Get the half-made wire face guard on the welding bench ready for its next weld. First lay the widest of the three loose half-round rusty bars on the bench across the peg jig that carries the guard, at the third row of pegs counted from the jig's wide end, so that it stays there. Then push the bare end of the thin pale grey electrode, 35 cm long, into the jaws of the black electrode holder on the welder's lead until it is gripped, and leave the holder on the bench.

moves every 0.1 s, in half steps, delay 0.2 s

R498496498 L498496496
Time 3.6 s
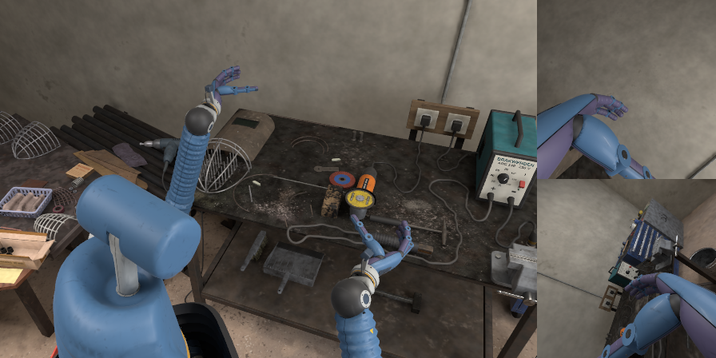C539 R568694448500483599596527505116t515473639i523611642m506611642r489611637e556783309 L480662584587487547548506412116t515527639i523389642m506389642r489389637e406786531

hold
Lr500512501
R500498496 Lr499550491
Li501500500r500572464
Lr502559437
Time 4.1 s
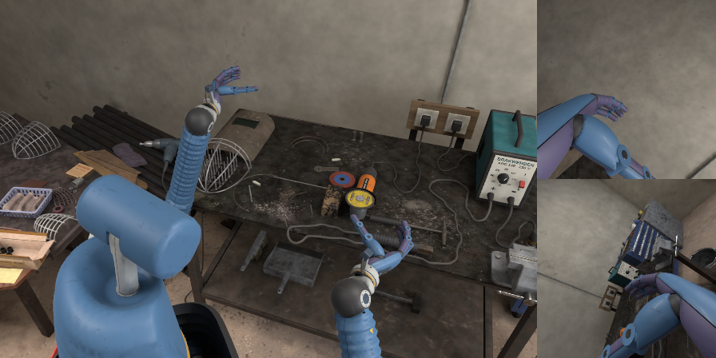C539 R568694448500483599596528505116t515473639i523611642m506611642r489611637e556783309 L480662583587488547548505412116t515527639i523389642m506389642r489410637e406786531

Lr502527446
L500496498
Lr501500492
hold
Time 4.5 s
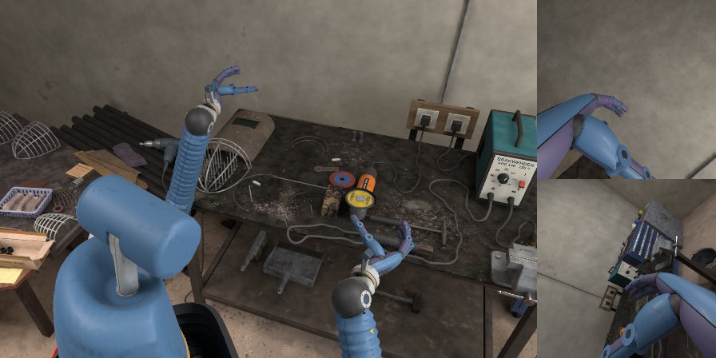C539 R569695448500483599596528505116t515473639i523611642m506611642r489611637e556783309 L480662584587488547548505412116t515527639i524389642m506389642r491469572e406786531

R498492498e490508512 L498490496e516504494
R498482496e471524533 L498482496e550506483
R498472496e455526547 L498472496e571500472
R498462496e447516549 L498462496e577490466
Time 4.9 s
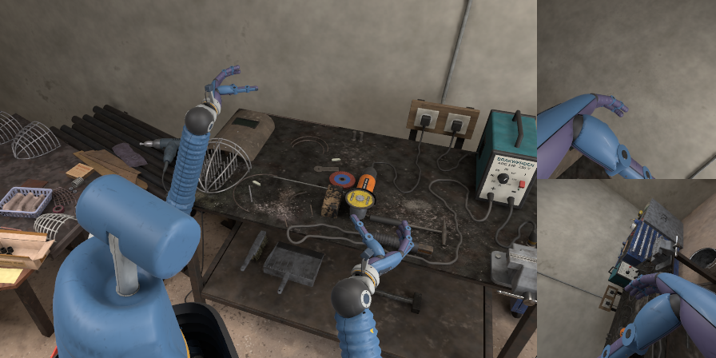C539 R568694448500484599596527505116t515473639i523611642m506611642r489611637e555784310 L480661584587488547548505412116t515527639i524389642m506389642r491469570e407786531

R498454496e447502547 L496452494502500498500e575476464
R498446496e451492549 L496446496e573468468
R498444498e455486551 L498444496e569460474
R498448498502500498500e461480543 L500446498e559458476
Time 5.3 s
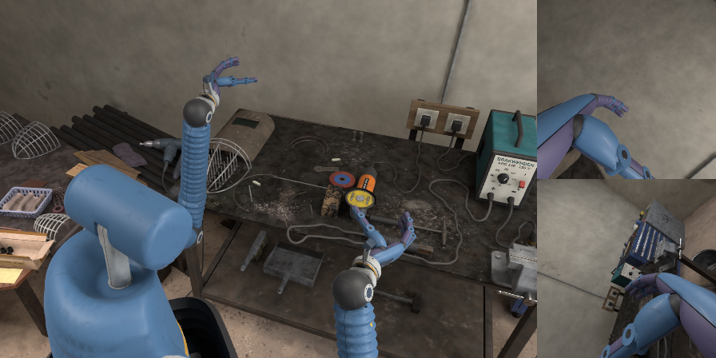C539 R568684448500483599596527505116t515473639i523611642m506611642r489612637e544786323 L479651583587486547548506412116t515527639i524389642m506389642r491469570e426781524

R500458498e465480527 L500456498e543464475
R500460498e471476525 L500458496e535464475
R500460496e473474523 L500458496e531464477
R498460496e473472521 L500458496e529464477
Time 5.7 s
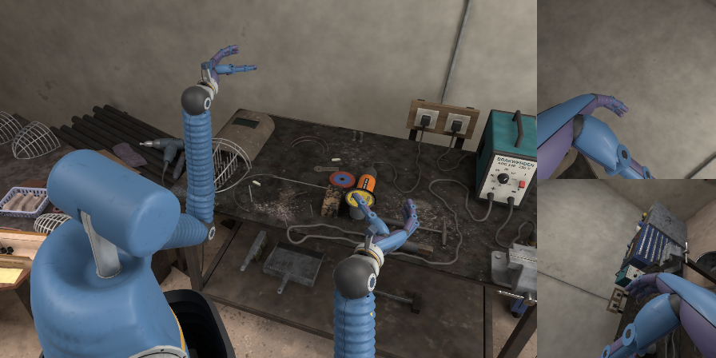C539 R568675448499483599596526505116t515473639i523611642m506611642r489612637e538782329 L479643583587487547548506412116t515527639i524389642m506389642r491469570e435774521

R498462498e473472519 L498460498e527466475
R500456498e475470523 L498456498e529460477
R500458498e475470523 L500458496e527460477
R500462496e475470519 L500460496e525462477
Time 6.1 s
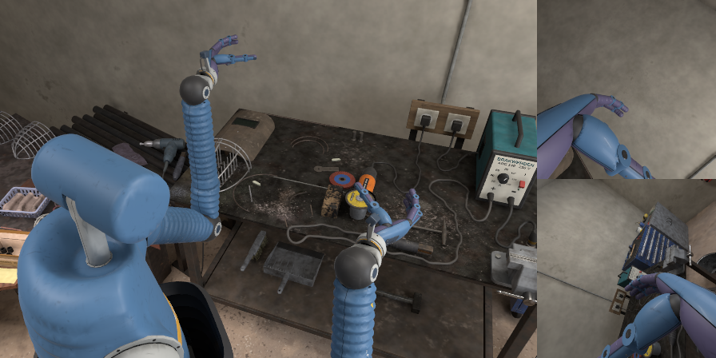C539 R568665448499483598596526505116t515473639i523611642m506611642r489612637e532775334 L479633583587486547548506412116t515527639i524389642m506389642r491469570e443763516

R500460496e475470523 L498458496e527460479
R498460496500500502500e477468523 L500458496e527460479
R498462498e477468519 L500460498e523462477
R500458498e475466523 L500458498e527458477
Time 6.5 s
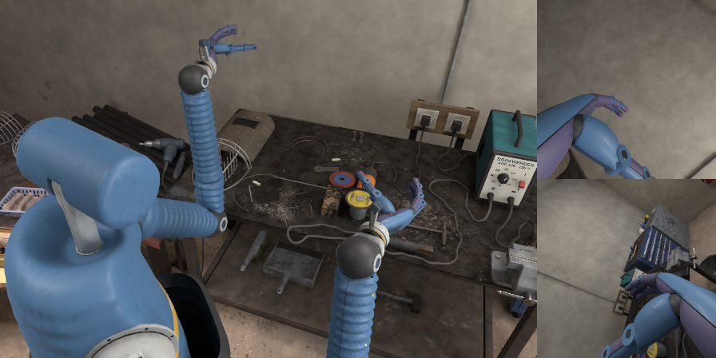C539 R568658448499483599596527505116t515473639i523611642m506611642r489612637e528770337 L479626583587486547548506412116t515527639i524389642m506389642r491469570e448756513

R500458498e473468525 L498456496e529456477
R500458496e473468525 L500456496e529456479
R498460496e473468525 L500458496e527458477
R498460496e471468527 L500460496500500502500e529456477
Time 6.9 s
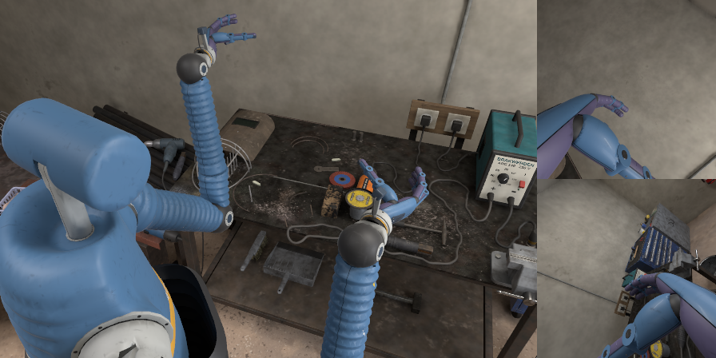C539 R568649448499483599596527505116t515473639i523611642m506611642r489612637e522761343 L480616583587487547548506412116t515527639i524389642m506389642r491469570e455744509

R500460498e467468531 L500460496e533454475
R500464498e463470531 L500462498e533456471
R498472498e459474529 L498470498e531464465
R498482496e461486531 L498482496e533474467
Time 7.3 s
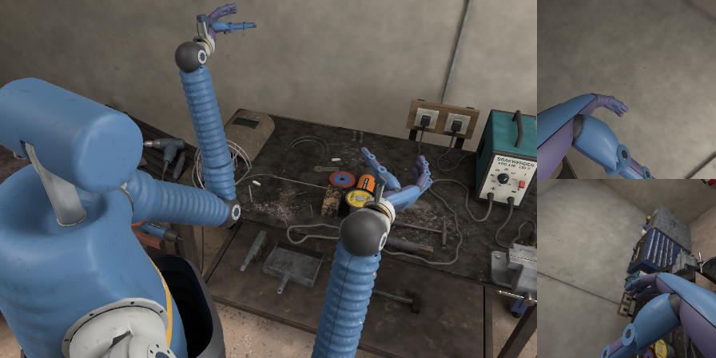C539 R568642448499483599596527505116t515473639i523611642m506611642r489612637e517756348 L480609583588487547548506412116t515527639i524389642m506389642r491469570e461736505

Re471498529 Le527488477
R500498496 L500496496
hold
hold
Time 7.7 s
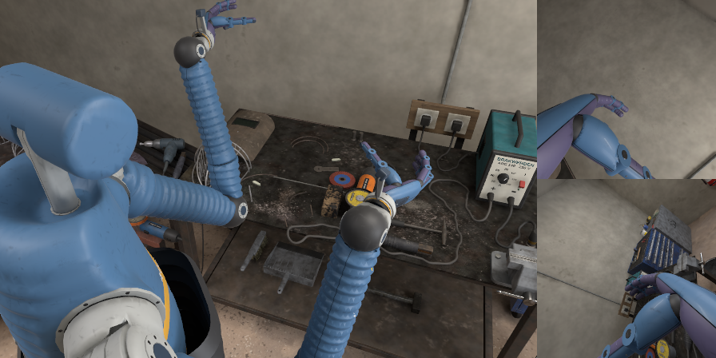C539 R568640448499483599596527505116t515473639i523611642m506611642r489612637e509753353 L480607583588487547548506412116t515527639i524389642m506389642r491469570e467730500

hold
L496494494500504502500t500498501i500502500m500502500
L496496494500510504500t500495502i500506500m500506500
L494500494500518510500t500492502i500509500m500509500
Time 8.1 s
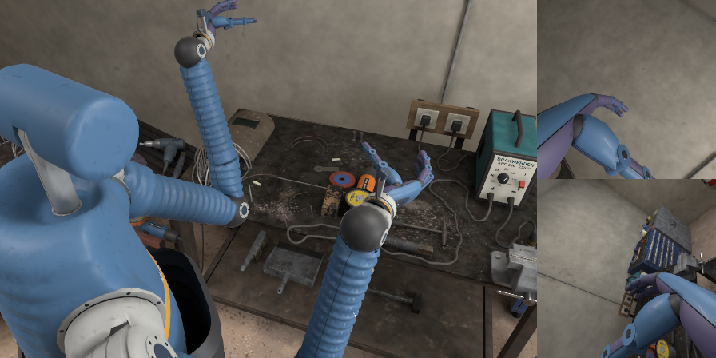C539 R569640448499483599596527505116t515473639i523611642m506611642r489612637e509753354 L480607583588488546547506412116t515527639i524389642m506389642r491469570e468730500

L492504494500526514500t500490502i500510500m500510500
L490506492500532516500t500490502i500510500m500510500
L492506490500534518500t500492502i500510500m500511500
L492504490500534518500t500490500i500510500m500511500
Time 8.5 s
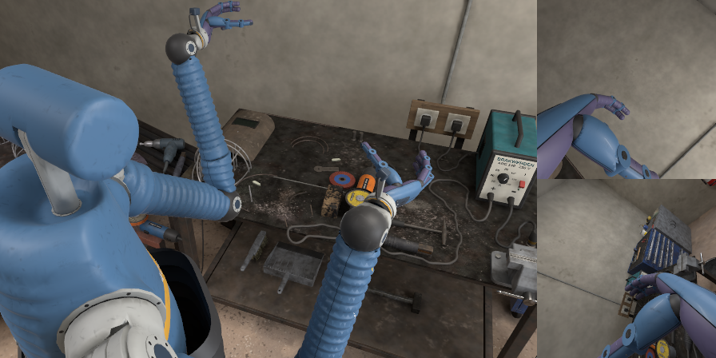C539 R569640448499483599596527505116t515473639i523611642m506611642r489612637e509753354 L479609582594495533533509406101t515517641i524401642m506400642r491469570e462730506

L494504490502534516500i500510500m500511500
L494504490502534516500t500495499i500511500m500510500
L494504490500534518500t500495500i500511500m500510500
L494504490500532518500t500493498i500511500m500510500
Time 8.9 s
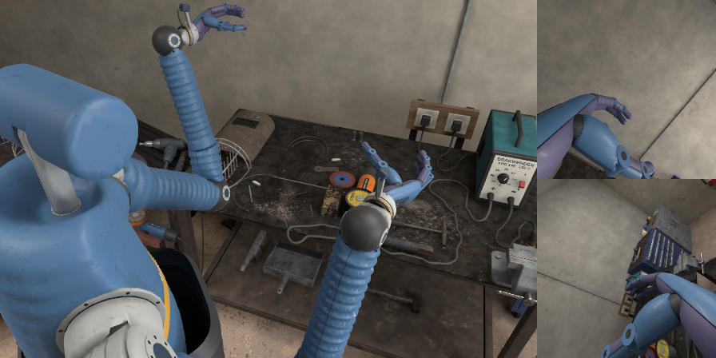C539 R568640448499483599596527505116t515473639i523611642m506611642r489612637e509753354 L479612579600508505504513401076t515507644i524416642m506416642r491469570e450726517

L494506490500532518500t500492500i500510500m500511500
L496506490500534518500t500493501i500510500m500511500e441486540
L496504492500534518500t500492501i500510500m500511500e417490544
L494506492502534518500t500490501i500511500m500510500e409490543
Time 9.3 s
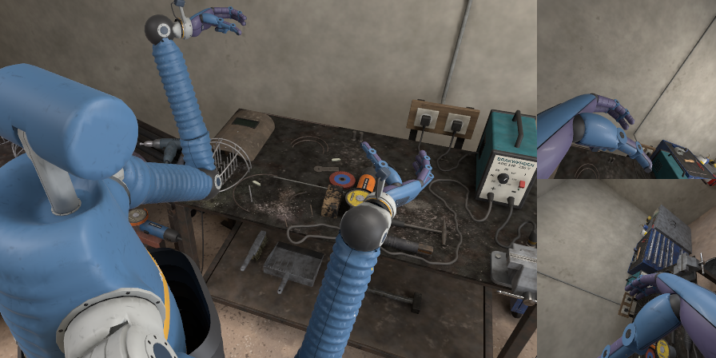C539 R569640448499483599596527505116t515473639i523611642m506611642r489612637e509753354 L478615576596521481478511403054t515499643i524430642m506430642r491469570e441722526

R498496496 L496506490502534516500t500489501i500505500m500505500e411488536
L498508490502534516500t500489501i500505500m500505500e413486532
L500508490502532516500t500489500i500504500m500504500e417482530
L500510490504532514500t500489500e421482526
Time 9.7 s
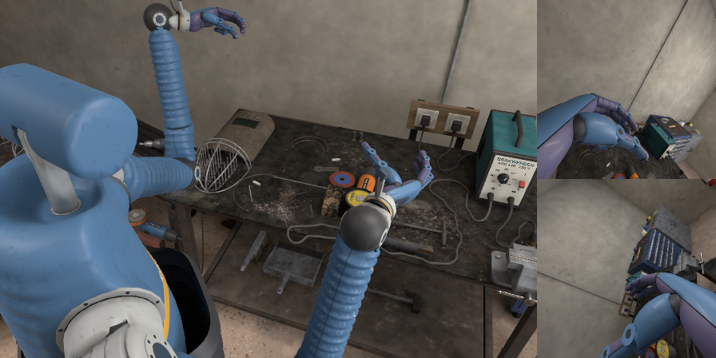C539 R568639448499483599596527505116t515473639i523611642m506611642r489612637e509753354 L477618574586532461456509411034t515488644i524439642m506439642r491469570e427720533

L498512488508532512500t500497500i499503499m500503499e425482522
L498512488510534512500t500485500i498508497m500508496r500499497e429480520
L500514488510534510500t500498500i500500501m501500500r500500501e431476520
L500516488512532510500t500493500i500501500m500501500r500501500e434476518
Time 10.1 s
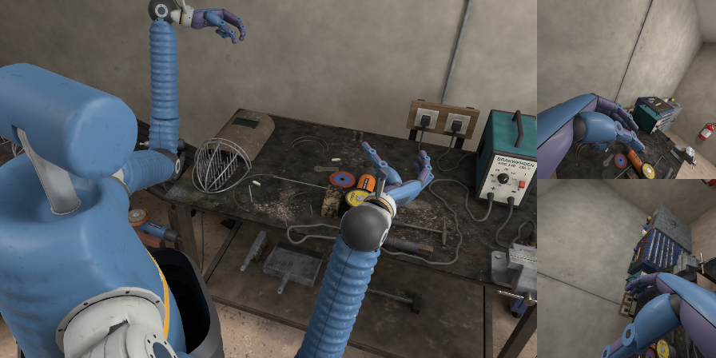C539 R568640448499483599596527505116t515473639i523611642m506611642r489612637e509753354 L476622572571542443435507424018t515477644i523444642m506444642r491469570e409715539

L500520488514532508500t500504499i501496501m500496502r500501502e438474516
L500518488514532508500t500502500e440472514
L500520486516532506500e444468514
L500520486516532506500e446466513
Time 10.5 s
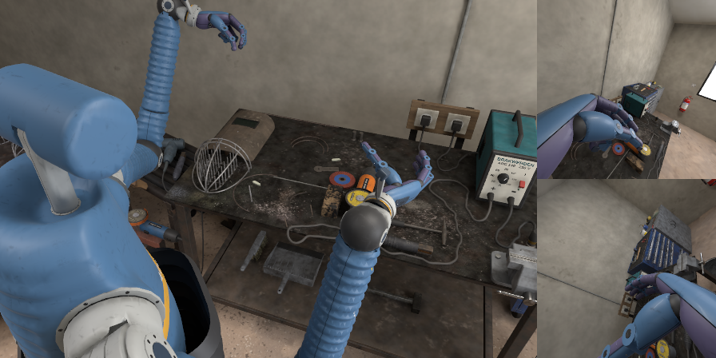C539 R568640448499483599596527505116t515473639i523611642m506611642r489612637e509753354 L475627569552553432418508443012t515472644i523445642m506445641r491469570e395709543

L500522486516534506500t500501500e454462515
L500520484516534506500e470468513
L502522484516532506500e472466513
L502520484516532508500e464456515
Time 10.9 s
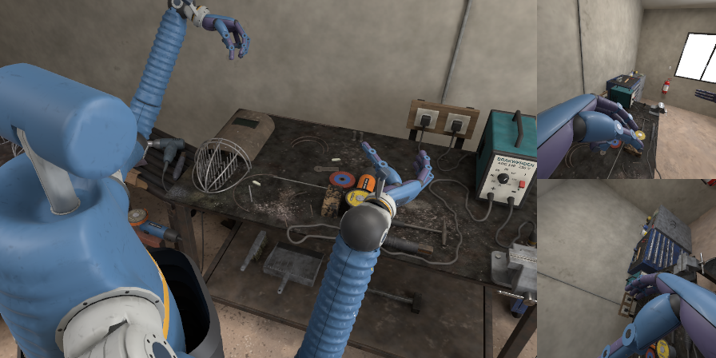C539 R568639448499483599596527505116t515473639i523611642m506611642r489612637e509753354 L474633567532563429406509467015t515474645i524443642m506444642r491469571e384702546

L500520484516532508500e458450515
L500520482516532506500e458444515
R498496496 L500522482516534506500e460440515
L500522484516534504500e464440513
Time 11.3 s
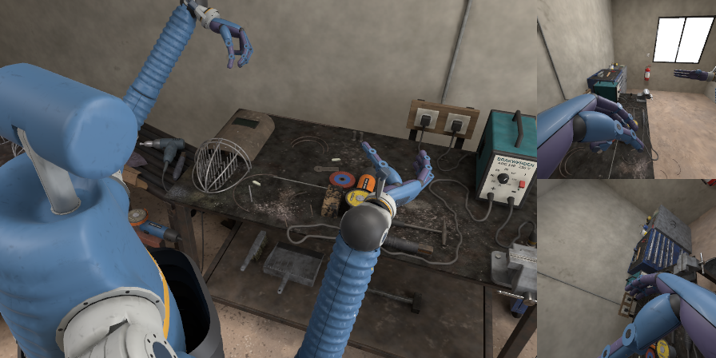C539 R568639448499483599596527505116t515473639i523611642m506611642r489612637e509753354 L473639564511572432401507491016t515474644i524443642m506444642r491469571e376692549

L500524484516532502500e466442511
L500524482516532502500e472448509
L497526480516532500500e486466506
L497526480514532496500e488470504
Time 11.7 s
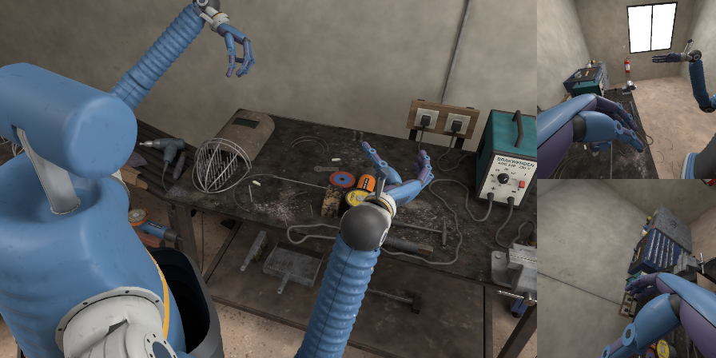C539 R568639448499483599596527505116t515473639i523611642m506611642r489612637e509753354 L472647561491581442402503520016t515474644i524443642m506444642r491469571e367676553

L497526480514532494500e486468504
L496526482514532492500e492482502
L495528480512532490500e496486502
L496528482512532490500e486478500
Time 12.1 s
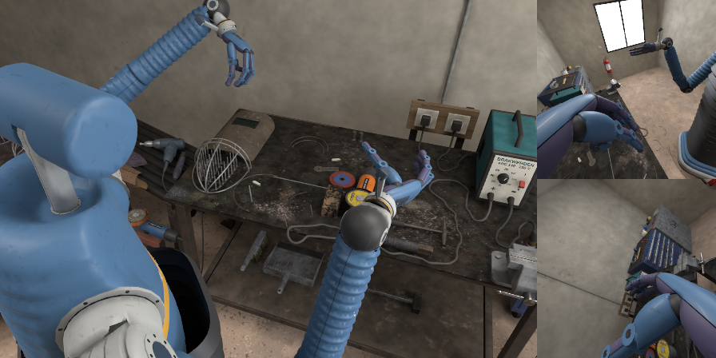C539 R568639448499483599596527505116t515473639i523611642m506611642r489612637e509753354 L471652559482586453409504540016t515474644i524443642m506444642r491469571e365670553

L495530480512532488500e484474500
L495530480512534488500e488480500
L494530482512534488500e496494500
L493530480512532486500e492496498
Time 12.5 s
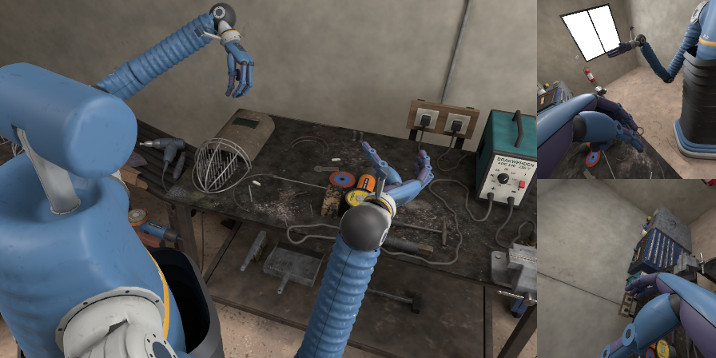C539 R568639448499483599596527505116t515473639i523611642m506611642r489612637e509753354 L471660556480591465422506562016t515474644i524443642m506444642r491469571e362666554

L493530480512532486500e490492498
L494530482512534488500e496492500
L493530480512534488500e496492500
L493530480512532488500e486484498
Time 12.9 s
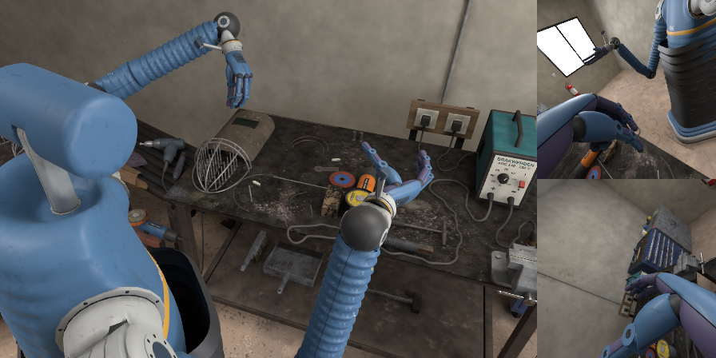C539 R568639448499483599596527505116t515473639i523611642m506611642r489612637e509753354 L470669553482596480443507582016t515474644i524443642m506444642r491469571e360663554

L492530482512532488500e486480498
L492530482512532488500e488484498
L492532482512534488500e494496498
L494536482510534488500e494496498
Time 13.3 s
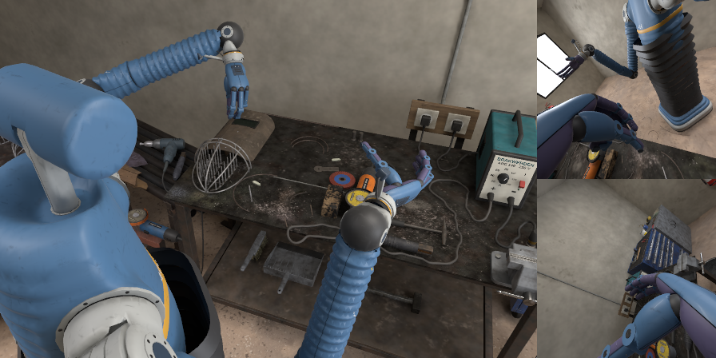C539 R568639448499483599596527505116t515473639i523611642m506611642r489612637e510753354 L469676550488599492465503594016t515474644i524443642m506444642r491469571e357660553

L494538482508534490500e492492498
L494542484508534492500e492496498
L494546486508534492500e496484500
L494550488506534492500e494462502
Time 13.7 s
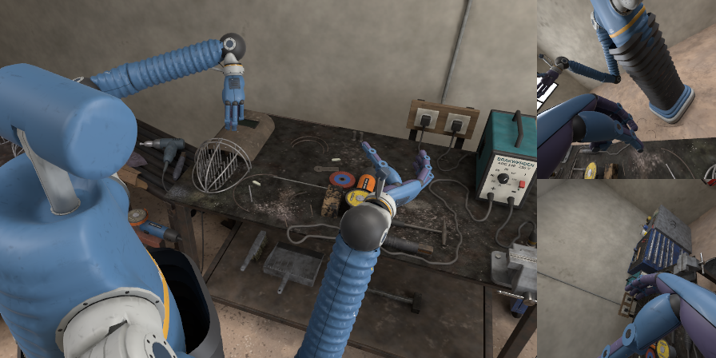C539 R568639448499483599596527505116t515473639i523611642m506611642r489612637e509753354 L468684548494600500487500599016t515474644i524443642m506444642r491469571e356659553

L494554488504536494500e500458504
L496556490502536496500e508466506
L496556494502534496500e512502504
L496564494502534498500e514554500
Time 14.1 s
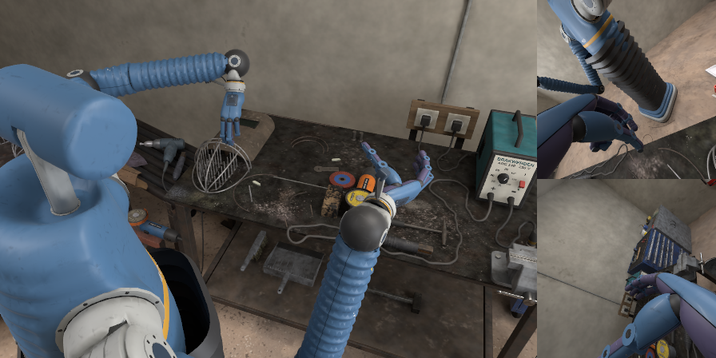C539 R568639448499483599596527505116t515473639i523611642m506611642r489612637e510753354 L468698546500600504516496599016t515474644i524443642m506444642r491469571e356651553

L496570492502536500500e520568499
L498568494500538500500e526554501
L498570494500538500500e524542501
L498568494502538500500e520540499
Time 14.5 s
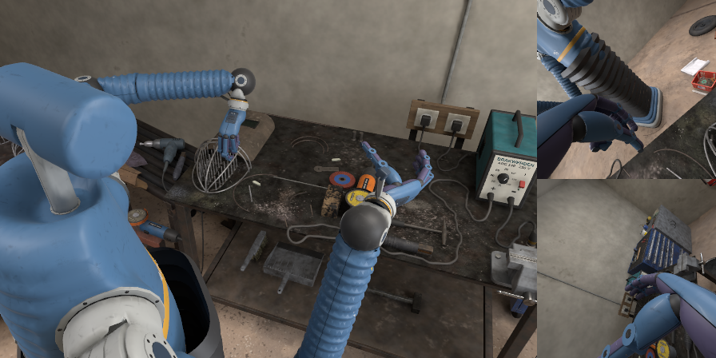C539 R568640448499483599596527505116t515473639i523611642m506611642r489612637e509753354 L467713546503600504542495591016t515474644i524443642m506444642r491469571e359661554

L498568492502536500500e520534499
L498570492500536500500e520534499
L498570494500538500500e520532499
L498568494502536500500e518528500
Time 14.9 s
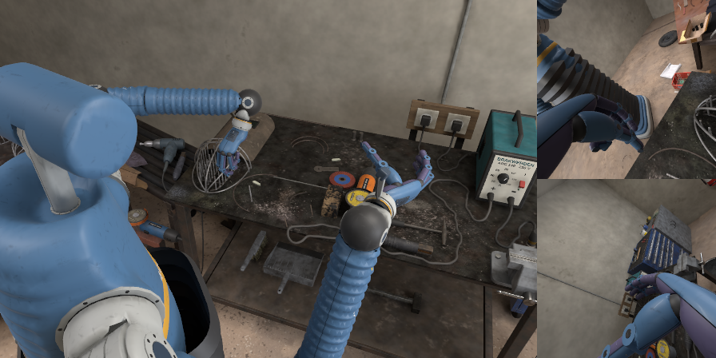C539 R568639448499483599596527505116t515473639i523611642m506611642r489612637e509753354 L467727545504600504563495578016t515474644i524443642m506444642r491469571e362666554

L498560494502532500500e518524500
L498538496500522500500e512522498
hold
hold
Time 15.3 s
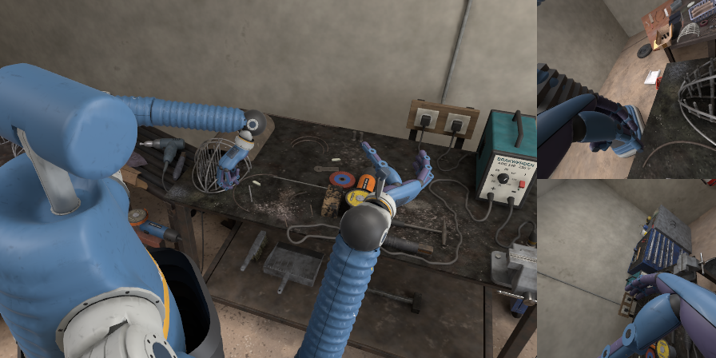C539 R568640448499483599596527505116t515473639i523611642m506611642r489612637e509753354 L467742544504600502580495560016t515474644i524443642m506444642r491469571e366671554

hold
L500496496
hold
hold
L500492496
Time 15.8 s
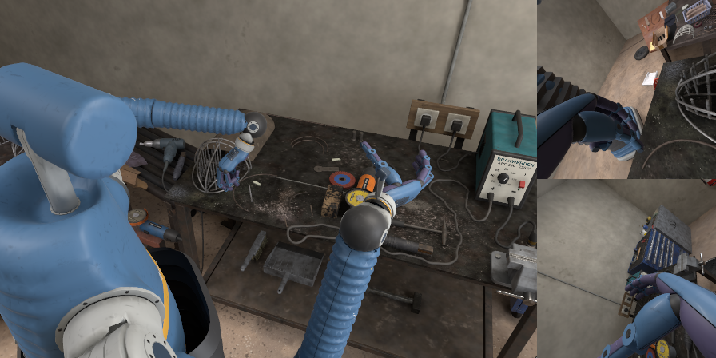C539 R568639448499483599596527505116t515473639i523611642m506611642r489612637e509753354 L467742544504600502581495558016t515474644i524443642m506444642r491469571e367673554

hold
L498494496
hold
hold
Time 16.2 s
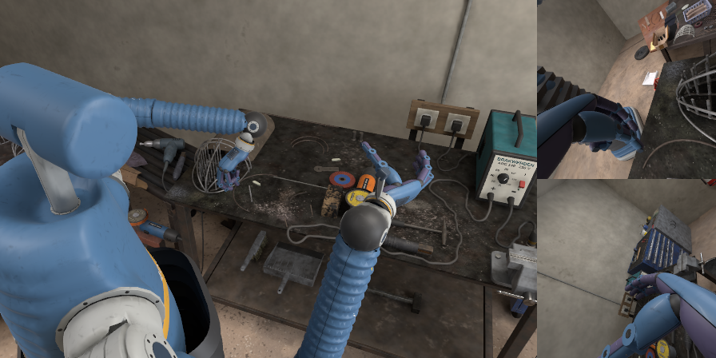C539 R568639448499483599596527505116t515473639i523611642m506611642r489612637e509753354 L467742544504600502581495558016t515474644i524443642m506444642r491469571e367672554

L500506496502504500500
L500514496502508500500e506502502
L498510496500508500500
L500500498
hold
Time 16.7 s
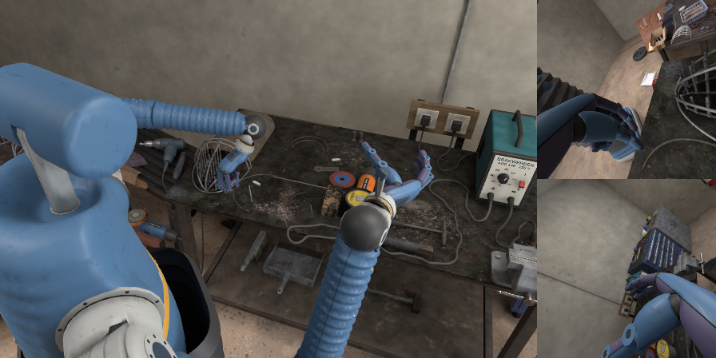C539 R568639448499483599596527505116t515473639i523611642m506611642r489612637e509753354 L467744544504600503583495555016t515474644i524443642m506444642r491469571e368672554

hold
L500504500t500499500i500501500
L502516502t500496500m500501500r500499499
L504532504t500499500
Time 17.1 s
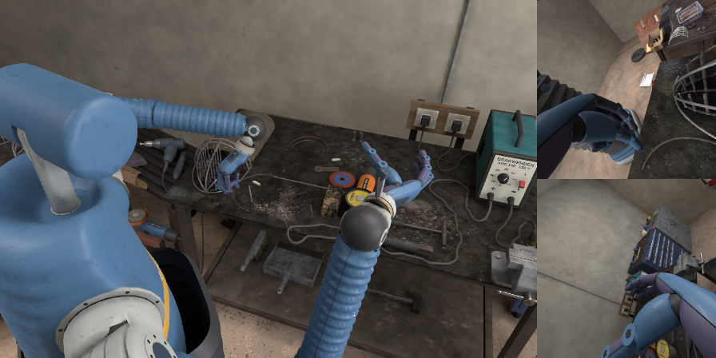C539 R568639448499483599596527505116t515473639i523611642m506611642r489612637e509753354 L467744544504600503584495555016t515474644i524443642m506444642r491469571e368673554

L506546506
L506552508r500500501
L504548508
L502538502
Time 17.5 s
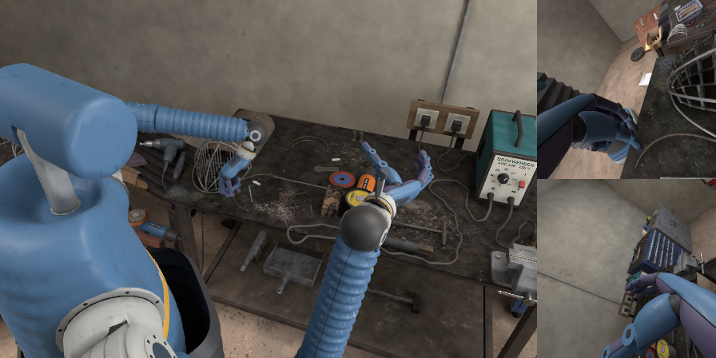C539 R568639448499483599596527505116t515473639i523611642m506611642r489612637e509753354 L468753545504600502584495555013t515472644i524444642m506444642r491468570e370678553

L502528500
L500522498
L500518496
L498514496
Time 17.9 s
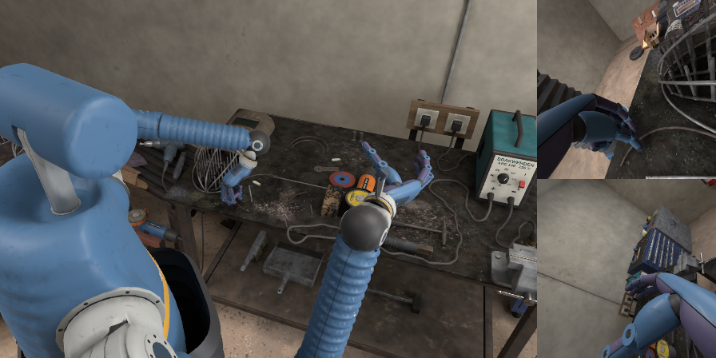C539 R568639448499483599596527505116t515473639i523611642m506611642r489612637e509753354 L469761546504600502584495555013t515473644i524444642m506445642r491468571e371682552

L498508498
hold
Lm500499500
Li500499501
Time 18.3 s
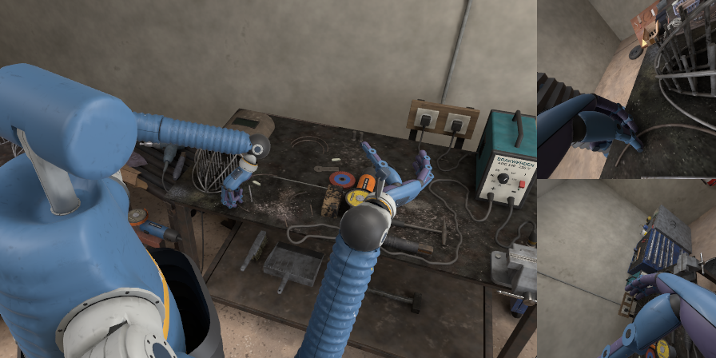C539 R568639448499483599596527505116t515473639i523611642m506611642r489612637e509753354 L469764546504600503584495555013t515473644i523445641m506445642r491468571e371683552

hold
Lt500499499m500501500
L500506498t500495499i501503501m500504500
hold
Lt500495500i500503501m500504501
Lt500495499i500503501m500504500
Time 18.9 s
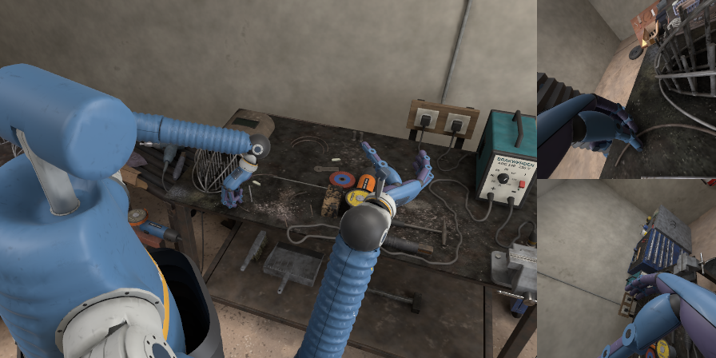C539 R568639448499483599596527505116t515473639i523611642m506611642r489612637e509753354 L469764546504600502584495555010t515471644i523446641m506445642r491468571e371683552

Li500503501m500504500
Lt500495499i500503501m500505500
L498506498t500498500i500499501m500501500
Lt500493499i499501499m500502498r500500498
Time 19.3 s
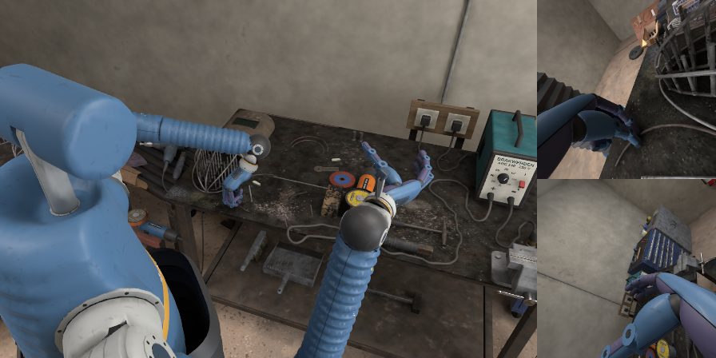C539 R568639448499483599596527505116t515473639i523611642m506611642r489612637e509753354 L469764546504600503584495555000t515465643i524452642m506451642r491468571e372683552

Lr500500496
L502504494500494500500t501492500
L506502486500488500500m500503499r500499497
L513500476500478500500
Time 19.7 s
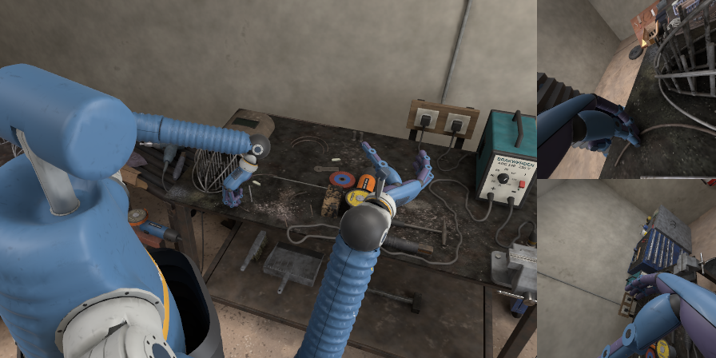C539 R568639448499483599596527505116t515473639i523611642m506611642r489612637e509753354 L469764546504600503583495555000t514464643i523452641m506451641r491468568e371683552

L519498469500468500500r500499498
L523498467500462498500
L525498469500460498500
L527498469498462500500
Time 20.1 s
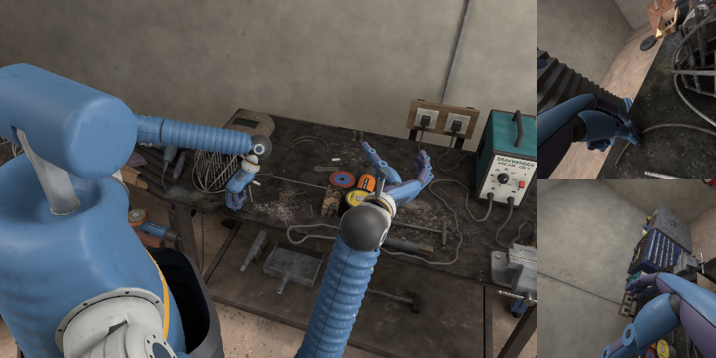C539 R568639448499483599596527505116t515473639i523611642m506611642r489612637e509753354 L472764542504600504572495569000t515464644i523451641m506450642r491467565e372685551

L527498471498464500500
L521498477500470500500
L513498482500478500500
L508498490
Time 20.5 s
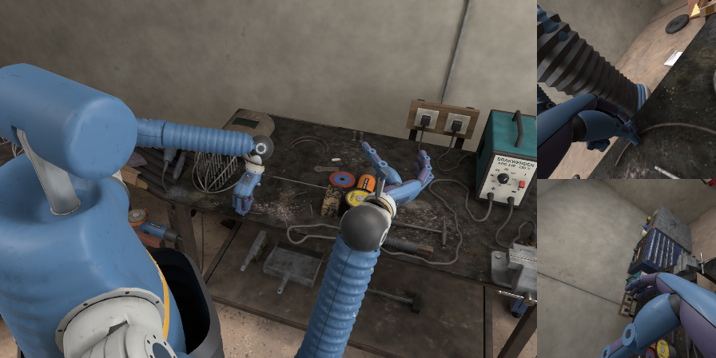C539 R568639448499483599596527505116t515473639i523611642m506611642r489612637e509753354 L478764537503600504551495586000t515464644i523451641m506450642r491467565e373688550

L502498494500496498500
hold
hold
L504498494500494500500
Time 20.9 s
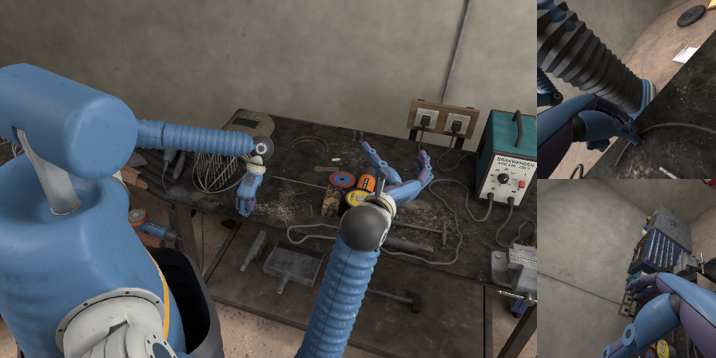C539 R568639448499483599596527505116t515473639i523611642m506611642r489612637e509753354 L479764535503600505544495589000t515464644i523451641m506450642r491467565e373689550

L510498488500488500500
L517498478500478500500
L523498469500468500500
L523496465498464500500
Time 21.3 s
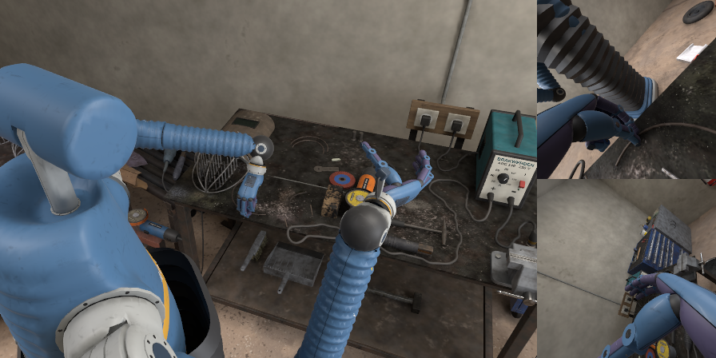C539 R568639448499483599596527505116t515473639i523611642m506611642r489612637e509753354 L480764534502600505539495592000t515464644i523451641m506450642r491467565e373690549

L519496463498464500500
L515496464500464500500
L513496464500464498500t500493499i500502500
L511494470500470498500
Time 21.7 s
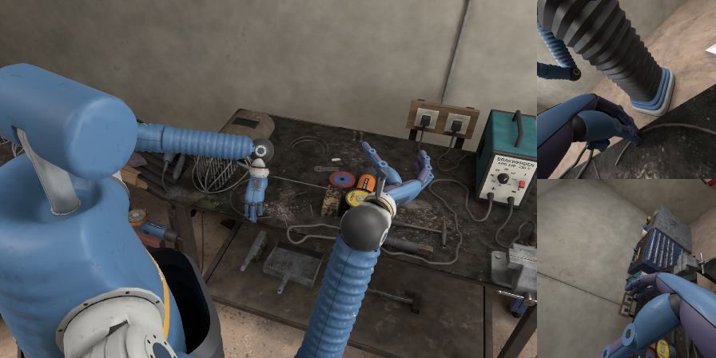C539 R568639448499483599596527505116t515473639i523611642m506611642r489612637e509753354 L485764527500600505514495599000t515464644i523451641m506450642r491467565e373692548

L505496478500480500500t500494499
L504496488500490500500r500500499
Lm500504498
hold
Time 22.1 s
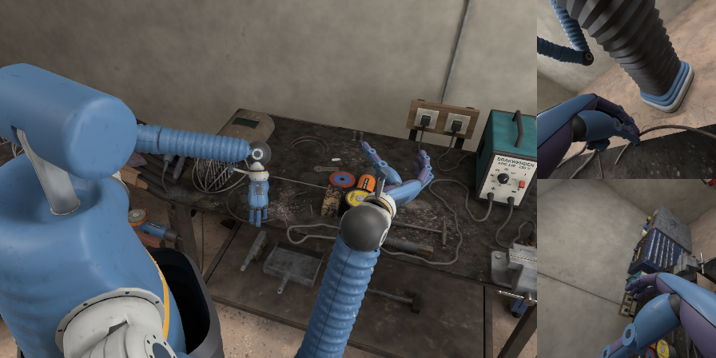C539 R568639448499483599596527505116t515473639i523611642m506611642r489612637e509753354 L487763522500600505495495600000t514463643i523452642m506450642r491467565e370692548

L498496498
Li500502499
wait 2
L498498500
hold
Lt501493500m499504499
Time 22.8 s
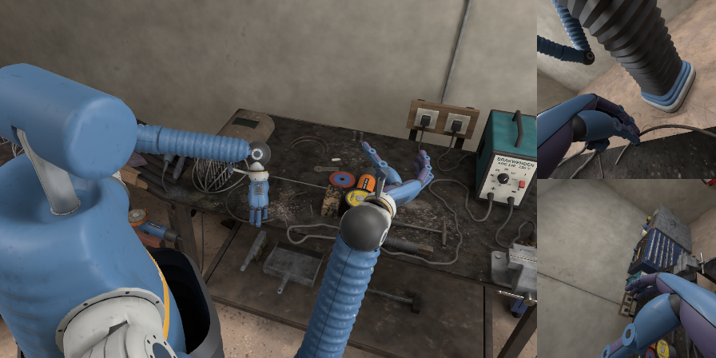C539 R568639448499483599596527505116t515473639i523611642m506611642r489612637e509753354 L487763522500600505495495600000t514463643i524453641m507450642r491467564e370692548

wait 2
Lt500497500i500501500m500502499
Lt500500499i500501500m501500500
Lt500501500i500499500m500499500
hold
Lt500501501i500498500m500498500
Lt500501500i500498500
Lt500506500i500495500m500495499
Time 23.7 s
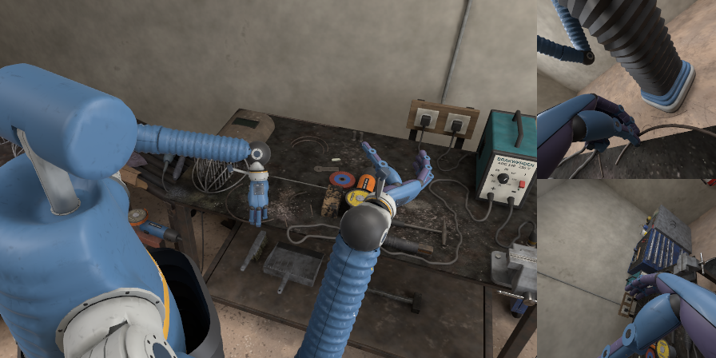C539 R568639448499483599596527505116t515473639i523611642m506611642r489612637e509753354 L487764522500600505495495600000t514465644i524451641m506449642r491467564e370692548

Lt501509500i500494500r500501503
Lm500497500r500501505
Li500499501m500500501r500501505
Lt500502500i500500501
Lr500500502
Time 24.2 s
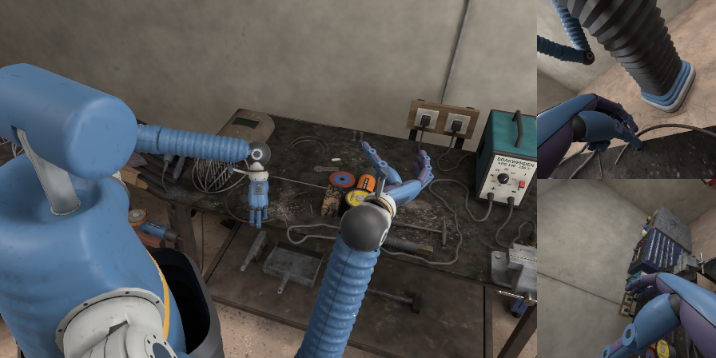C539 R568639448499483599596527505116t515473639i523611642m506611642r489612637e509753354 L487764522500600505495495600012t515472644i524445641m506445642r491468567e370692548

L500496496504498500500
L500496494508498500500
L502498490516498502500
L506502486526498501500t500499500
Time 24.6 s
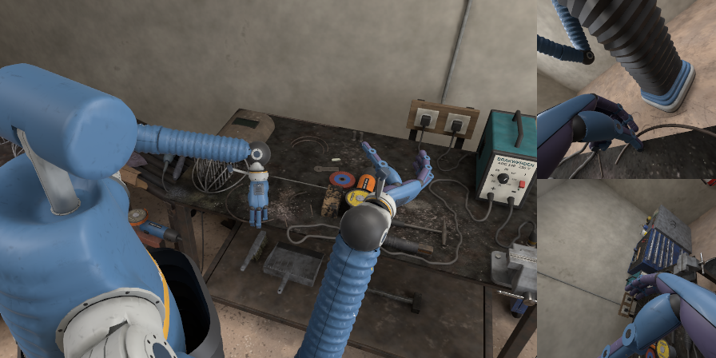C539 R568639448499483599596527505116t515473639i523611642m506611642r489612637e509753354 L487764522500600507494493600013t515473644i524445642m506445642r491468570e370692548

L508504482534496501500
L507502480538494503500
L505504480538494503500
L503504480538496503500
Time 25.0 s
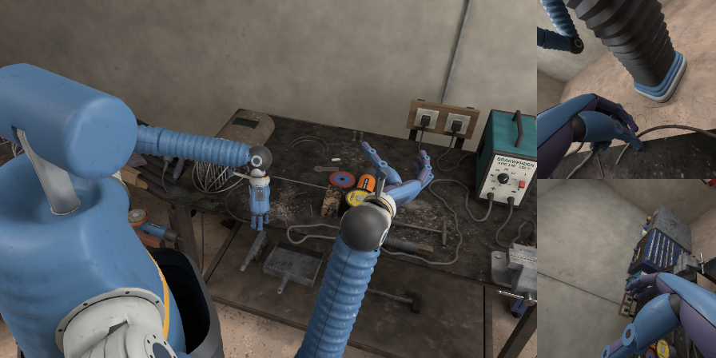C539 R568639448499483599596527505116t515473639i523611642m506611642r489612637e509753354 L488765520498596527492473596013t515473644i524445642m506445642r491468571e373694548

L501506480538496503500t500499500
L501506480538496505500
L502506482536496505500t500498500
L502506484536494505500
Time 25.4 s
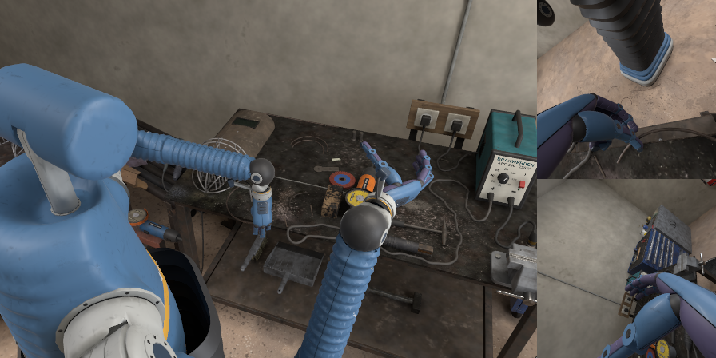C539 R568639448499483599596527505116t515473639i523611642m506611642r489612637e509753354 L489766518495587549490450586013t515473644i524445642m506445642r491468571e377698547

L500506486530496505500
L502502488522498503500
L500498494512498502500
hold
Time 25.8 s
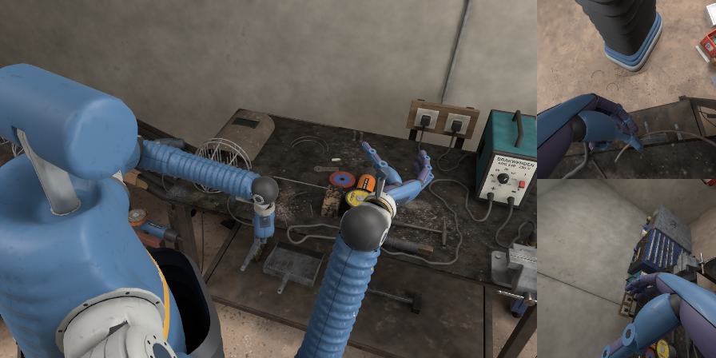C539 R569639448499483599596527505116t515473639i523611642m506611642r489612637e509753354 L489767516489570571489429569012t515472644i524445642m506445642r491468571e386706544

L498498498502500500500
L498498500t500498500
L498498504
L496496508
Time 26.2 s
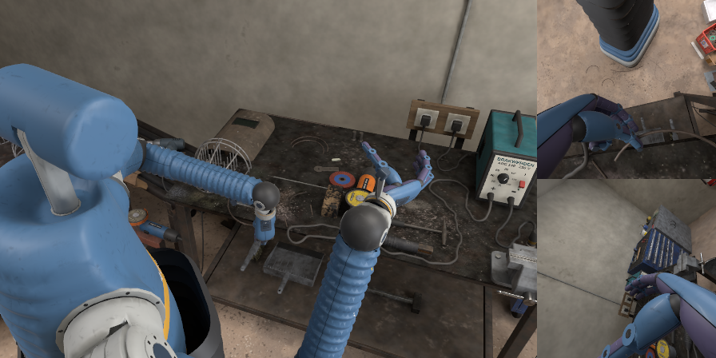C539 R568639448499483599596527505116t515473639i523611642m506611642r489612637e509753354 L489767516488567573489426566012t515472644i524445642m506445642r491468571e386707543

L496496508
L498496506
L498496502
hold
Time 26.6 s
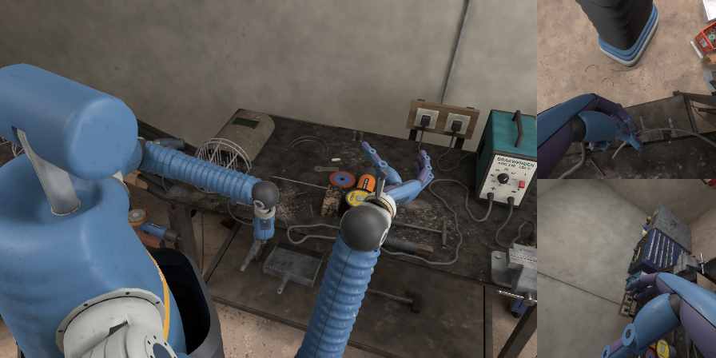C539 R568639448499483599596527505116t515473639i523611642m506611642r489612637e509753354 L489767518488567573489426566011t515471644i524445642m506445642r491468571e385706544

hold
Lt500501500
hold
Lt500497500i500504500m500504500
Lt500495500i500505500m500506500
Li500506500m500506500
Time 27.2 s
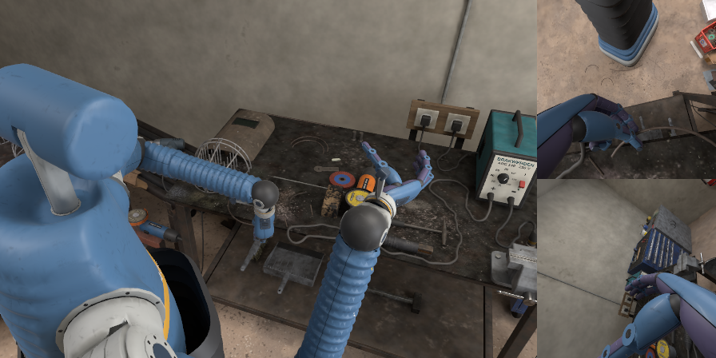C539 R568639448499483599596527505116t515473639i523611642m506611642r489612637e509753354 L488767518488567573489426566010t515471644i524446642m506446642r491468571e385706544

Lt500501500i500506500m500506500
Lt500500499i500501500m500501500
Lt501484499i498506497m499506496r500500498
Lt503466495i496512493m499512492r500500496
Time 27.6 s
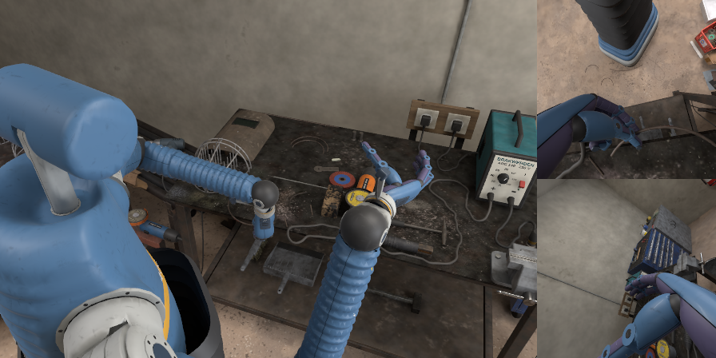C539 R568639448499483599596527505116t515473639i523611642m506611642r489612637e509753354 L488767518488567573489426566002t515470644i524452643m506453643r491468571e385706544

Lt504457490i495517490m499516489
L500496498500496500500t503463490i495519489r500500496
L500492498500488500500t503464490i495523488m499518490r500499496
L502490498500484500500t504463489i498522489
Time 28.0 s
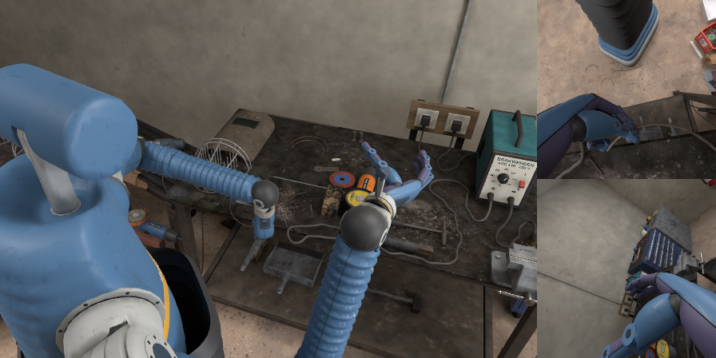C539 R568639448499483599596527505116t515473639i523611642m506611642r489612637e509753354 L488766518488567573488426566000t514458643i520451642m505456640r491468566e385706544

L502488498500482500500t505462489i497522489r500499497
L500486498500484500500t504461488i495523489m499517490r500499497
L500486498500490500500t503469491i496520491m499514492r500499497
L500488498t502474494i495517493m499512494r500499497
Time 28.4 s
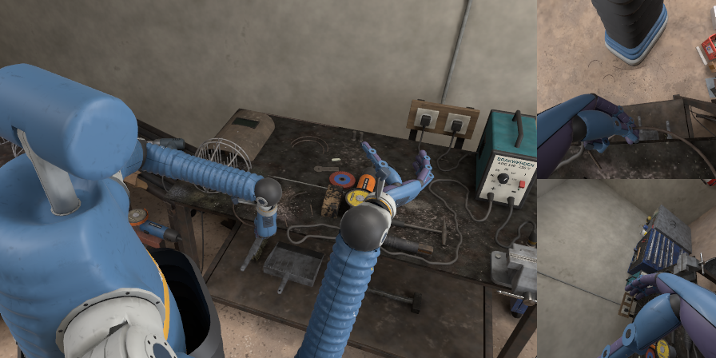C539 R568639448499483599596527505116t515473639i523611642m506611642r489612637e509753354 L488765518480567571481426565000t516458643i524452642m506457640r491467562e386707543

L500490498502498500500i495518492m499512494
Lt501472494i495519492r499498498
Lm497513493
Lt500471493i496519491m497511494
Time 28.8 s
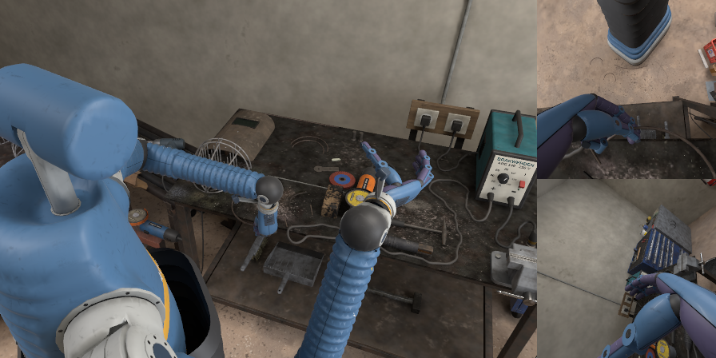C539 R568639448499483599596527505116t515473639i523611642m506611642r489612637e509753354 L488764518477567571479426564000t518460644i523452644m508459641r491465558e387707543

L498492498498500500500
L498482500494500500500
L498466504486500498500i495519490
L498446508478500499500
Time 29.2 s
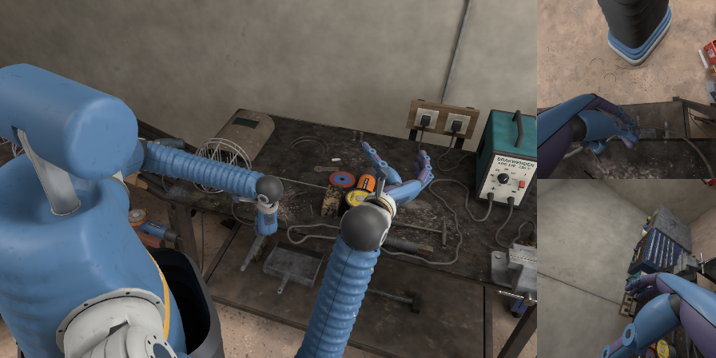C539 R568639448499483599596527505116t515473639i523611642m506611642r489612637e509753354 L488763518477568570479427565000t514458644i524452644m503463639r490464558e387707543

L498432512472500499500i494519490
L498426516468500497500t503473492i492519490m502509494
L499424520466500497500t504469490i490520489m502511492
L497426524466500499500t504466489i489522488m501514490
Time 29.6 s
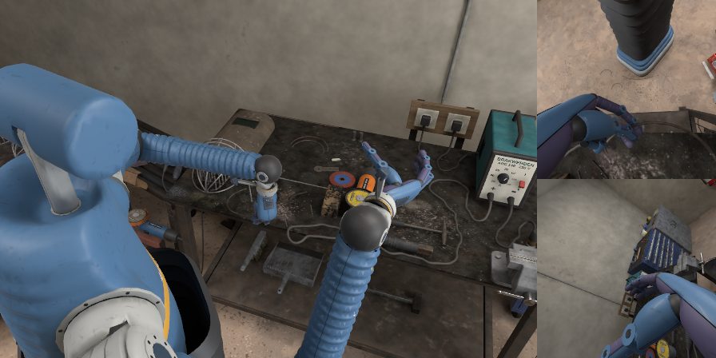C539 R568639448499483599596527505116t515473639i523611642m506611642r489612637e509753354 L488752520478579557478439576000t515455643i528455642m503462640r490464558e384701547

L497430526466500499500t504466489i492525486
L497434528466498497500m499515491
L497436532466498497500t503468489
L495438536466500499500t503469489i491526486
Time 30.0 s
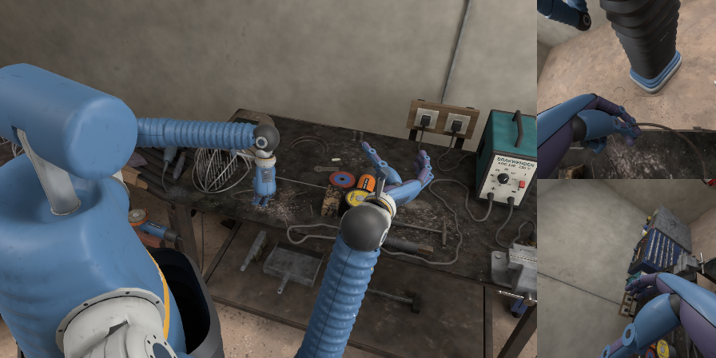C539 R568639448499483599596527505116t515473639i523611642m506611642r489612637e509753354 L488737525481593532477464590000t516451643i525453643m505461640r490464558e377688551

L495442538468500499500i491526485
L495448538470500499500
L497458532476500499500
L497470520484500498500
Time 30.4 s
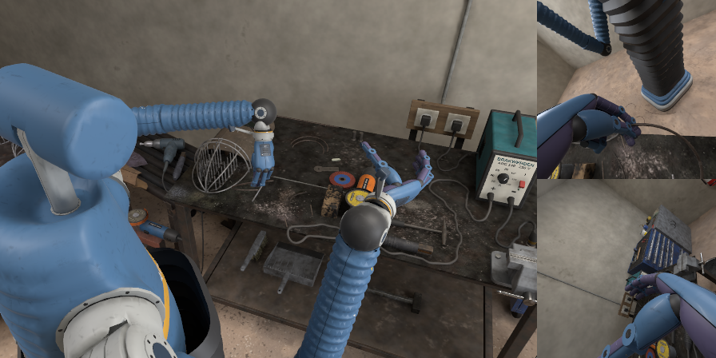C539 R568639448499483599596527505116t515473639i523611642m506611642r489612637e509753354 L487725532482598508476488596000t516451643i525453643m506462640r490464558e374683552

L498482508492500500500
L498490502
hold
hold
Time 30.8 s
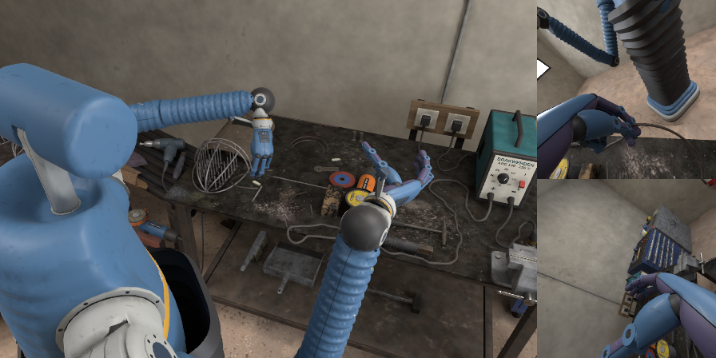C539 R568639448499483599596527505116t515473639i523611642m506611642r489612637e509753354 L487721535483599500476496597000t516451643i525453643m506462640r490464558e374682552

hold
L498492498500496500500i490527484m499514491
L498486500500488500500
L496478502498478498500
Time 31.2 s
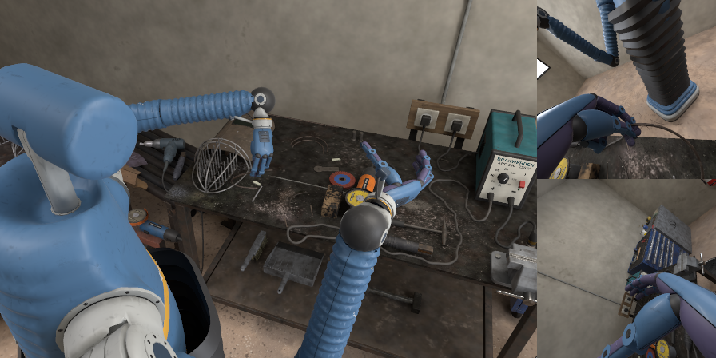C539 R568639448499483599596527505116t515473639i523611642m506611642r489612637e509753354 L487721535483598500475496597000t516451643i525453643m506462640r490464558e374682552

L492472504498470498500
L490466506498464498500
L490466506498462498500
L490466506496462498500
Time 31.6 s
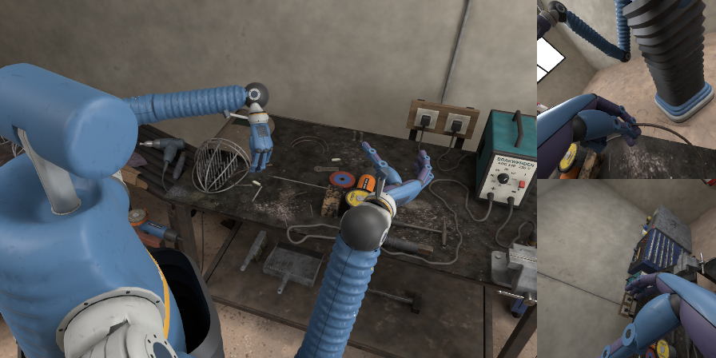C539 R568639448499483599596527505116t515473639i523611642m506611642r489612637e509753354 L486716536484599495456497590000t516451643i525454643m505462640r490464558e366674553

L488468508496464498500e456418501
L488470506498468498500i489528484e462402501
L490474504498474498500e470368503
L492476504498476498500e486344500
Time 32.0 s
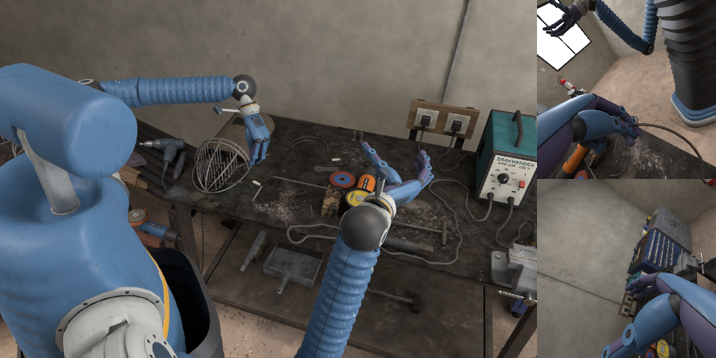C539 R568639448499483599596527505116t515473639i523611642m506611642r489612637e509753354 L484710538487599489434500575000t516451643i525454643m505462640r490464558e357655553

L490474508498472498500e490338490
L484466514498466498500e477358479
L478466517498462498500e473382471
L477464519498462496500i489528483
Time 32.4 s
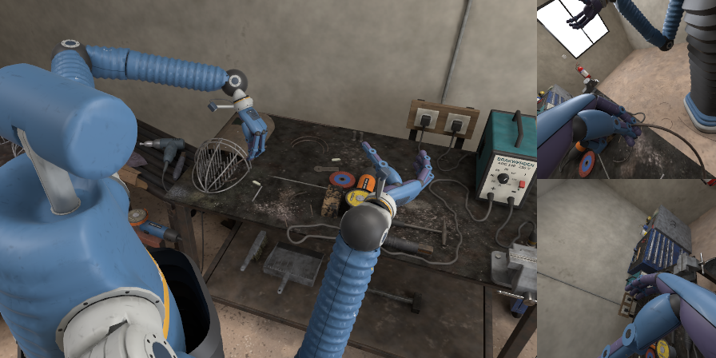C539 R569640448499483599596527505116t515473639i523611642m506611642r489612637e510753354 L483706540490598486422501562000t516451643i525454643m505462640r490464558e354630553

L475466521498462496500
L475466521498462496500
L475466519498462498500
L475466519500462498500
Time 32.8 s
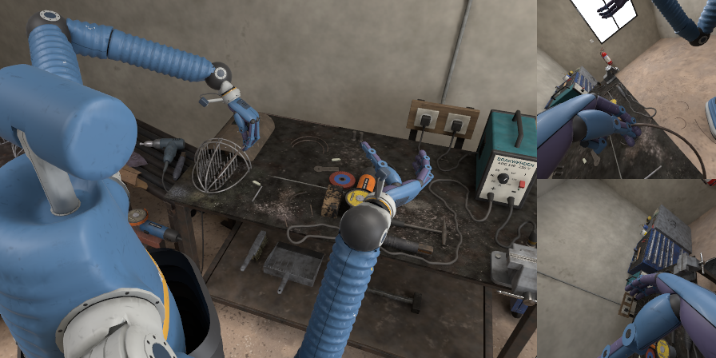C539 R568639448499483599596527505116t515473639i523611642m506611642r489612637e510753354 L477699545498598482406505534000t516451643i525454643m505462640r490464558e347602543

L475468521500462498500
L473468521500462496500e467464465
L471470523500462496500e467468465
L467470525500462496500e469468465
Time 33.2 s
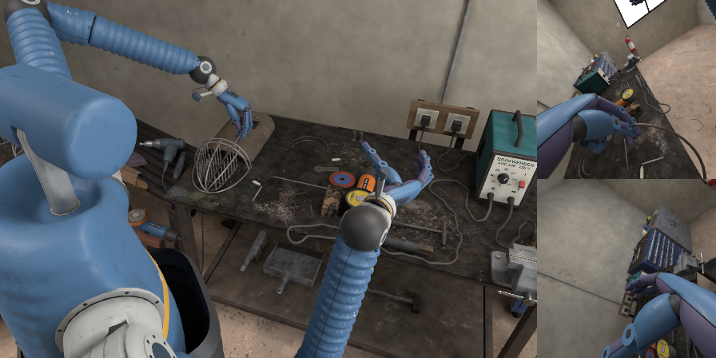C539 R568639448499483599596527505116t515473639i523611642m506611642r489612637e510753354 L473694549504598481401506510000t516451643i525454643m505462640r490464558e342591537

L467474527500462498500e477462465
L467474527500464498500e491450462
L465476527500464496500
L463474531502462496500e497446458
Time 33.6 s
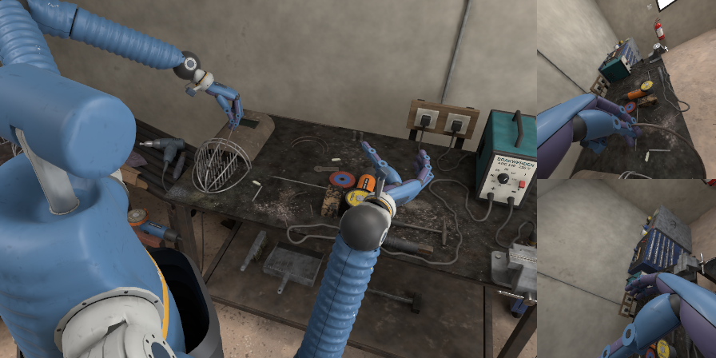C539 R568639448499483599596527505116t515473639i523611642m506611642r489612637e509753354 L467688555512598483402509482000t516451643i525454643m505462640r490464558e336583528

L461476531502462496500e501446460
L461478531500464496500
L461480531500464494500
L463484531498466492500
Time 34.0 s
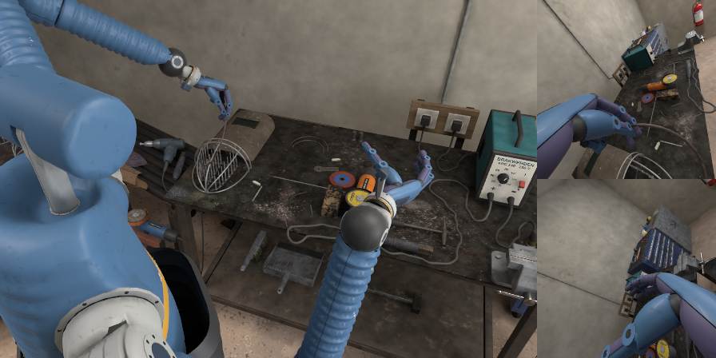C539 R568639448499483599596527505116t515473639i523611642m506611642r489612637e509753354 L458684563520597488413512453000t516451643i525454643m505462640r490464558e335566516

L463488529496468488500
L463490529496470484500
L463492529494472482500
L465494527493474480500
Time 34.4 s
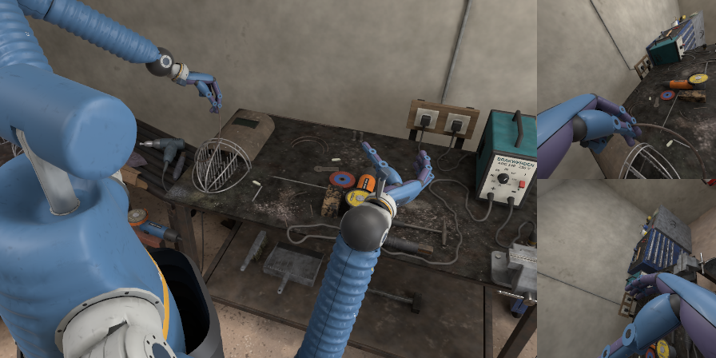C539 R569640448499483599596527505116t515473639i523611642m506611642r489612637e509753354 L452682570529595491426516435000t516451643i525454643m505462640r490464558e336561511

L465498525491476476500
L465502525489478474500
L467506525489480472500
L467506525491480470500e422600496
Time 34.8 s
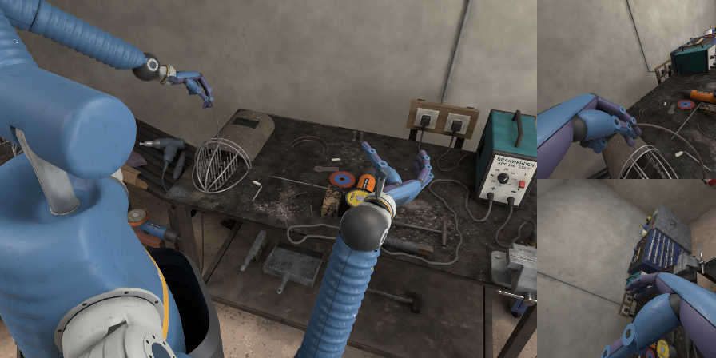C539 R568639448499483599596527505116t515473639i523611642m506611642r489612637e509753354 L444681577548587492445523420000t516451643i525454643m505462640r490464558e321572508

L469508523489480468500e428604494
L469510521489480470500e432608490
L469514521489480470500e438612490
L469516521489480470500e440616486
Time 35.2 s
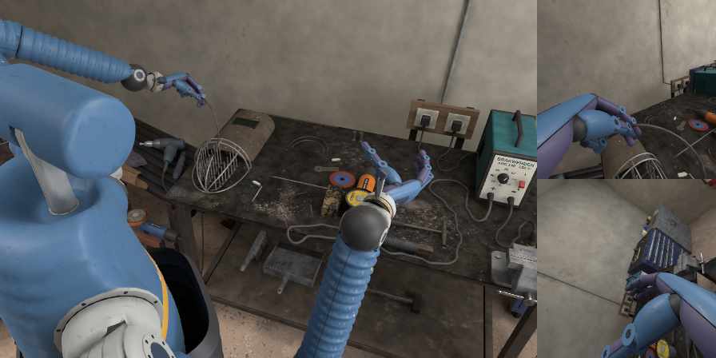C539 R568639448499483599596527505116t515473639i523611642m506611642r489612637e509753354 L439683583565575494461527412000t516451643i525454643m505462640r490464558e308587506

L471522519489478470500e448620485
L472528517489478470500e454620483
L474534517489480470500e462622483
L476538517489480470500e470622483
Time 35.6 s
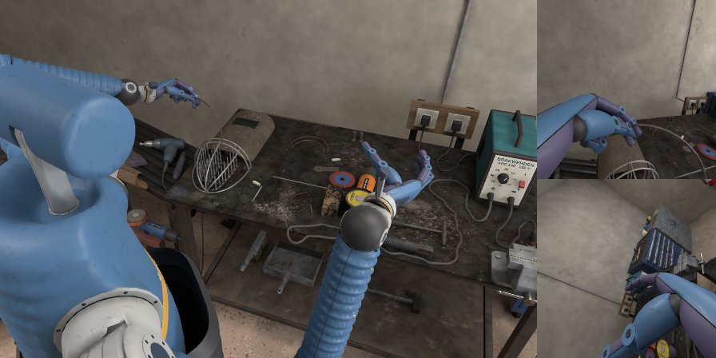C539 R568639448499483599596527505116t515473639i523611642m506611642r489612637e510753354 L434687588581559500482525405000t516451643i525454643m505462640r490464558e296611502

L478542515489480468500e475622481
Re498502504 L478546513491480470500e481624479
L478550513489480470500t504468489m499514491e487628474
L480550511489480470500e493624472
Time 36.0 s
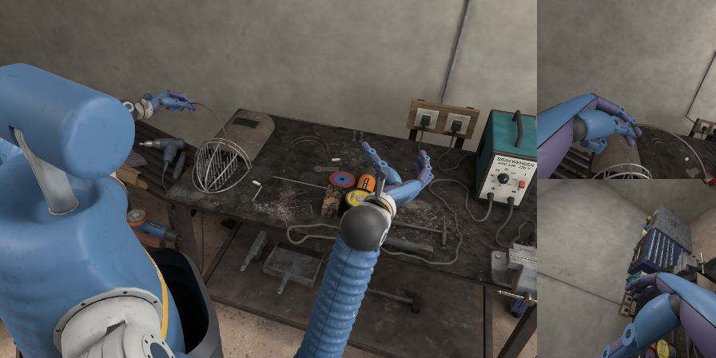C539 R568640448499483599596527505116t515473639i523611642m506611642r489612637e509753354 L429697593593536510503519402000t516451643i525454643m505462640r490464558e288642497

L480550511489480470500
L480550513489480470500
L482552510489480470500
L482548510489480472500
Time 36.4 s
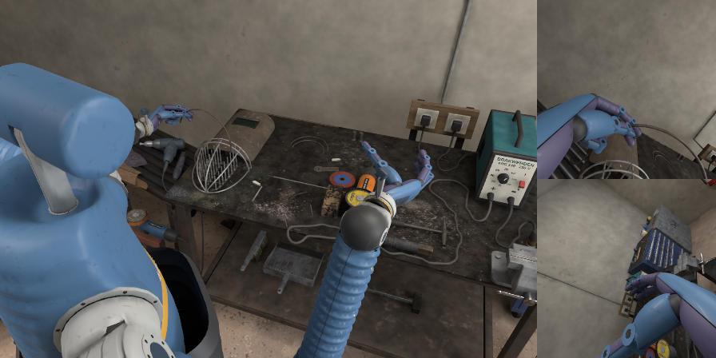C539 R568639448499483599596527505116t515473639i523611642m506611642r489612637e509753354 L425707596596516522521508403000t516451643i525455643m506462640r490464558e287667491

L486536508491484478500
L490522504496490484500e512548490
L494510500498494492500e506522498
hold
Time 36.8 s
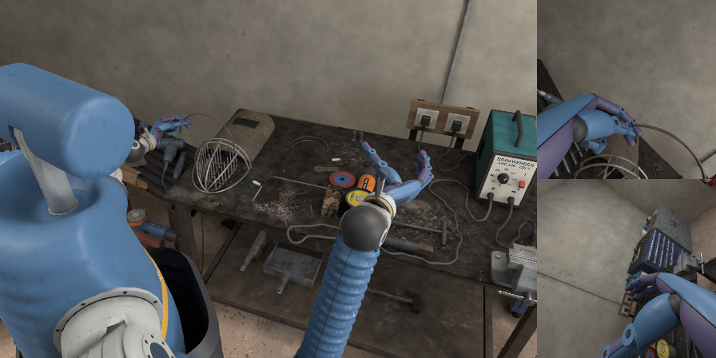C539 R568639448499483599596527505116t515473639i523611642m506611642r489612637e509753354 L422715599595501532532498405000t516451643i525455643m506461640r490464558e290683486

L500496498498500500500
L500494498
hold
hold
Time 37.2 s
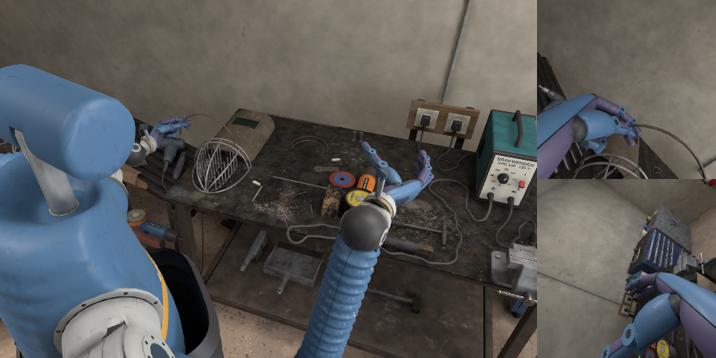C539 R568639448499483599596527505116t515473639i523611642m506611642r489612637e510753354 L422716600594501533533496406000t516451643i525455643m506461640r490464558e290683486

hold
hold
L500494496
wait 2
L502504502500496496500
L504516506498492494500
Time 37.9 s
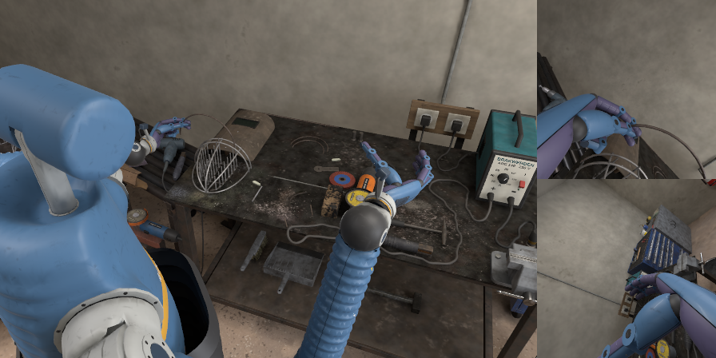C539 R568639448499483599596527505116t515473639i523611642m506611642r489612637e510753354 L422716599594501533533496406000t516451643i525455643m506461640r490464558e290683486

L506530506498492492500e516518518
L506538506498492492500e517510524
L502546502
L500550498
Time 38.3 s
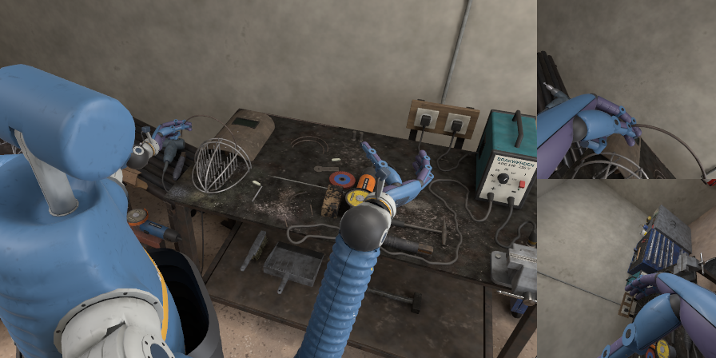C539 R568639448499483599596527505116t515473639i523611642m506611642r489612637e510753354 L423721601593497538538494408000t516451643i525455643m506461640r490464558e292686490

L498550496
L498548498
L500546498
L500540498e514534494
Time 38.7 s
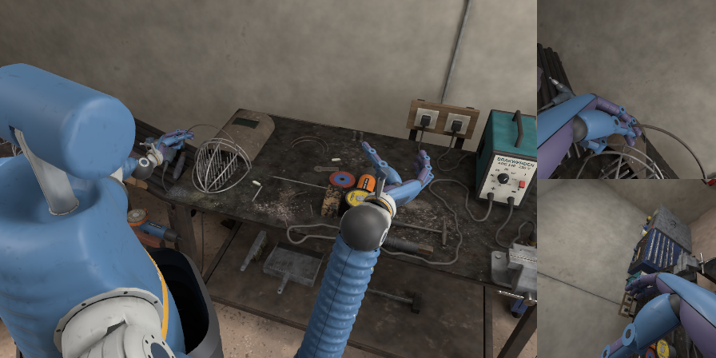C539 R568639448499483599596527505116t515473639i523611642m506611642r489612637e509753354 L423732602592496539539493408000t516451643i525455643m506461640r490464558e295693489

L500528498e512536488
L500516496e510534484
Le506522490
hold
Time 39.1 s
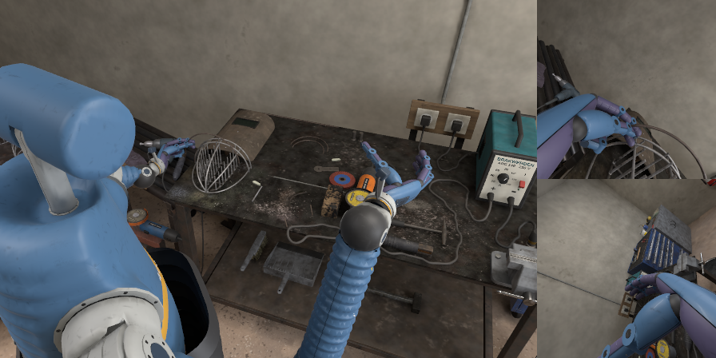C539 R568639448499483599596527505116t515473639i523611642m506611642r489612637e510753354 L423741602592496539539493408000t516451643i525455643m506461640r490464558e298700487

hold
hold
hold
R498500496e521498475
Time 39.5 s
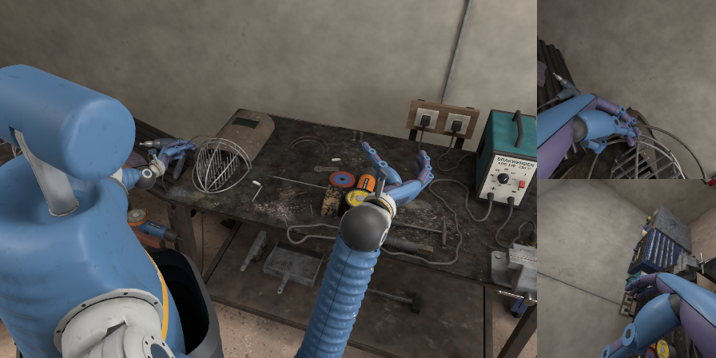C539 R568639448499483599596527505116t515473639i523611642m506611642r489612637e510753354 L423741602592496539539493408000t516451643i525455643m506461640r490464558e298700486

R498506496e548498443
R500514496e560500428 Le498508502
R500520496500500500500e562502430 L500492498e496510504
R500526496e562502432 Le494512506
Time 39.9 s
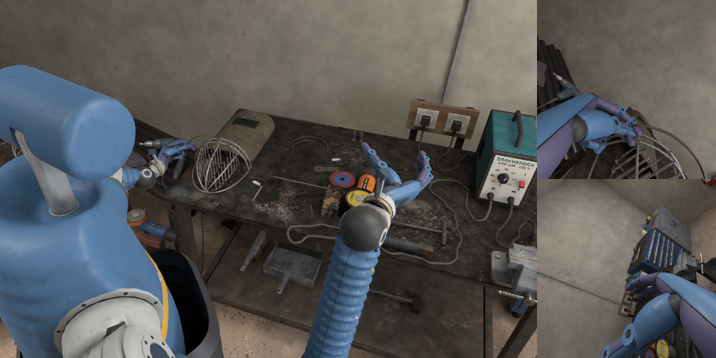C539 R568640448500483599596527505116t515473639i523611642m506611642r489612637e514753348 L423742602592496539539493408000t516451643i525455643m506461640r490464558e297700487

R498528496e562502434 Le494514506
R498528498e560500438 Le492514504
R498528498e543508459 Le492512504
R498528496e520522485 Le494512504
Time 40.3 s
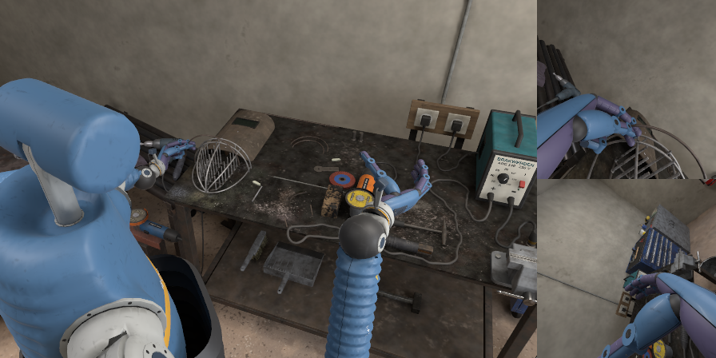C539 R569648448500483599596528505116t515473639i523611642m506611642r489612637e530754329 L423741602592497539539493408000t516451643i525455643m506461640r490464558e295703488

R498526496e506528502 Le494512504
R498522496e504528506 L500494498e496512504
R500516496e502522506 L500496496e496510502
R500512496e500516506 Le498508502
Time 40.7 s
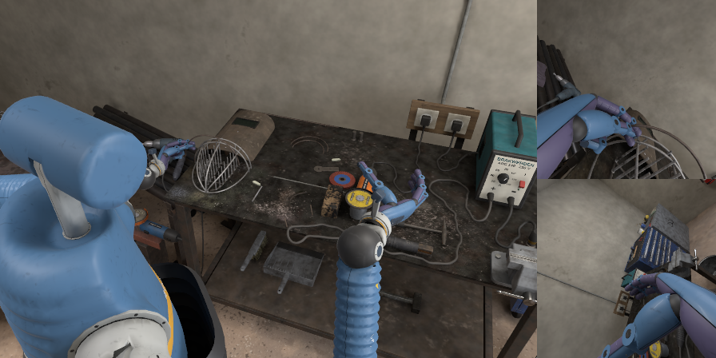C539 R568654448500483599596527505116t515473639i523611642m506611642r489612637e533759326 L423741602592497539539493408000t516451643i525455643m506461640r490464558e294704489

Re498508504
hold
hold
L498498498
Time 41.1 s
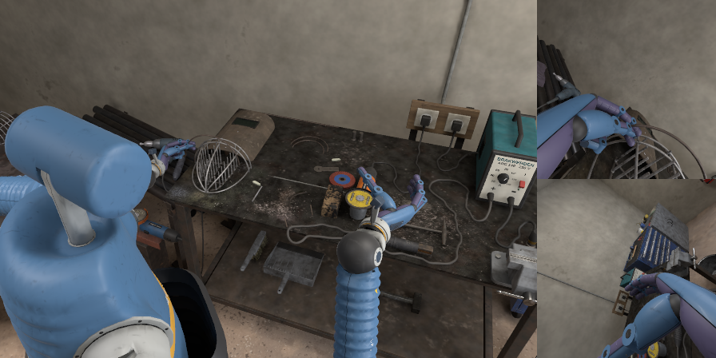C539 R569657448500483599596527505116t515473639i523611642m506611642r489612637e534761327 L423741602592497539539493408000t516451643i525455643m506461640r490464558e293704489

hold
hold
L502500498
L504506498
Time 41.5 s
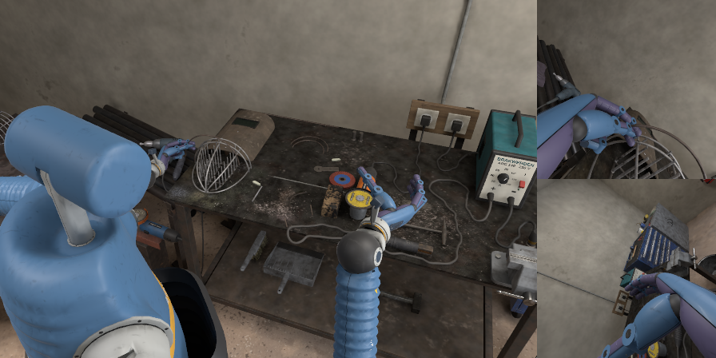C539 R568657448500483599596527505116t515473639i523611642m506611642r489612637e534761327 L423741602592496539539493408000t516451643i525455643m506461640r490464558e293705489

L508514496500500498500
L510518496e514534498
L510518496500500498500e514532498
L510518496
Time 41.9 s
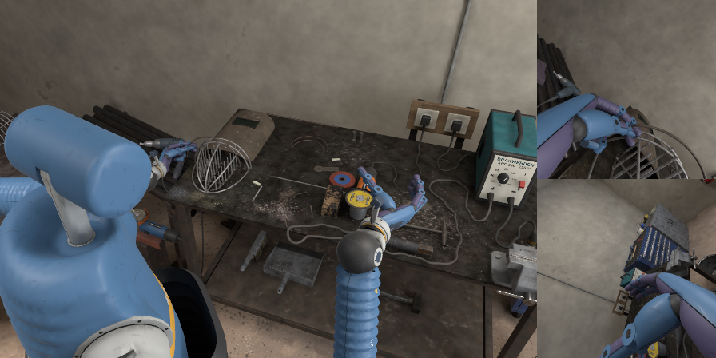C539 R569657448500483599596527505116t515473639i523611642m506611642r489612637e534761327 L425745602592496539539492408000t516451643i525455643m506461640r490464558e295708489

L512516494
L510516494
L510514494
L510512496
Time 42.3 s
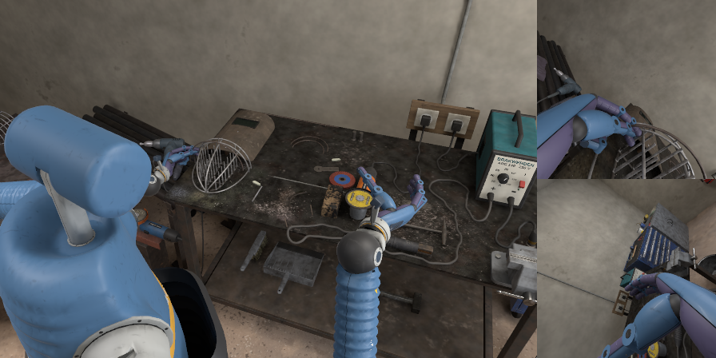C539 R569657448500483599596527505116t515473639i523611642m506611642r489612637e533761327 L427749601592495539539492408000t516451643i525455643m506461640r490464558e297712490

L508512496
L508508496
L506504496
L502502496
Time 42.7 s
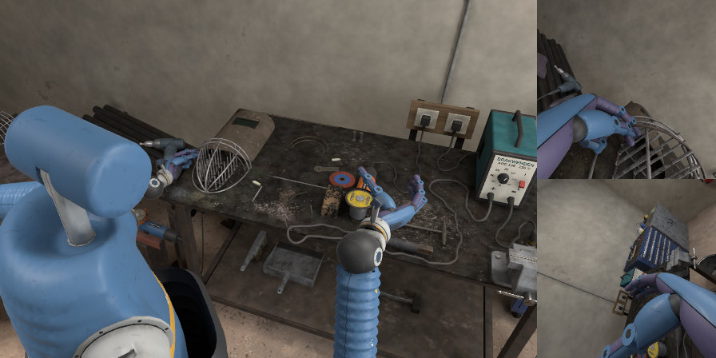C539 R569657448500483599596527505116t515473639i523611642m506611642r489612637e533761327 L429752600592495539539492408000t516451643i525455643m506461640r490464558e298713491

L500500496
hold
hold
Lt497513501i501492501m501492506
Lt496519501i500492500m501490507
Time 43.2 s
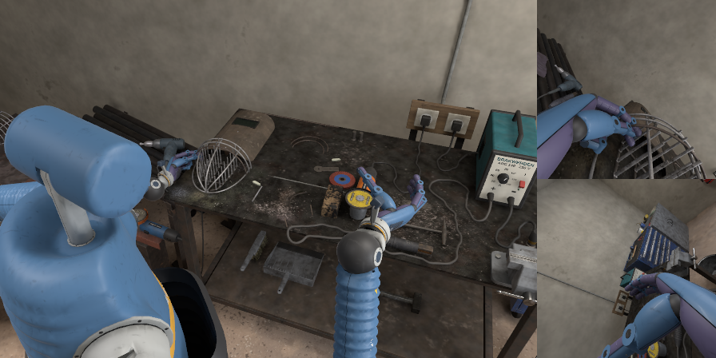C539 R568657448500483599596527505116t515473639i523611642m506611642r489612637e533761327 L430753600592495539539492408000t516451643i525455643m506461640r490464558e299714491

Lt495522501i499491500m501487507
Lt494525501i500496500m502485507
Lt494518500i500502500m502485507
Lt497503499i500503500m500497500
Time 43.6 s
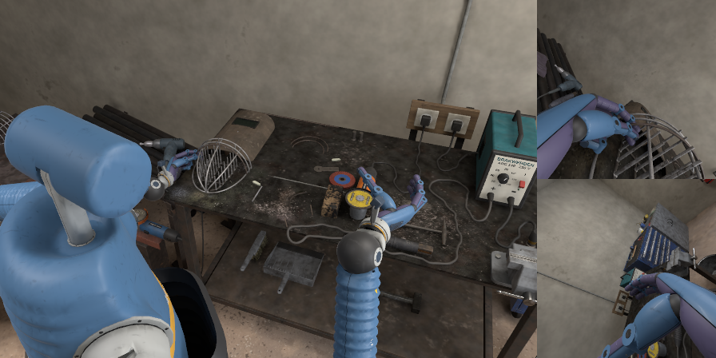C539 R569657448500483599596527505116t515473639i523611642m506611642r489612637e533761327 L430753600592495539539492408000t516457644i525446643m506459643r490464558e299714491

Lt499496499i499503500m499501497
L500496496502500500500t501490499m499502497
Lt502487499m499505495
Lt501495500m500503498
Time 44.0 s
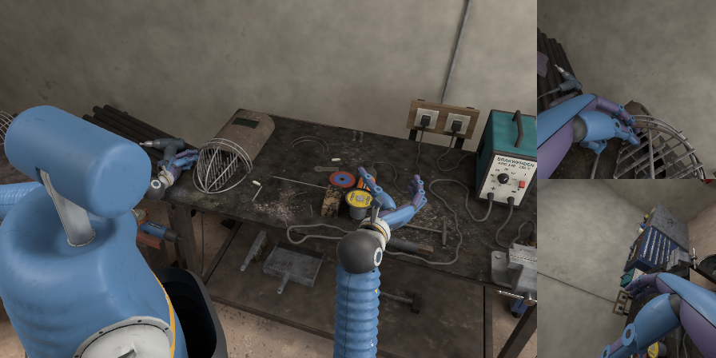C539 R569657448500483599596527505116t515473639i523611642m506611642r489612637e533761327 L430753600592495539539492408000t513463643i525448643m506451645r490464558e299714491

Lt499500500
Lt499500500m500505499
Lm500506498
L496496498i499499499m500503498
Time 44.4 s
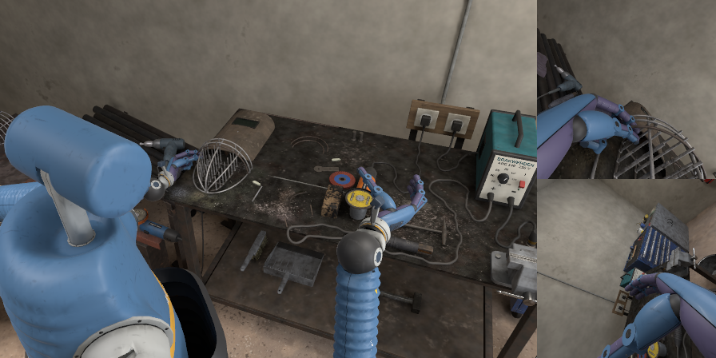C539 R569657448500483599596527505116t515473639i523611642m506611642r489612637e533761327 L430753600592495539539493408000t514460644i525449643m506451644r490464558e299715491

L492498498i499498499m500500498
L490500496
L492500496t500497500m500500499
Li499499500m500501499
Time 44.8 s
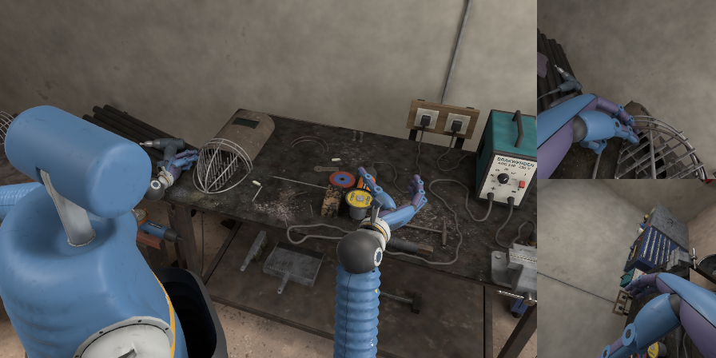C539 R569657448500483599596527505116t515473639i523611642m506611642r489612637e533761327 L429753600592495539539493408000t513461644i524448642m506451644r490464558e299715490

hold
hold
Lt498509500i500497500m500492499
Lt497516500
Lt497515500m500491499
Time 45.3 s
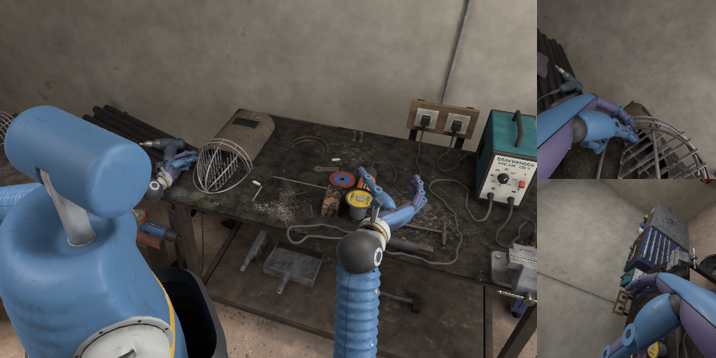C539 R569657448500483599596527505116t515473639i523611642m506611642r489612637e533761327 L428754600592495539539493408000t514460644i523446642m506450644r490464558e298715489

L498496498m499491498
Lt499505500m499492499
Lt499504500m500499500
Lt500501500m501505502
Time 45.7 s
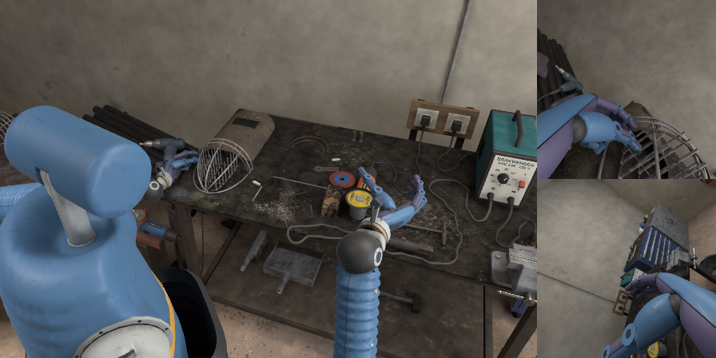C539 R568657448500483599596527505116t515473639i523611642m506611642r489612637e533761327 L428754600592495539539493408018t511475644i523443642m506440641r490464558e298715489

Lt500499500m501509502
Lm500505501
Lm500501500
Lm500498499
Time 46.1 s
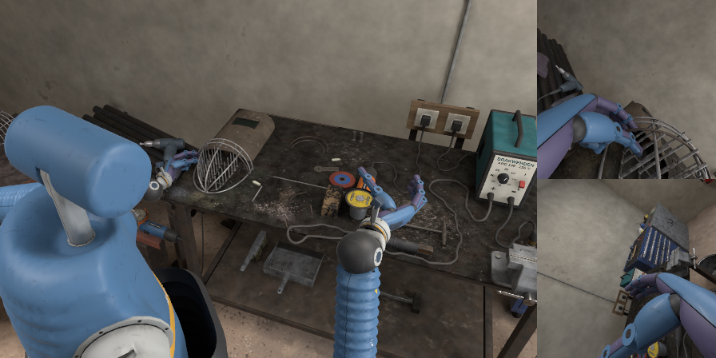C539 R569657448500483599596527505116t515473639i523611642m506611642r489612637e533761327 L428754600592495539539493408020t510477644i523443642m506442643r490464558e298715489

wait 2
L498496498
L494494498
L488494500
L484494500
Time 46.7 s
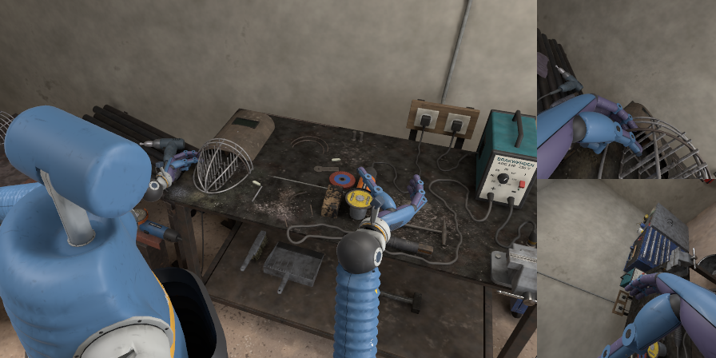C539 R569657448500483599596527505116t515473639i523611642m506611642r489612637e533761327 L428754600592495539539493408019t510477644i523443642m506442642r490464558e298715489

L480492503
L476490503
L470490503e488480498
L464488499e484462506
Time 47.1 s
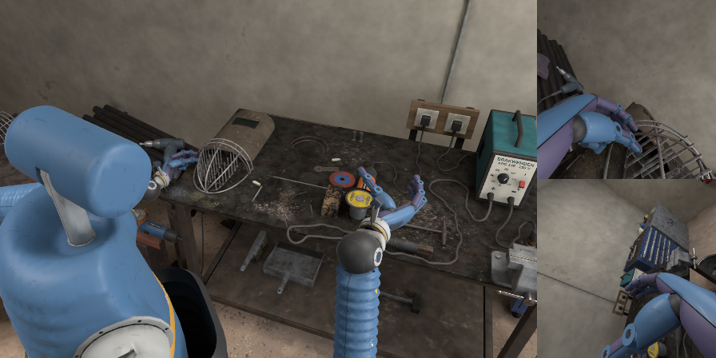C539 R568657448500483599596527505116t515473639i523611642m506611642r489612637e533761327 L424753601592495539539493408019t510477644i523443642m506442642r490464558e297714487

L458482487e476448501
L453470477e470432497
L463450475e472420503
L477430481e478406517
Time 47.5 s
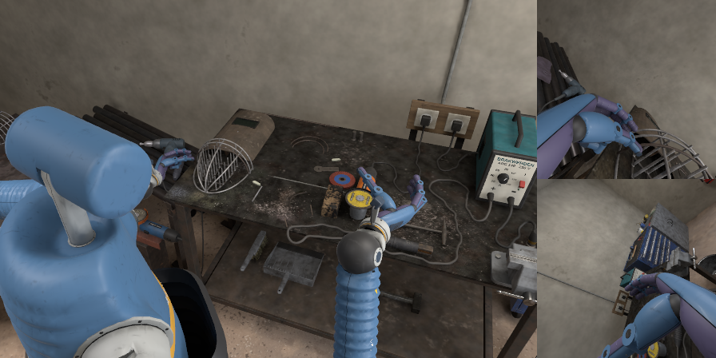C539 R569657448500483599596527505116t515473639i523611642m506611642r489612637e534761327 L416751600592495539539493408019t510477644i523443642m506442642r490464558e291702487

L488418484
L492414488
L490414488e484446488
L490422488e488426502
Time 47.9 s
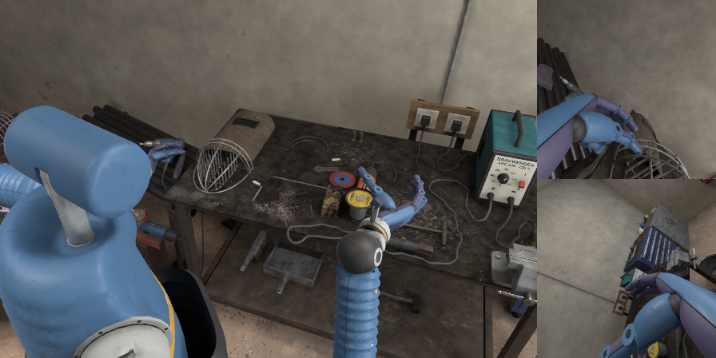C539 R569657448500483599596527505116t515473639i523611642m506611642r489612637e534761327 L411737596592496539539492408019t510477644i523443642m506442642r490464558e286684487

L492442492e492440504
L498462494
L498478496
hold
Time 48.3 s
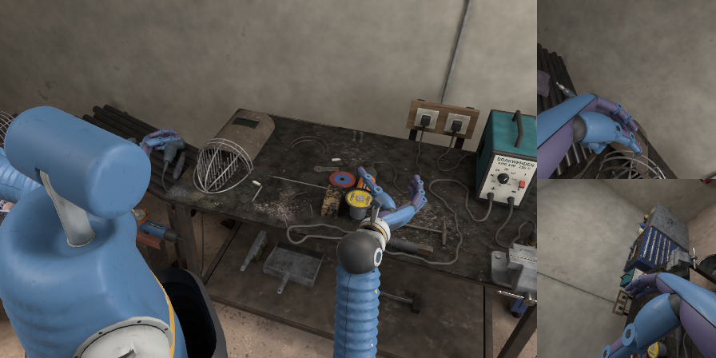C539 R569657448500483599596527505116t515473639i523611642m506611642r489612637e533761327 L410723595592496539539492408019t510477644i523443642m506442642r490464558e284672487

hold
hold
L502492498500504502500t505496500i501501500m500502500r501505513
L504488496500508508500t505493501i500503499m500503499r501504512
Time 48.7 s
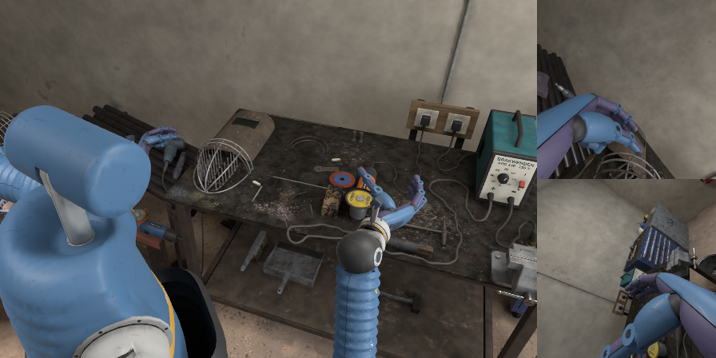C539 R568657448500483599596527505116t515473639i523611642m506611642r489612637e533761327 L410722594592495539539493408019t510477644i523443642m506442642r490464558e284672487

L506482496500516514500t503499500i500501500m500501500r501503510
L510478496499522520500t501500500m500500501r500500503
L512474496499526524500m500500501
L514472496499528524500
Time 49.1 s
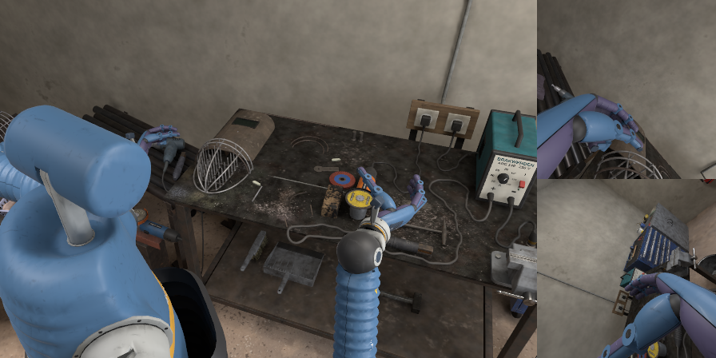C539 R568657448500483599596527505116t515473639i523611642m506611642r489612637e533761327 L411721594594500533533494406012t515472645i523445642m506444641r492469570e284668487

L516472496501528524500e496506490
L514474498501526524500
L510478498500522518500
L508482496498516514500e495636458
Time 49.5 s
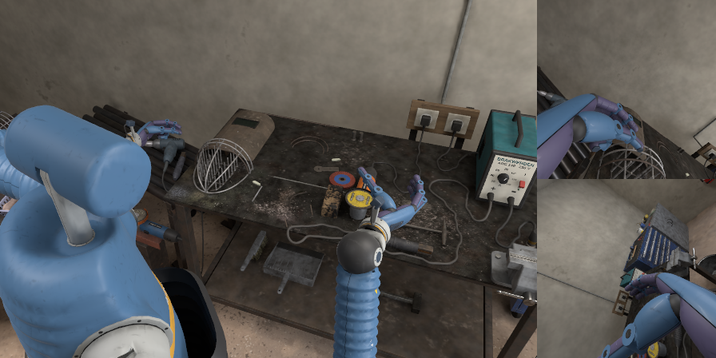C539 R569657448500483599596527505116t515473639i523611642m506611642r489612637e533761327 L414717592597518514515498401014t515473644i523445642m506444642r491469571e283661487

L506486498498512514500e505622472
L510484496500514512500e512586490
L514482496500518514500e516562506
L518476494501524520500e519538521
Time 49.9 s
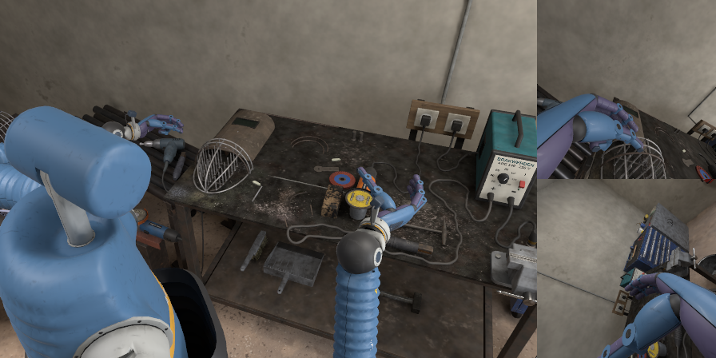C539 R568657448500483599596527505116t515473639i523611642m506611642r489612637e534761327 L416715592596530501502498400014t515473644i523445642m506444642r491469571e282681480

L520474493501528524500e519514535
L522476491503528524500e519500541
L526478491505528524500
L530478489507528524500
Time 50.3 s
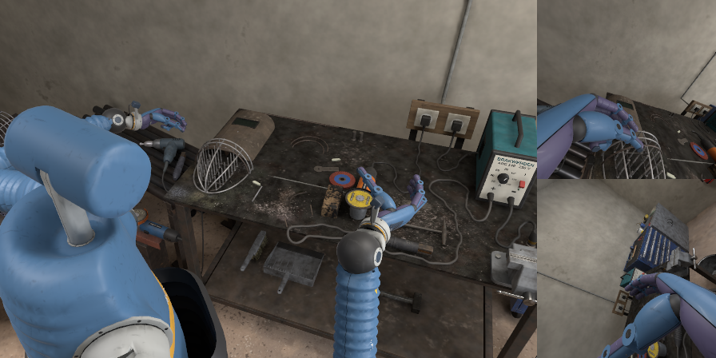C539 R569657448500483599596527505116t515473639i523611642m506611642r489612637e534761327 L420711590588544484483497401014t515473644i523445642m506444642r491469571e286688486

L534482487509528524500
L534486487509528522500
L538486485511526522500
L542488483513526520500
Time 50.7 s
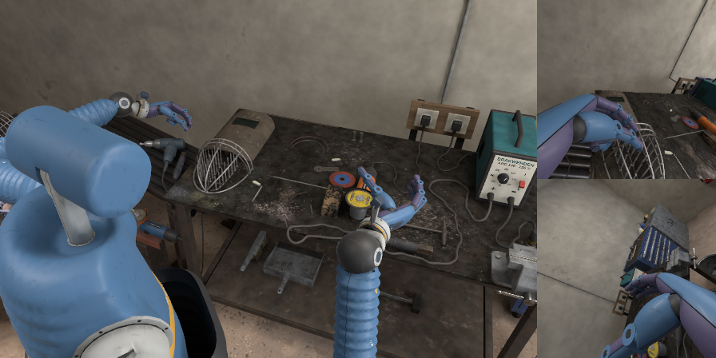C539 R569657448500483599596527505116t515473639i523611642m506611642r489612637e533761327 L426709588574560469464497407014t515473644i523445642m506444642r491469571e291683497

L543490479515528520500
L543490479517528520500e533484551
L545492479517528520500e535486551
L545492479515528520500
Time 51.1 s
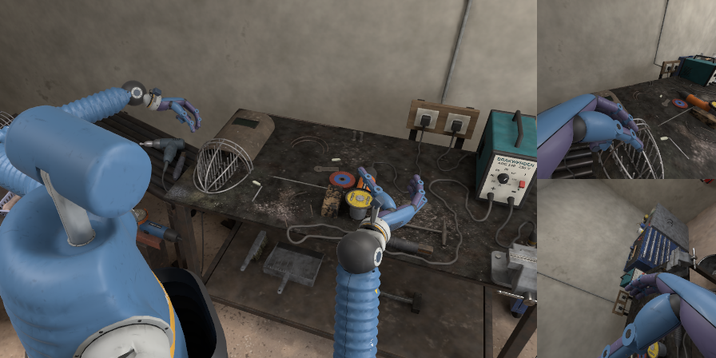C539 R569657448500483599596527505116t515473639i523611642m506611642r489612637e534761327 L434708584557573463446499416014t515473644i523445642m506444642r491469571e297677507

L547492479515528520500
L547494477516528518500
L547496475516528518500
L545498475516528518500
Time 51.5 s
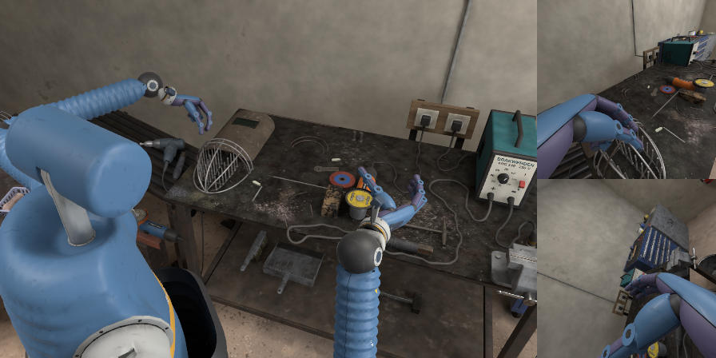C539 R569657448500483599596527505116t515473639i523611642m506611642r489612637e533761327 L441708581540583461432498427014t515473644i523445642m506444642r491469571e302674516

L545502477516530516500
L547506477518530511500e541492541
L547510475518530511500e545496541
L547514473518530510500e545492539
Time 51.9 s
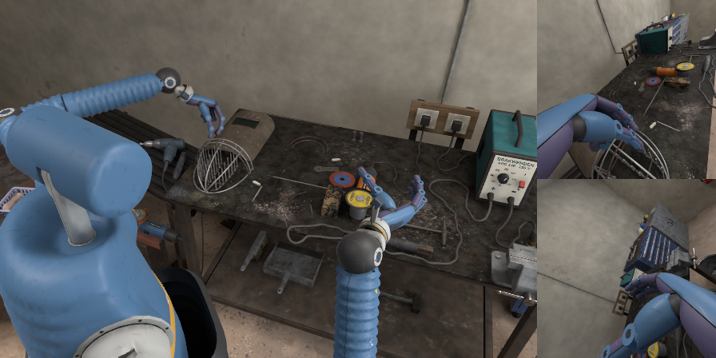C539 R569657448500483599596527505116t515473639i523611642m506611642r489612637e534761327 L452710576518592467416497445014t515473644i523445642m506444642r491469571e313669528

L547516473518530508500
L547518473518530508500
L547522471518530506500
L549524471518532504500
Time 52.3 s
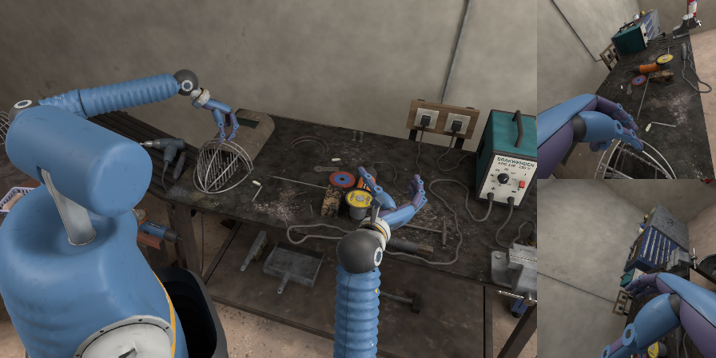C539 R569657448500483599596527505116t515473639i523611642m506611642r489612637e533761326 L460713572507597475407497462014t515473644i523445642m506444642r491469571e320667534

L547526471518532504500
L545528473518532504500
L543536473516532504500
L543544475514534504500
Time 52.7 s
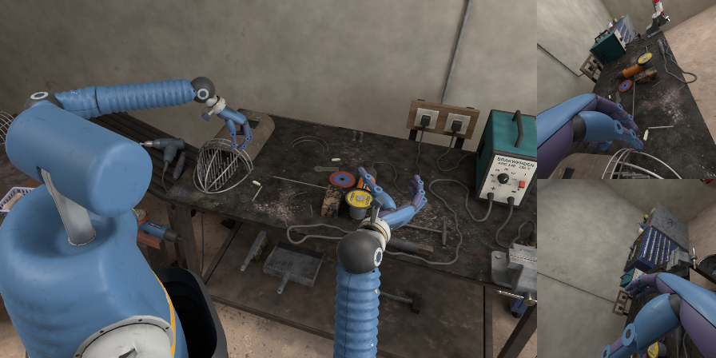C539 R569657448500483599596527505116t515473639i523611642m506611642r489612637e533761326 L472720566498599490401497488014t515473644i523445642m506444642r491469571e332664542

L539558477510534502500
L537568479506536500500
L531576479502536500500
L531576481500534498500
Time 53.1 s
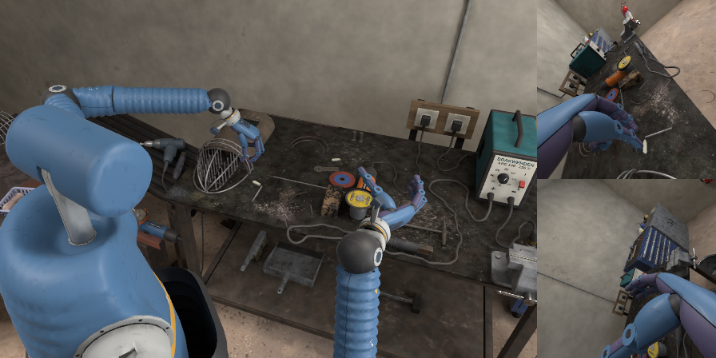C539 R569657448500483599596527505116t515473639i523611642m506611642r489612637e533761326 L480730563495600499401495509014t515473644i523445642m506444642r491469571e340662547

L524564485500526498500
L516540490500518500500
L506518492500510500500
hold
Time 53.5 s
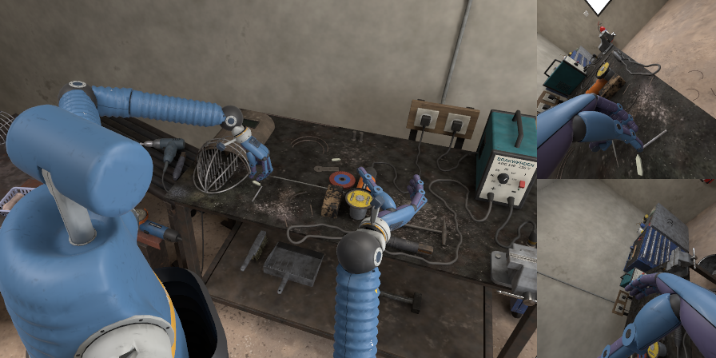C539 R569657448500483599596527505116t515473639i523611642m506611642r489612637e533761327 L487748559495600501406495534014t515473644i523445642m506444642r491469571e352662553

hold
hold
L500508498
L500522498
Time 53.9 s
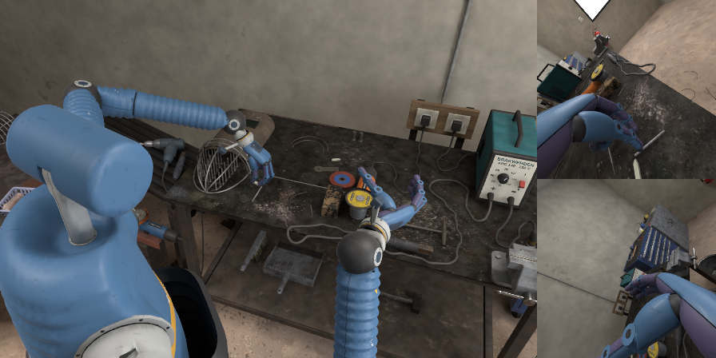C539 R568657448500483599596527505116t515473639i523611642m506611642r489612637e533761326 L487749559495600501407495537014t515473644i523445642m506444642r491469571e353662553

L500536498500502500500
L498542498
L498540496
L500530496
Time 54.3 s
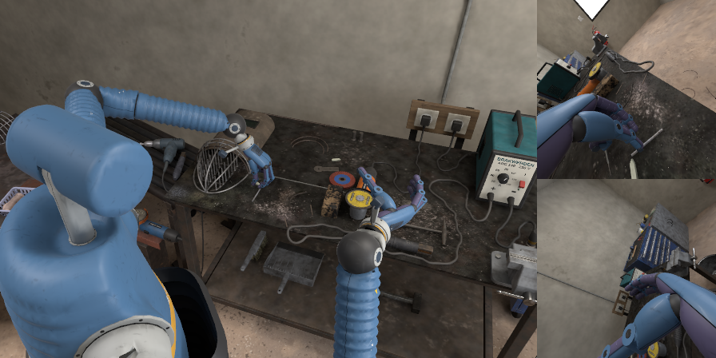C539 R569657448500483599596527505116t515473639i523611642m506611642r489612637e533761326 L487754559495600501407495538014t515473644i523445642m506444642r491469571e355662554

L500524498
L498520498
L498512498
L500506496
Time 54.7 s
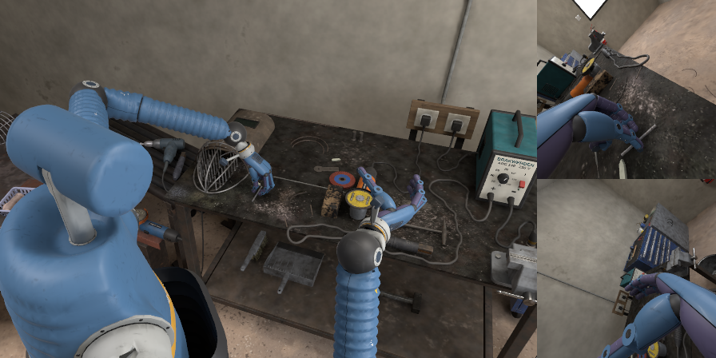C539 R568657448500483599596527505116t515473639i523611642m506611642r489612637e533761327 L487762559495600501408495538014t515473644i523445642m506444642r491469571e357663555

L498506498i501498501
Lt500499500
Lm500498501
Li501497502
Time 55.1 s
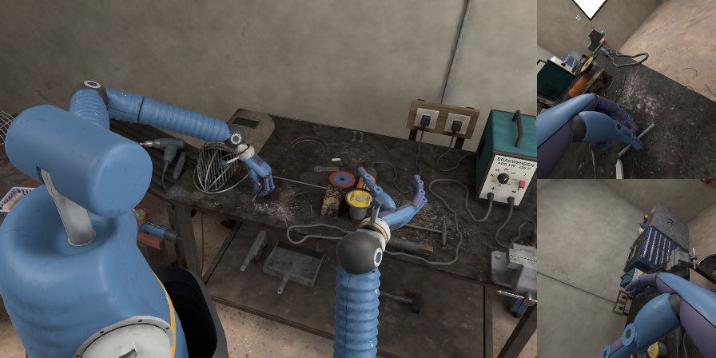C539 R568657448500483599596527505116t515473639i523611642m506611642r489612637e533761327 L488764559495600501408495538013t515474644i523446641m506445642r491469571e358663555

Lt500498500i501499501m500500501
Lt500495500i500503501m500504501
hold
Lt500495500i500504501m500505500
Lt500495500i500504501m500505500
Li500504500m500505500
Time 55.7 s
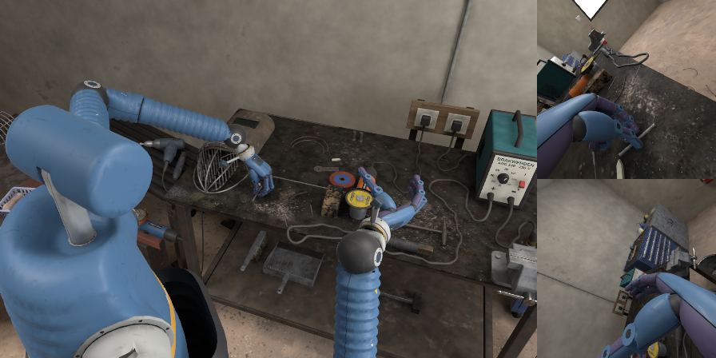C539 R569657448500483599596527505116t515473639i523611642m506611642r489612637e533761327 L488764559496600501408495538006t515471644i523450642m506450642r491469571e358663555

Lt500495499i500503500
Lt500501500i500500501m501500500
Lt500494500i500501500m500502499r500500499
Lt500493500r500500497
Lm499503499r500500496
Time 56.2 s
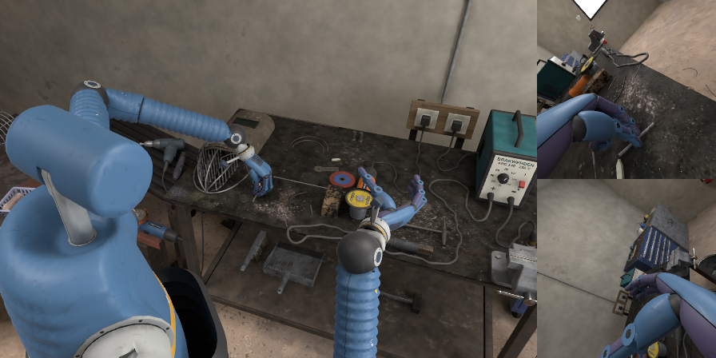C539 R568657448500483599596527505116t515473639i523611642m506611642r489612637e533761327 L488764559495600501408495538001t515470644i523454642m507454642r491469571e358663555

Li500501500r500500496
L496504496t501493500r500499497
L492502490502498500500
L490498486502492500500
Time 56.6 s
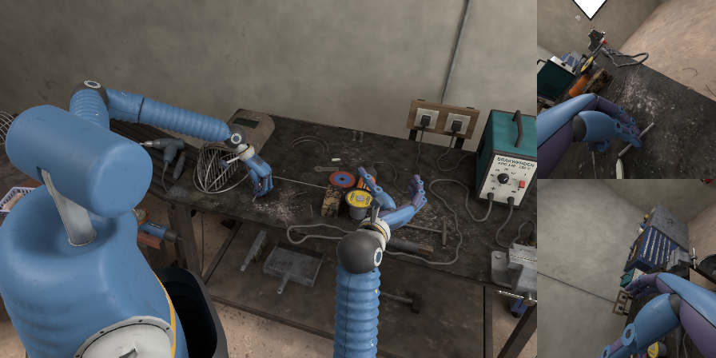C539 R568657448500483599596527505116t515473639i523611642m506611642r489612637e533761327 L488764559495600501408495538000t514469644i523455641m506454642r491468566e358663555

L486498486500482500500
L486496490498472500500
L488498494500466500500
L490498498500462500500
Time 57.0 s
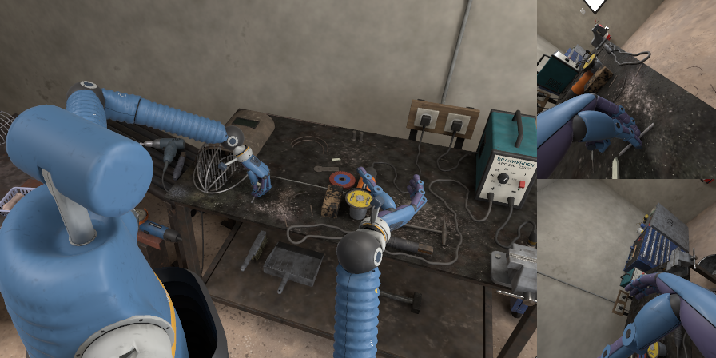C539 R568657448500483599596527505116t515473639i523611642m506611642r489612637e533761327 L485764557495600501404495526000t514468644i524455642m506454642r491468565e354663553

L490498498500462500500
L490498500500466500500
L492498498500474500500
L494498500500482500500e494506496
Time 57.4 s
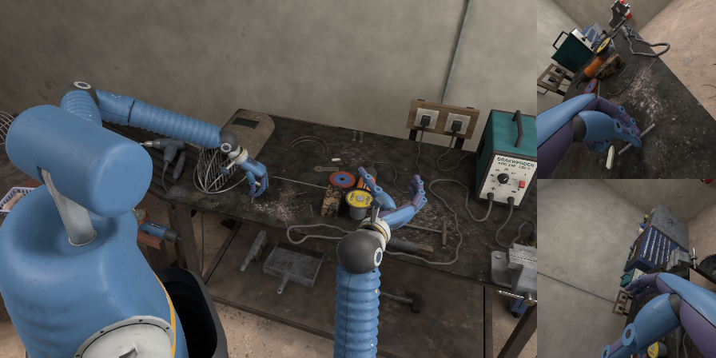C539 R569657448500483599596527505116t515473639i523611642m506611642r489612637e533761327 L484764557495600499400495500000t514468644i524455642m506454642r491468565e350662552

L496498498
hold
hold
hold
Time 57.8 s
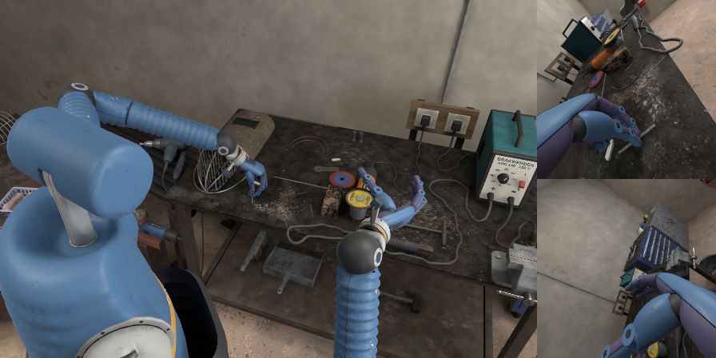C539 R569657448500483599596527505116t515473639i523611642m506611642r489612637e534762327 L483764558495600499400495492000t514468644i524455642m506454642r491468565e349663551

Lt501495500r500500499
Lt500499500m500501500r500500499
Lt500501500i500499500m500499500r500500501
Lr500500501
Lt500501500i500498500m500499500
Lt500502500m500498500
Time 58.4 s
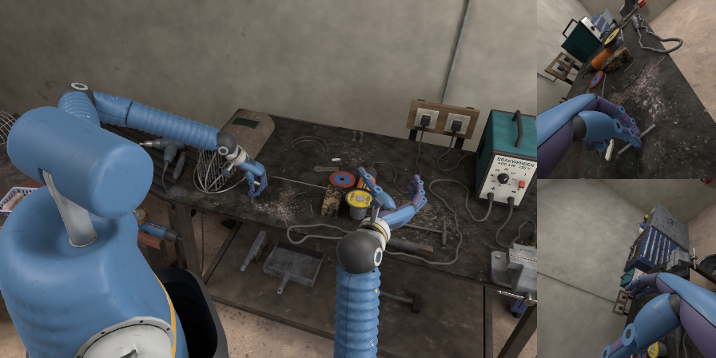C539 R568657448500483599596527505116t515473639i523611642m506611642r489612637e534761327 L483764558495600499400495492000t514469644i524455642m506453642r491468565e349663551

Lt500504500i500497500m500496500
Lt500507500i500493500m500491500r500500501
Lt501508500i500492500r500501503
Lt501508501i500494501r500501504
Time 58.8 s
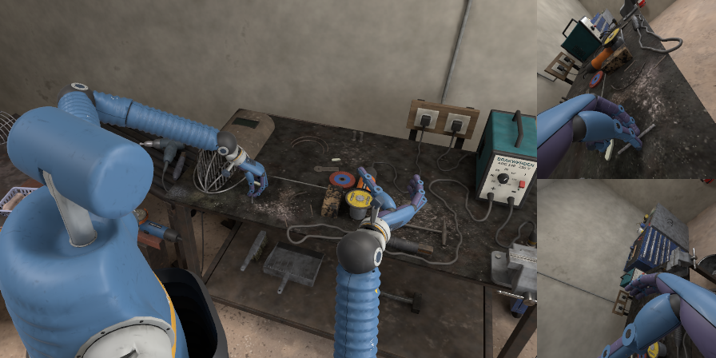C539 R569657448500483599596527505116t515473639i523611642m506611642r489612637e534761327 L483764558495600499400495492007t514472644i523450641m506448642r491468566e349663551

hold
Lt500501500r500500502
Lt500496500i500501500m500501500
L498492498t501482499i499506497m500507497r500500498
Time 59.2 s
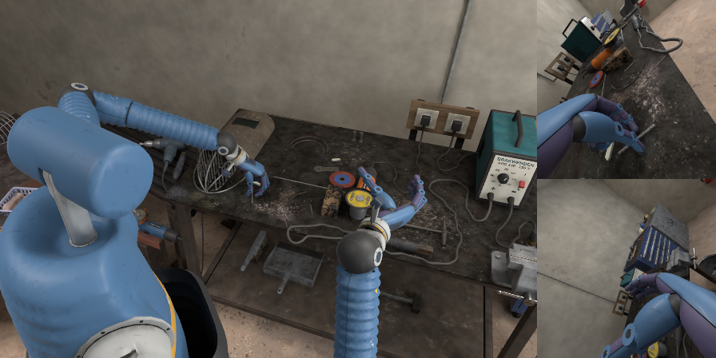C539 R568657448500483599596527505116t515473639i523611642m506611642r489612637e534761327 L483764558495600499400495492018t515478645i523445642m506444642r491469570e349663551

L498482498t502469497i498512495m500512494r500500496
L500468498t502469496i498511495m500512494
L502458498t499511500i501493503m500493504r500500503
L510452500500494500500m500492504
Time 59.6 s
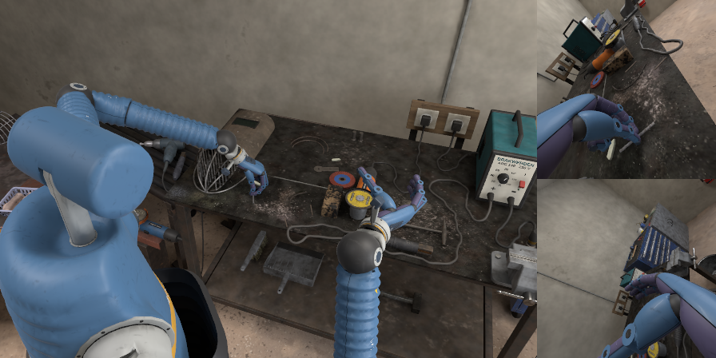C539 R569657448500483599596527505116t515473639i523611642m506611642r489612637e534761327 L483761558495600499400495492000t516460644i523450640m506452638r491468566e348663551

L522454501500486502500
L540462505500476502500
L554466511500470500500
L560470512500466500500
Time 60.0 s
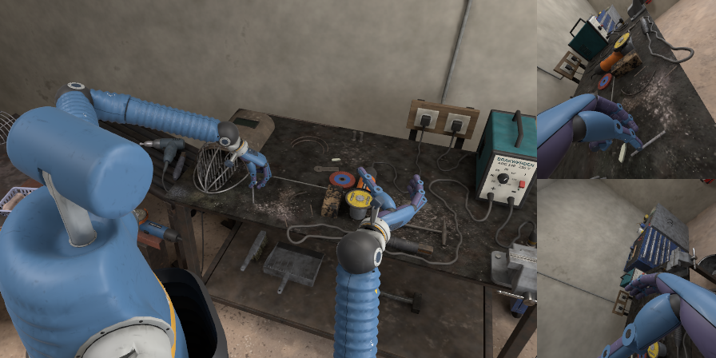C539 R568657448500483599596527505116t515473639i523611642m506611642r489612637e534761327 L488752559494600498402494483013t515472644i523444642m506444642r491468571e350662552

L562470512500466502500e565496526
L562474512500464502500e571492526
L560476512502464500500e571490522
L560484510502466500500e575492520
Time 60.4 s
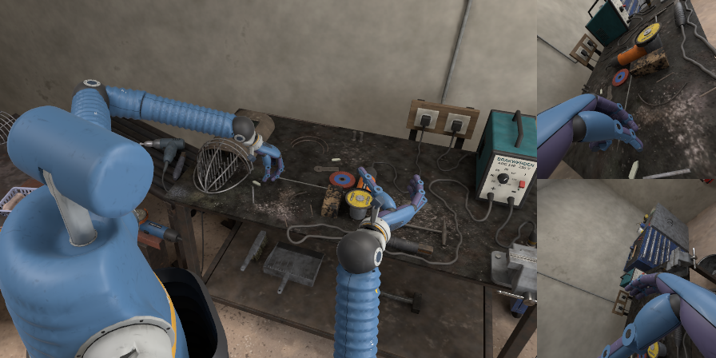C539 R569657448500483599596527505116t515473639i523611642m506611642r489612637e533761327 L501747562494600496409493458014t515472644i523444642m506444642r491468571e363662556

L560488510500466502500
L562494512500464502500
L562498512500464500500
L560502510500466500500
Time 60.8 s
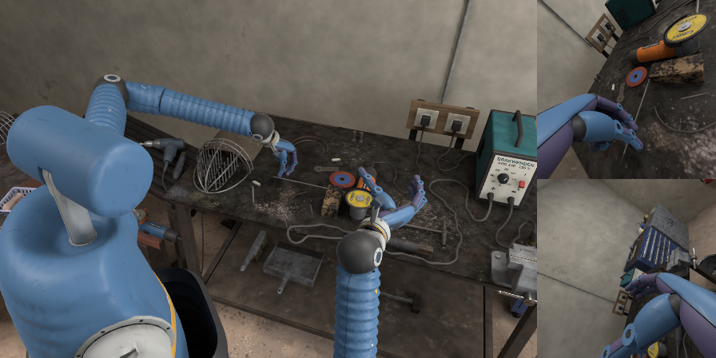C539 R569657448500483599596527505116t515473639i523611642m506611642r489612637e533761327 L513745564494600494421492439014t515472644i523444642m506444642r491468571e374660559

L560506510502466502500
L560508512502464502500e592500505
L560508512500464500500e588500502
Re500500502 L558506510500466500500e586500500
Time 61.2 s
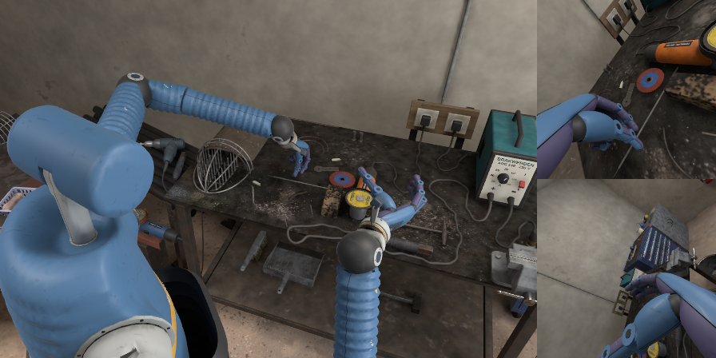C539 R569657448500483599596527505116t515473639i523611642m506611642r489612637e533761327 L528747568495600492443491418014t515472644i523444642m506444642r491468571e397660562

L552506509502470500500e578502498
Re504506506 L538508505502478502500e560508496
L524496503500486500500e538502497
L510490502e524498497
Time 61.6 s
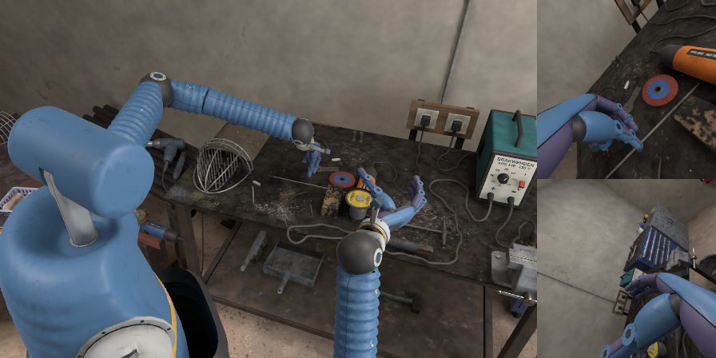C539 R569658448500483599596528505116t515473639i523611642m506611642r489612637e534762327 L538750570497600492461491408014t515472644i523444642m506444642r491468571e409660562

L500500498
hold
hold
L500504498t500499500i500501500m500501500
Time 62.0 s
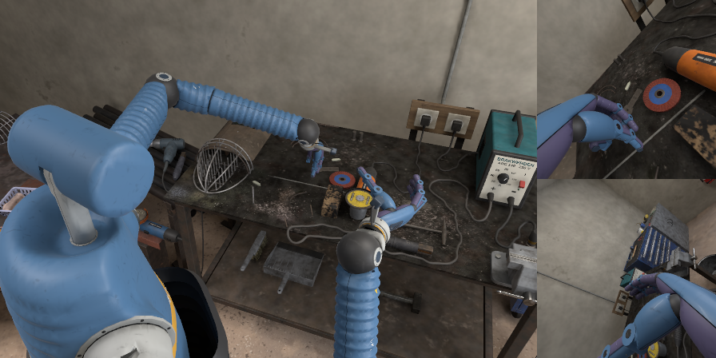C539 R568657448500483599596527505116t515473639i523611642m506611642r489612637e533761327 L540749571497600491465491407014t515472644i523444642m506444642r491468571e414660562

L498516500
L496532502
L494544504502498500500
L496544502
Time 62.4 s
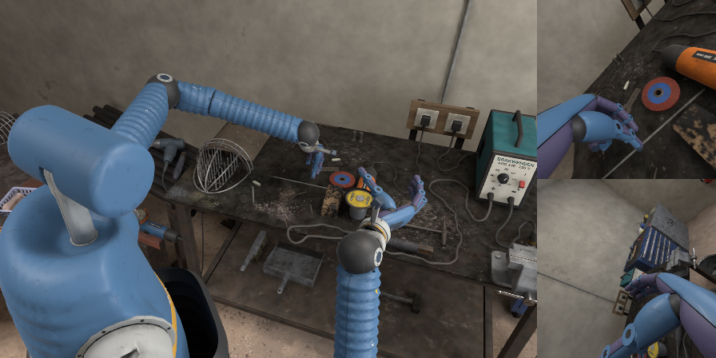C539 R569657448500483599596527505116t515473639i523611642m506611642r489612637e533761327 L541752571497600491465491407012t515472644i523445642m506445642r491468571e414661562

L498534500
L498524498500500500500
L498518496
L498512496e516504498
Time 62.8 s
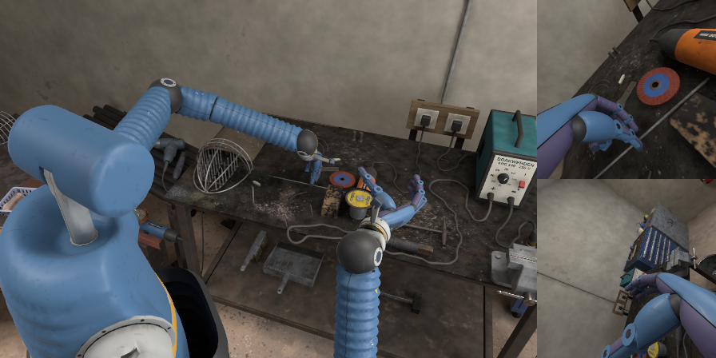C539 R569657448500483599596527505116t515473639i523611642m506611642r489612637e533761327 L540762572497600492465491407012t515472644i523445642m506445642r491468571e416665561

L500506498
L498506496
hold
Li501498501
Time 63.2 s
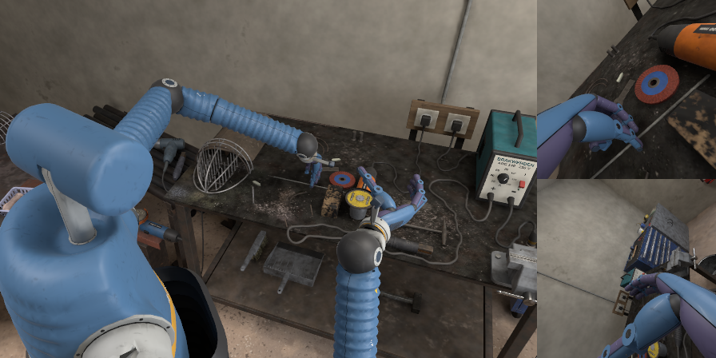C539 R568657448500483599596527505116t515473639i523611642m506611642r489612637e533760326 L540764572497600492466491407011t515472644i523446641m506445642r491468571e416665561

hold
Lt500499500i501499501m500501500
Lt500495499i500503501m500504500
hold
Lt500495500i500503501m500504501
Lt500495499i501503501m500504500
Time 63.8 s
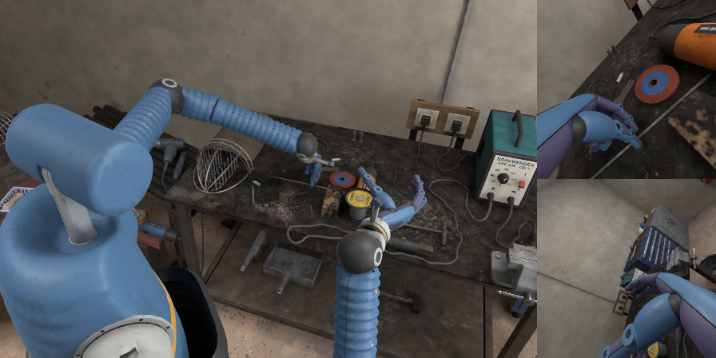C539 R568657448500483599596527505116t515473639i523611642m506611642r489612637e533761326 L540764572498600492466492407008t515471644i524448641m506447642r491468571e416665561

Lt500495499i501503501m500504500
Lt501494500i500501500m500502499
Lt501494500m500502498r500500498
Li499500499r500500497
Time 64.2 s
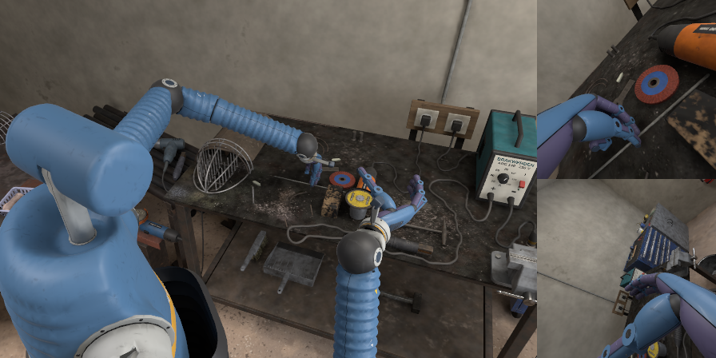C539 R568657448500483599596527505116t515473639i523611642m506611642r489612637e533761326 L540764572497600492466491407000t515465643i524453642m506452642r491468571e416665561

Lt501493500i499502500m500503499
hold
L498508498
L498514496
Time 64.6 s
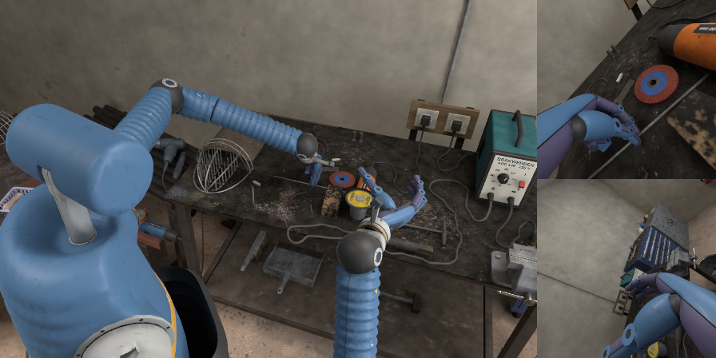C539 R569657448500483599596527505116t515473639i523611642m506611642r489612637e533761326 L540764572497600492465491407000t515465644i523452641m506452641r491468568e416665561

L496518496
L496522496
hold
L494522494
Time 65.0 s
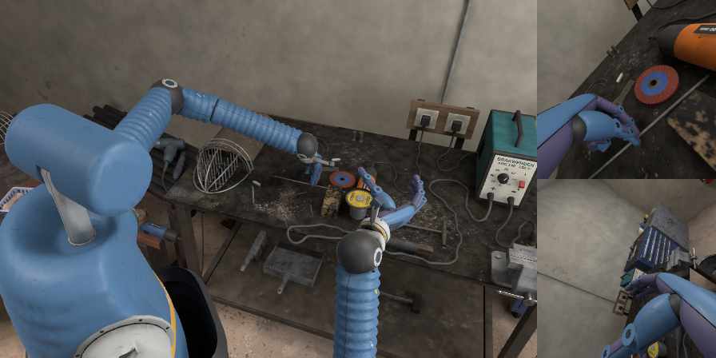C539 R568657448500483599596527505116t515473639i523611642m506611642r489612637e533761326 L540764572498600492465492407000t514466644i523454641m506453641r491468568e417665561

hold
hold
Rt500503501i500497500m500497500r500497500 Lt501491499r500499499
Rt500506502i500493500m500493500r500493500
Rt500509502i500490500m500490500r500490500 Lr500499498
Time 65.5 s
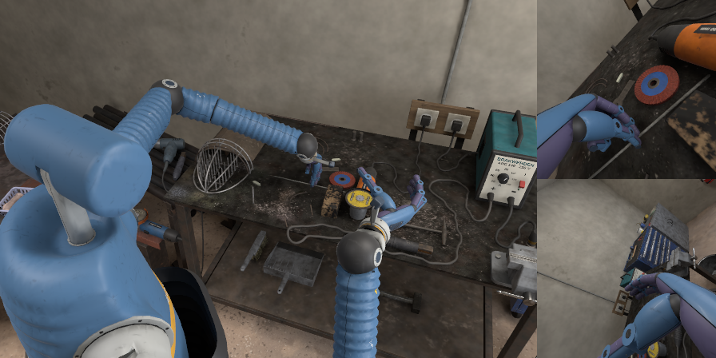C539 R568657448500483599596527505116t515474639i523610642m506610642r489611637e533761326 L540764572498600492465492407000t514467644i523454640m506453641r491468567e417665561

Rt500510501i500490500m500489500r500490500 Lr500500498
Rt500509503i500490500m500490500r500490500 Lr500500498
Rt500508502i500490500m500490500r500490500 Lr500499497
Rt500511500i500490500m500490500r500489500 Lr500499497
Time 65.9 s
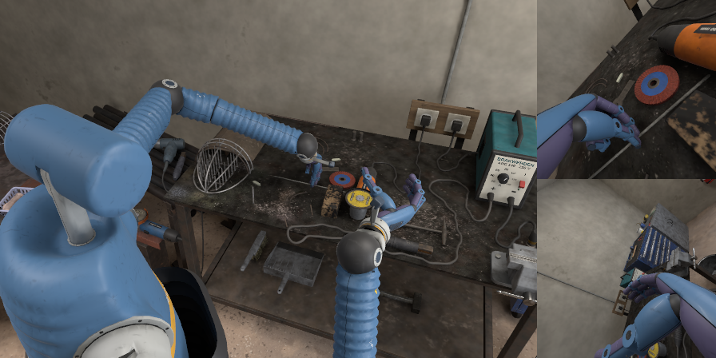C539 R568657448500483599596527505096t515486642i523597642m506597642r490598637e533761326 L540764572498600492465492407000t514467644i523454640m506453641r491467565e417665561

Rt500512500i500490500m500489500r500489500 Lt501492500i501499501r500499497
Rt500504499i500489500m500489500r500489500 Lt501493500
Rt500503500i500489500m500489500r500490500 Lt501494499i501498501m500500501r499500500
Rt500504498i500489500m500490500r500490500 Lt501494500r500500501
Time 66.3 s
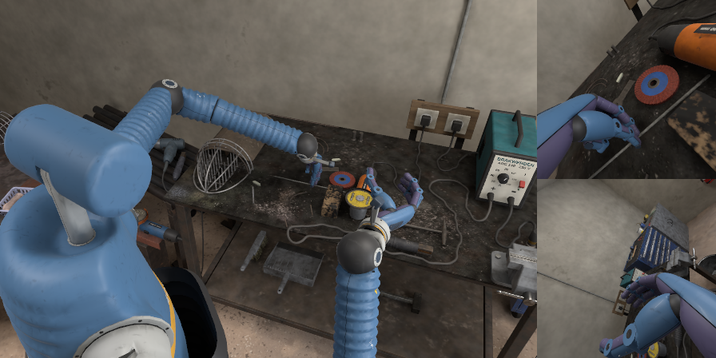C539 R568657448500483599596527505072t515496645i523583642m506583642r490583637e533761326 L540764572498600492466492407000t514467644i523455640m506453641r491466561e417665561

Rt500507499i500490500m500490500r500490500 Lr500501502
Rt500506500i500490500m500490500r500489500 Lt501495500
Rt500507501i500489500m500489500r500489500 Lr500501502
Rt500509501i500495500m500495500r500495500
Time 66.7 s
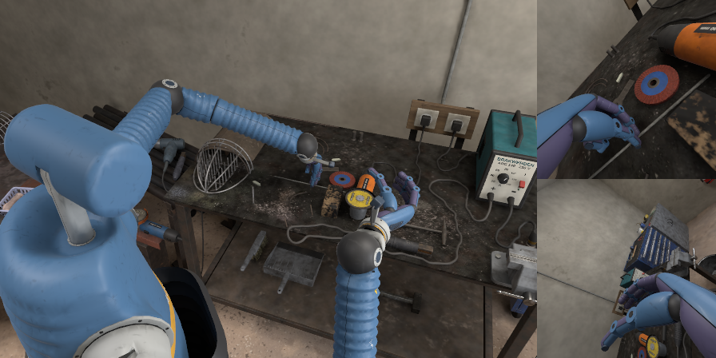C539 R568657448500483599596527505055t515501643i523571642m506571642r490572637e533761326 L540764572498600492465491407000t514467644i523454640m506453641r491467563e417665561

Rt500510501i500495500m500495500r500496500
Rt500511501 Lt501495500r500500501
Rt500511500i500498500r500498500
Rt500502500i500498499 Lm500499501
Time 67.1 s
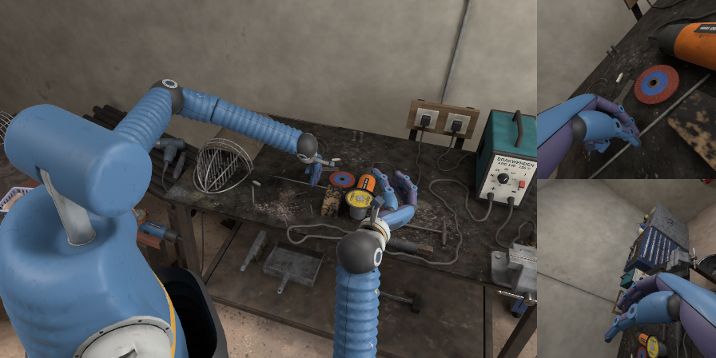C539 R568657448500483599596527505033t515514644i523561642m506562642r490563637e533761326 L540764572498600492465491407000t514467644i523454640m506453641r491467565e417665561

Rt500501500
Rt499502500i500501500
Rt500503500i500500501
Rt500503500i500499500
Rt500501500i500501500
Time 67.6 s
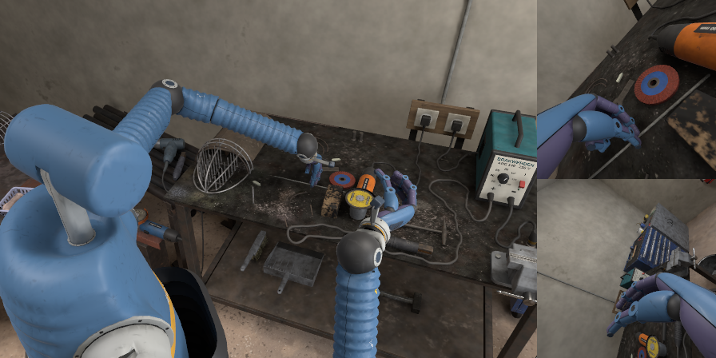C539 R568657448500483599596527505027t515518644i523560642m506561642r490562637e533761326 L540764572498600492465491407000t514467644i523454640m506453641r491467565e417665561

Rt500501500i500501500
Rt500501500
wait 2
L488498496
L476458501
L472420507t500497500m500501500r500500501e464474505
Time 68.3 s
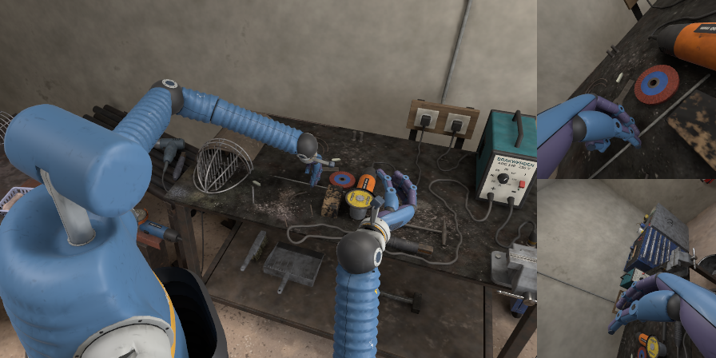C539 R568657448500483599596527505024t515522644i523561642m506561642r490562637e533761326 L540764572498600492465491407000t514467644i523454640m506453641r491467565e417665561

L478396505e464466505
Re502504504 L484398500e474472503
L488404498m500502498e478480501
L496402496498500496500m500502499e480474501
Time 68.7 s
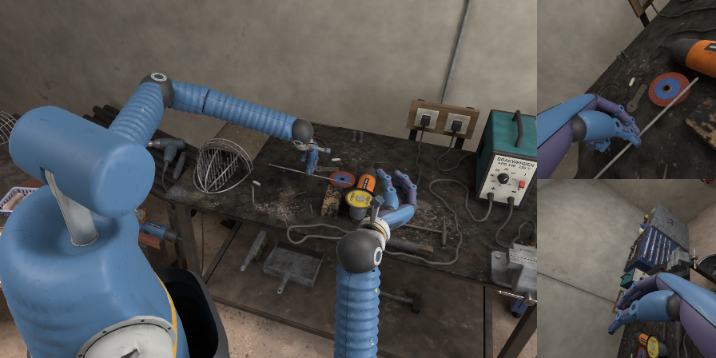C539 R568658448500483599596528505024t515522644i523561642m506561642r490562637e534762327 L535747574497600492465491407000t515465644i524452642m506452642r491467566e407660562

L494422490496500492500e478482501
L498432484496498486500
L505436474493498480500
L509446466491500474500
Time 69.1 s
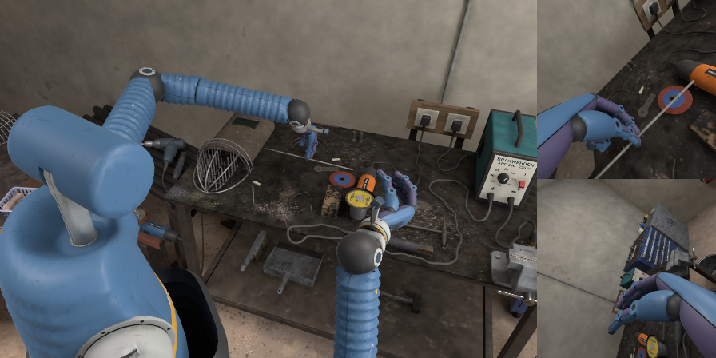C539 R569657448500483599596527505024t515522644i523561642m506561642r490562637e534761327 L535729572503599490465491407000t515465644i524452642m506452642r491467566e401655562

R498498496 L513456456489500468500
R500504500 L515462454489498466500
R504512508500496498500 L519464451489498464500
R513530520500488494500 L519466451487498462500
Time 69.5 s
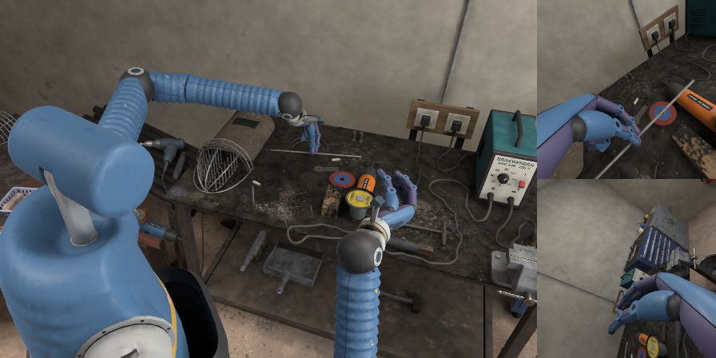C539 R568657448500483599596527505024t515522644i523561642m506561642r490562637e533761327 L539720564525595483464493407000t515465644i524452641m506452642r491467566e393656562

R523550533498482490500e505496458 L519466451487498462500
R529566545498476488500e513488450 L519466449487498464500
R529572553498474488500e525478451 L519468449489498464500
R528576557498474488500 L519468449489498462500
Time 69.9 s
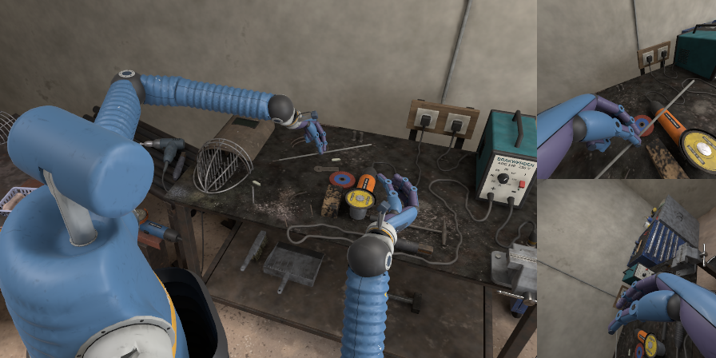C539 R571665454489485598596522514024t515522644i523561642m506561642r490562637e534762322 L544713555547585476464494407000t515465644i524452641m506452642r491467566e388658562

R524574561498474486500 L519468451487498462500
R518568564498474486500 L519470451487500464500
R514566568498476488500 L519468451489500462500
R508564572498476488500 L519468449489498462500e504510500
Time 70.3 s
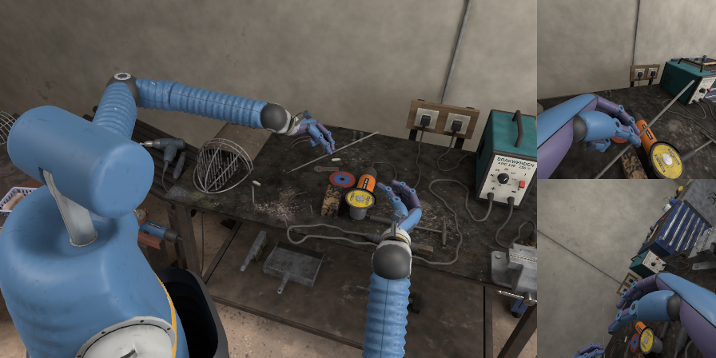C539 R576682467469488594594514533024t515522644i523561642m506561642r490562637e540756313 L549706544568567471464495407000t515465644i524452641m506452642r491467566e384660561

R502562574498476488500 L521470447487498462500
R498554572498480490500e574408516 L521470451487498466500
R498548564496482490500e571406524 L517476458489498470500
R496542558496484490500e563410530 L515476464491498472500
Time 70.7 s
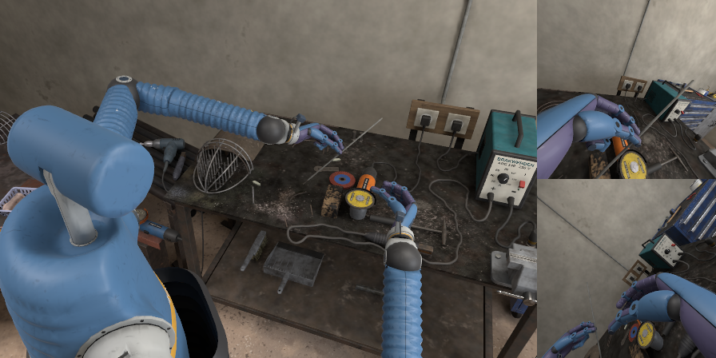C539 R576696483452492587587507548024t515522644i523561642m506561642r490562637e553742312 L555699534583544467464497407000t515465644i524452641m506452642r491467566e384662561

R497532544498488494500e547428533 L511480470493500476500
R499520530498492496500e525456529 L509484476496500484500
R499512522498494496500e505490530 L507484480496500488500
R497510520498494496500 L508488482496500488500e512526500
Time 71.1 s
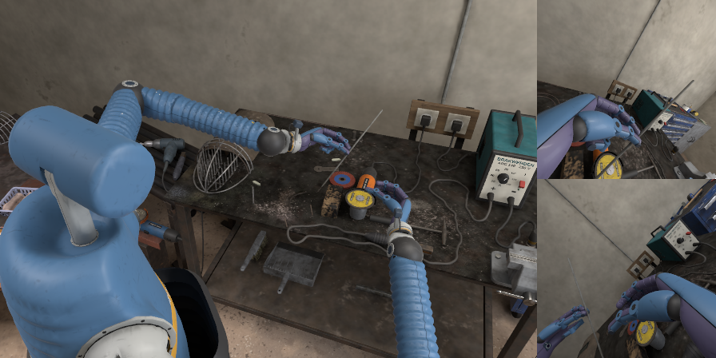C539 R576706495443496582582503558024t515522644i523561642m506561642r490562637e566723318 L559694526590525465464498407000t515465644i524452641m506452642r491467566e388667561

R495514520500494496500 L508490482498498488500e512546498
R497512520500494496500e465552543 L508490482498498488500e510556496
R496512518500496498500e467546541 L506488482496500488500e508562494
R496506512500496498500 L507488480496500486500e512572490
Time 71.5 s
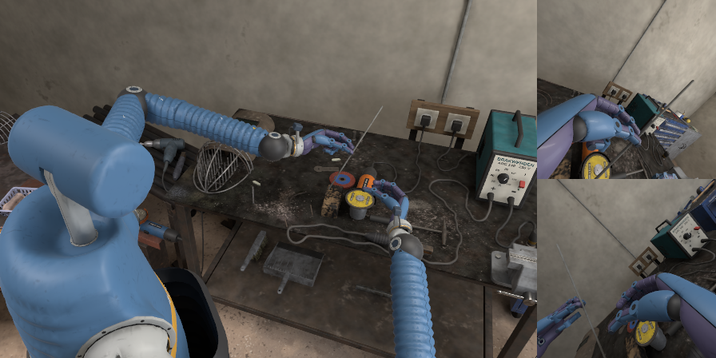C539 R575709499439498579579501561024t515522644i523561642m506561642r490562637e563727323 L560692523592518465465499406000t515465644i524452641m506452642r491467566e389671561

R498506508 L507486478496500486500e512576488
R498502506500498498500 L509484478496498484500e514578486
R498504506 L509484478496498484500e517578482
R498502506500498500500 L507488480496500486500e513570482
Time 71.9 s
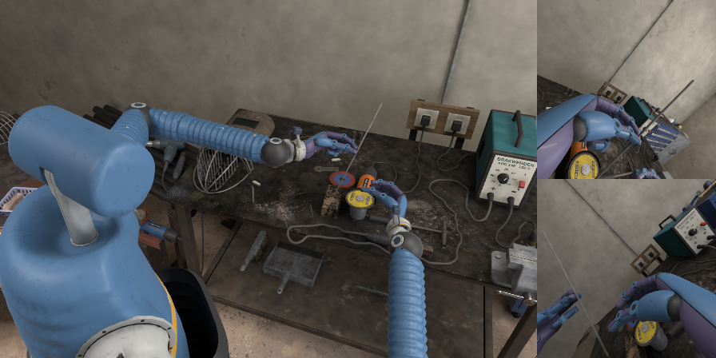C539 R575712502437500578578500563024t515522644i523561642m506561642r490562637e559734330 L562689519594507465465499406000t515465644i524452641m506452642r491467566e392689559

L504492488e508546488
Le504520494
L500494496500500498500
hold
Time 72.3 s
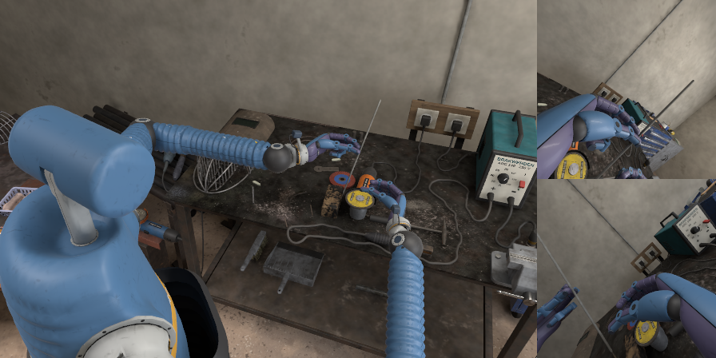C539 R575713504436500577577501564024t515522644i523561642m506561642r490562637e558735331 L564687517594500465465499406000t515465644i524452641m506452642r491467566e393698556

L498498496
R498498498
hold
R498494496
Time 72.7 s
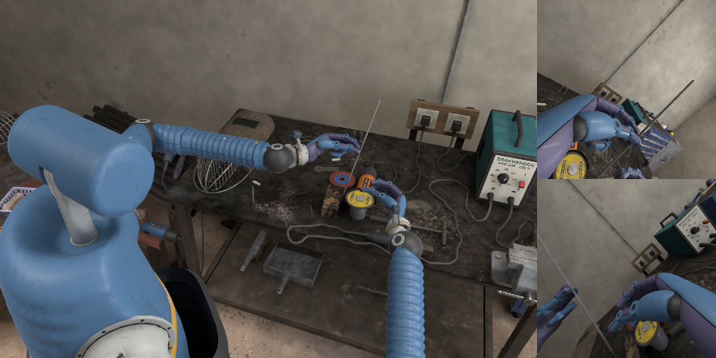C539 R575713503436500577577501564024t515522644i523561642m506561642r490562637e557735331 L564687517594500465465500406000t515465644i524452641m506452642r491467566e393699556

hold
hold
hold
R492494500498500502500
R484494506496500508500
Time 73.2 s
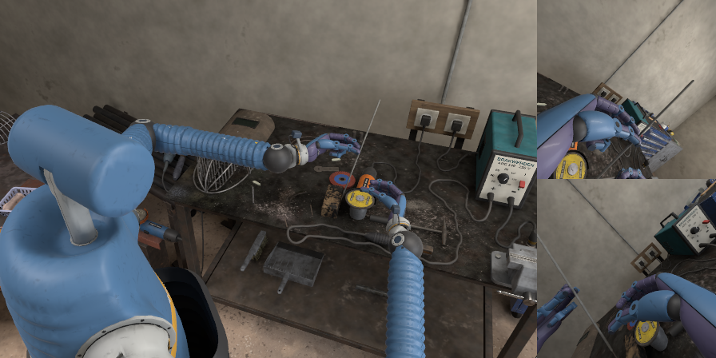C539 R575712503436500577577500564024t515522644i523561642m506561642r490562637e558735331 L563687517594500465465500406000t515465644i524452641m506452642r491467566e393699556

R474490513492500518500
R464492517489500524500
R463490519489502524500
R463492519491502520500
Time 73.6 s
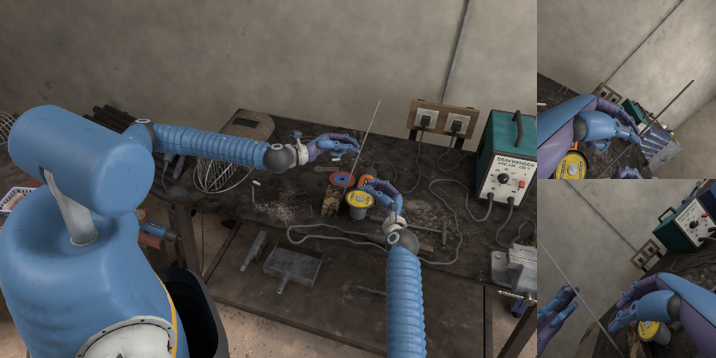C539 R571712506436497577576510564024t515522644i523561642m506561642r490562637e563727331 L563687517594500465465500406000t515465644i524452641m506452642r491467566e393698556

R467490521494500514500e511478522
R469492521e497500528
R473492521e491512528
R476492517e489514526
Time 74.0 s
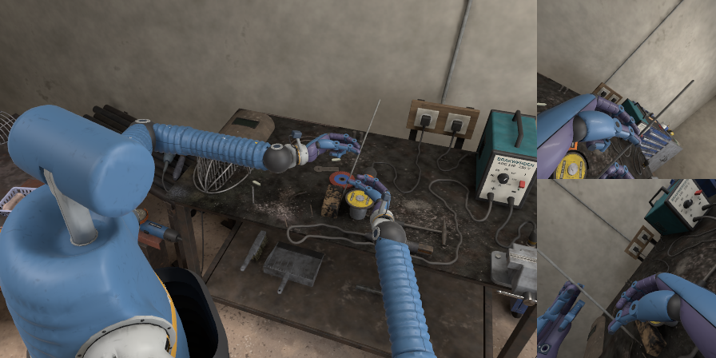C539 R563711511437493578575524562024t515522644i523561642m506561642r490562637e566721334 L563687517594500465465500406000t515465644i524452641m506452642r491467566e393699556

R482494512e491512522
R488492506e494506516
R492496500e496502510 L500496496
R496496498e498498506
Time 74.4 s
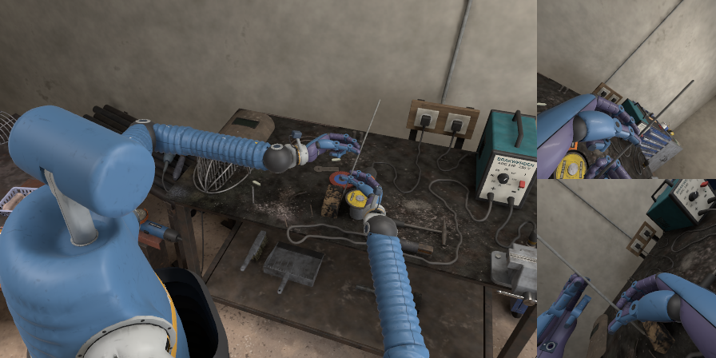C539 R559710515437493578574524562024t515522644i523561642m506561642r490562637e564724337 L563687517594500465465500406000t515465644i524452641m506452642r491467566e393699556

Re500496506
hold
Rt500502500i500498500m500498500r500498500
Rt500505500i500495500m500495500r500495500
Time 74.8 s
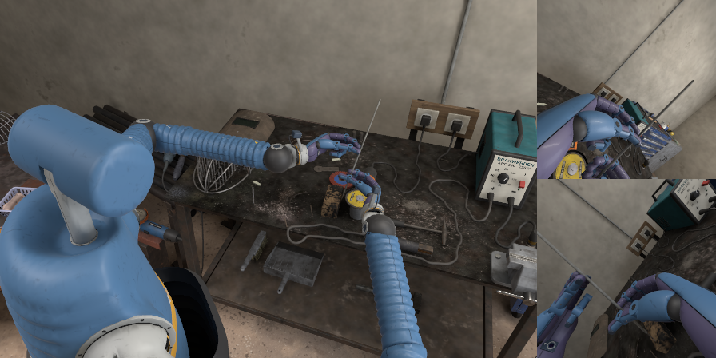C539 R559710515437493578574524562024t515522644i523561642m506561642r490562637e564724338 L564687517594500465465500406000t515465644i524452641m506452642r491467566e393699556

Rt500505500i500495500m500495500r500495500
Rt500505500i500495500m500495500r500495500
Rt500504500i500495500m500495500r500495500
Rt500504500i500495500m500495500r500495500
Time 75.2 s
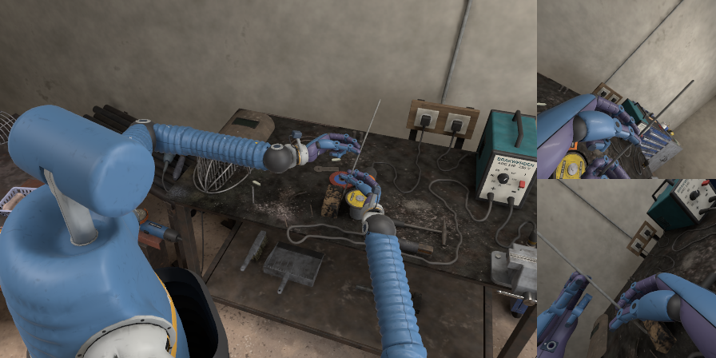C539 R559710515437493578574524562014t515527644i523555642m506555642r490556637e564724338 L564687517594500465465500406000t515465644i524452641m506452642r491467566e393699556

Rt500504500i500495500m500495500r500495500
Rt500503499i500495500m500495500r500495500
Rt500503499i500495500m500495500r500495500
Rt500504499i500496500r500496500
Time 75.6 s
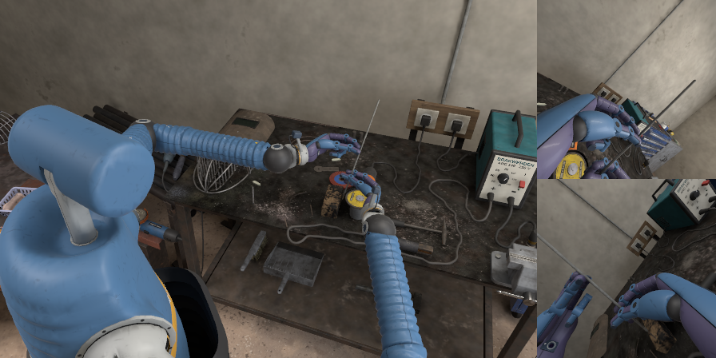C539 R559710515437493578574524562004t515531644i523550642m506550642r490551638e564724338 L564687517594500465465500406000t515465644i524452641m506452642r491467566e393699556

Rt500505500
Rt500507500i499496498m500498499r500496500
Rt500508499i498495497r500495500
Rt501509499i498494497m500497498
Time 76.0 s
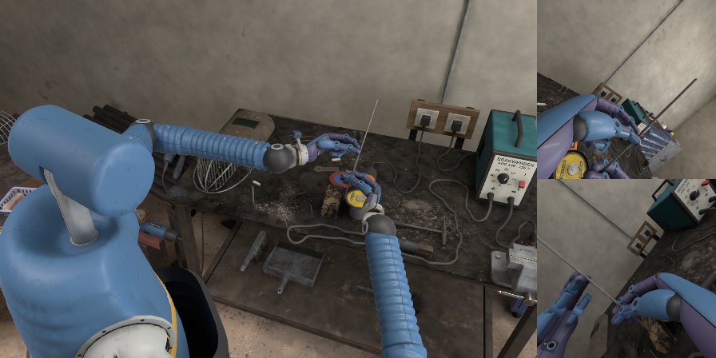C539 R559710515437493578574524562000t515535644i523546643m506546642r490546638e564724338 L564687517594500465465500406000t515465644i524452641m506452642r491467566e393699556

Rt501510499r500497499
Rt501512499i499493497m500496498r500496498
Rt501513499
Rt501514499i498492497
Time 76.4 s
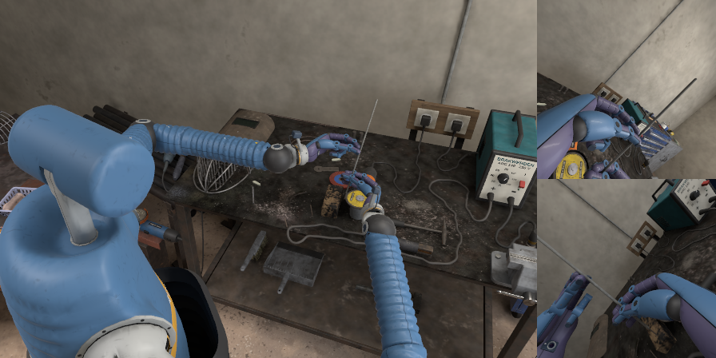C539 R559710515437493578575524562000t515536644i523545642m506545642r489544639e564724338 L564687517594500465465500406000t515465644i524452641m506452642r491467566e393699556

Rt502515498m500496498
Rt502516498i497491496
Rt502517498m499495498
Rt502518497i497490495r501496498
Rt502519497
Rt502520497i497489495m500494497 Lt500499500i500497501m500500499
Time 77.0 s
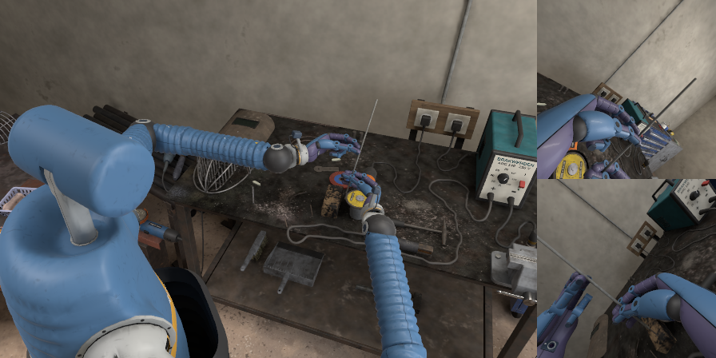C539 R559710515437493578575524562000t515537644i523545642m506545642r489543638e564724337 L564687517594500465465500406000t515465644i524452641m506452642r491467566e393699556

Rt502521497 Lt500512502i501487504m500493502r500502505
Rt503522496i497488494 Lt499536502i503463505m500477504r499500530
Rt503522495m500493496r500496498 Lt500551497i501450501m501453503r498467563
Rt503524495i496486493r500498499 Lt501545493i500457497m500453499r498437561
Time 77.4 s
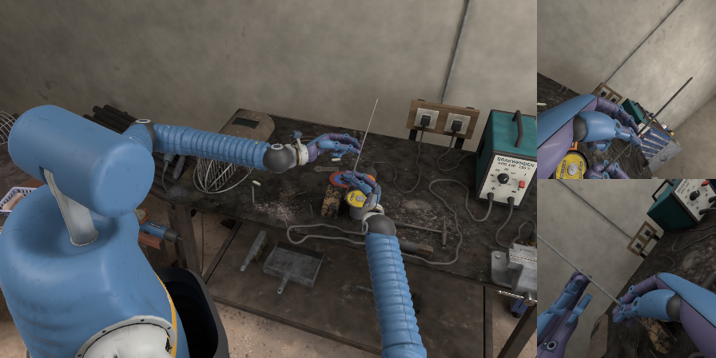C539 R559710515437493578575524562000t515539644i523545643m506545642r490541637e564724338 L564687517594500465465500406026t515479646i525435646m506442644r491471577e393699556

Rt503525495i495485493m500492496 Lt501524495i497476496m499469497r500434535
Rt503527495i495484492m499491496 Lt500510497i497489497m499486497r500454508
Rt502527494 Lt500507498m499492498
Rt503528494i497483491 Lr500488499
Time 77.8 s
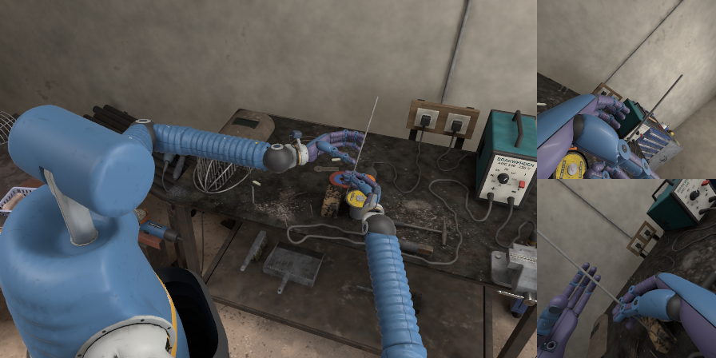C539 R559710515437493578574524562000t515539643i522546643m506544642r490541637e564724338 L564687517594500465465500406114t515522641i523391643m506394643r490400639e393699556

Rt503529493i496482490 Lm500497499r500495499
Rt503531493i493482491m500490495r500497498 L492496500t500494502i500504500m500504500r500503499
Rt504531493i493481491r501494497 L482496502t500490502i500507500m500508500r500509500e482510496
R502494492500502500500t506533492i497478488m501489494r500498499 L464496509t500488502i500510500m500510500r500511500e462514493
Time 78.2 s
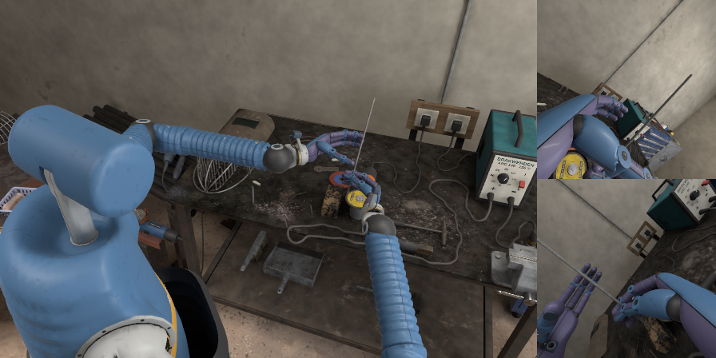C539 R559710515437493578574524562000t513540643i520546643m505544642r490540637e564724338 L563687517594500465465500406116t515525639i523390642m506390642r489390637e393698556

R508492482500504498500t505533491i493478488 L446498515500500502500t499491503i500510500m500510500r500511500e440508492
R519488463500506496500t504534490m500489494r500497498 L446496517502500506500t499491501i500510500m500511500r500511500e440492494
R534486441502510496500t503536490i491477488 L464500507502502514500t500489500i500510500m500511500r500511500e462482499
R550486423502514494500t503538490i491476487 L492504496503504524500t500488500i500511500m500511500r500510500e494482504
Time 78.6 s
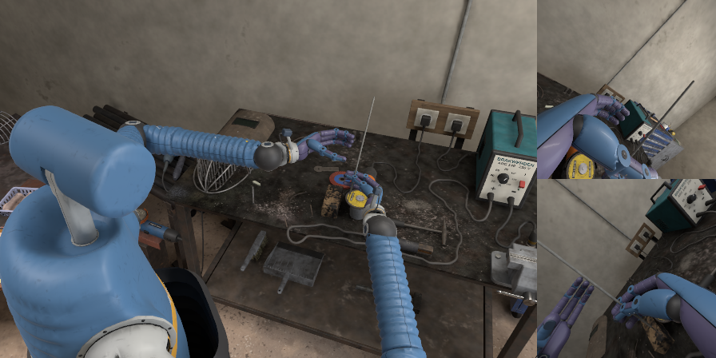C539 R561709513439494579576523561000t516541643i524545643m507542642r489541637e563726336 L555688520594501465465499406096t515513643i523402642m506402642r489403637e385699555

R560486412502516492500t503539489i491475486m498489494 L520510485505508530500t500496499i501511500m500510500r500510500e524484509
R562482410502516492500t503539488i490475485 L533510481505508534500t500497500i501511500m500510500r500510500e546480513
R561482408502516492500t503540487i490474485m497488493 L535510481505508536500i500510500m500510500r500506500
R559480408502516492500t502542487i490473484 L531508479505508536500t500494499i500505500m500505500r500505500
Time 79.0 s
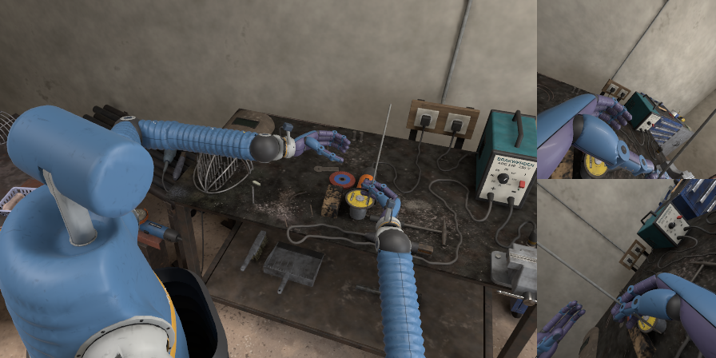C539 R574707494448497586584518551000t517541643i525545644m508542642r489541636e560732319 L556691519590522461462494408072t515505644i523418642m506418642r489419637e385694556

R559480408502518492500e486510430 L531508479507508536500t500494501i500505500m500505500r500504500
R559480408502518492500e486506432 L533510479507508538500t500495501
R561480408504516492500 L535510479505510538500t500495501
R561484408504516492500i490473483m497488493 L537512479505510536500t500496500
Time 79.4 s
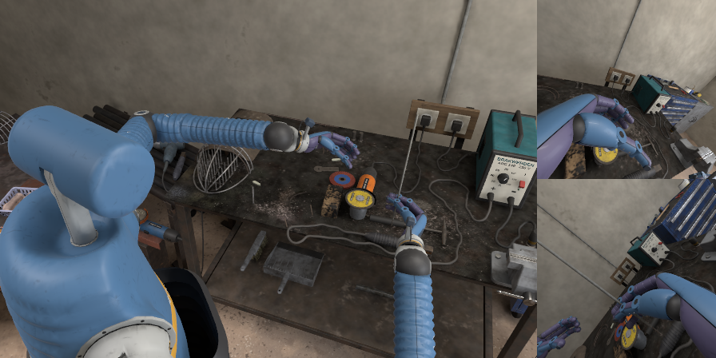C539 R586704478458499591590513541000t516542644i525545644m508542642r489541636e558735307 L562695515580543458459488410058t515498643i523425642m506425642r489424637e395692558

R561482408502516492500 L537512479507508536500t500499500
R561482408502518492500i490472483r501497499 L535512479507508536500t500495501i499504500m500502500
R559480408502518492500e484500442 L535510479505508536500t500499500i499500500m501500500
R556482412502516492500 L537512479505508536500t500498500i500499500
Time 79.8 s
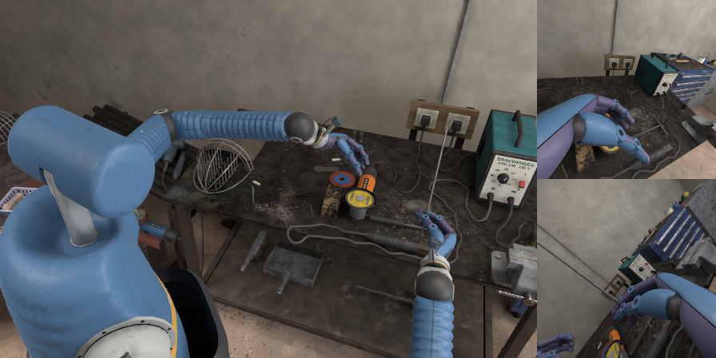C539 R601701459470500595595507530000t517542644i525545643m508542642r489541636e554736293 L569699511563564455457480412052t515494644i523426642m506426642r489425637e412691558

R554484418502514492500r500497499 L537510479507508536500m500499500
R542486437502512494500 L537512479507508536500
R527490457502508496500 L539514479507508536500e597480475
R513494476 L539514479507508536500
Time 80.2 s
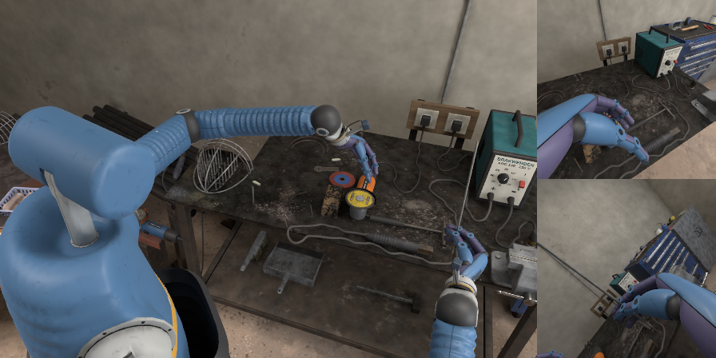C539 R614698441481500598598501519000t517542644i525545643m508542642r490541637e551736280 L576704507540579455458472414050t515491644i523426642m506426642r489425637e431689555

R504494490500502500500 L537514479505508536500e599472467
Rt502541486 L537516477505508536500e595470465
Ri490472482 L537516479507508534500e595474459
L539522479507506530500e589484456
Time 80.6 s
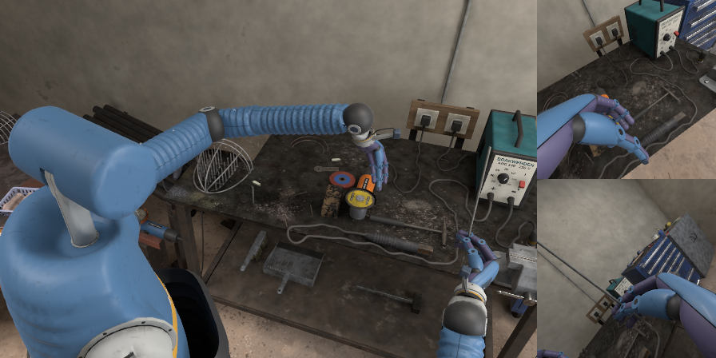C539 R617697437484500599599500516000t516542643i524545643m508542642r490541637e549736277 L584709502511589456462463415050t515491644i523426642m506426642r489425637e456682548

L539532479505506526500
Ri490472483 L539546479505504522500
L541558481504504518500
L543568481502502510500
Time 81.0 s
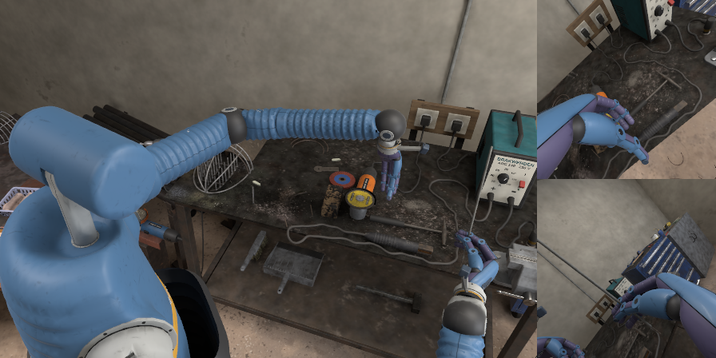C539 R617697437484500599599500516000t516541643i524545643m508541642r490541637e549736277 L592717498491591459467458415050t515491644i523426642m506426642r489425637e472680539

L543580481502502504500
L543584481e541532459
L542584483500500500500e539530459
Ri490472482 L534568487
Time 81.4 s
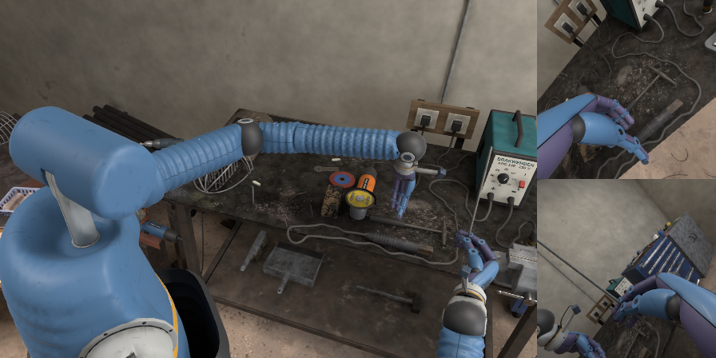C539 R617697437484500599599501516000t516541643i524545643m508541642r490541637e549736277 L602734494484590460468457416050t515491644i523426642m506426642r489425637e482686530

L522548489
Rt501542487 L512526496
hold
hold
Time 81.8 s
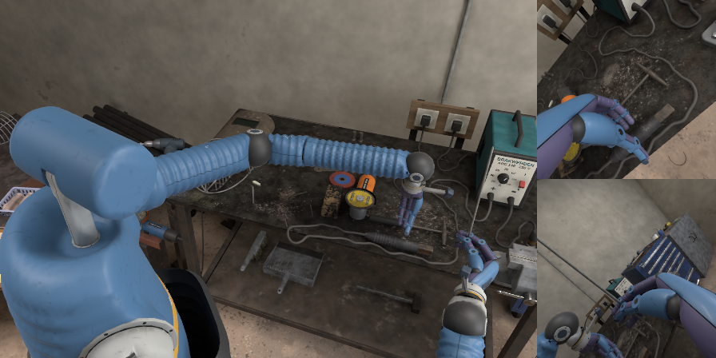C539 R617697437484500599599501516000t516541643i524545643m508541642r490541637e549736277 L607745492484590460468457416050t515491644i523426642m506426642r489425637e486690526

hold
Ri490471482
hold
R496496502 L496498502
L496498504
R496496502
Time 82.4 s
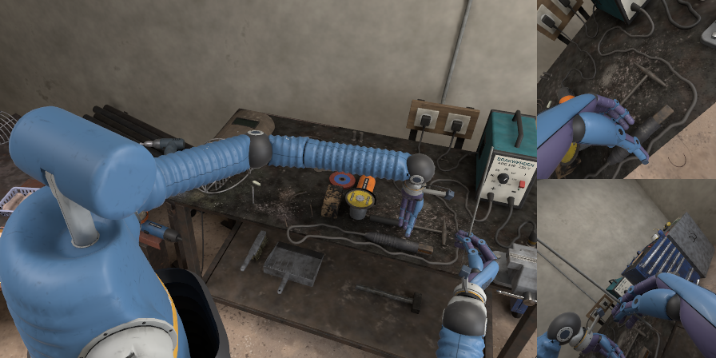C539 R617697437484500599599500516000t516541643i524545643m508541642r490541637e549736277 L608746492485590460468457416050t515491644i523426642m506426642r489425637e487691525

hold
hold
Ri490471481 L496504500
L492516500
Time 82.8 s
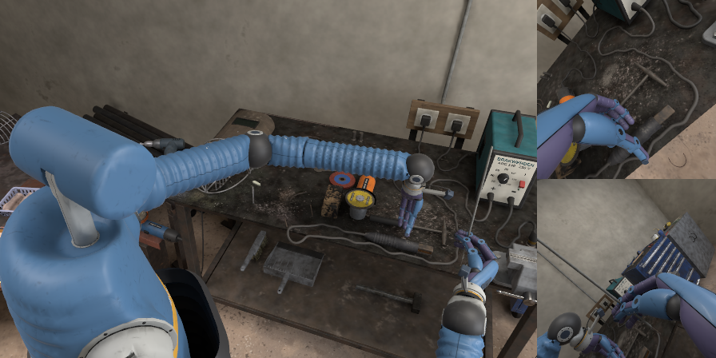C539 R617697437484500599599500516000t516541643i524545643m508541642r490541637e549736278 L607746492485590460468457416050t515491644i523426642m506426642r489425637e487691525

L490534500
L488546500
L490546500
L494536500
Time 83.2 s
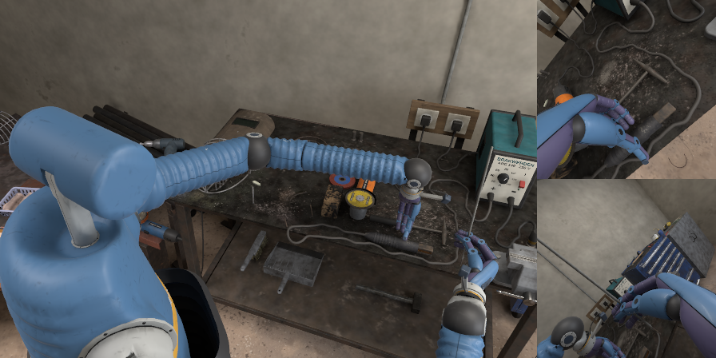C539 R617697437484500599599500516000t516541643i524545643m508541642r490541637e549736278 L606751492485590460468457416050t515491644i523426642m506426642r489425637e486693525

L496530500e504510492
L496524500
L498514500
Ri489470481 L498508500
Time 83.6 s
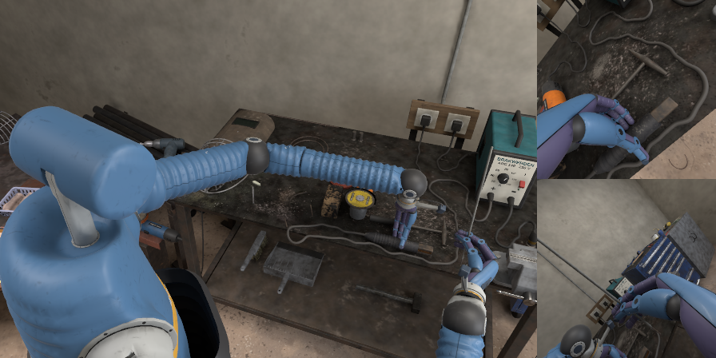C539 R617697437484500599599500516000t516541643i524545643m508541642r490541637e549736278 L606760492485590460468457416050t515491644i523426642m506426642r489425637e484697525

L498504498500502500500
Rt500542487 L496504498m500498501
Li500497501
Lm501497501
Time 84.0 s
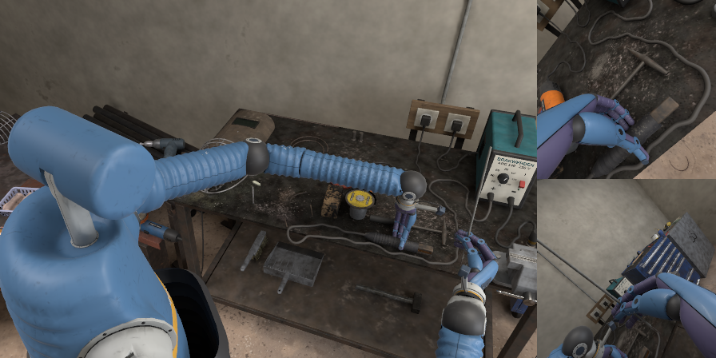C539 R617697437484500599599500516000t516541643i525544643m508541642r490542638e549736278 L606761492485591461467458415048t515491644i523428641m506428641r489425637e485697525

Lt500498500i500499501m501500501r500502500
Lt500495500i500503501m500504501r500505500
Lr500505500
Rt500541487i489470480 Lt500495500i500504500m500504500r500505500
Lt500495500i501504500m500504500r500505500
Lt499500500m500499500r500505500
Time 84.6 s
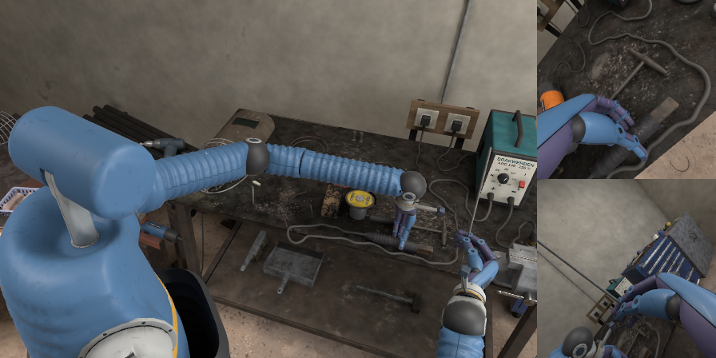C539 R617697437484500599599500516000t516542643i525544643m508541642r490542638e549736278 L606761492485591461467458415039t515486644i522432642m506432642r489429637e484697525

Lt500492501i500502500m500501500r500505500
Lt501475500i498510497m500505498
Ri489470480 L498500500t502458498i498517494m500509497
Lt503455495i498520492m500511496r500507498
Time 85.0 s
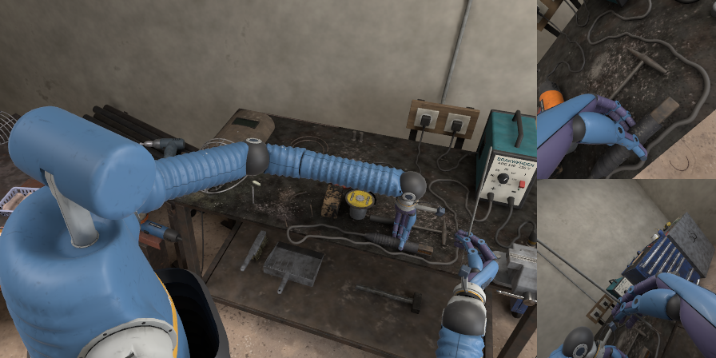C539 R617697437484500599599500516000t516541643i524544643m508541642r490541638e549736278 L605762492485591461467458416036t515485645i523434642m506434642r489436638e484698525

Lt503457495r500508497
Li498521492
hold
hold
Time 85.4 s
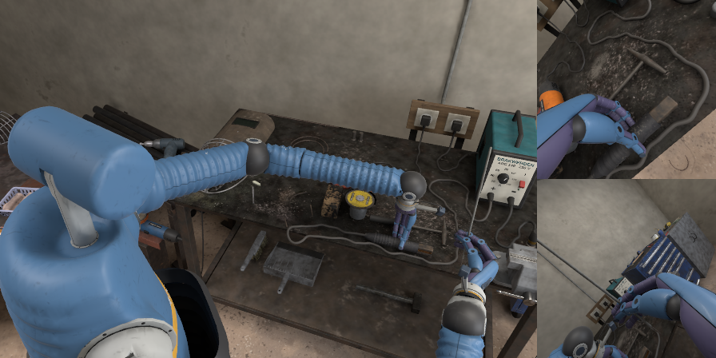C539 R617697437484500599599500516000t516541643i524544643m508541642r490542638e549736278 L606761492485591460467458416032t515481645i523434642m506434641r489436638e485698525

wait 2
L496500500504500498500
L496498500512500498500
L498496500522502495500
Ri489469479 L498492500530502491500
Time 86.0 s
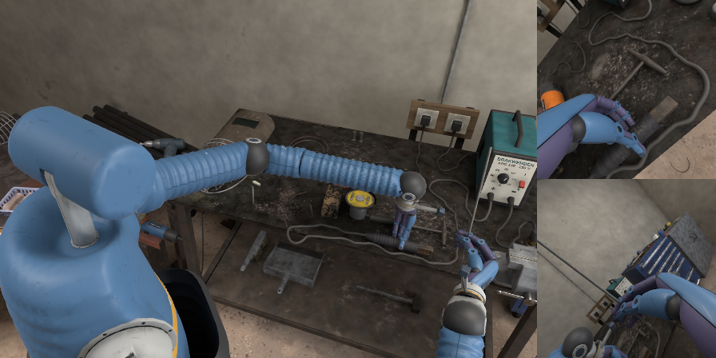C539 R617697437484500599599500516000t516541643i524544643m508541642r490542638e549736278 L605761492486592464467461414032t515481645i523434642m506434641r489436638e485697525

L498490498534502491500
L498488498536502491500
Ri489469479 L498488496536504491500
L498488496536504489500t504459496i497521492
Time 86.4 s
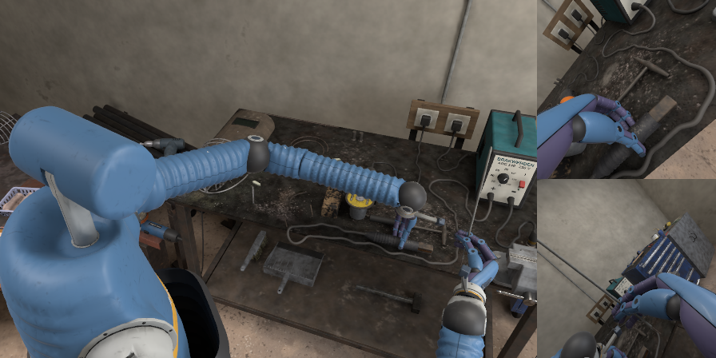C539 R617697437484500599599500516000t516541643i524544643m508541642r490541638e549736278 L606761493490598483464481409031t515480645i523434642m506434642r489436637e485695525

L496490496538504489500e522484487
L496492496538502491500
L498492496536502491500
L498494494536502491500
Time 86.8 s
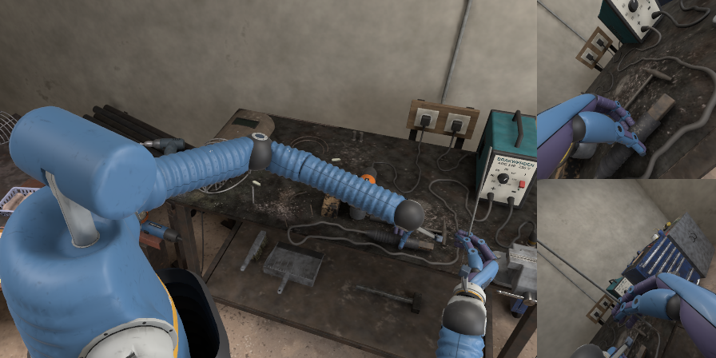C539 R617697437484500599599500516000t516541643i524544643m508541642r490541638e549736278 L606760494498599514461513409030t516479645i523434642m506434642r489437637e489691523

L496496494538504491500
L496498494538504491500
L496498494536504491500e527496473
L496500496536502491500
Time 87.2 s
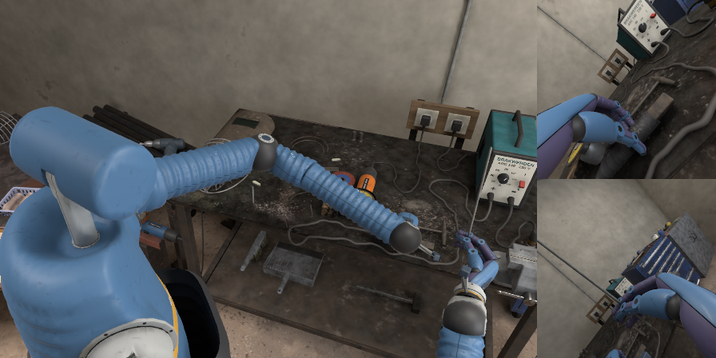C539 R617697437484500599599500516000t516541643i524544643m508541642r490541638e549736278 L606759494505593537461536415030t517480645i523434642m506435641r489438637e492690521

Rt499541487 L496500498536502491500t501460495r501504499
L496502496532502491500
Rr501496498 L496498498524502493500
L496498498516502496500
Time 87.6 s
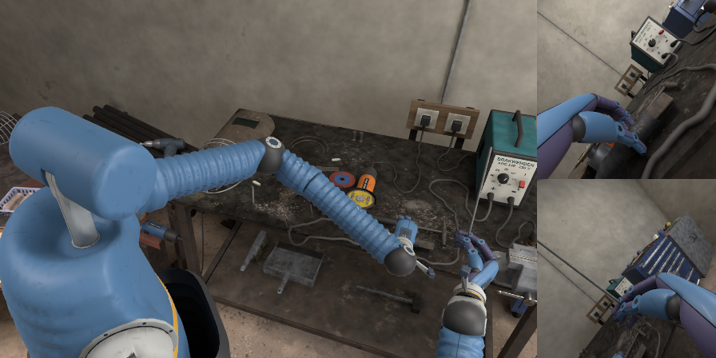C539 R617697437484500599599500516000t516541643i524544643m508541642r490542638e549736278 L606759494511579560463559428030t517480645i523434642m506435641r490438637e496690516

L498496498508502500500
Ri489469478r500497499 Lt500460496r500503499
hold
hold
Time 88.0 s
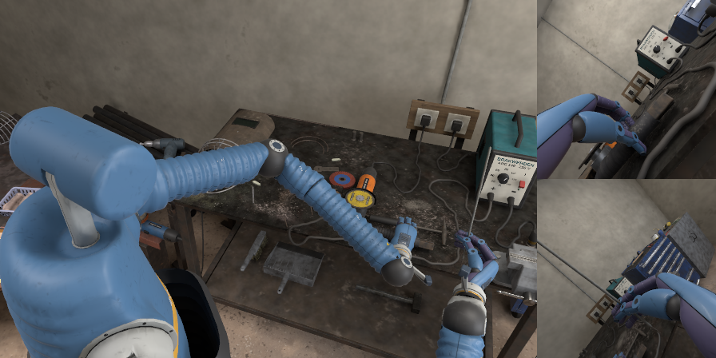C539 R617697437484500599599500516000t516541643i524544643m508541642r490542638e549736278 L606759494514573567464567435030t517480645i523434642m506435641r490438637e498690513

R500500514500498500500r500495498 L498496500504500504500
R505506530498496504500 L498496500506500510500
R511514552496494508500 L500496500506502514500
R518522572494490512500r501495497 L500496502504502514500t499460495e516490486
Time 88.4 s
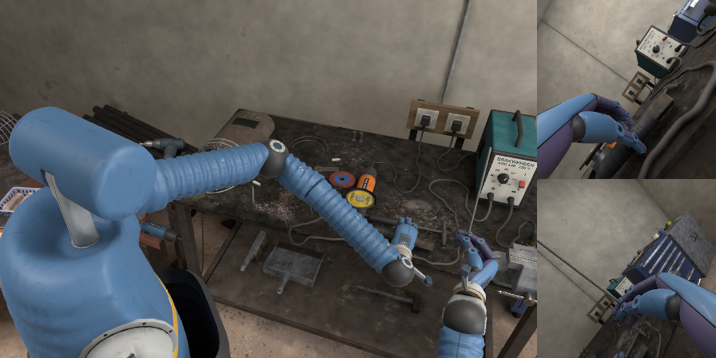C539 R617698439483500599599501517000t516541643i524544642m508541642r490542638e550736278 L606759494512572568463567436030t517480645i523434642m506435641r490438637e499690513

R520526587492488512500
R522528589492488514500e560436564
R523530591492488514500r500497498e558430568
R523526591492488514500e556424574
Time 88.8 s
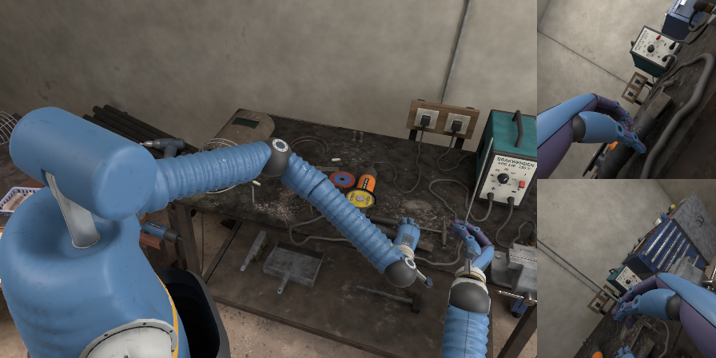C539 R621704455475502597596510525000t516541643i524544642m508540642r490541637e559729288 L607760495507571570458566438030t516480645i522434642m506435641r490438637e500688512

R522526589492490514500e552424583
R522528589490490514500r501496498e539442593
R524528589490488514500e517480610
R523528591492488514500e497514624
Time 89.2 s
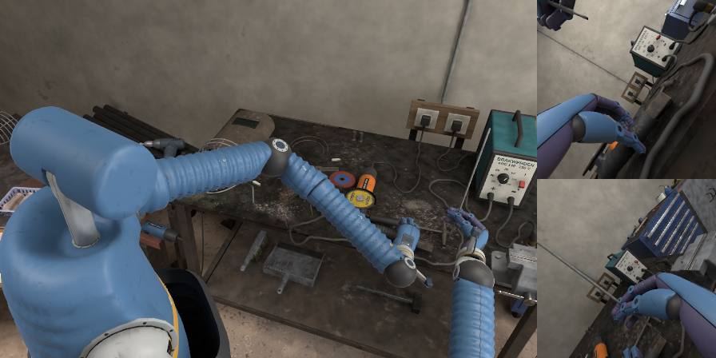C539 R627712476465504594591524533000t516541643i524544642m508540642r490542637e572711308 L606760494507571570458566438030t516480645i522434642m506435641r490438637e500688512

R518530590492488514500r500497499e486526628
R516530582494490512500e481522625
R512532564494492510500
R505536544496494508500r500495498 L498494498
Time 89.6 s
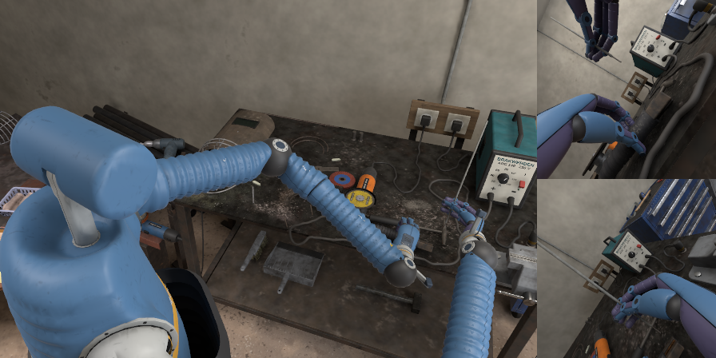C539 R631719495456504590585535540000t516541643i524544642m508540642r490542638e570714333 L606760495507571570458566438030t516480645i522434642m506435641r490438637e500688512

R499540520 L498494498502500502500
R492542502498500502500
R490542490r501495497
R486538486i489468478
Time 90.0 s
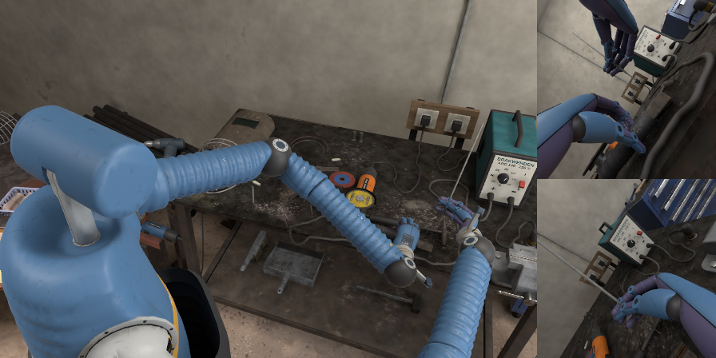C539 R632727501453504588582539542000t516541643i524544642m508540642r489542638e567717342 L606760495507571570457566438030t516480645i522434642m506435641r490438637e501688511

R488530486
R494514492r500497499
R496504496
Lt499460496m500509497r500502500
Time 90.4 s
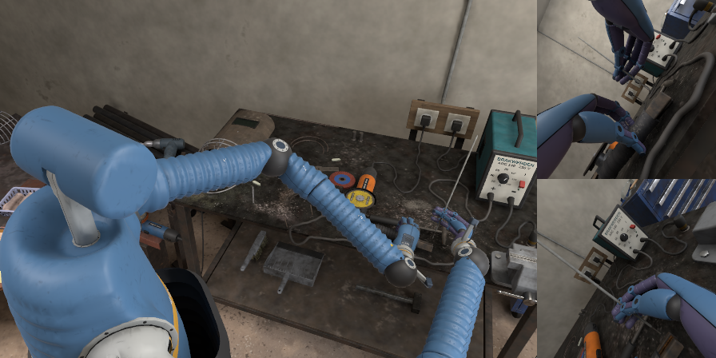C539 R630735499453504588582539542000t516541643i524544643m508540642r490541637e564722341 L606759495507571570457566438030t516480645i522434642m506435641r490438637e501688511

Rr501495498
Rr501495497
Lr500501500
Rr500496498
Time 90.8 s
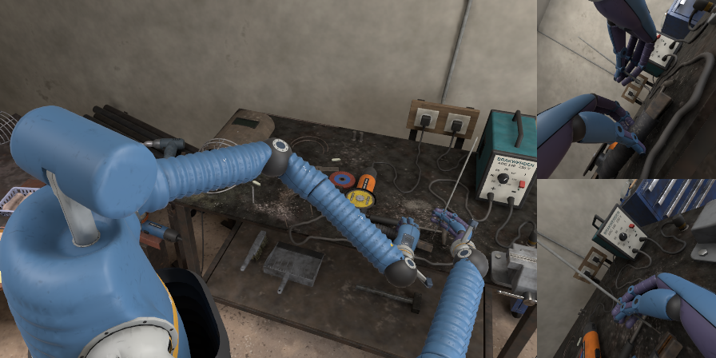C539 R630736499453504588582539542000t516541643i524544643m508540642r490542638e564723341 L606759495507571570458566438030t515479646i522434642m506435642r490438638e501688511

R498494498r500497499
R498494496 L498496498
Rr500496498
hold
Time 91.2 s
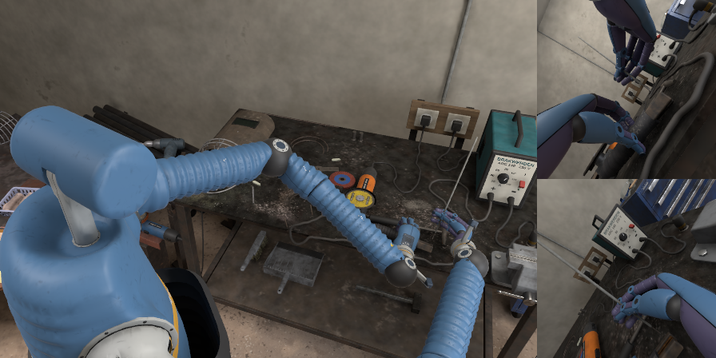C539 R630736499453504588582539542000t516541643i524544643m508540642r490542638e564723340 L606760494507571570458566438030t515479646i522434642m506435642r489437638e501688511

Rr500495497
hold
R496496500
R492498500498500498500
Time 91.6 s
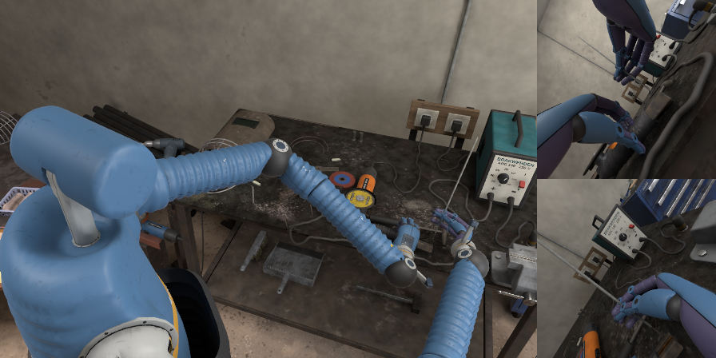C539 R630736498453504588582539542000t516541643i524544643m508540642r489541637e564723340 L606760494507571570458566438030t515479646i522434642m506435642r489437638e501688511

R488500500494502498500
R484502500490506496500e516476492
R482506502490506494500e520468489
R480506505490506494500e518468494
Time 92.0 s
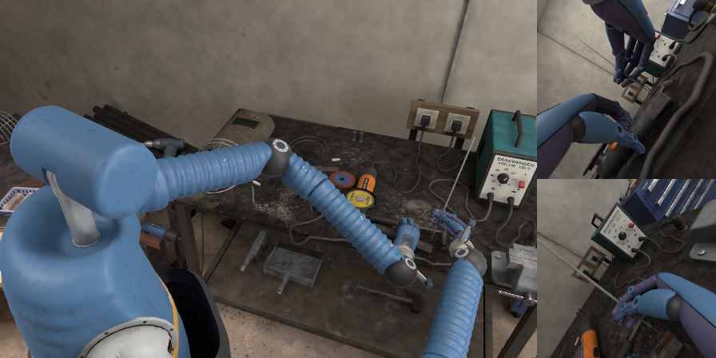C539 R628737499454507589583540540000t516541643i524544643m508540642r489541637e565722339 L606760494507571570458566438030t515479646i522434642m506435642r489437638e501688511

R482508502490506496500
R484502502492504496500
R490502498 Lt501461495
R492504496
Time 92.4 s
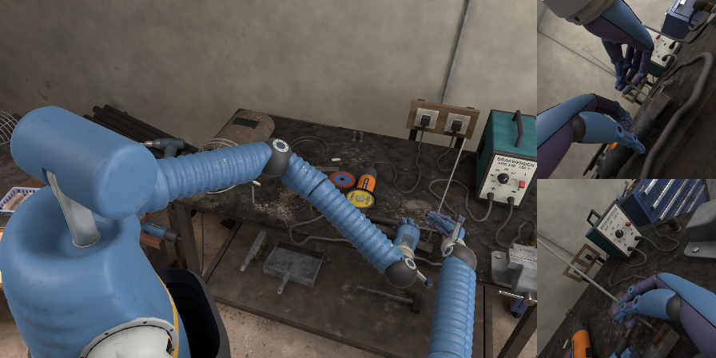C539 R625739500459515590586539533000t516541643i524544643m508540642r489541637e570714335 L606760494507571570458566438030t515479646i522434642m506435642r489437638e501688511

R498506494
R502504494r501496498
R504506494
R506506494
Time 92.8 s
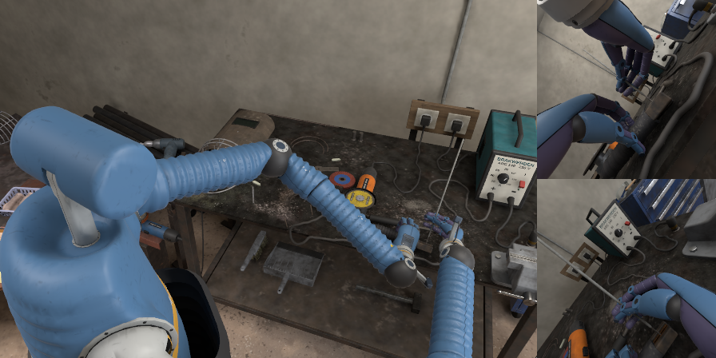C539 R625740499459516590586539532000t516541643i524544643m508540642r490540637e570713334 L606760494507571570458566438030t515479645i522434642m506435642r489438638e501689511

R508506494t498541488r500498499
R508506494
R506506494
R506506494t498541487
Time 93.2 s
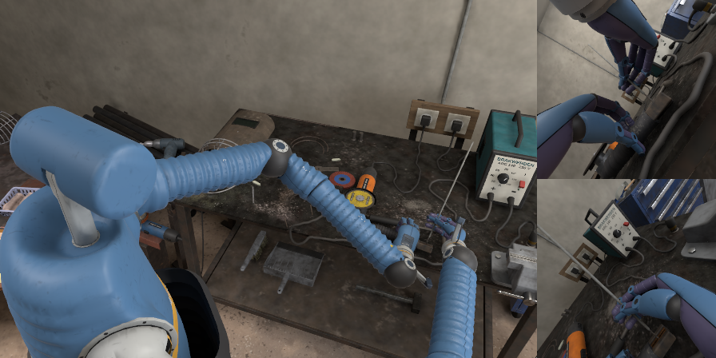C539 R627741499459516590586539532000t516541643i524544643m508541642r490540637e570714335 L606760494507571570457566438030t514479645i522434642m506435642r489438638e501689511

R502506494
R496504494 Lt503462496m499509497r501500500
R490506494
R488508494
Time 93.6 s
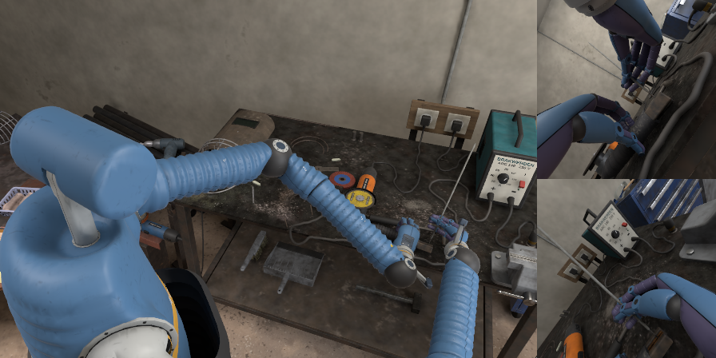C539 R628742498459516590586539532000t516541643i524544643m508540642r490541637e569715335 L606760494507571570457566438029t514479645i522434642m506435642r490438638e501689511

R490510494
L500494500r499502499
hold
hold
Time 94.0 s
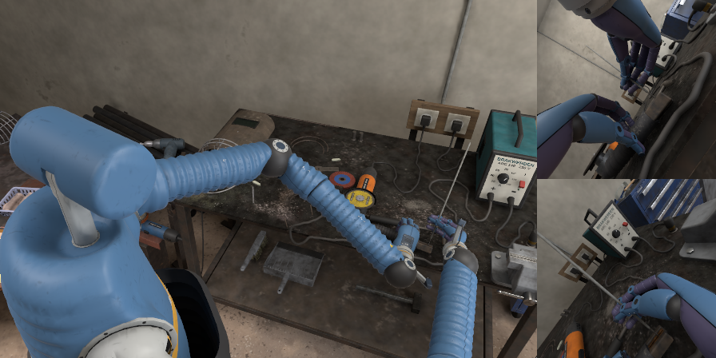C539 R627742498459516590586539532000t516541643i524544643m508540642r490541637e569715335 L606760494507571570457566438029t514479645i522435642m506436642r490438637e501689511

R496504496
R498500498
R498500500
R496502500
R494502500 Lt504461496
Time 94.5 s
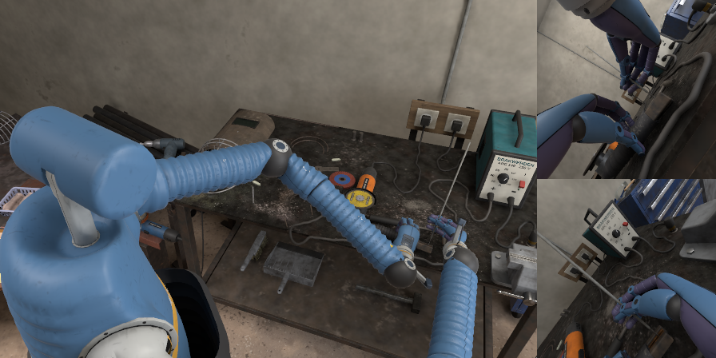C539 R627742498459517590586539532000t516541643i524544643m508540642r490541637e569715335 L606760494507571570457566438029t514479645i522435642m506436642r489439637e501689511

hold
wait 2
R496500500
R496498500
R496498500
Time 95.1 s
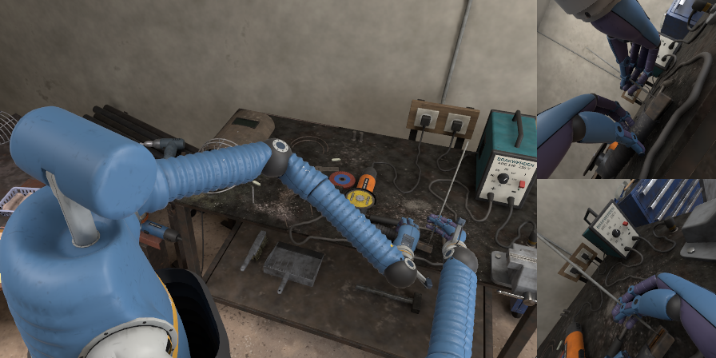C539 R627742499459517590586539532000t516541643i524544643m508540642r490540637e569715335 L606760494507571570457566438029t514479645i522435642m506436642r489439637e501689511

hold
R496500500
hold
Rr500498500
R494500498
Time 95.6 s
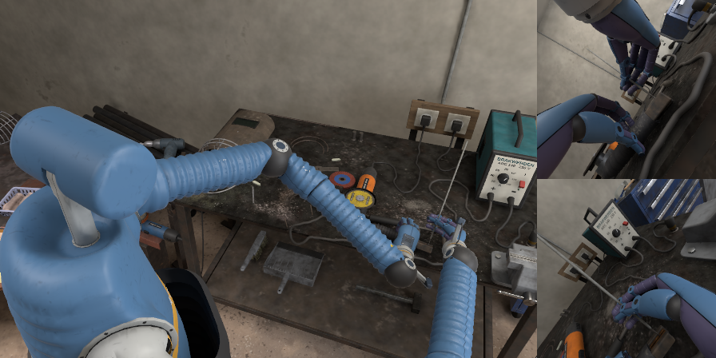C539 R627742499459517590586539532000t516541643i524544643m508540642r490540637e569715336 L606760494507571570457566438029t514479645i522434642m506435642r489439637e501688511

hold
Rr501498499
Lt505461496m500509496
hold
Rr500499499
R498496500
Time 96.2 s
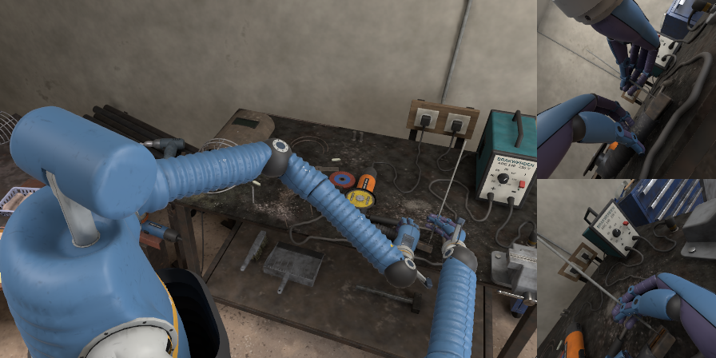C539 R627742499459517590586539532000t516541643i524544643m508540642r490540637e569715336 L606760494507571570457566438029t515479645i522435642m506435642r489439637e501688511

R498492502
R498492500504500498500
R496492496506500498500 Lr500499500
Rt498541487r500497499
R496494498502502498500i489469478 Lr500501500
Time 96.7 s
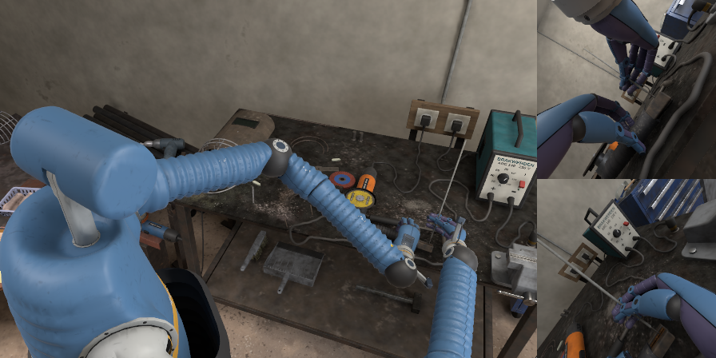C539 R627742499459516590586539532000t516541643i524544643m508540642r490541638e569715336 L607760494506571570457566438029t516479645i523434642m506435642r489439637e501688511

Rr500496498 Lr500503499
R496494498502500500500
Rr501495498 Lr500499500
hold
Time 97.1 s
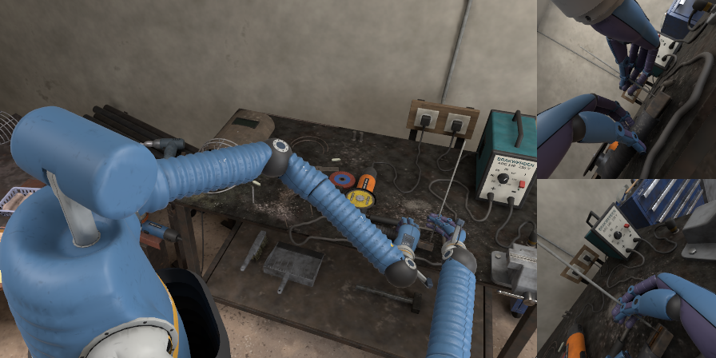C539 R627741499460515590587537533000t516541643i524544642m507540642r490542638e569716335 L606760494506571570457566438029t517479645i523434642m506436642r489440637e501688511

R498496500
R496500498r500496498 Lm500508497r500502499
R496504496
R496504494
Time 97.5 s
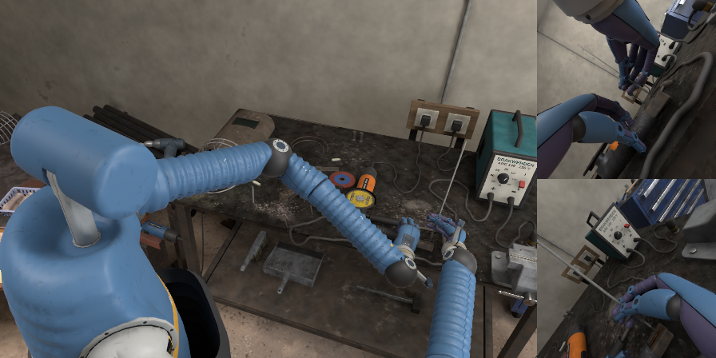C539 R627741499459514590587537533000t516541643i524544642m507540642r490541638e568716335 L606760494506571570457566438029t517479645i523434642m506436642r489439637e501688511

R498504494 Lt501461495r500501500
L498494498
hold
Lr500499500
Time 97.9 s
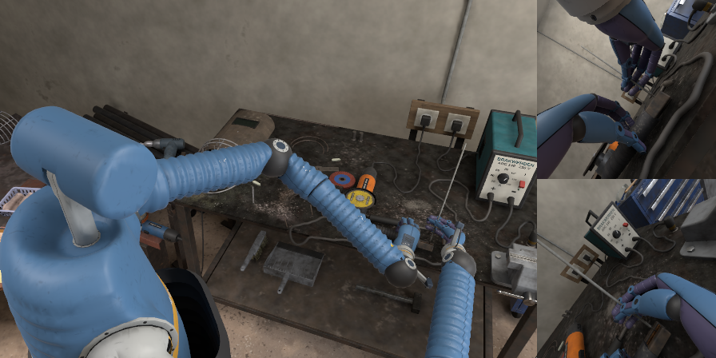C539 R627743498459514590587537533000t516541643i524544642m507540642r490541638e568718335 L606760494506571570457566438029t517479645i523434642m506436642r489440636e501688511

hold
R496496498
R496498498 Lt501462496r500503499
R496500496
R496502494
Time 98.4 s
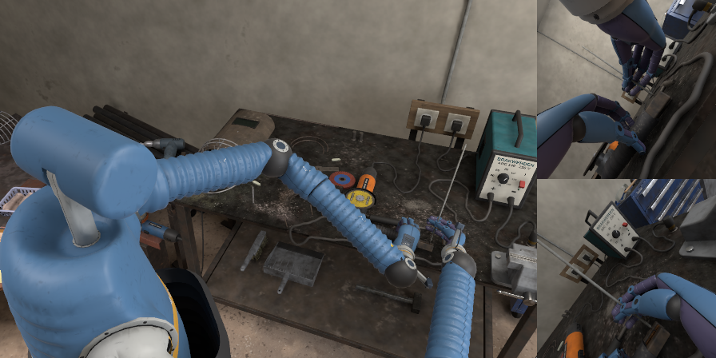C539 R627744498459514590587537533000t516541643i524544642m507540642r490541638e568718335 L606760494506571570457566438029t516478645i523434642m506435642r489439636e501688511

R494506492 Lm500509496r500501500
R492510492
R492512492r500496498e494510502
R492512490
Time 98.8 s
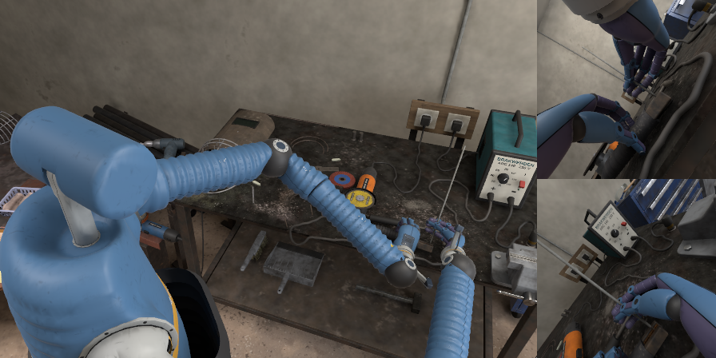C539 R627745497459514590587537533000t516541643i524544642m507540642r490541638e567719334 L606760494506571570457566438029t516478645i523434642m506435642r489439636e501688511

R494516490 Lt501462495r501500500
R492516492i488468478r501496497 Li498519493m499508497
R492514494r501497498
Rt503543486i491477487r500497498
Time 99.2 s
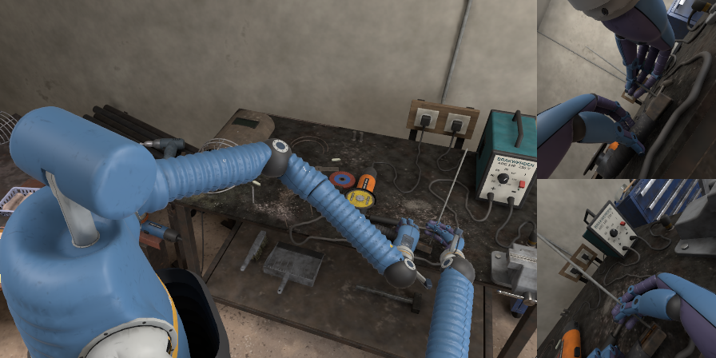C539 R626746496460514590587536533000t516541643i524544643m507540642r490540637e567719333 L606760494507571570457566438028t514479645i522435642m506436642r490440636e501689511

Lt504462496r500502500
hold
Rt502542487i489475486
Ri489474486 Lm500509496r499498500
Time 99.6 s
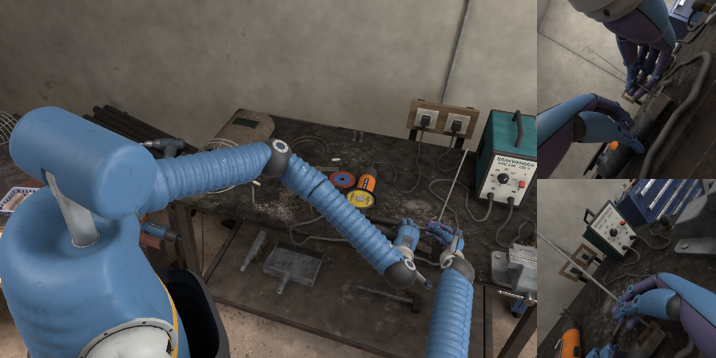C539 R626747496460515590587536533000t518543643i526547644m508541642r489540637e567720333 L606760494507571570457566438028t514478644i522435642m505435642r489439637e501689511

hold
Ri489473485r501496498 Lt505462496r499500500
R494506496 Lr500504499
R496502498
R498496502 Lr501500500
R500486506i490472484 Lr500497501
R500480508
R500474510i490472484r500497498 Lr500501500
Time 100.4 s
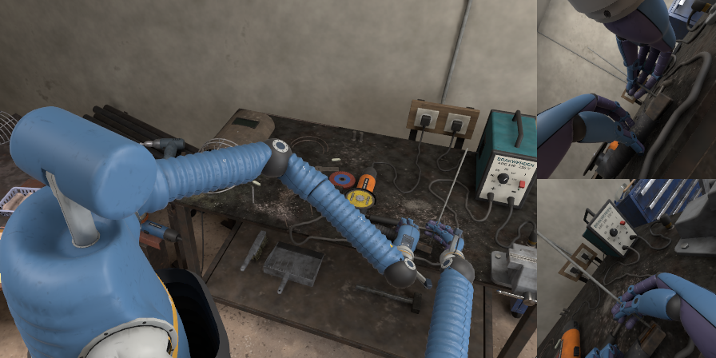C539 R626747496459515590587537533000t517543643i525547644m508541642r490540637e567719333 L606760494507571570457566438028t514478644i522435642m505436642r490440637e501689511

R500478506
R502480504
Li498522492r500499500
hold
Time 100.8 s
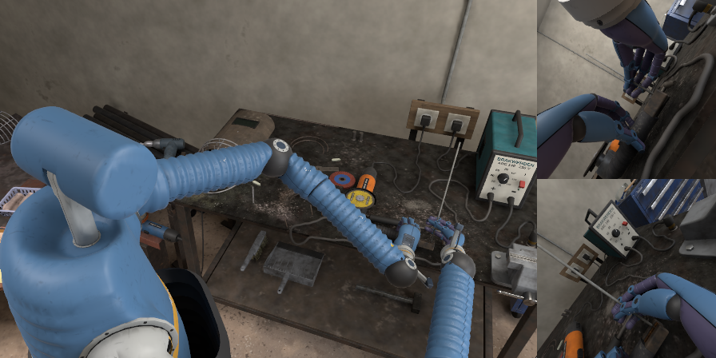C539 R627744498459515590587537533000t517543643i525546644m508541642r490540636e568718335 L607759494507571570457566438027t517476644i522433642m505435642r489440637e501688511

hold
R498496496t501521495i495486493m498494496r500498499 Lt500465496r500501500
R496502494t500499500i500500501m500499500r500500501
Ri499500500m500501500r500501500
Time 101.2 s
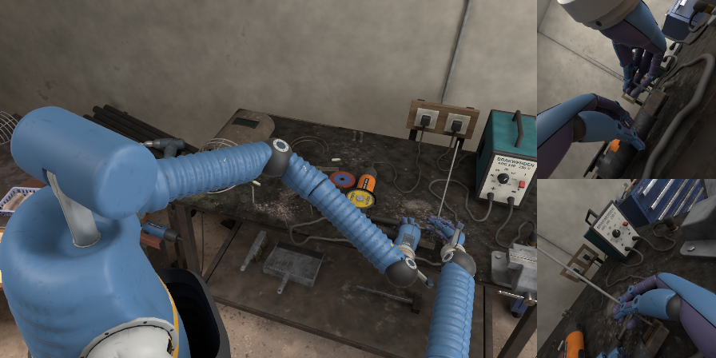C539 R627744498459514590587537533000t517543643i525546644m508541642r490540636e568717335 L607759494507571570457566438027t517475644i522432642m505434642r489439637e501688511

Ri499500499 Lr500499500
Rt499501500m501503500r500501499
Rt499500501i499499499r500501500
Rt498495501i499502499m501506501r500506500 Lt500465496r500501500
Rt497489501i499503498m500510501r500507500
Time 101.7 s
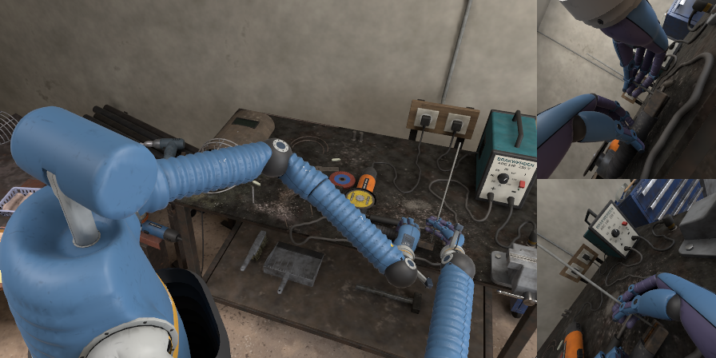C539 R627744498459514590587537533000t518541644i525550645m508542641r489542637e568718334 L607759494507571570457566438027t516475644i522433642m505434642r489439637e501688511

Rt497486500i499504498m500512501r500512500
Rt497485500i499507499m499511501r500512501 Lr500499500
Rt499489500i499511499m499511500r500512501 Lt501471498i498520493m500509496r500498500
Rt499489500i499511499m499512500r500511501 Lt500477499i499517494m500508497
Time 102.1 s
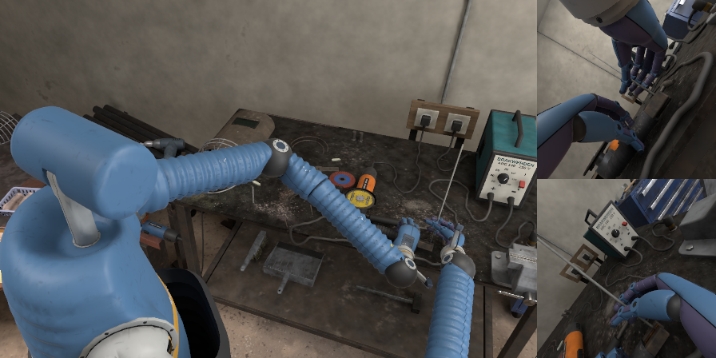C539 R627744498459514590587537533009t516529644i524555643m508553642r489553636e568718334 L606760494506571570457566438027t515475644i522433642m505434642r489439637e501689511

Rt500488500i499510500m499512500r500511500 Lt500480499i499515495m500506497r500501500
Rt500488499i500509500m499511500r500511500 Lm501505498r500503499
Rt500490499i500508500m500509500r500510500 Lt500473498i498519495m501510498
Rm500506500
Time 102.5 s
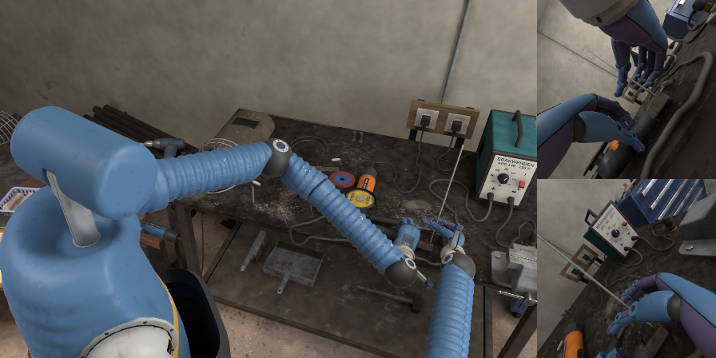C539 R627744498459514590587537533038t515515644i523568642m506567642r489568637e568718334 L606760494506571570457566438027t515477644i523434642m505436641r489439637e501689511

Lr500502500
hold
Rt500499500
R500496498
R504496494 Lr500502500
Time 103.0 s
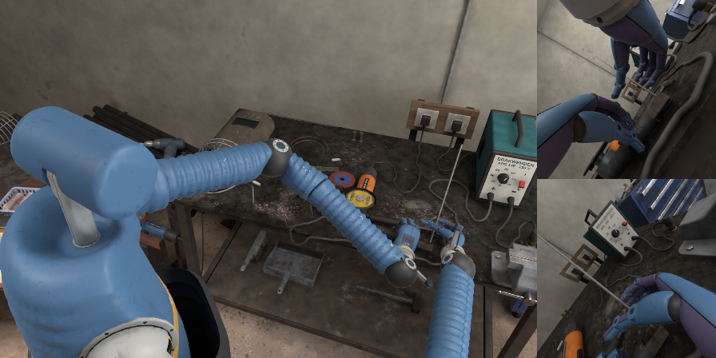C539 R627744498459514590587537533051t515509644i523575642m506575642r489576638e568718334 L606760494506571570457566438026t515477644i522435643m506437643r489442636e501689511

R510496488
R514498484
R517498478
R519494471
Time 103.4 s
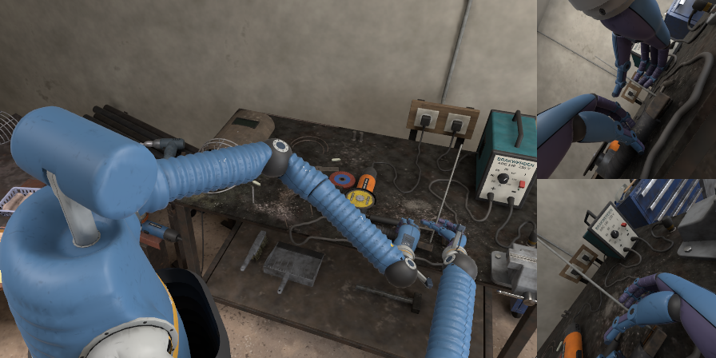C539 R628744497460514590587537533052t515508644i523575642m506575642r489576638e568719334 L606760494506571570457566438026t515477644i522435643m506437643r489443636e501689511

R519490461
R515486454e503500474
R500476442
R484468432 Lt501473498m499509496
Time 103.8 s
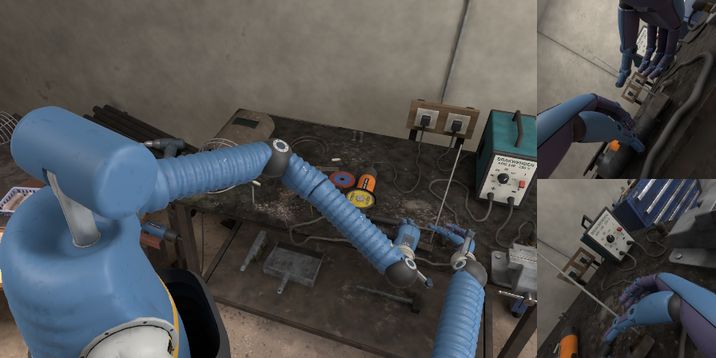C539 R633744489460514590587537533052t515508644i523575642m506575642r489576638e568719328 L606760494506571570457566438026t515477644i522435643m506437643r489443636e501689511

R470462425
R464458421 Lt501476499i499516494m500508497
R462456419 Lt500483500i499514496m500507498r500500501
R460460421e500474412 Lt500488500i499511496m500505498r500499501
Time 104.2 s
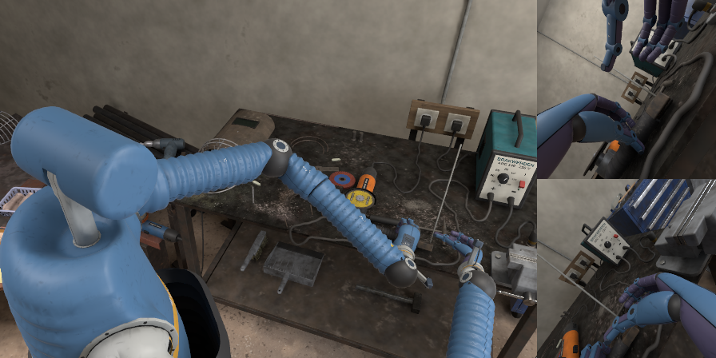C539 R631739477460514590587537533052t515508644i523575642m506575642r489576638e570716314 L606760494506571570457566438026t515477644i522435643m506437642r489443636e501689511

R462458423e496474416 Lt500493500i499507498m500502499
R462456423
R460458421 Li500506498r500501500
R460458421 Lt500494500m500502499
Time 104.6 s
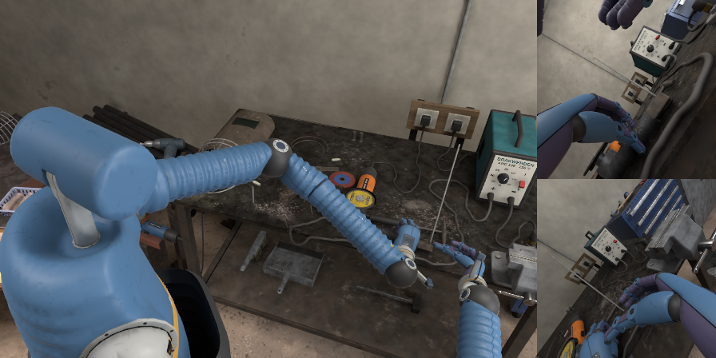C539 R624731460460514591587537532052t515508644i523575642m506575642r489576638e570709293 L607759494506571570457566438027t516479644i522436643m506439642r489443637e501688511

R462458423 Lt500495501i500506499m500503500
R462458425e480474425 Lt500496500i500507499m500503500
R462460423
R462458423
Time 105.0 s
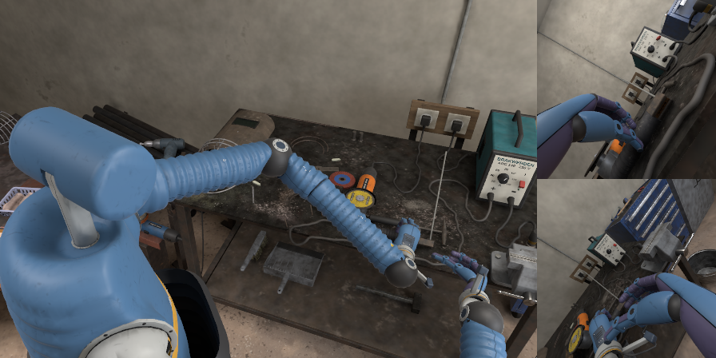C539 R615722440460514591587537532052t515508644i523575642m506575642r489576638e565702270 L607759494507570571457566438019t515473645i523437643m506441642r489444637e501688511

R462460427 Lt500496500
R464464435 Li499506498
R473472453
R483480470
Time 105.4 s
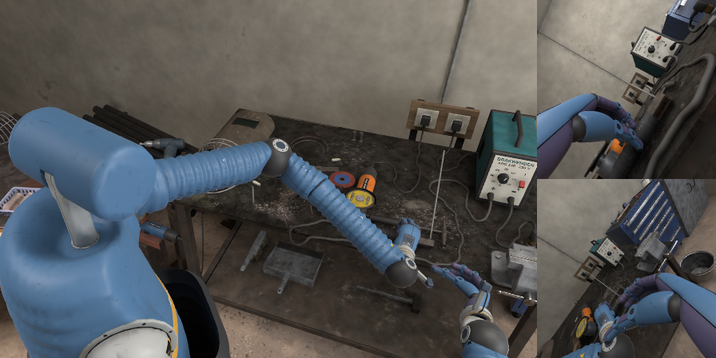C539 R608714424460514591587537533052t515508644i523575642m506575642r489576638e559696253 L607759494507570571457566438018t515472644i523438643m506442642r489444637e501688511

R490490488
hold
hold
hold
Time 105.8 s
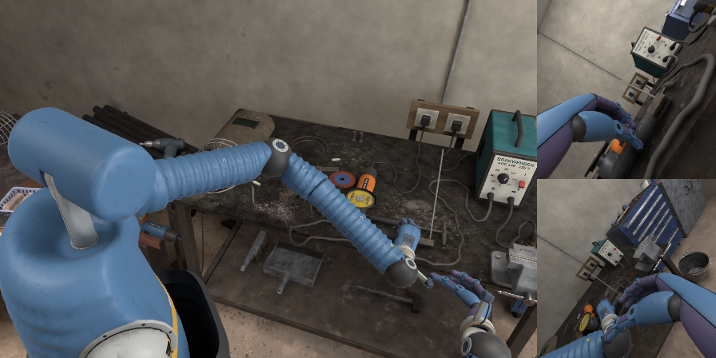C539 R605711418460514590587537533052t515508644i523575642m506575642r489576638e557695249 L607759494507570571457566438017t515472644i523438643m506442642r489444637e501688511

hold
hold
hold
R496496504
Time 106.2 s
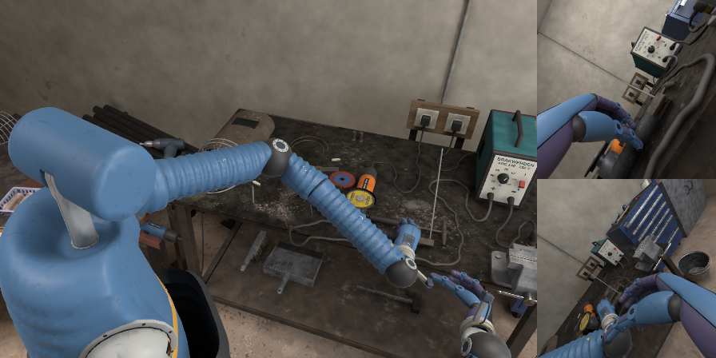C539 R605711418460514590587537533052t515508644i523575642m506575642r489576638e557695249 L607759494507570571457566438017t515472644i523438643m506442642r489444637e501688511

hold
hold
hold
hold
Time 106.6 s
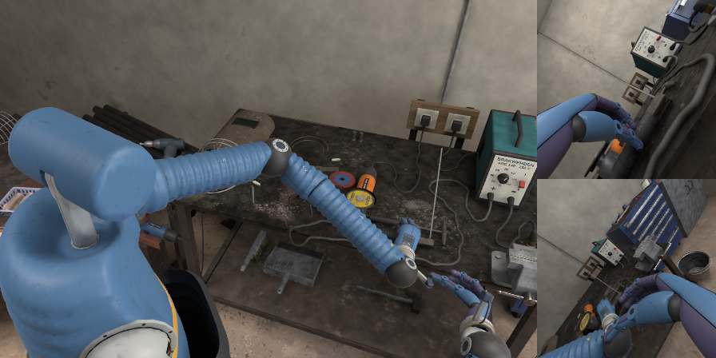C539 R605711418460514590587537533052t515508644i523575642m506575642r489576638e557695250 L607759494507570571457566438017t515472644i523438643m506442642r489444637e501688511

L498502502496500500500
L498500504492500502500
L498498506486502504500
L498498508480502507500
L498496510476500507500
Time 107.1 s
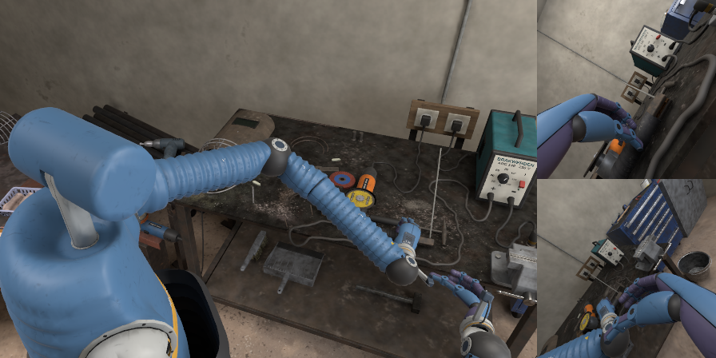C539 R605711418460514590587537533052t515508644i523575642m506575642r489576638e557695250 L607758494506573568457564436017t515472644i523438643m506442642r489444637e500688512

L498496512476500507500
R498498502 L500498512476500507500
L498498512474500507500e488500514
L498498512474500507500e486500514
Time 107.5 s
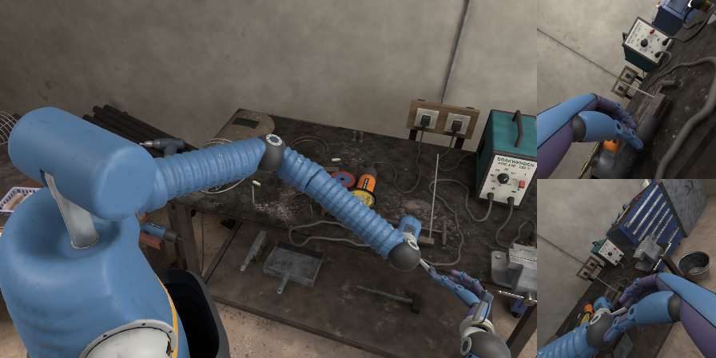C539 R605711418460514590587537533052t515508644i523575642m506575642r489576638e557695250 L607758496503583556454551427017t515471644i523438643m506442642r489444637e497688516

L498498512474502507500e486502514
L498498512476500507500e488504510
L498500510478500507500e490506508
L498500506484500504500e494506504
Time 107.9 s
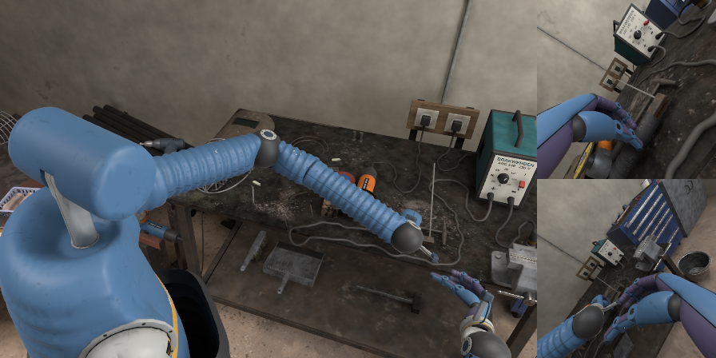C539 R605711418460514590587537533052t515508644i523575642m506575642r489576638e557695250 L608757498499592539453533419017t515471644i523437643m506441642r489444637e493687521

L498500506490500502500
L496502502494500502500
L496502500
L496502500
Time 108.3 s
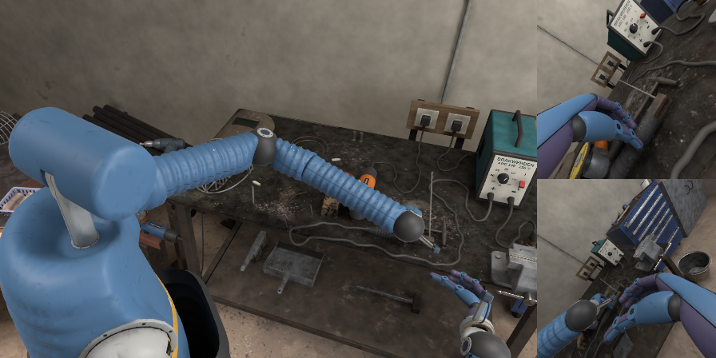C539 R605711418460514590587537533052t515508644i523575642m506575642r489576638e557695250 L608757498497595531452526416017t515471644i523438643m506441642r489444637e491687522

hold
L496504502498500500500t500498500i500504499
L496502500t500499500i500501500m500501500
L496500500t500501500i500499500m500499500
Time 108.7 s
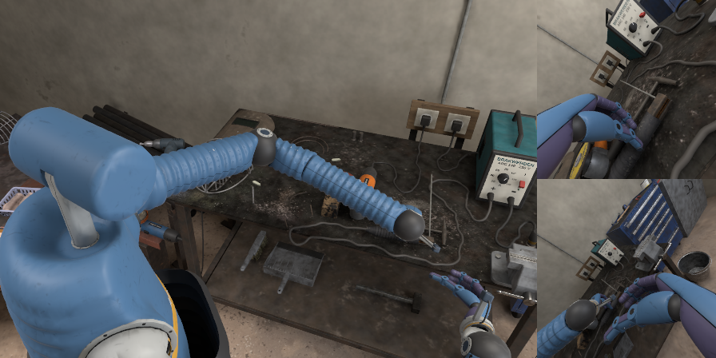C539 R605711418460514590587537533052t515508644i523575642m506575642r489576638e557695250 L608757498497595531452525416017t515471644i523438643m506441642r489444637e491687522

L496498500r500499500
Lt500502500i500499500m500499500r500498500
L496492500t500502500i500499500m500499500r500498500
L498482498t500504501i500497500m500497500r500496500
L498468492t500510500i500494499m500494500r500492500
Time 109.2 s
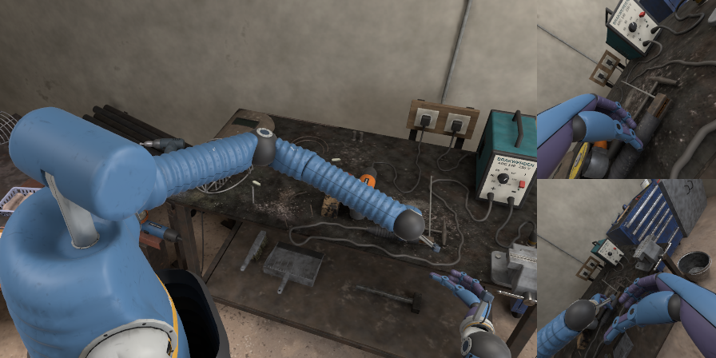C539 R605711418460514590587537533052t515508644i523575642m506575642r489576638e557695250 L608757498496595530452525416020t515472644i523436643m506440642r489442637e491687523

L498458488t500512500i500492499m500491500r500489500
L496452486t500513499i500491500m500489500r500488500e508478498
L488446486t500510499r500491500e504474502
L468440487e490476514
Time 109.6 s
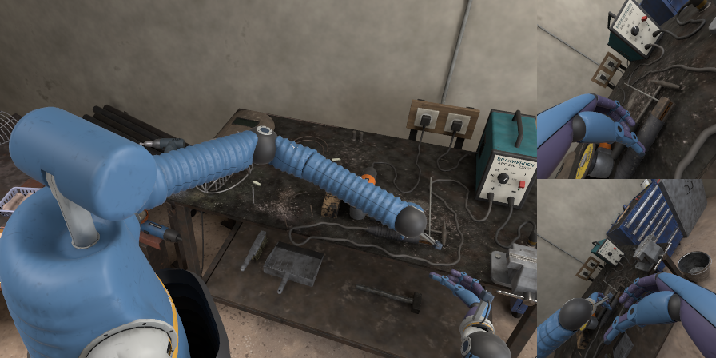C539 R605711418460514590587537533052t515508644i523575642m506575642r489576638e557695250 L608750496497595530452525416038t514483645i523428642m506432642r489432637e492683523

L448434489i500501500e477478527
L432432490e473476531
L424430490e467472535
L422428488e467470533
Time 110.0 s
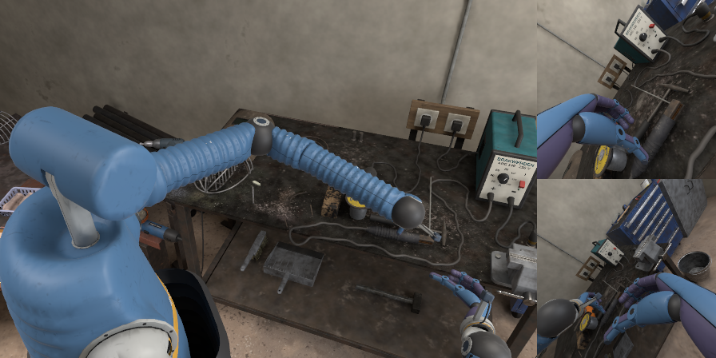C539 R605711418459514590587537533052t515508644i523575642m506575642r489576638e557695250 L600738493497595530452525416051t514491644i523425643m506426642r489425637e486677529

L422430488e469474529
L424428488e467474529
L422430490e469454527
L426432490e475418523
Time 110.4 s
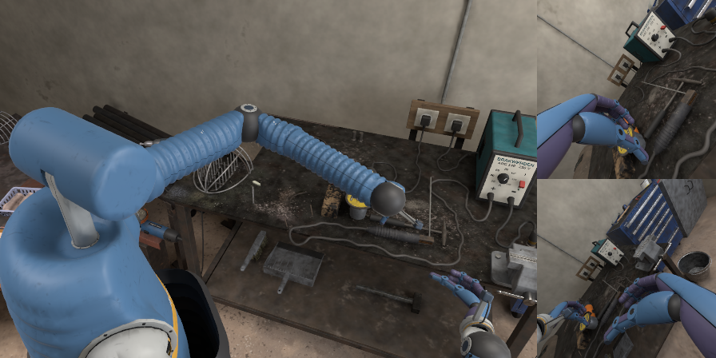C539 R605711418460514590587537533052t515508644i523575642m506575642r489576638e557695249 L584723491497595530452525416050t514491644i523426643m506426642r489425637e478671537

Re504496504 L432436490e477394519
L448454493e484408508
L468466497e490434502
L482486498e498468498
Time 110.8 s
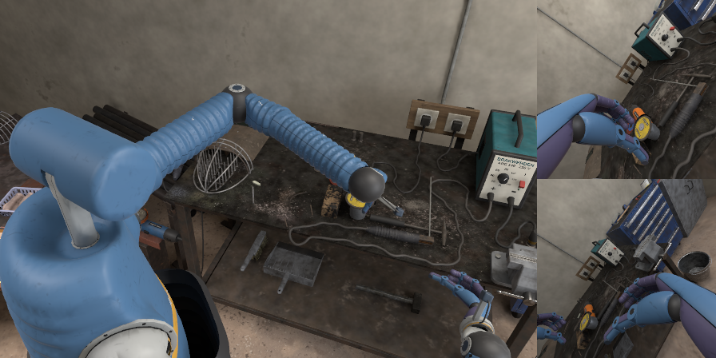C539 R605712418459514590587537533052t515508644i523575642m506575642r489576638e557695249 L571712489497595530452525416050t514491644i523426643m506426642r489425637e473657541

hold
hold
hold
hold
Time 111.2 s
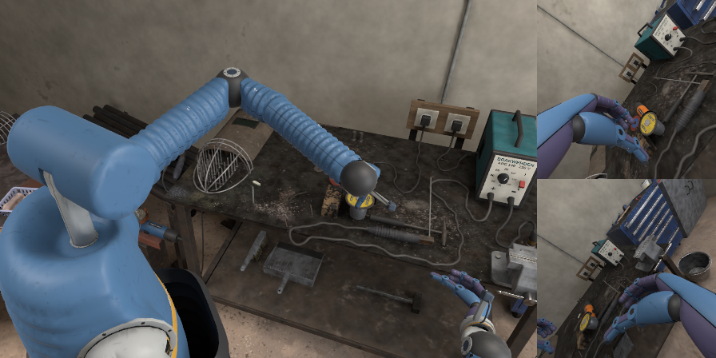C539 R605712418459514590587537533052t515508644i523575642m506575642r489576638e557694250 L566708488496595530452525416050t514491644i523426643m506426642r489425637e471647541

hold
hold
L498498502
hold
hold
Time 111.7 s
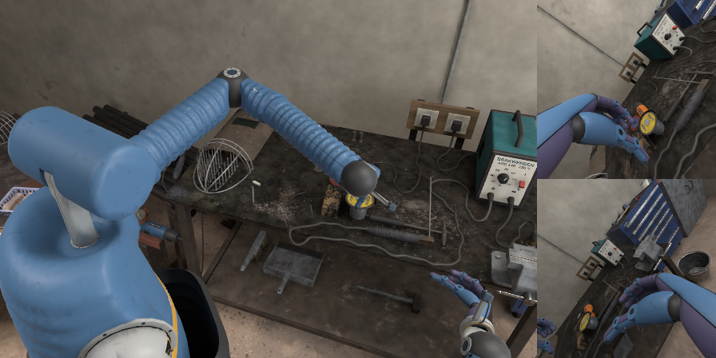C539 R605711418459514590587537533052t515508644i523575642m506575642r489576638e557694249 L566708488496595530452525416050t514491644i523426643m506426642r489425637e471647541

hold
hold
hold
hold
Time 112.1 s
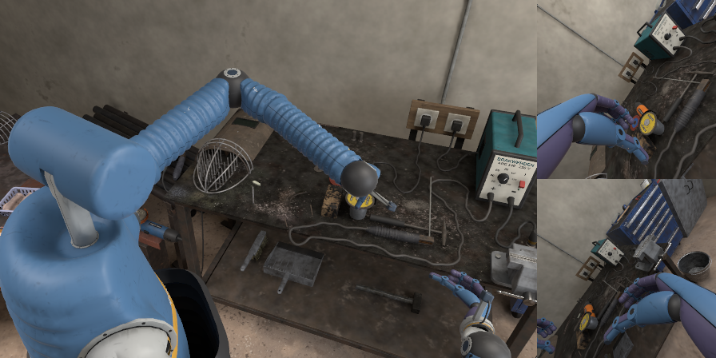C539 R605711418460514590587537533052t515508644i523575642m506575642r489576638e557694249 L566708488496595530452525416050t514491644i523426643m506426642r489425637e471647541

hold
hold
hold
hold
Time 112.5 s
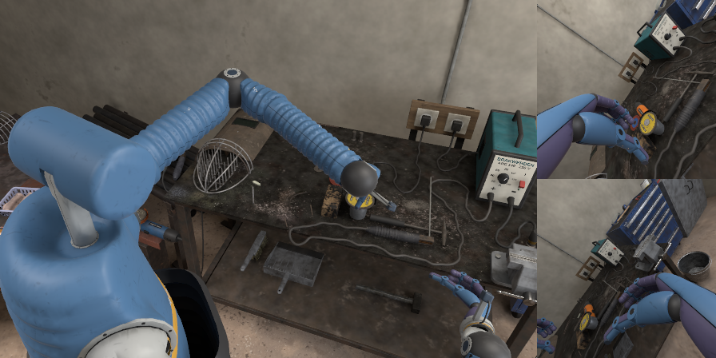C539 R605711418460514590587537533052t515508644i523575642m506575642r489576638e557694249 L566708488496595530452525416050t514491644i523426643m506426642r489425637e471647541

done
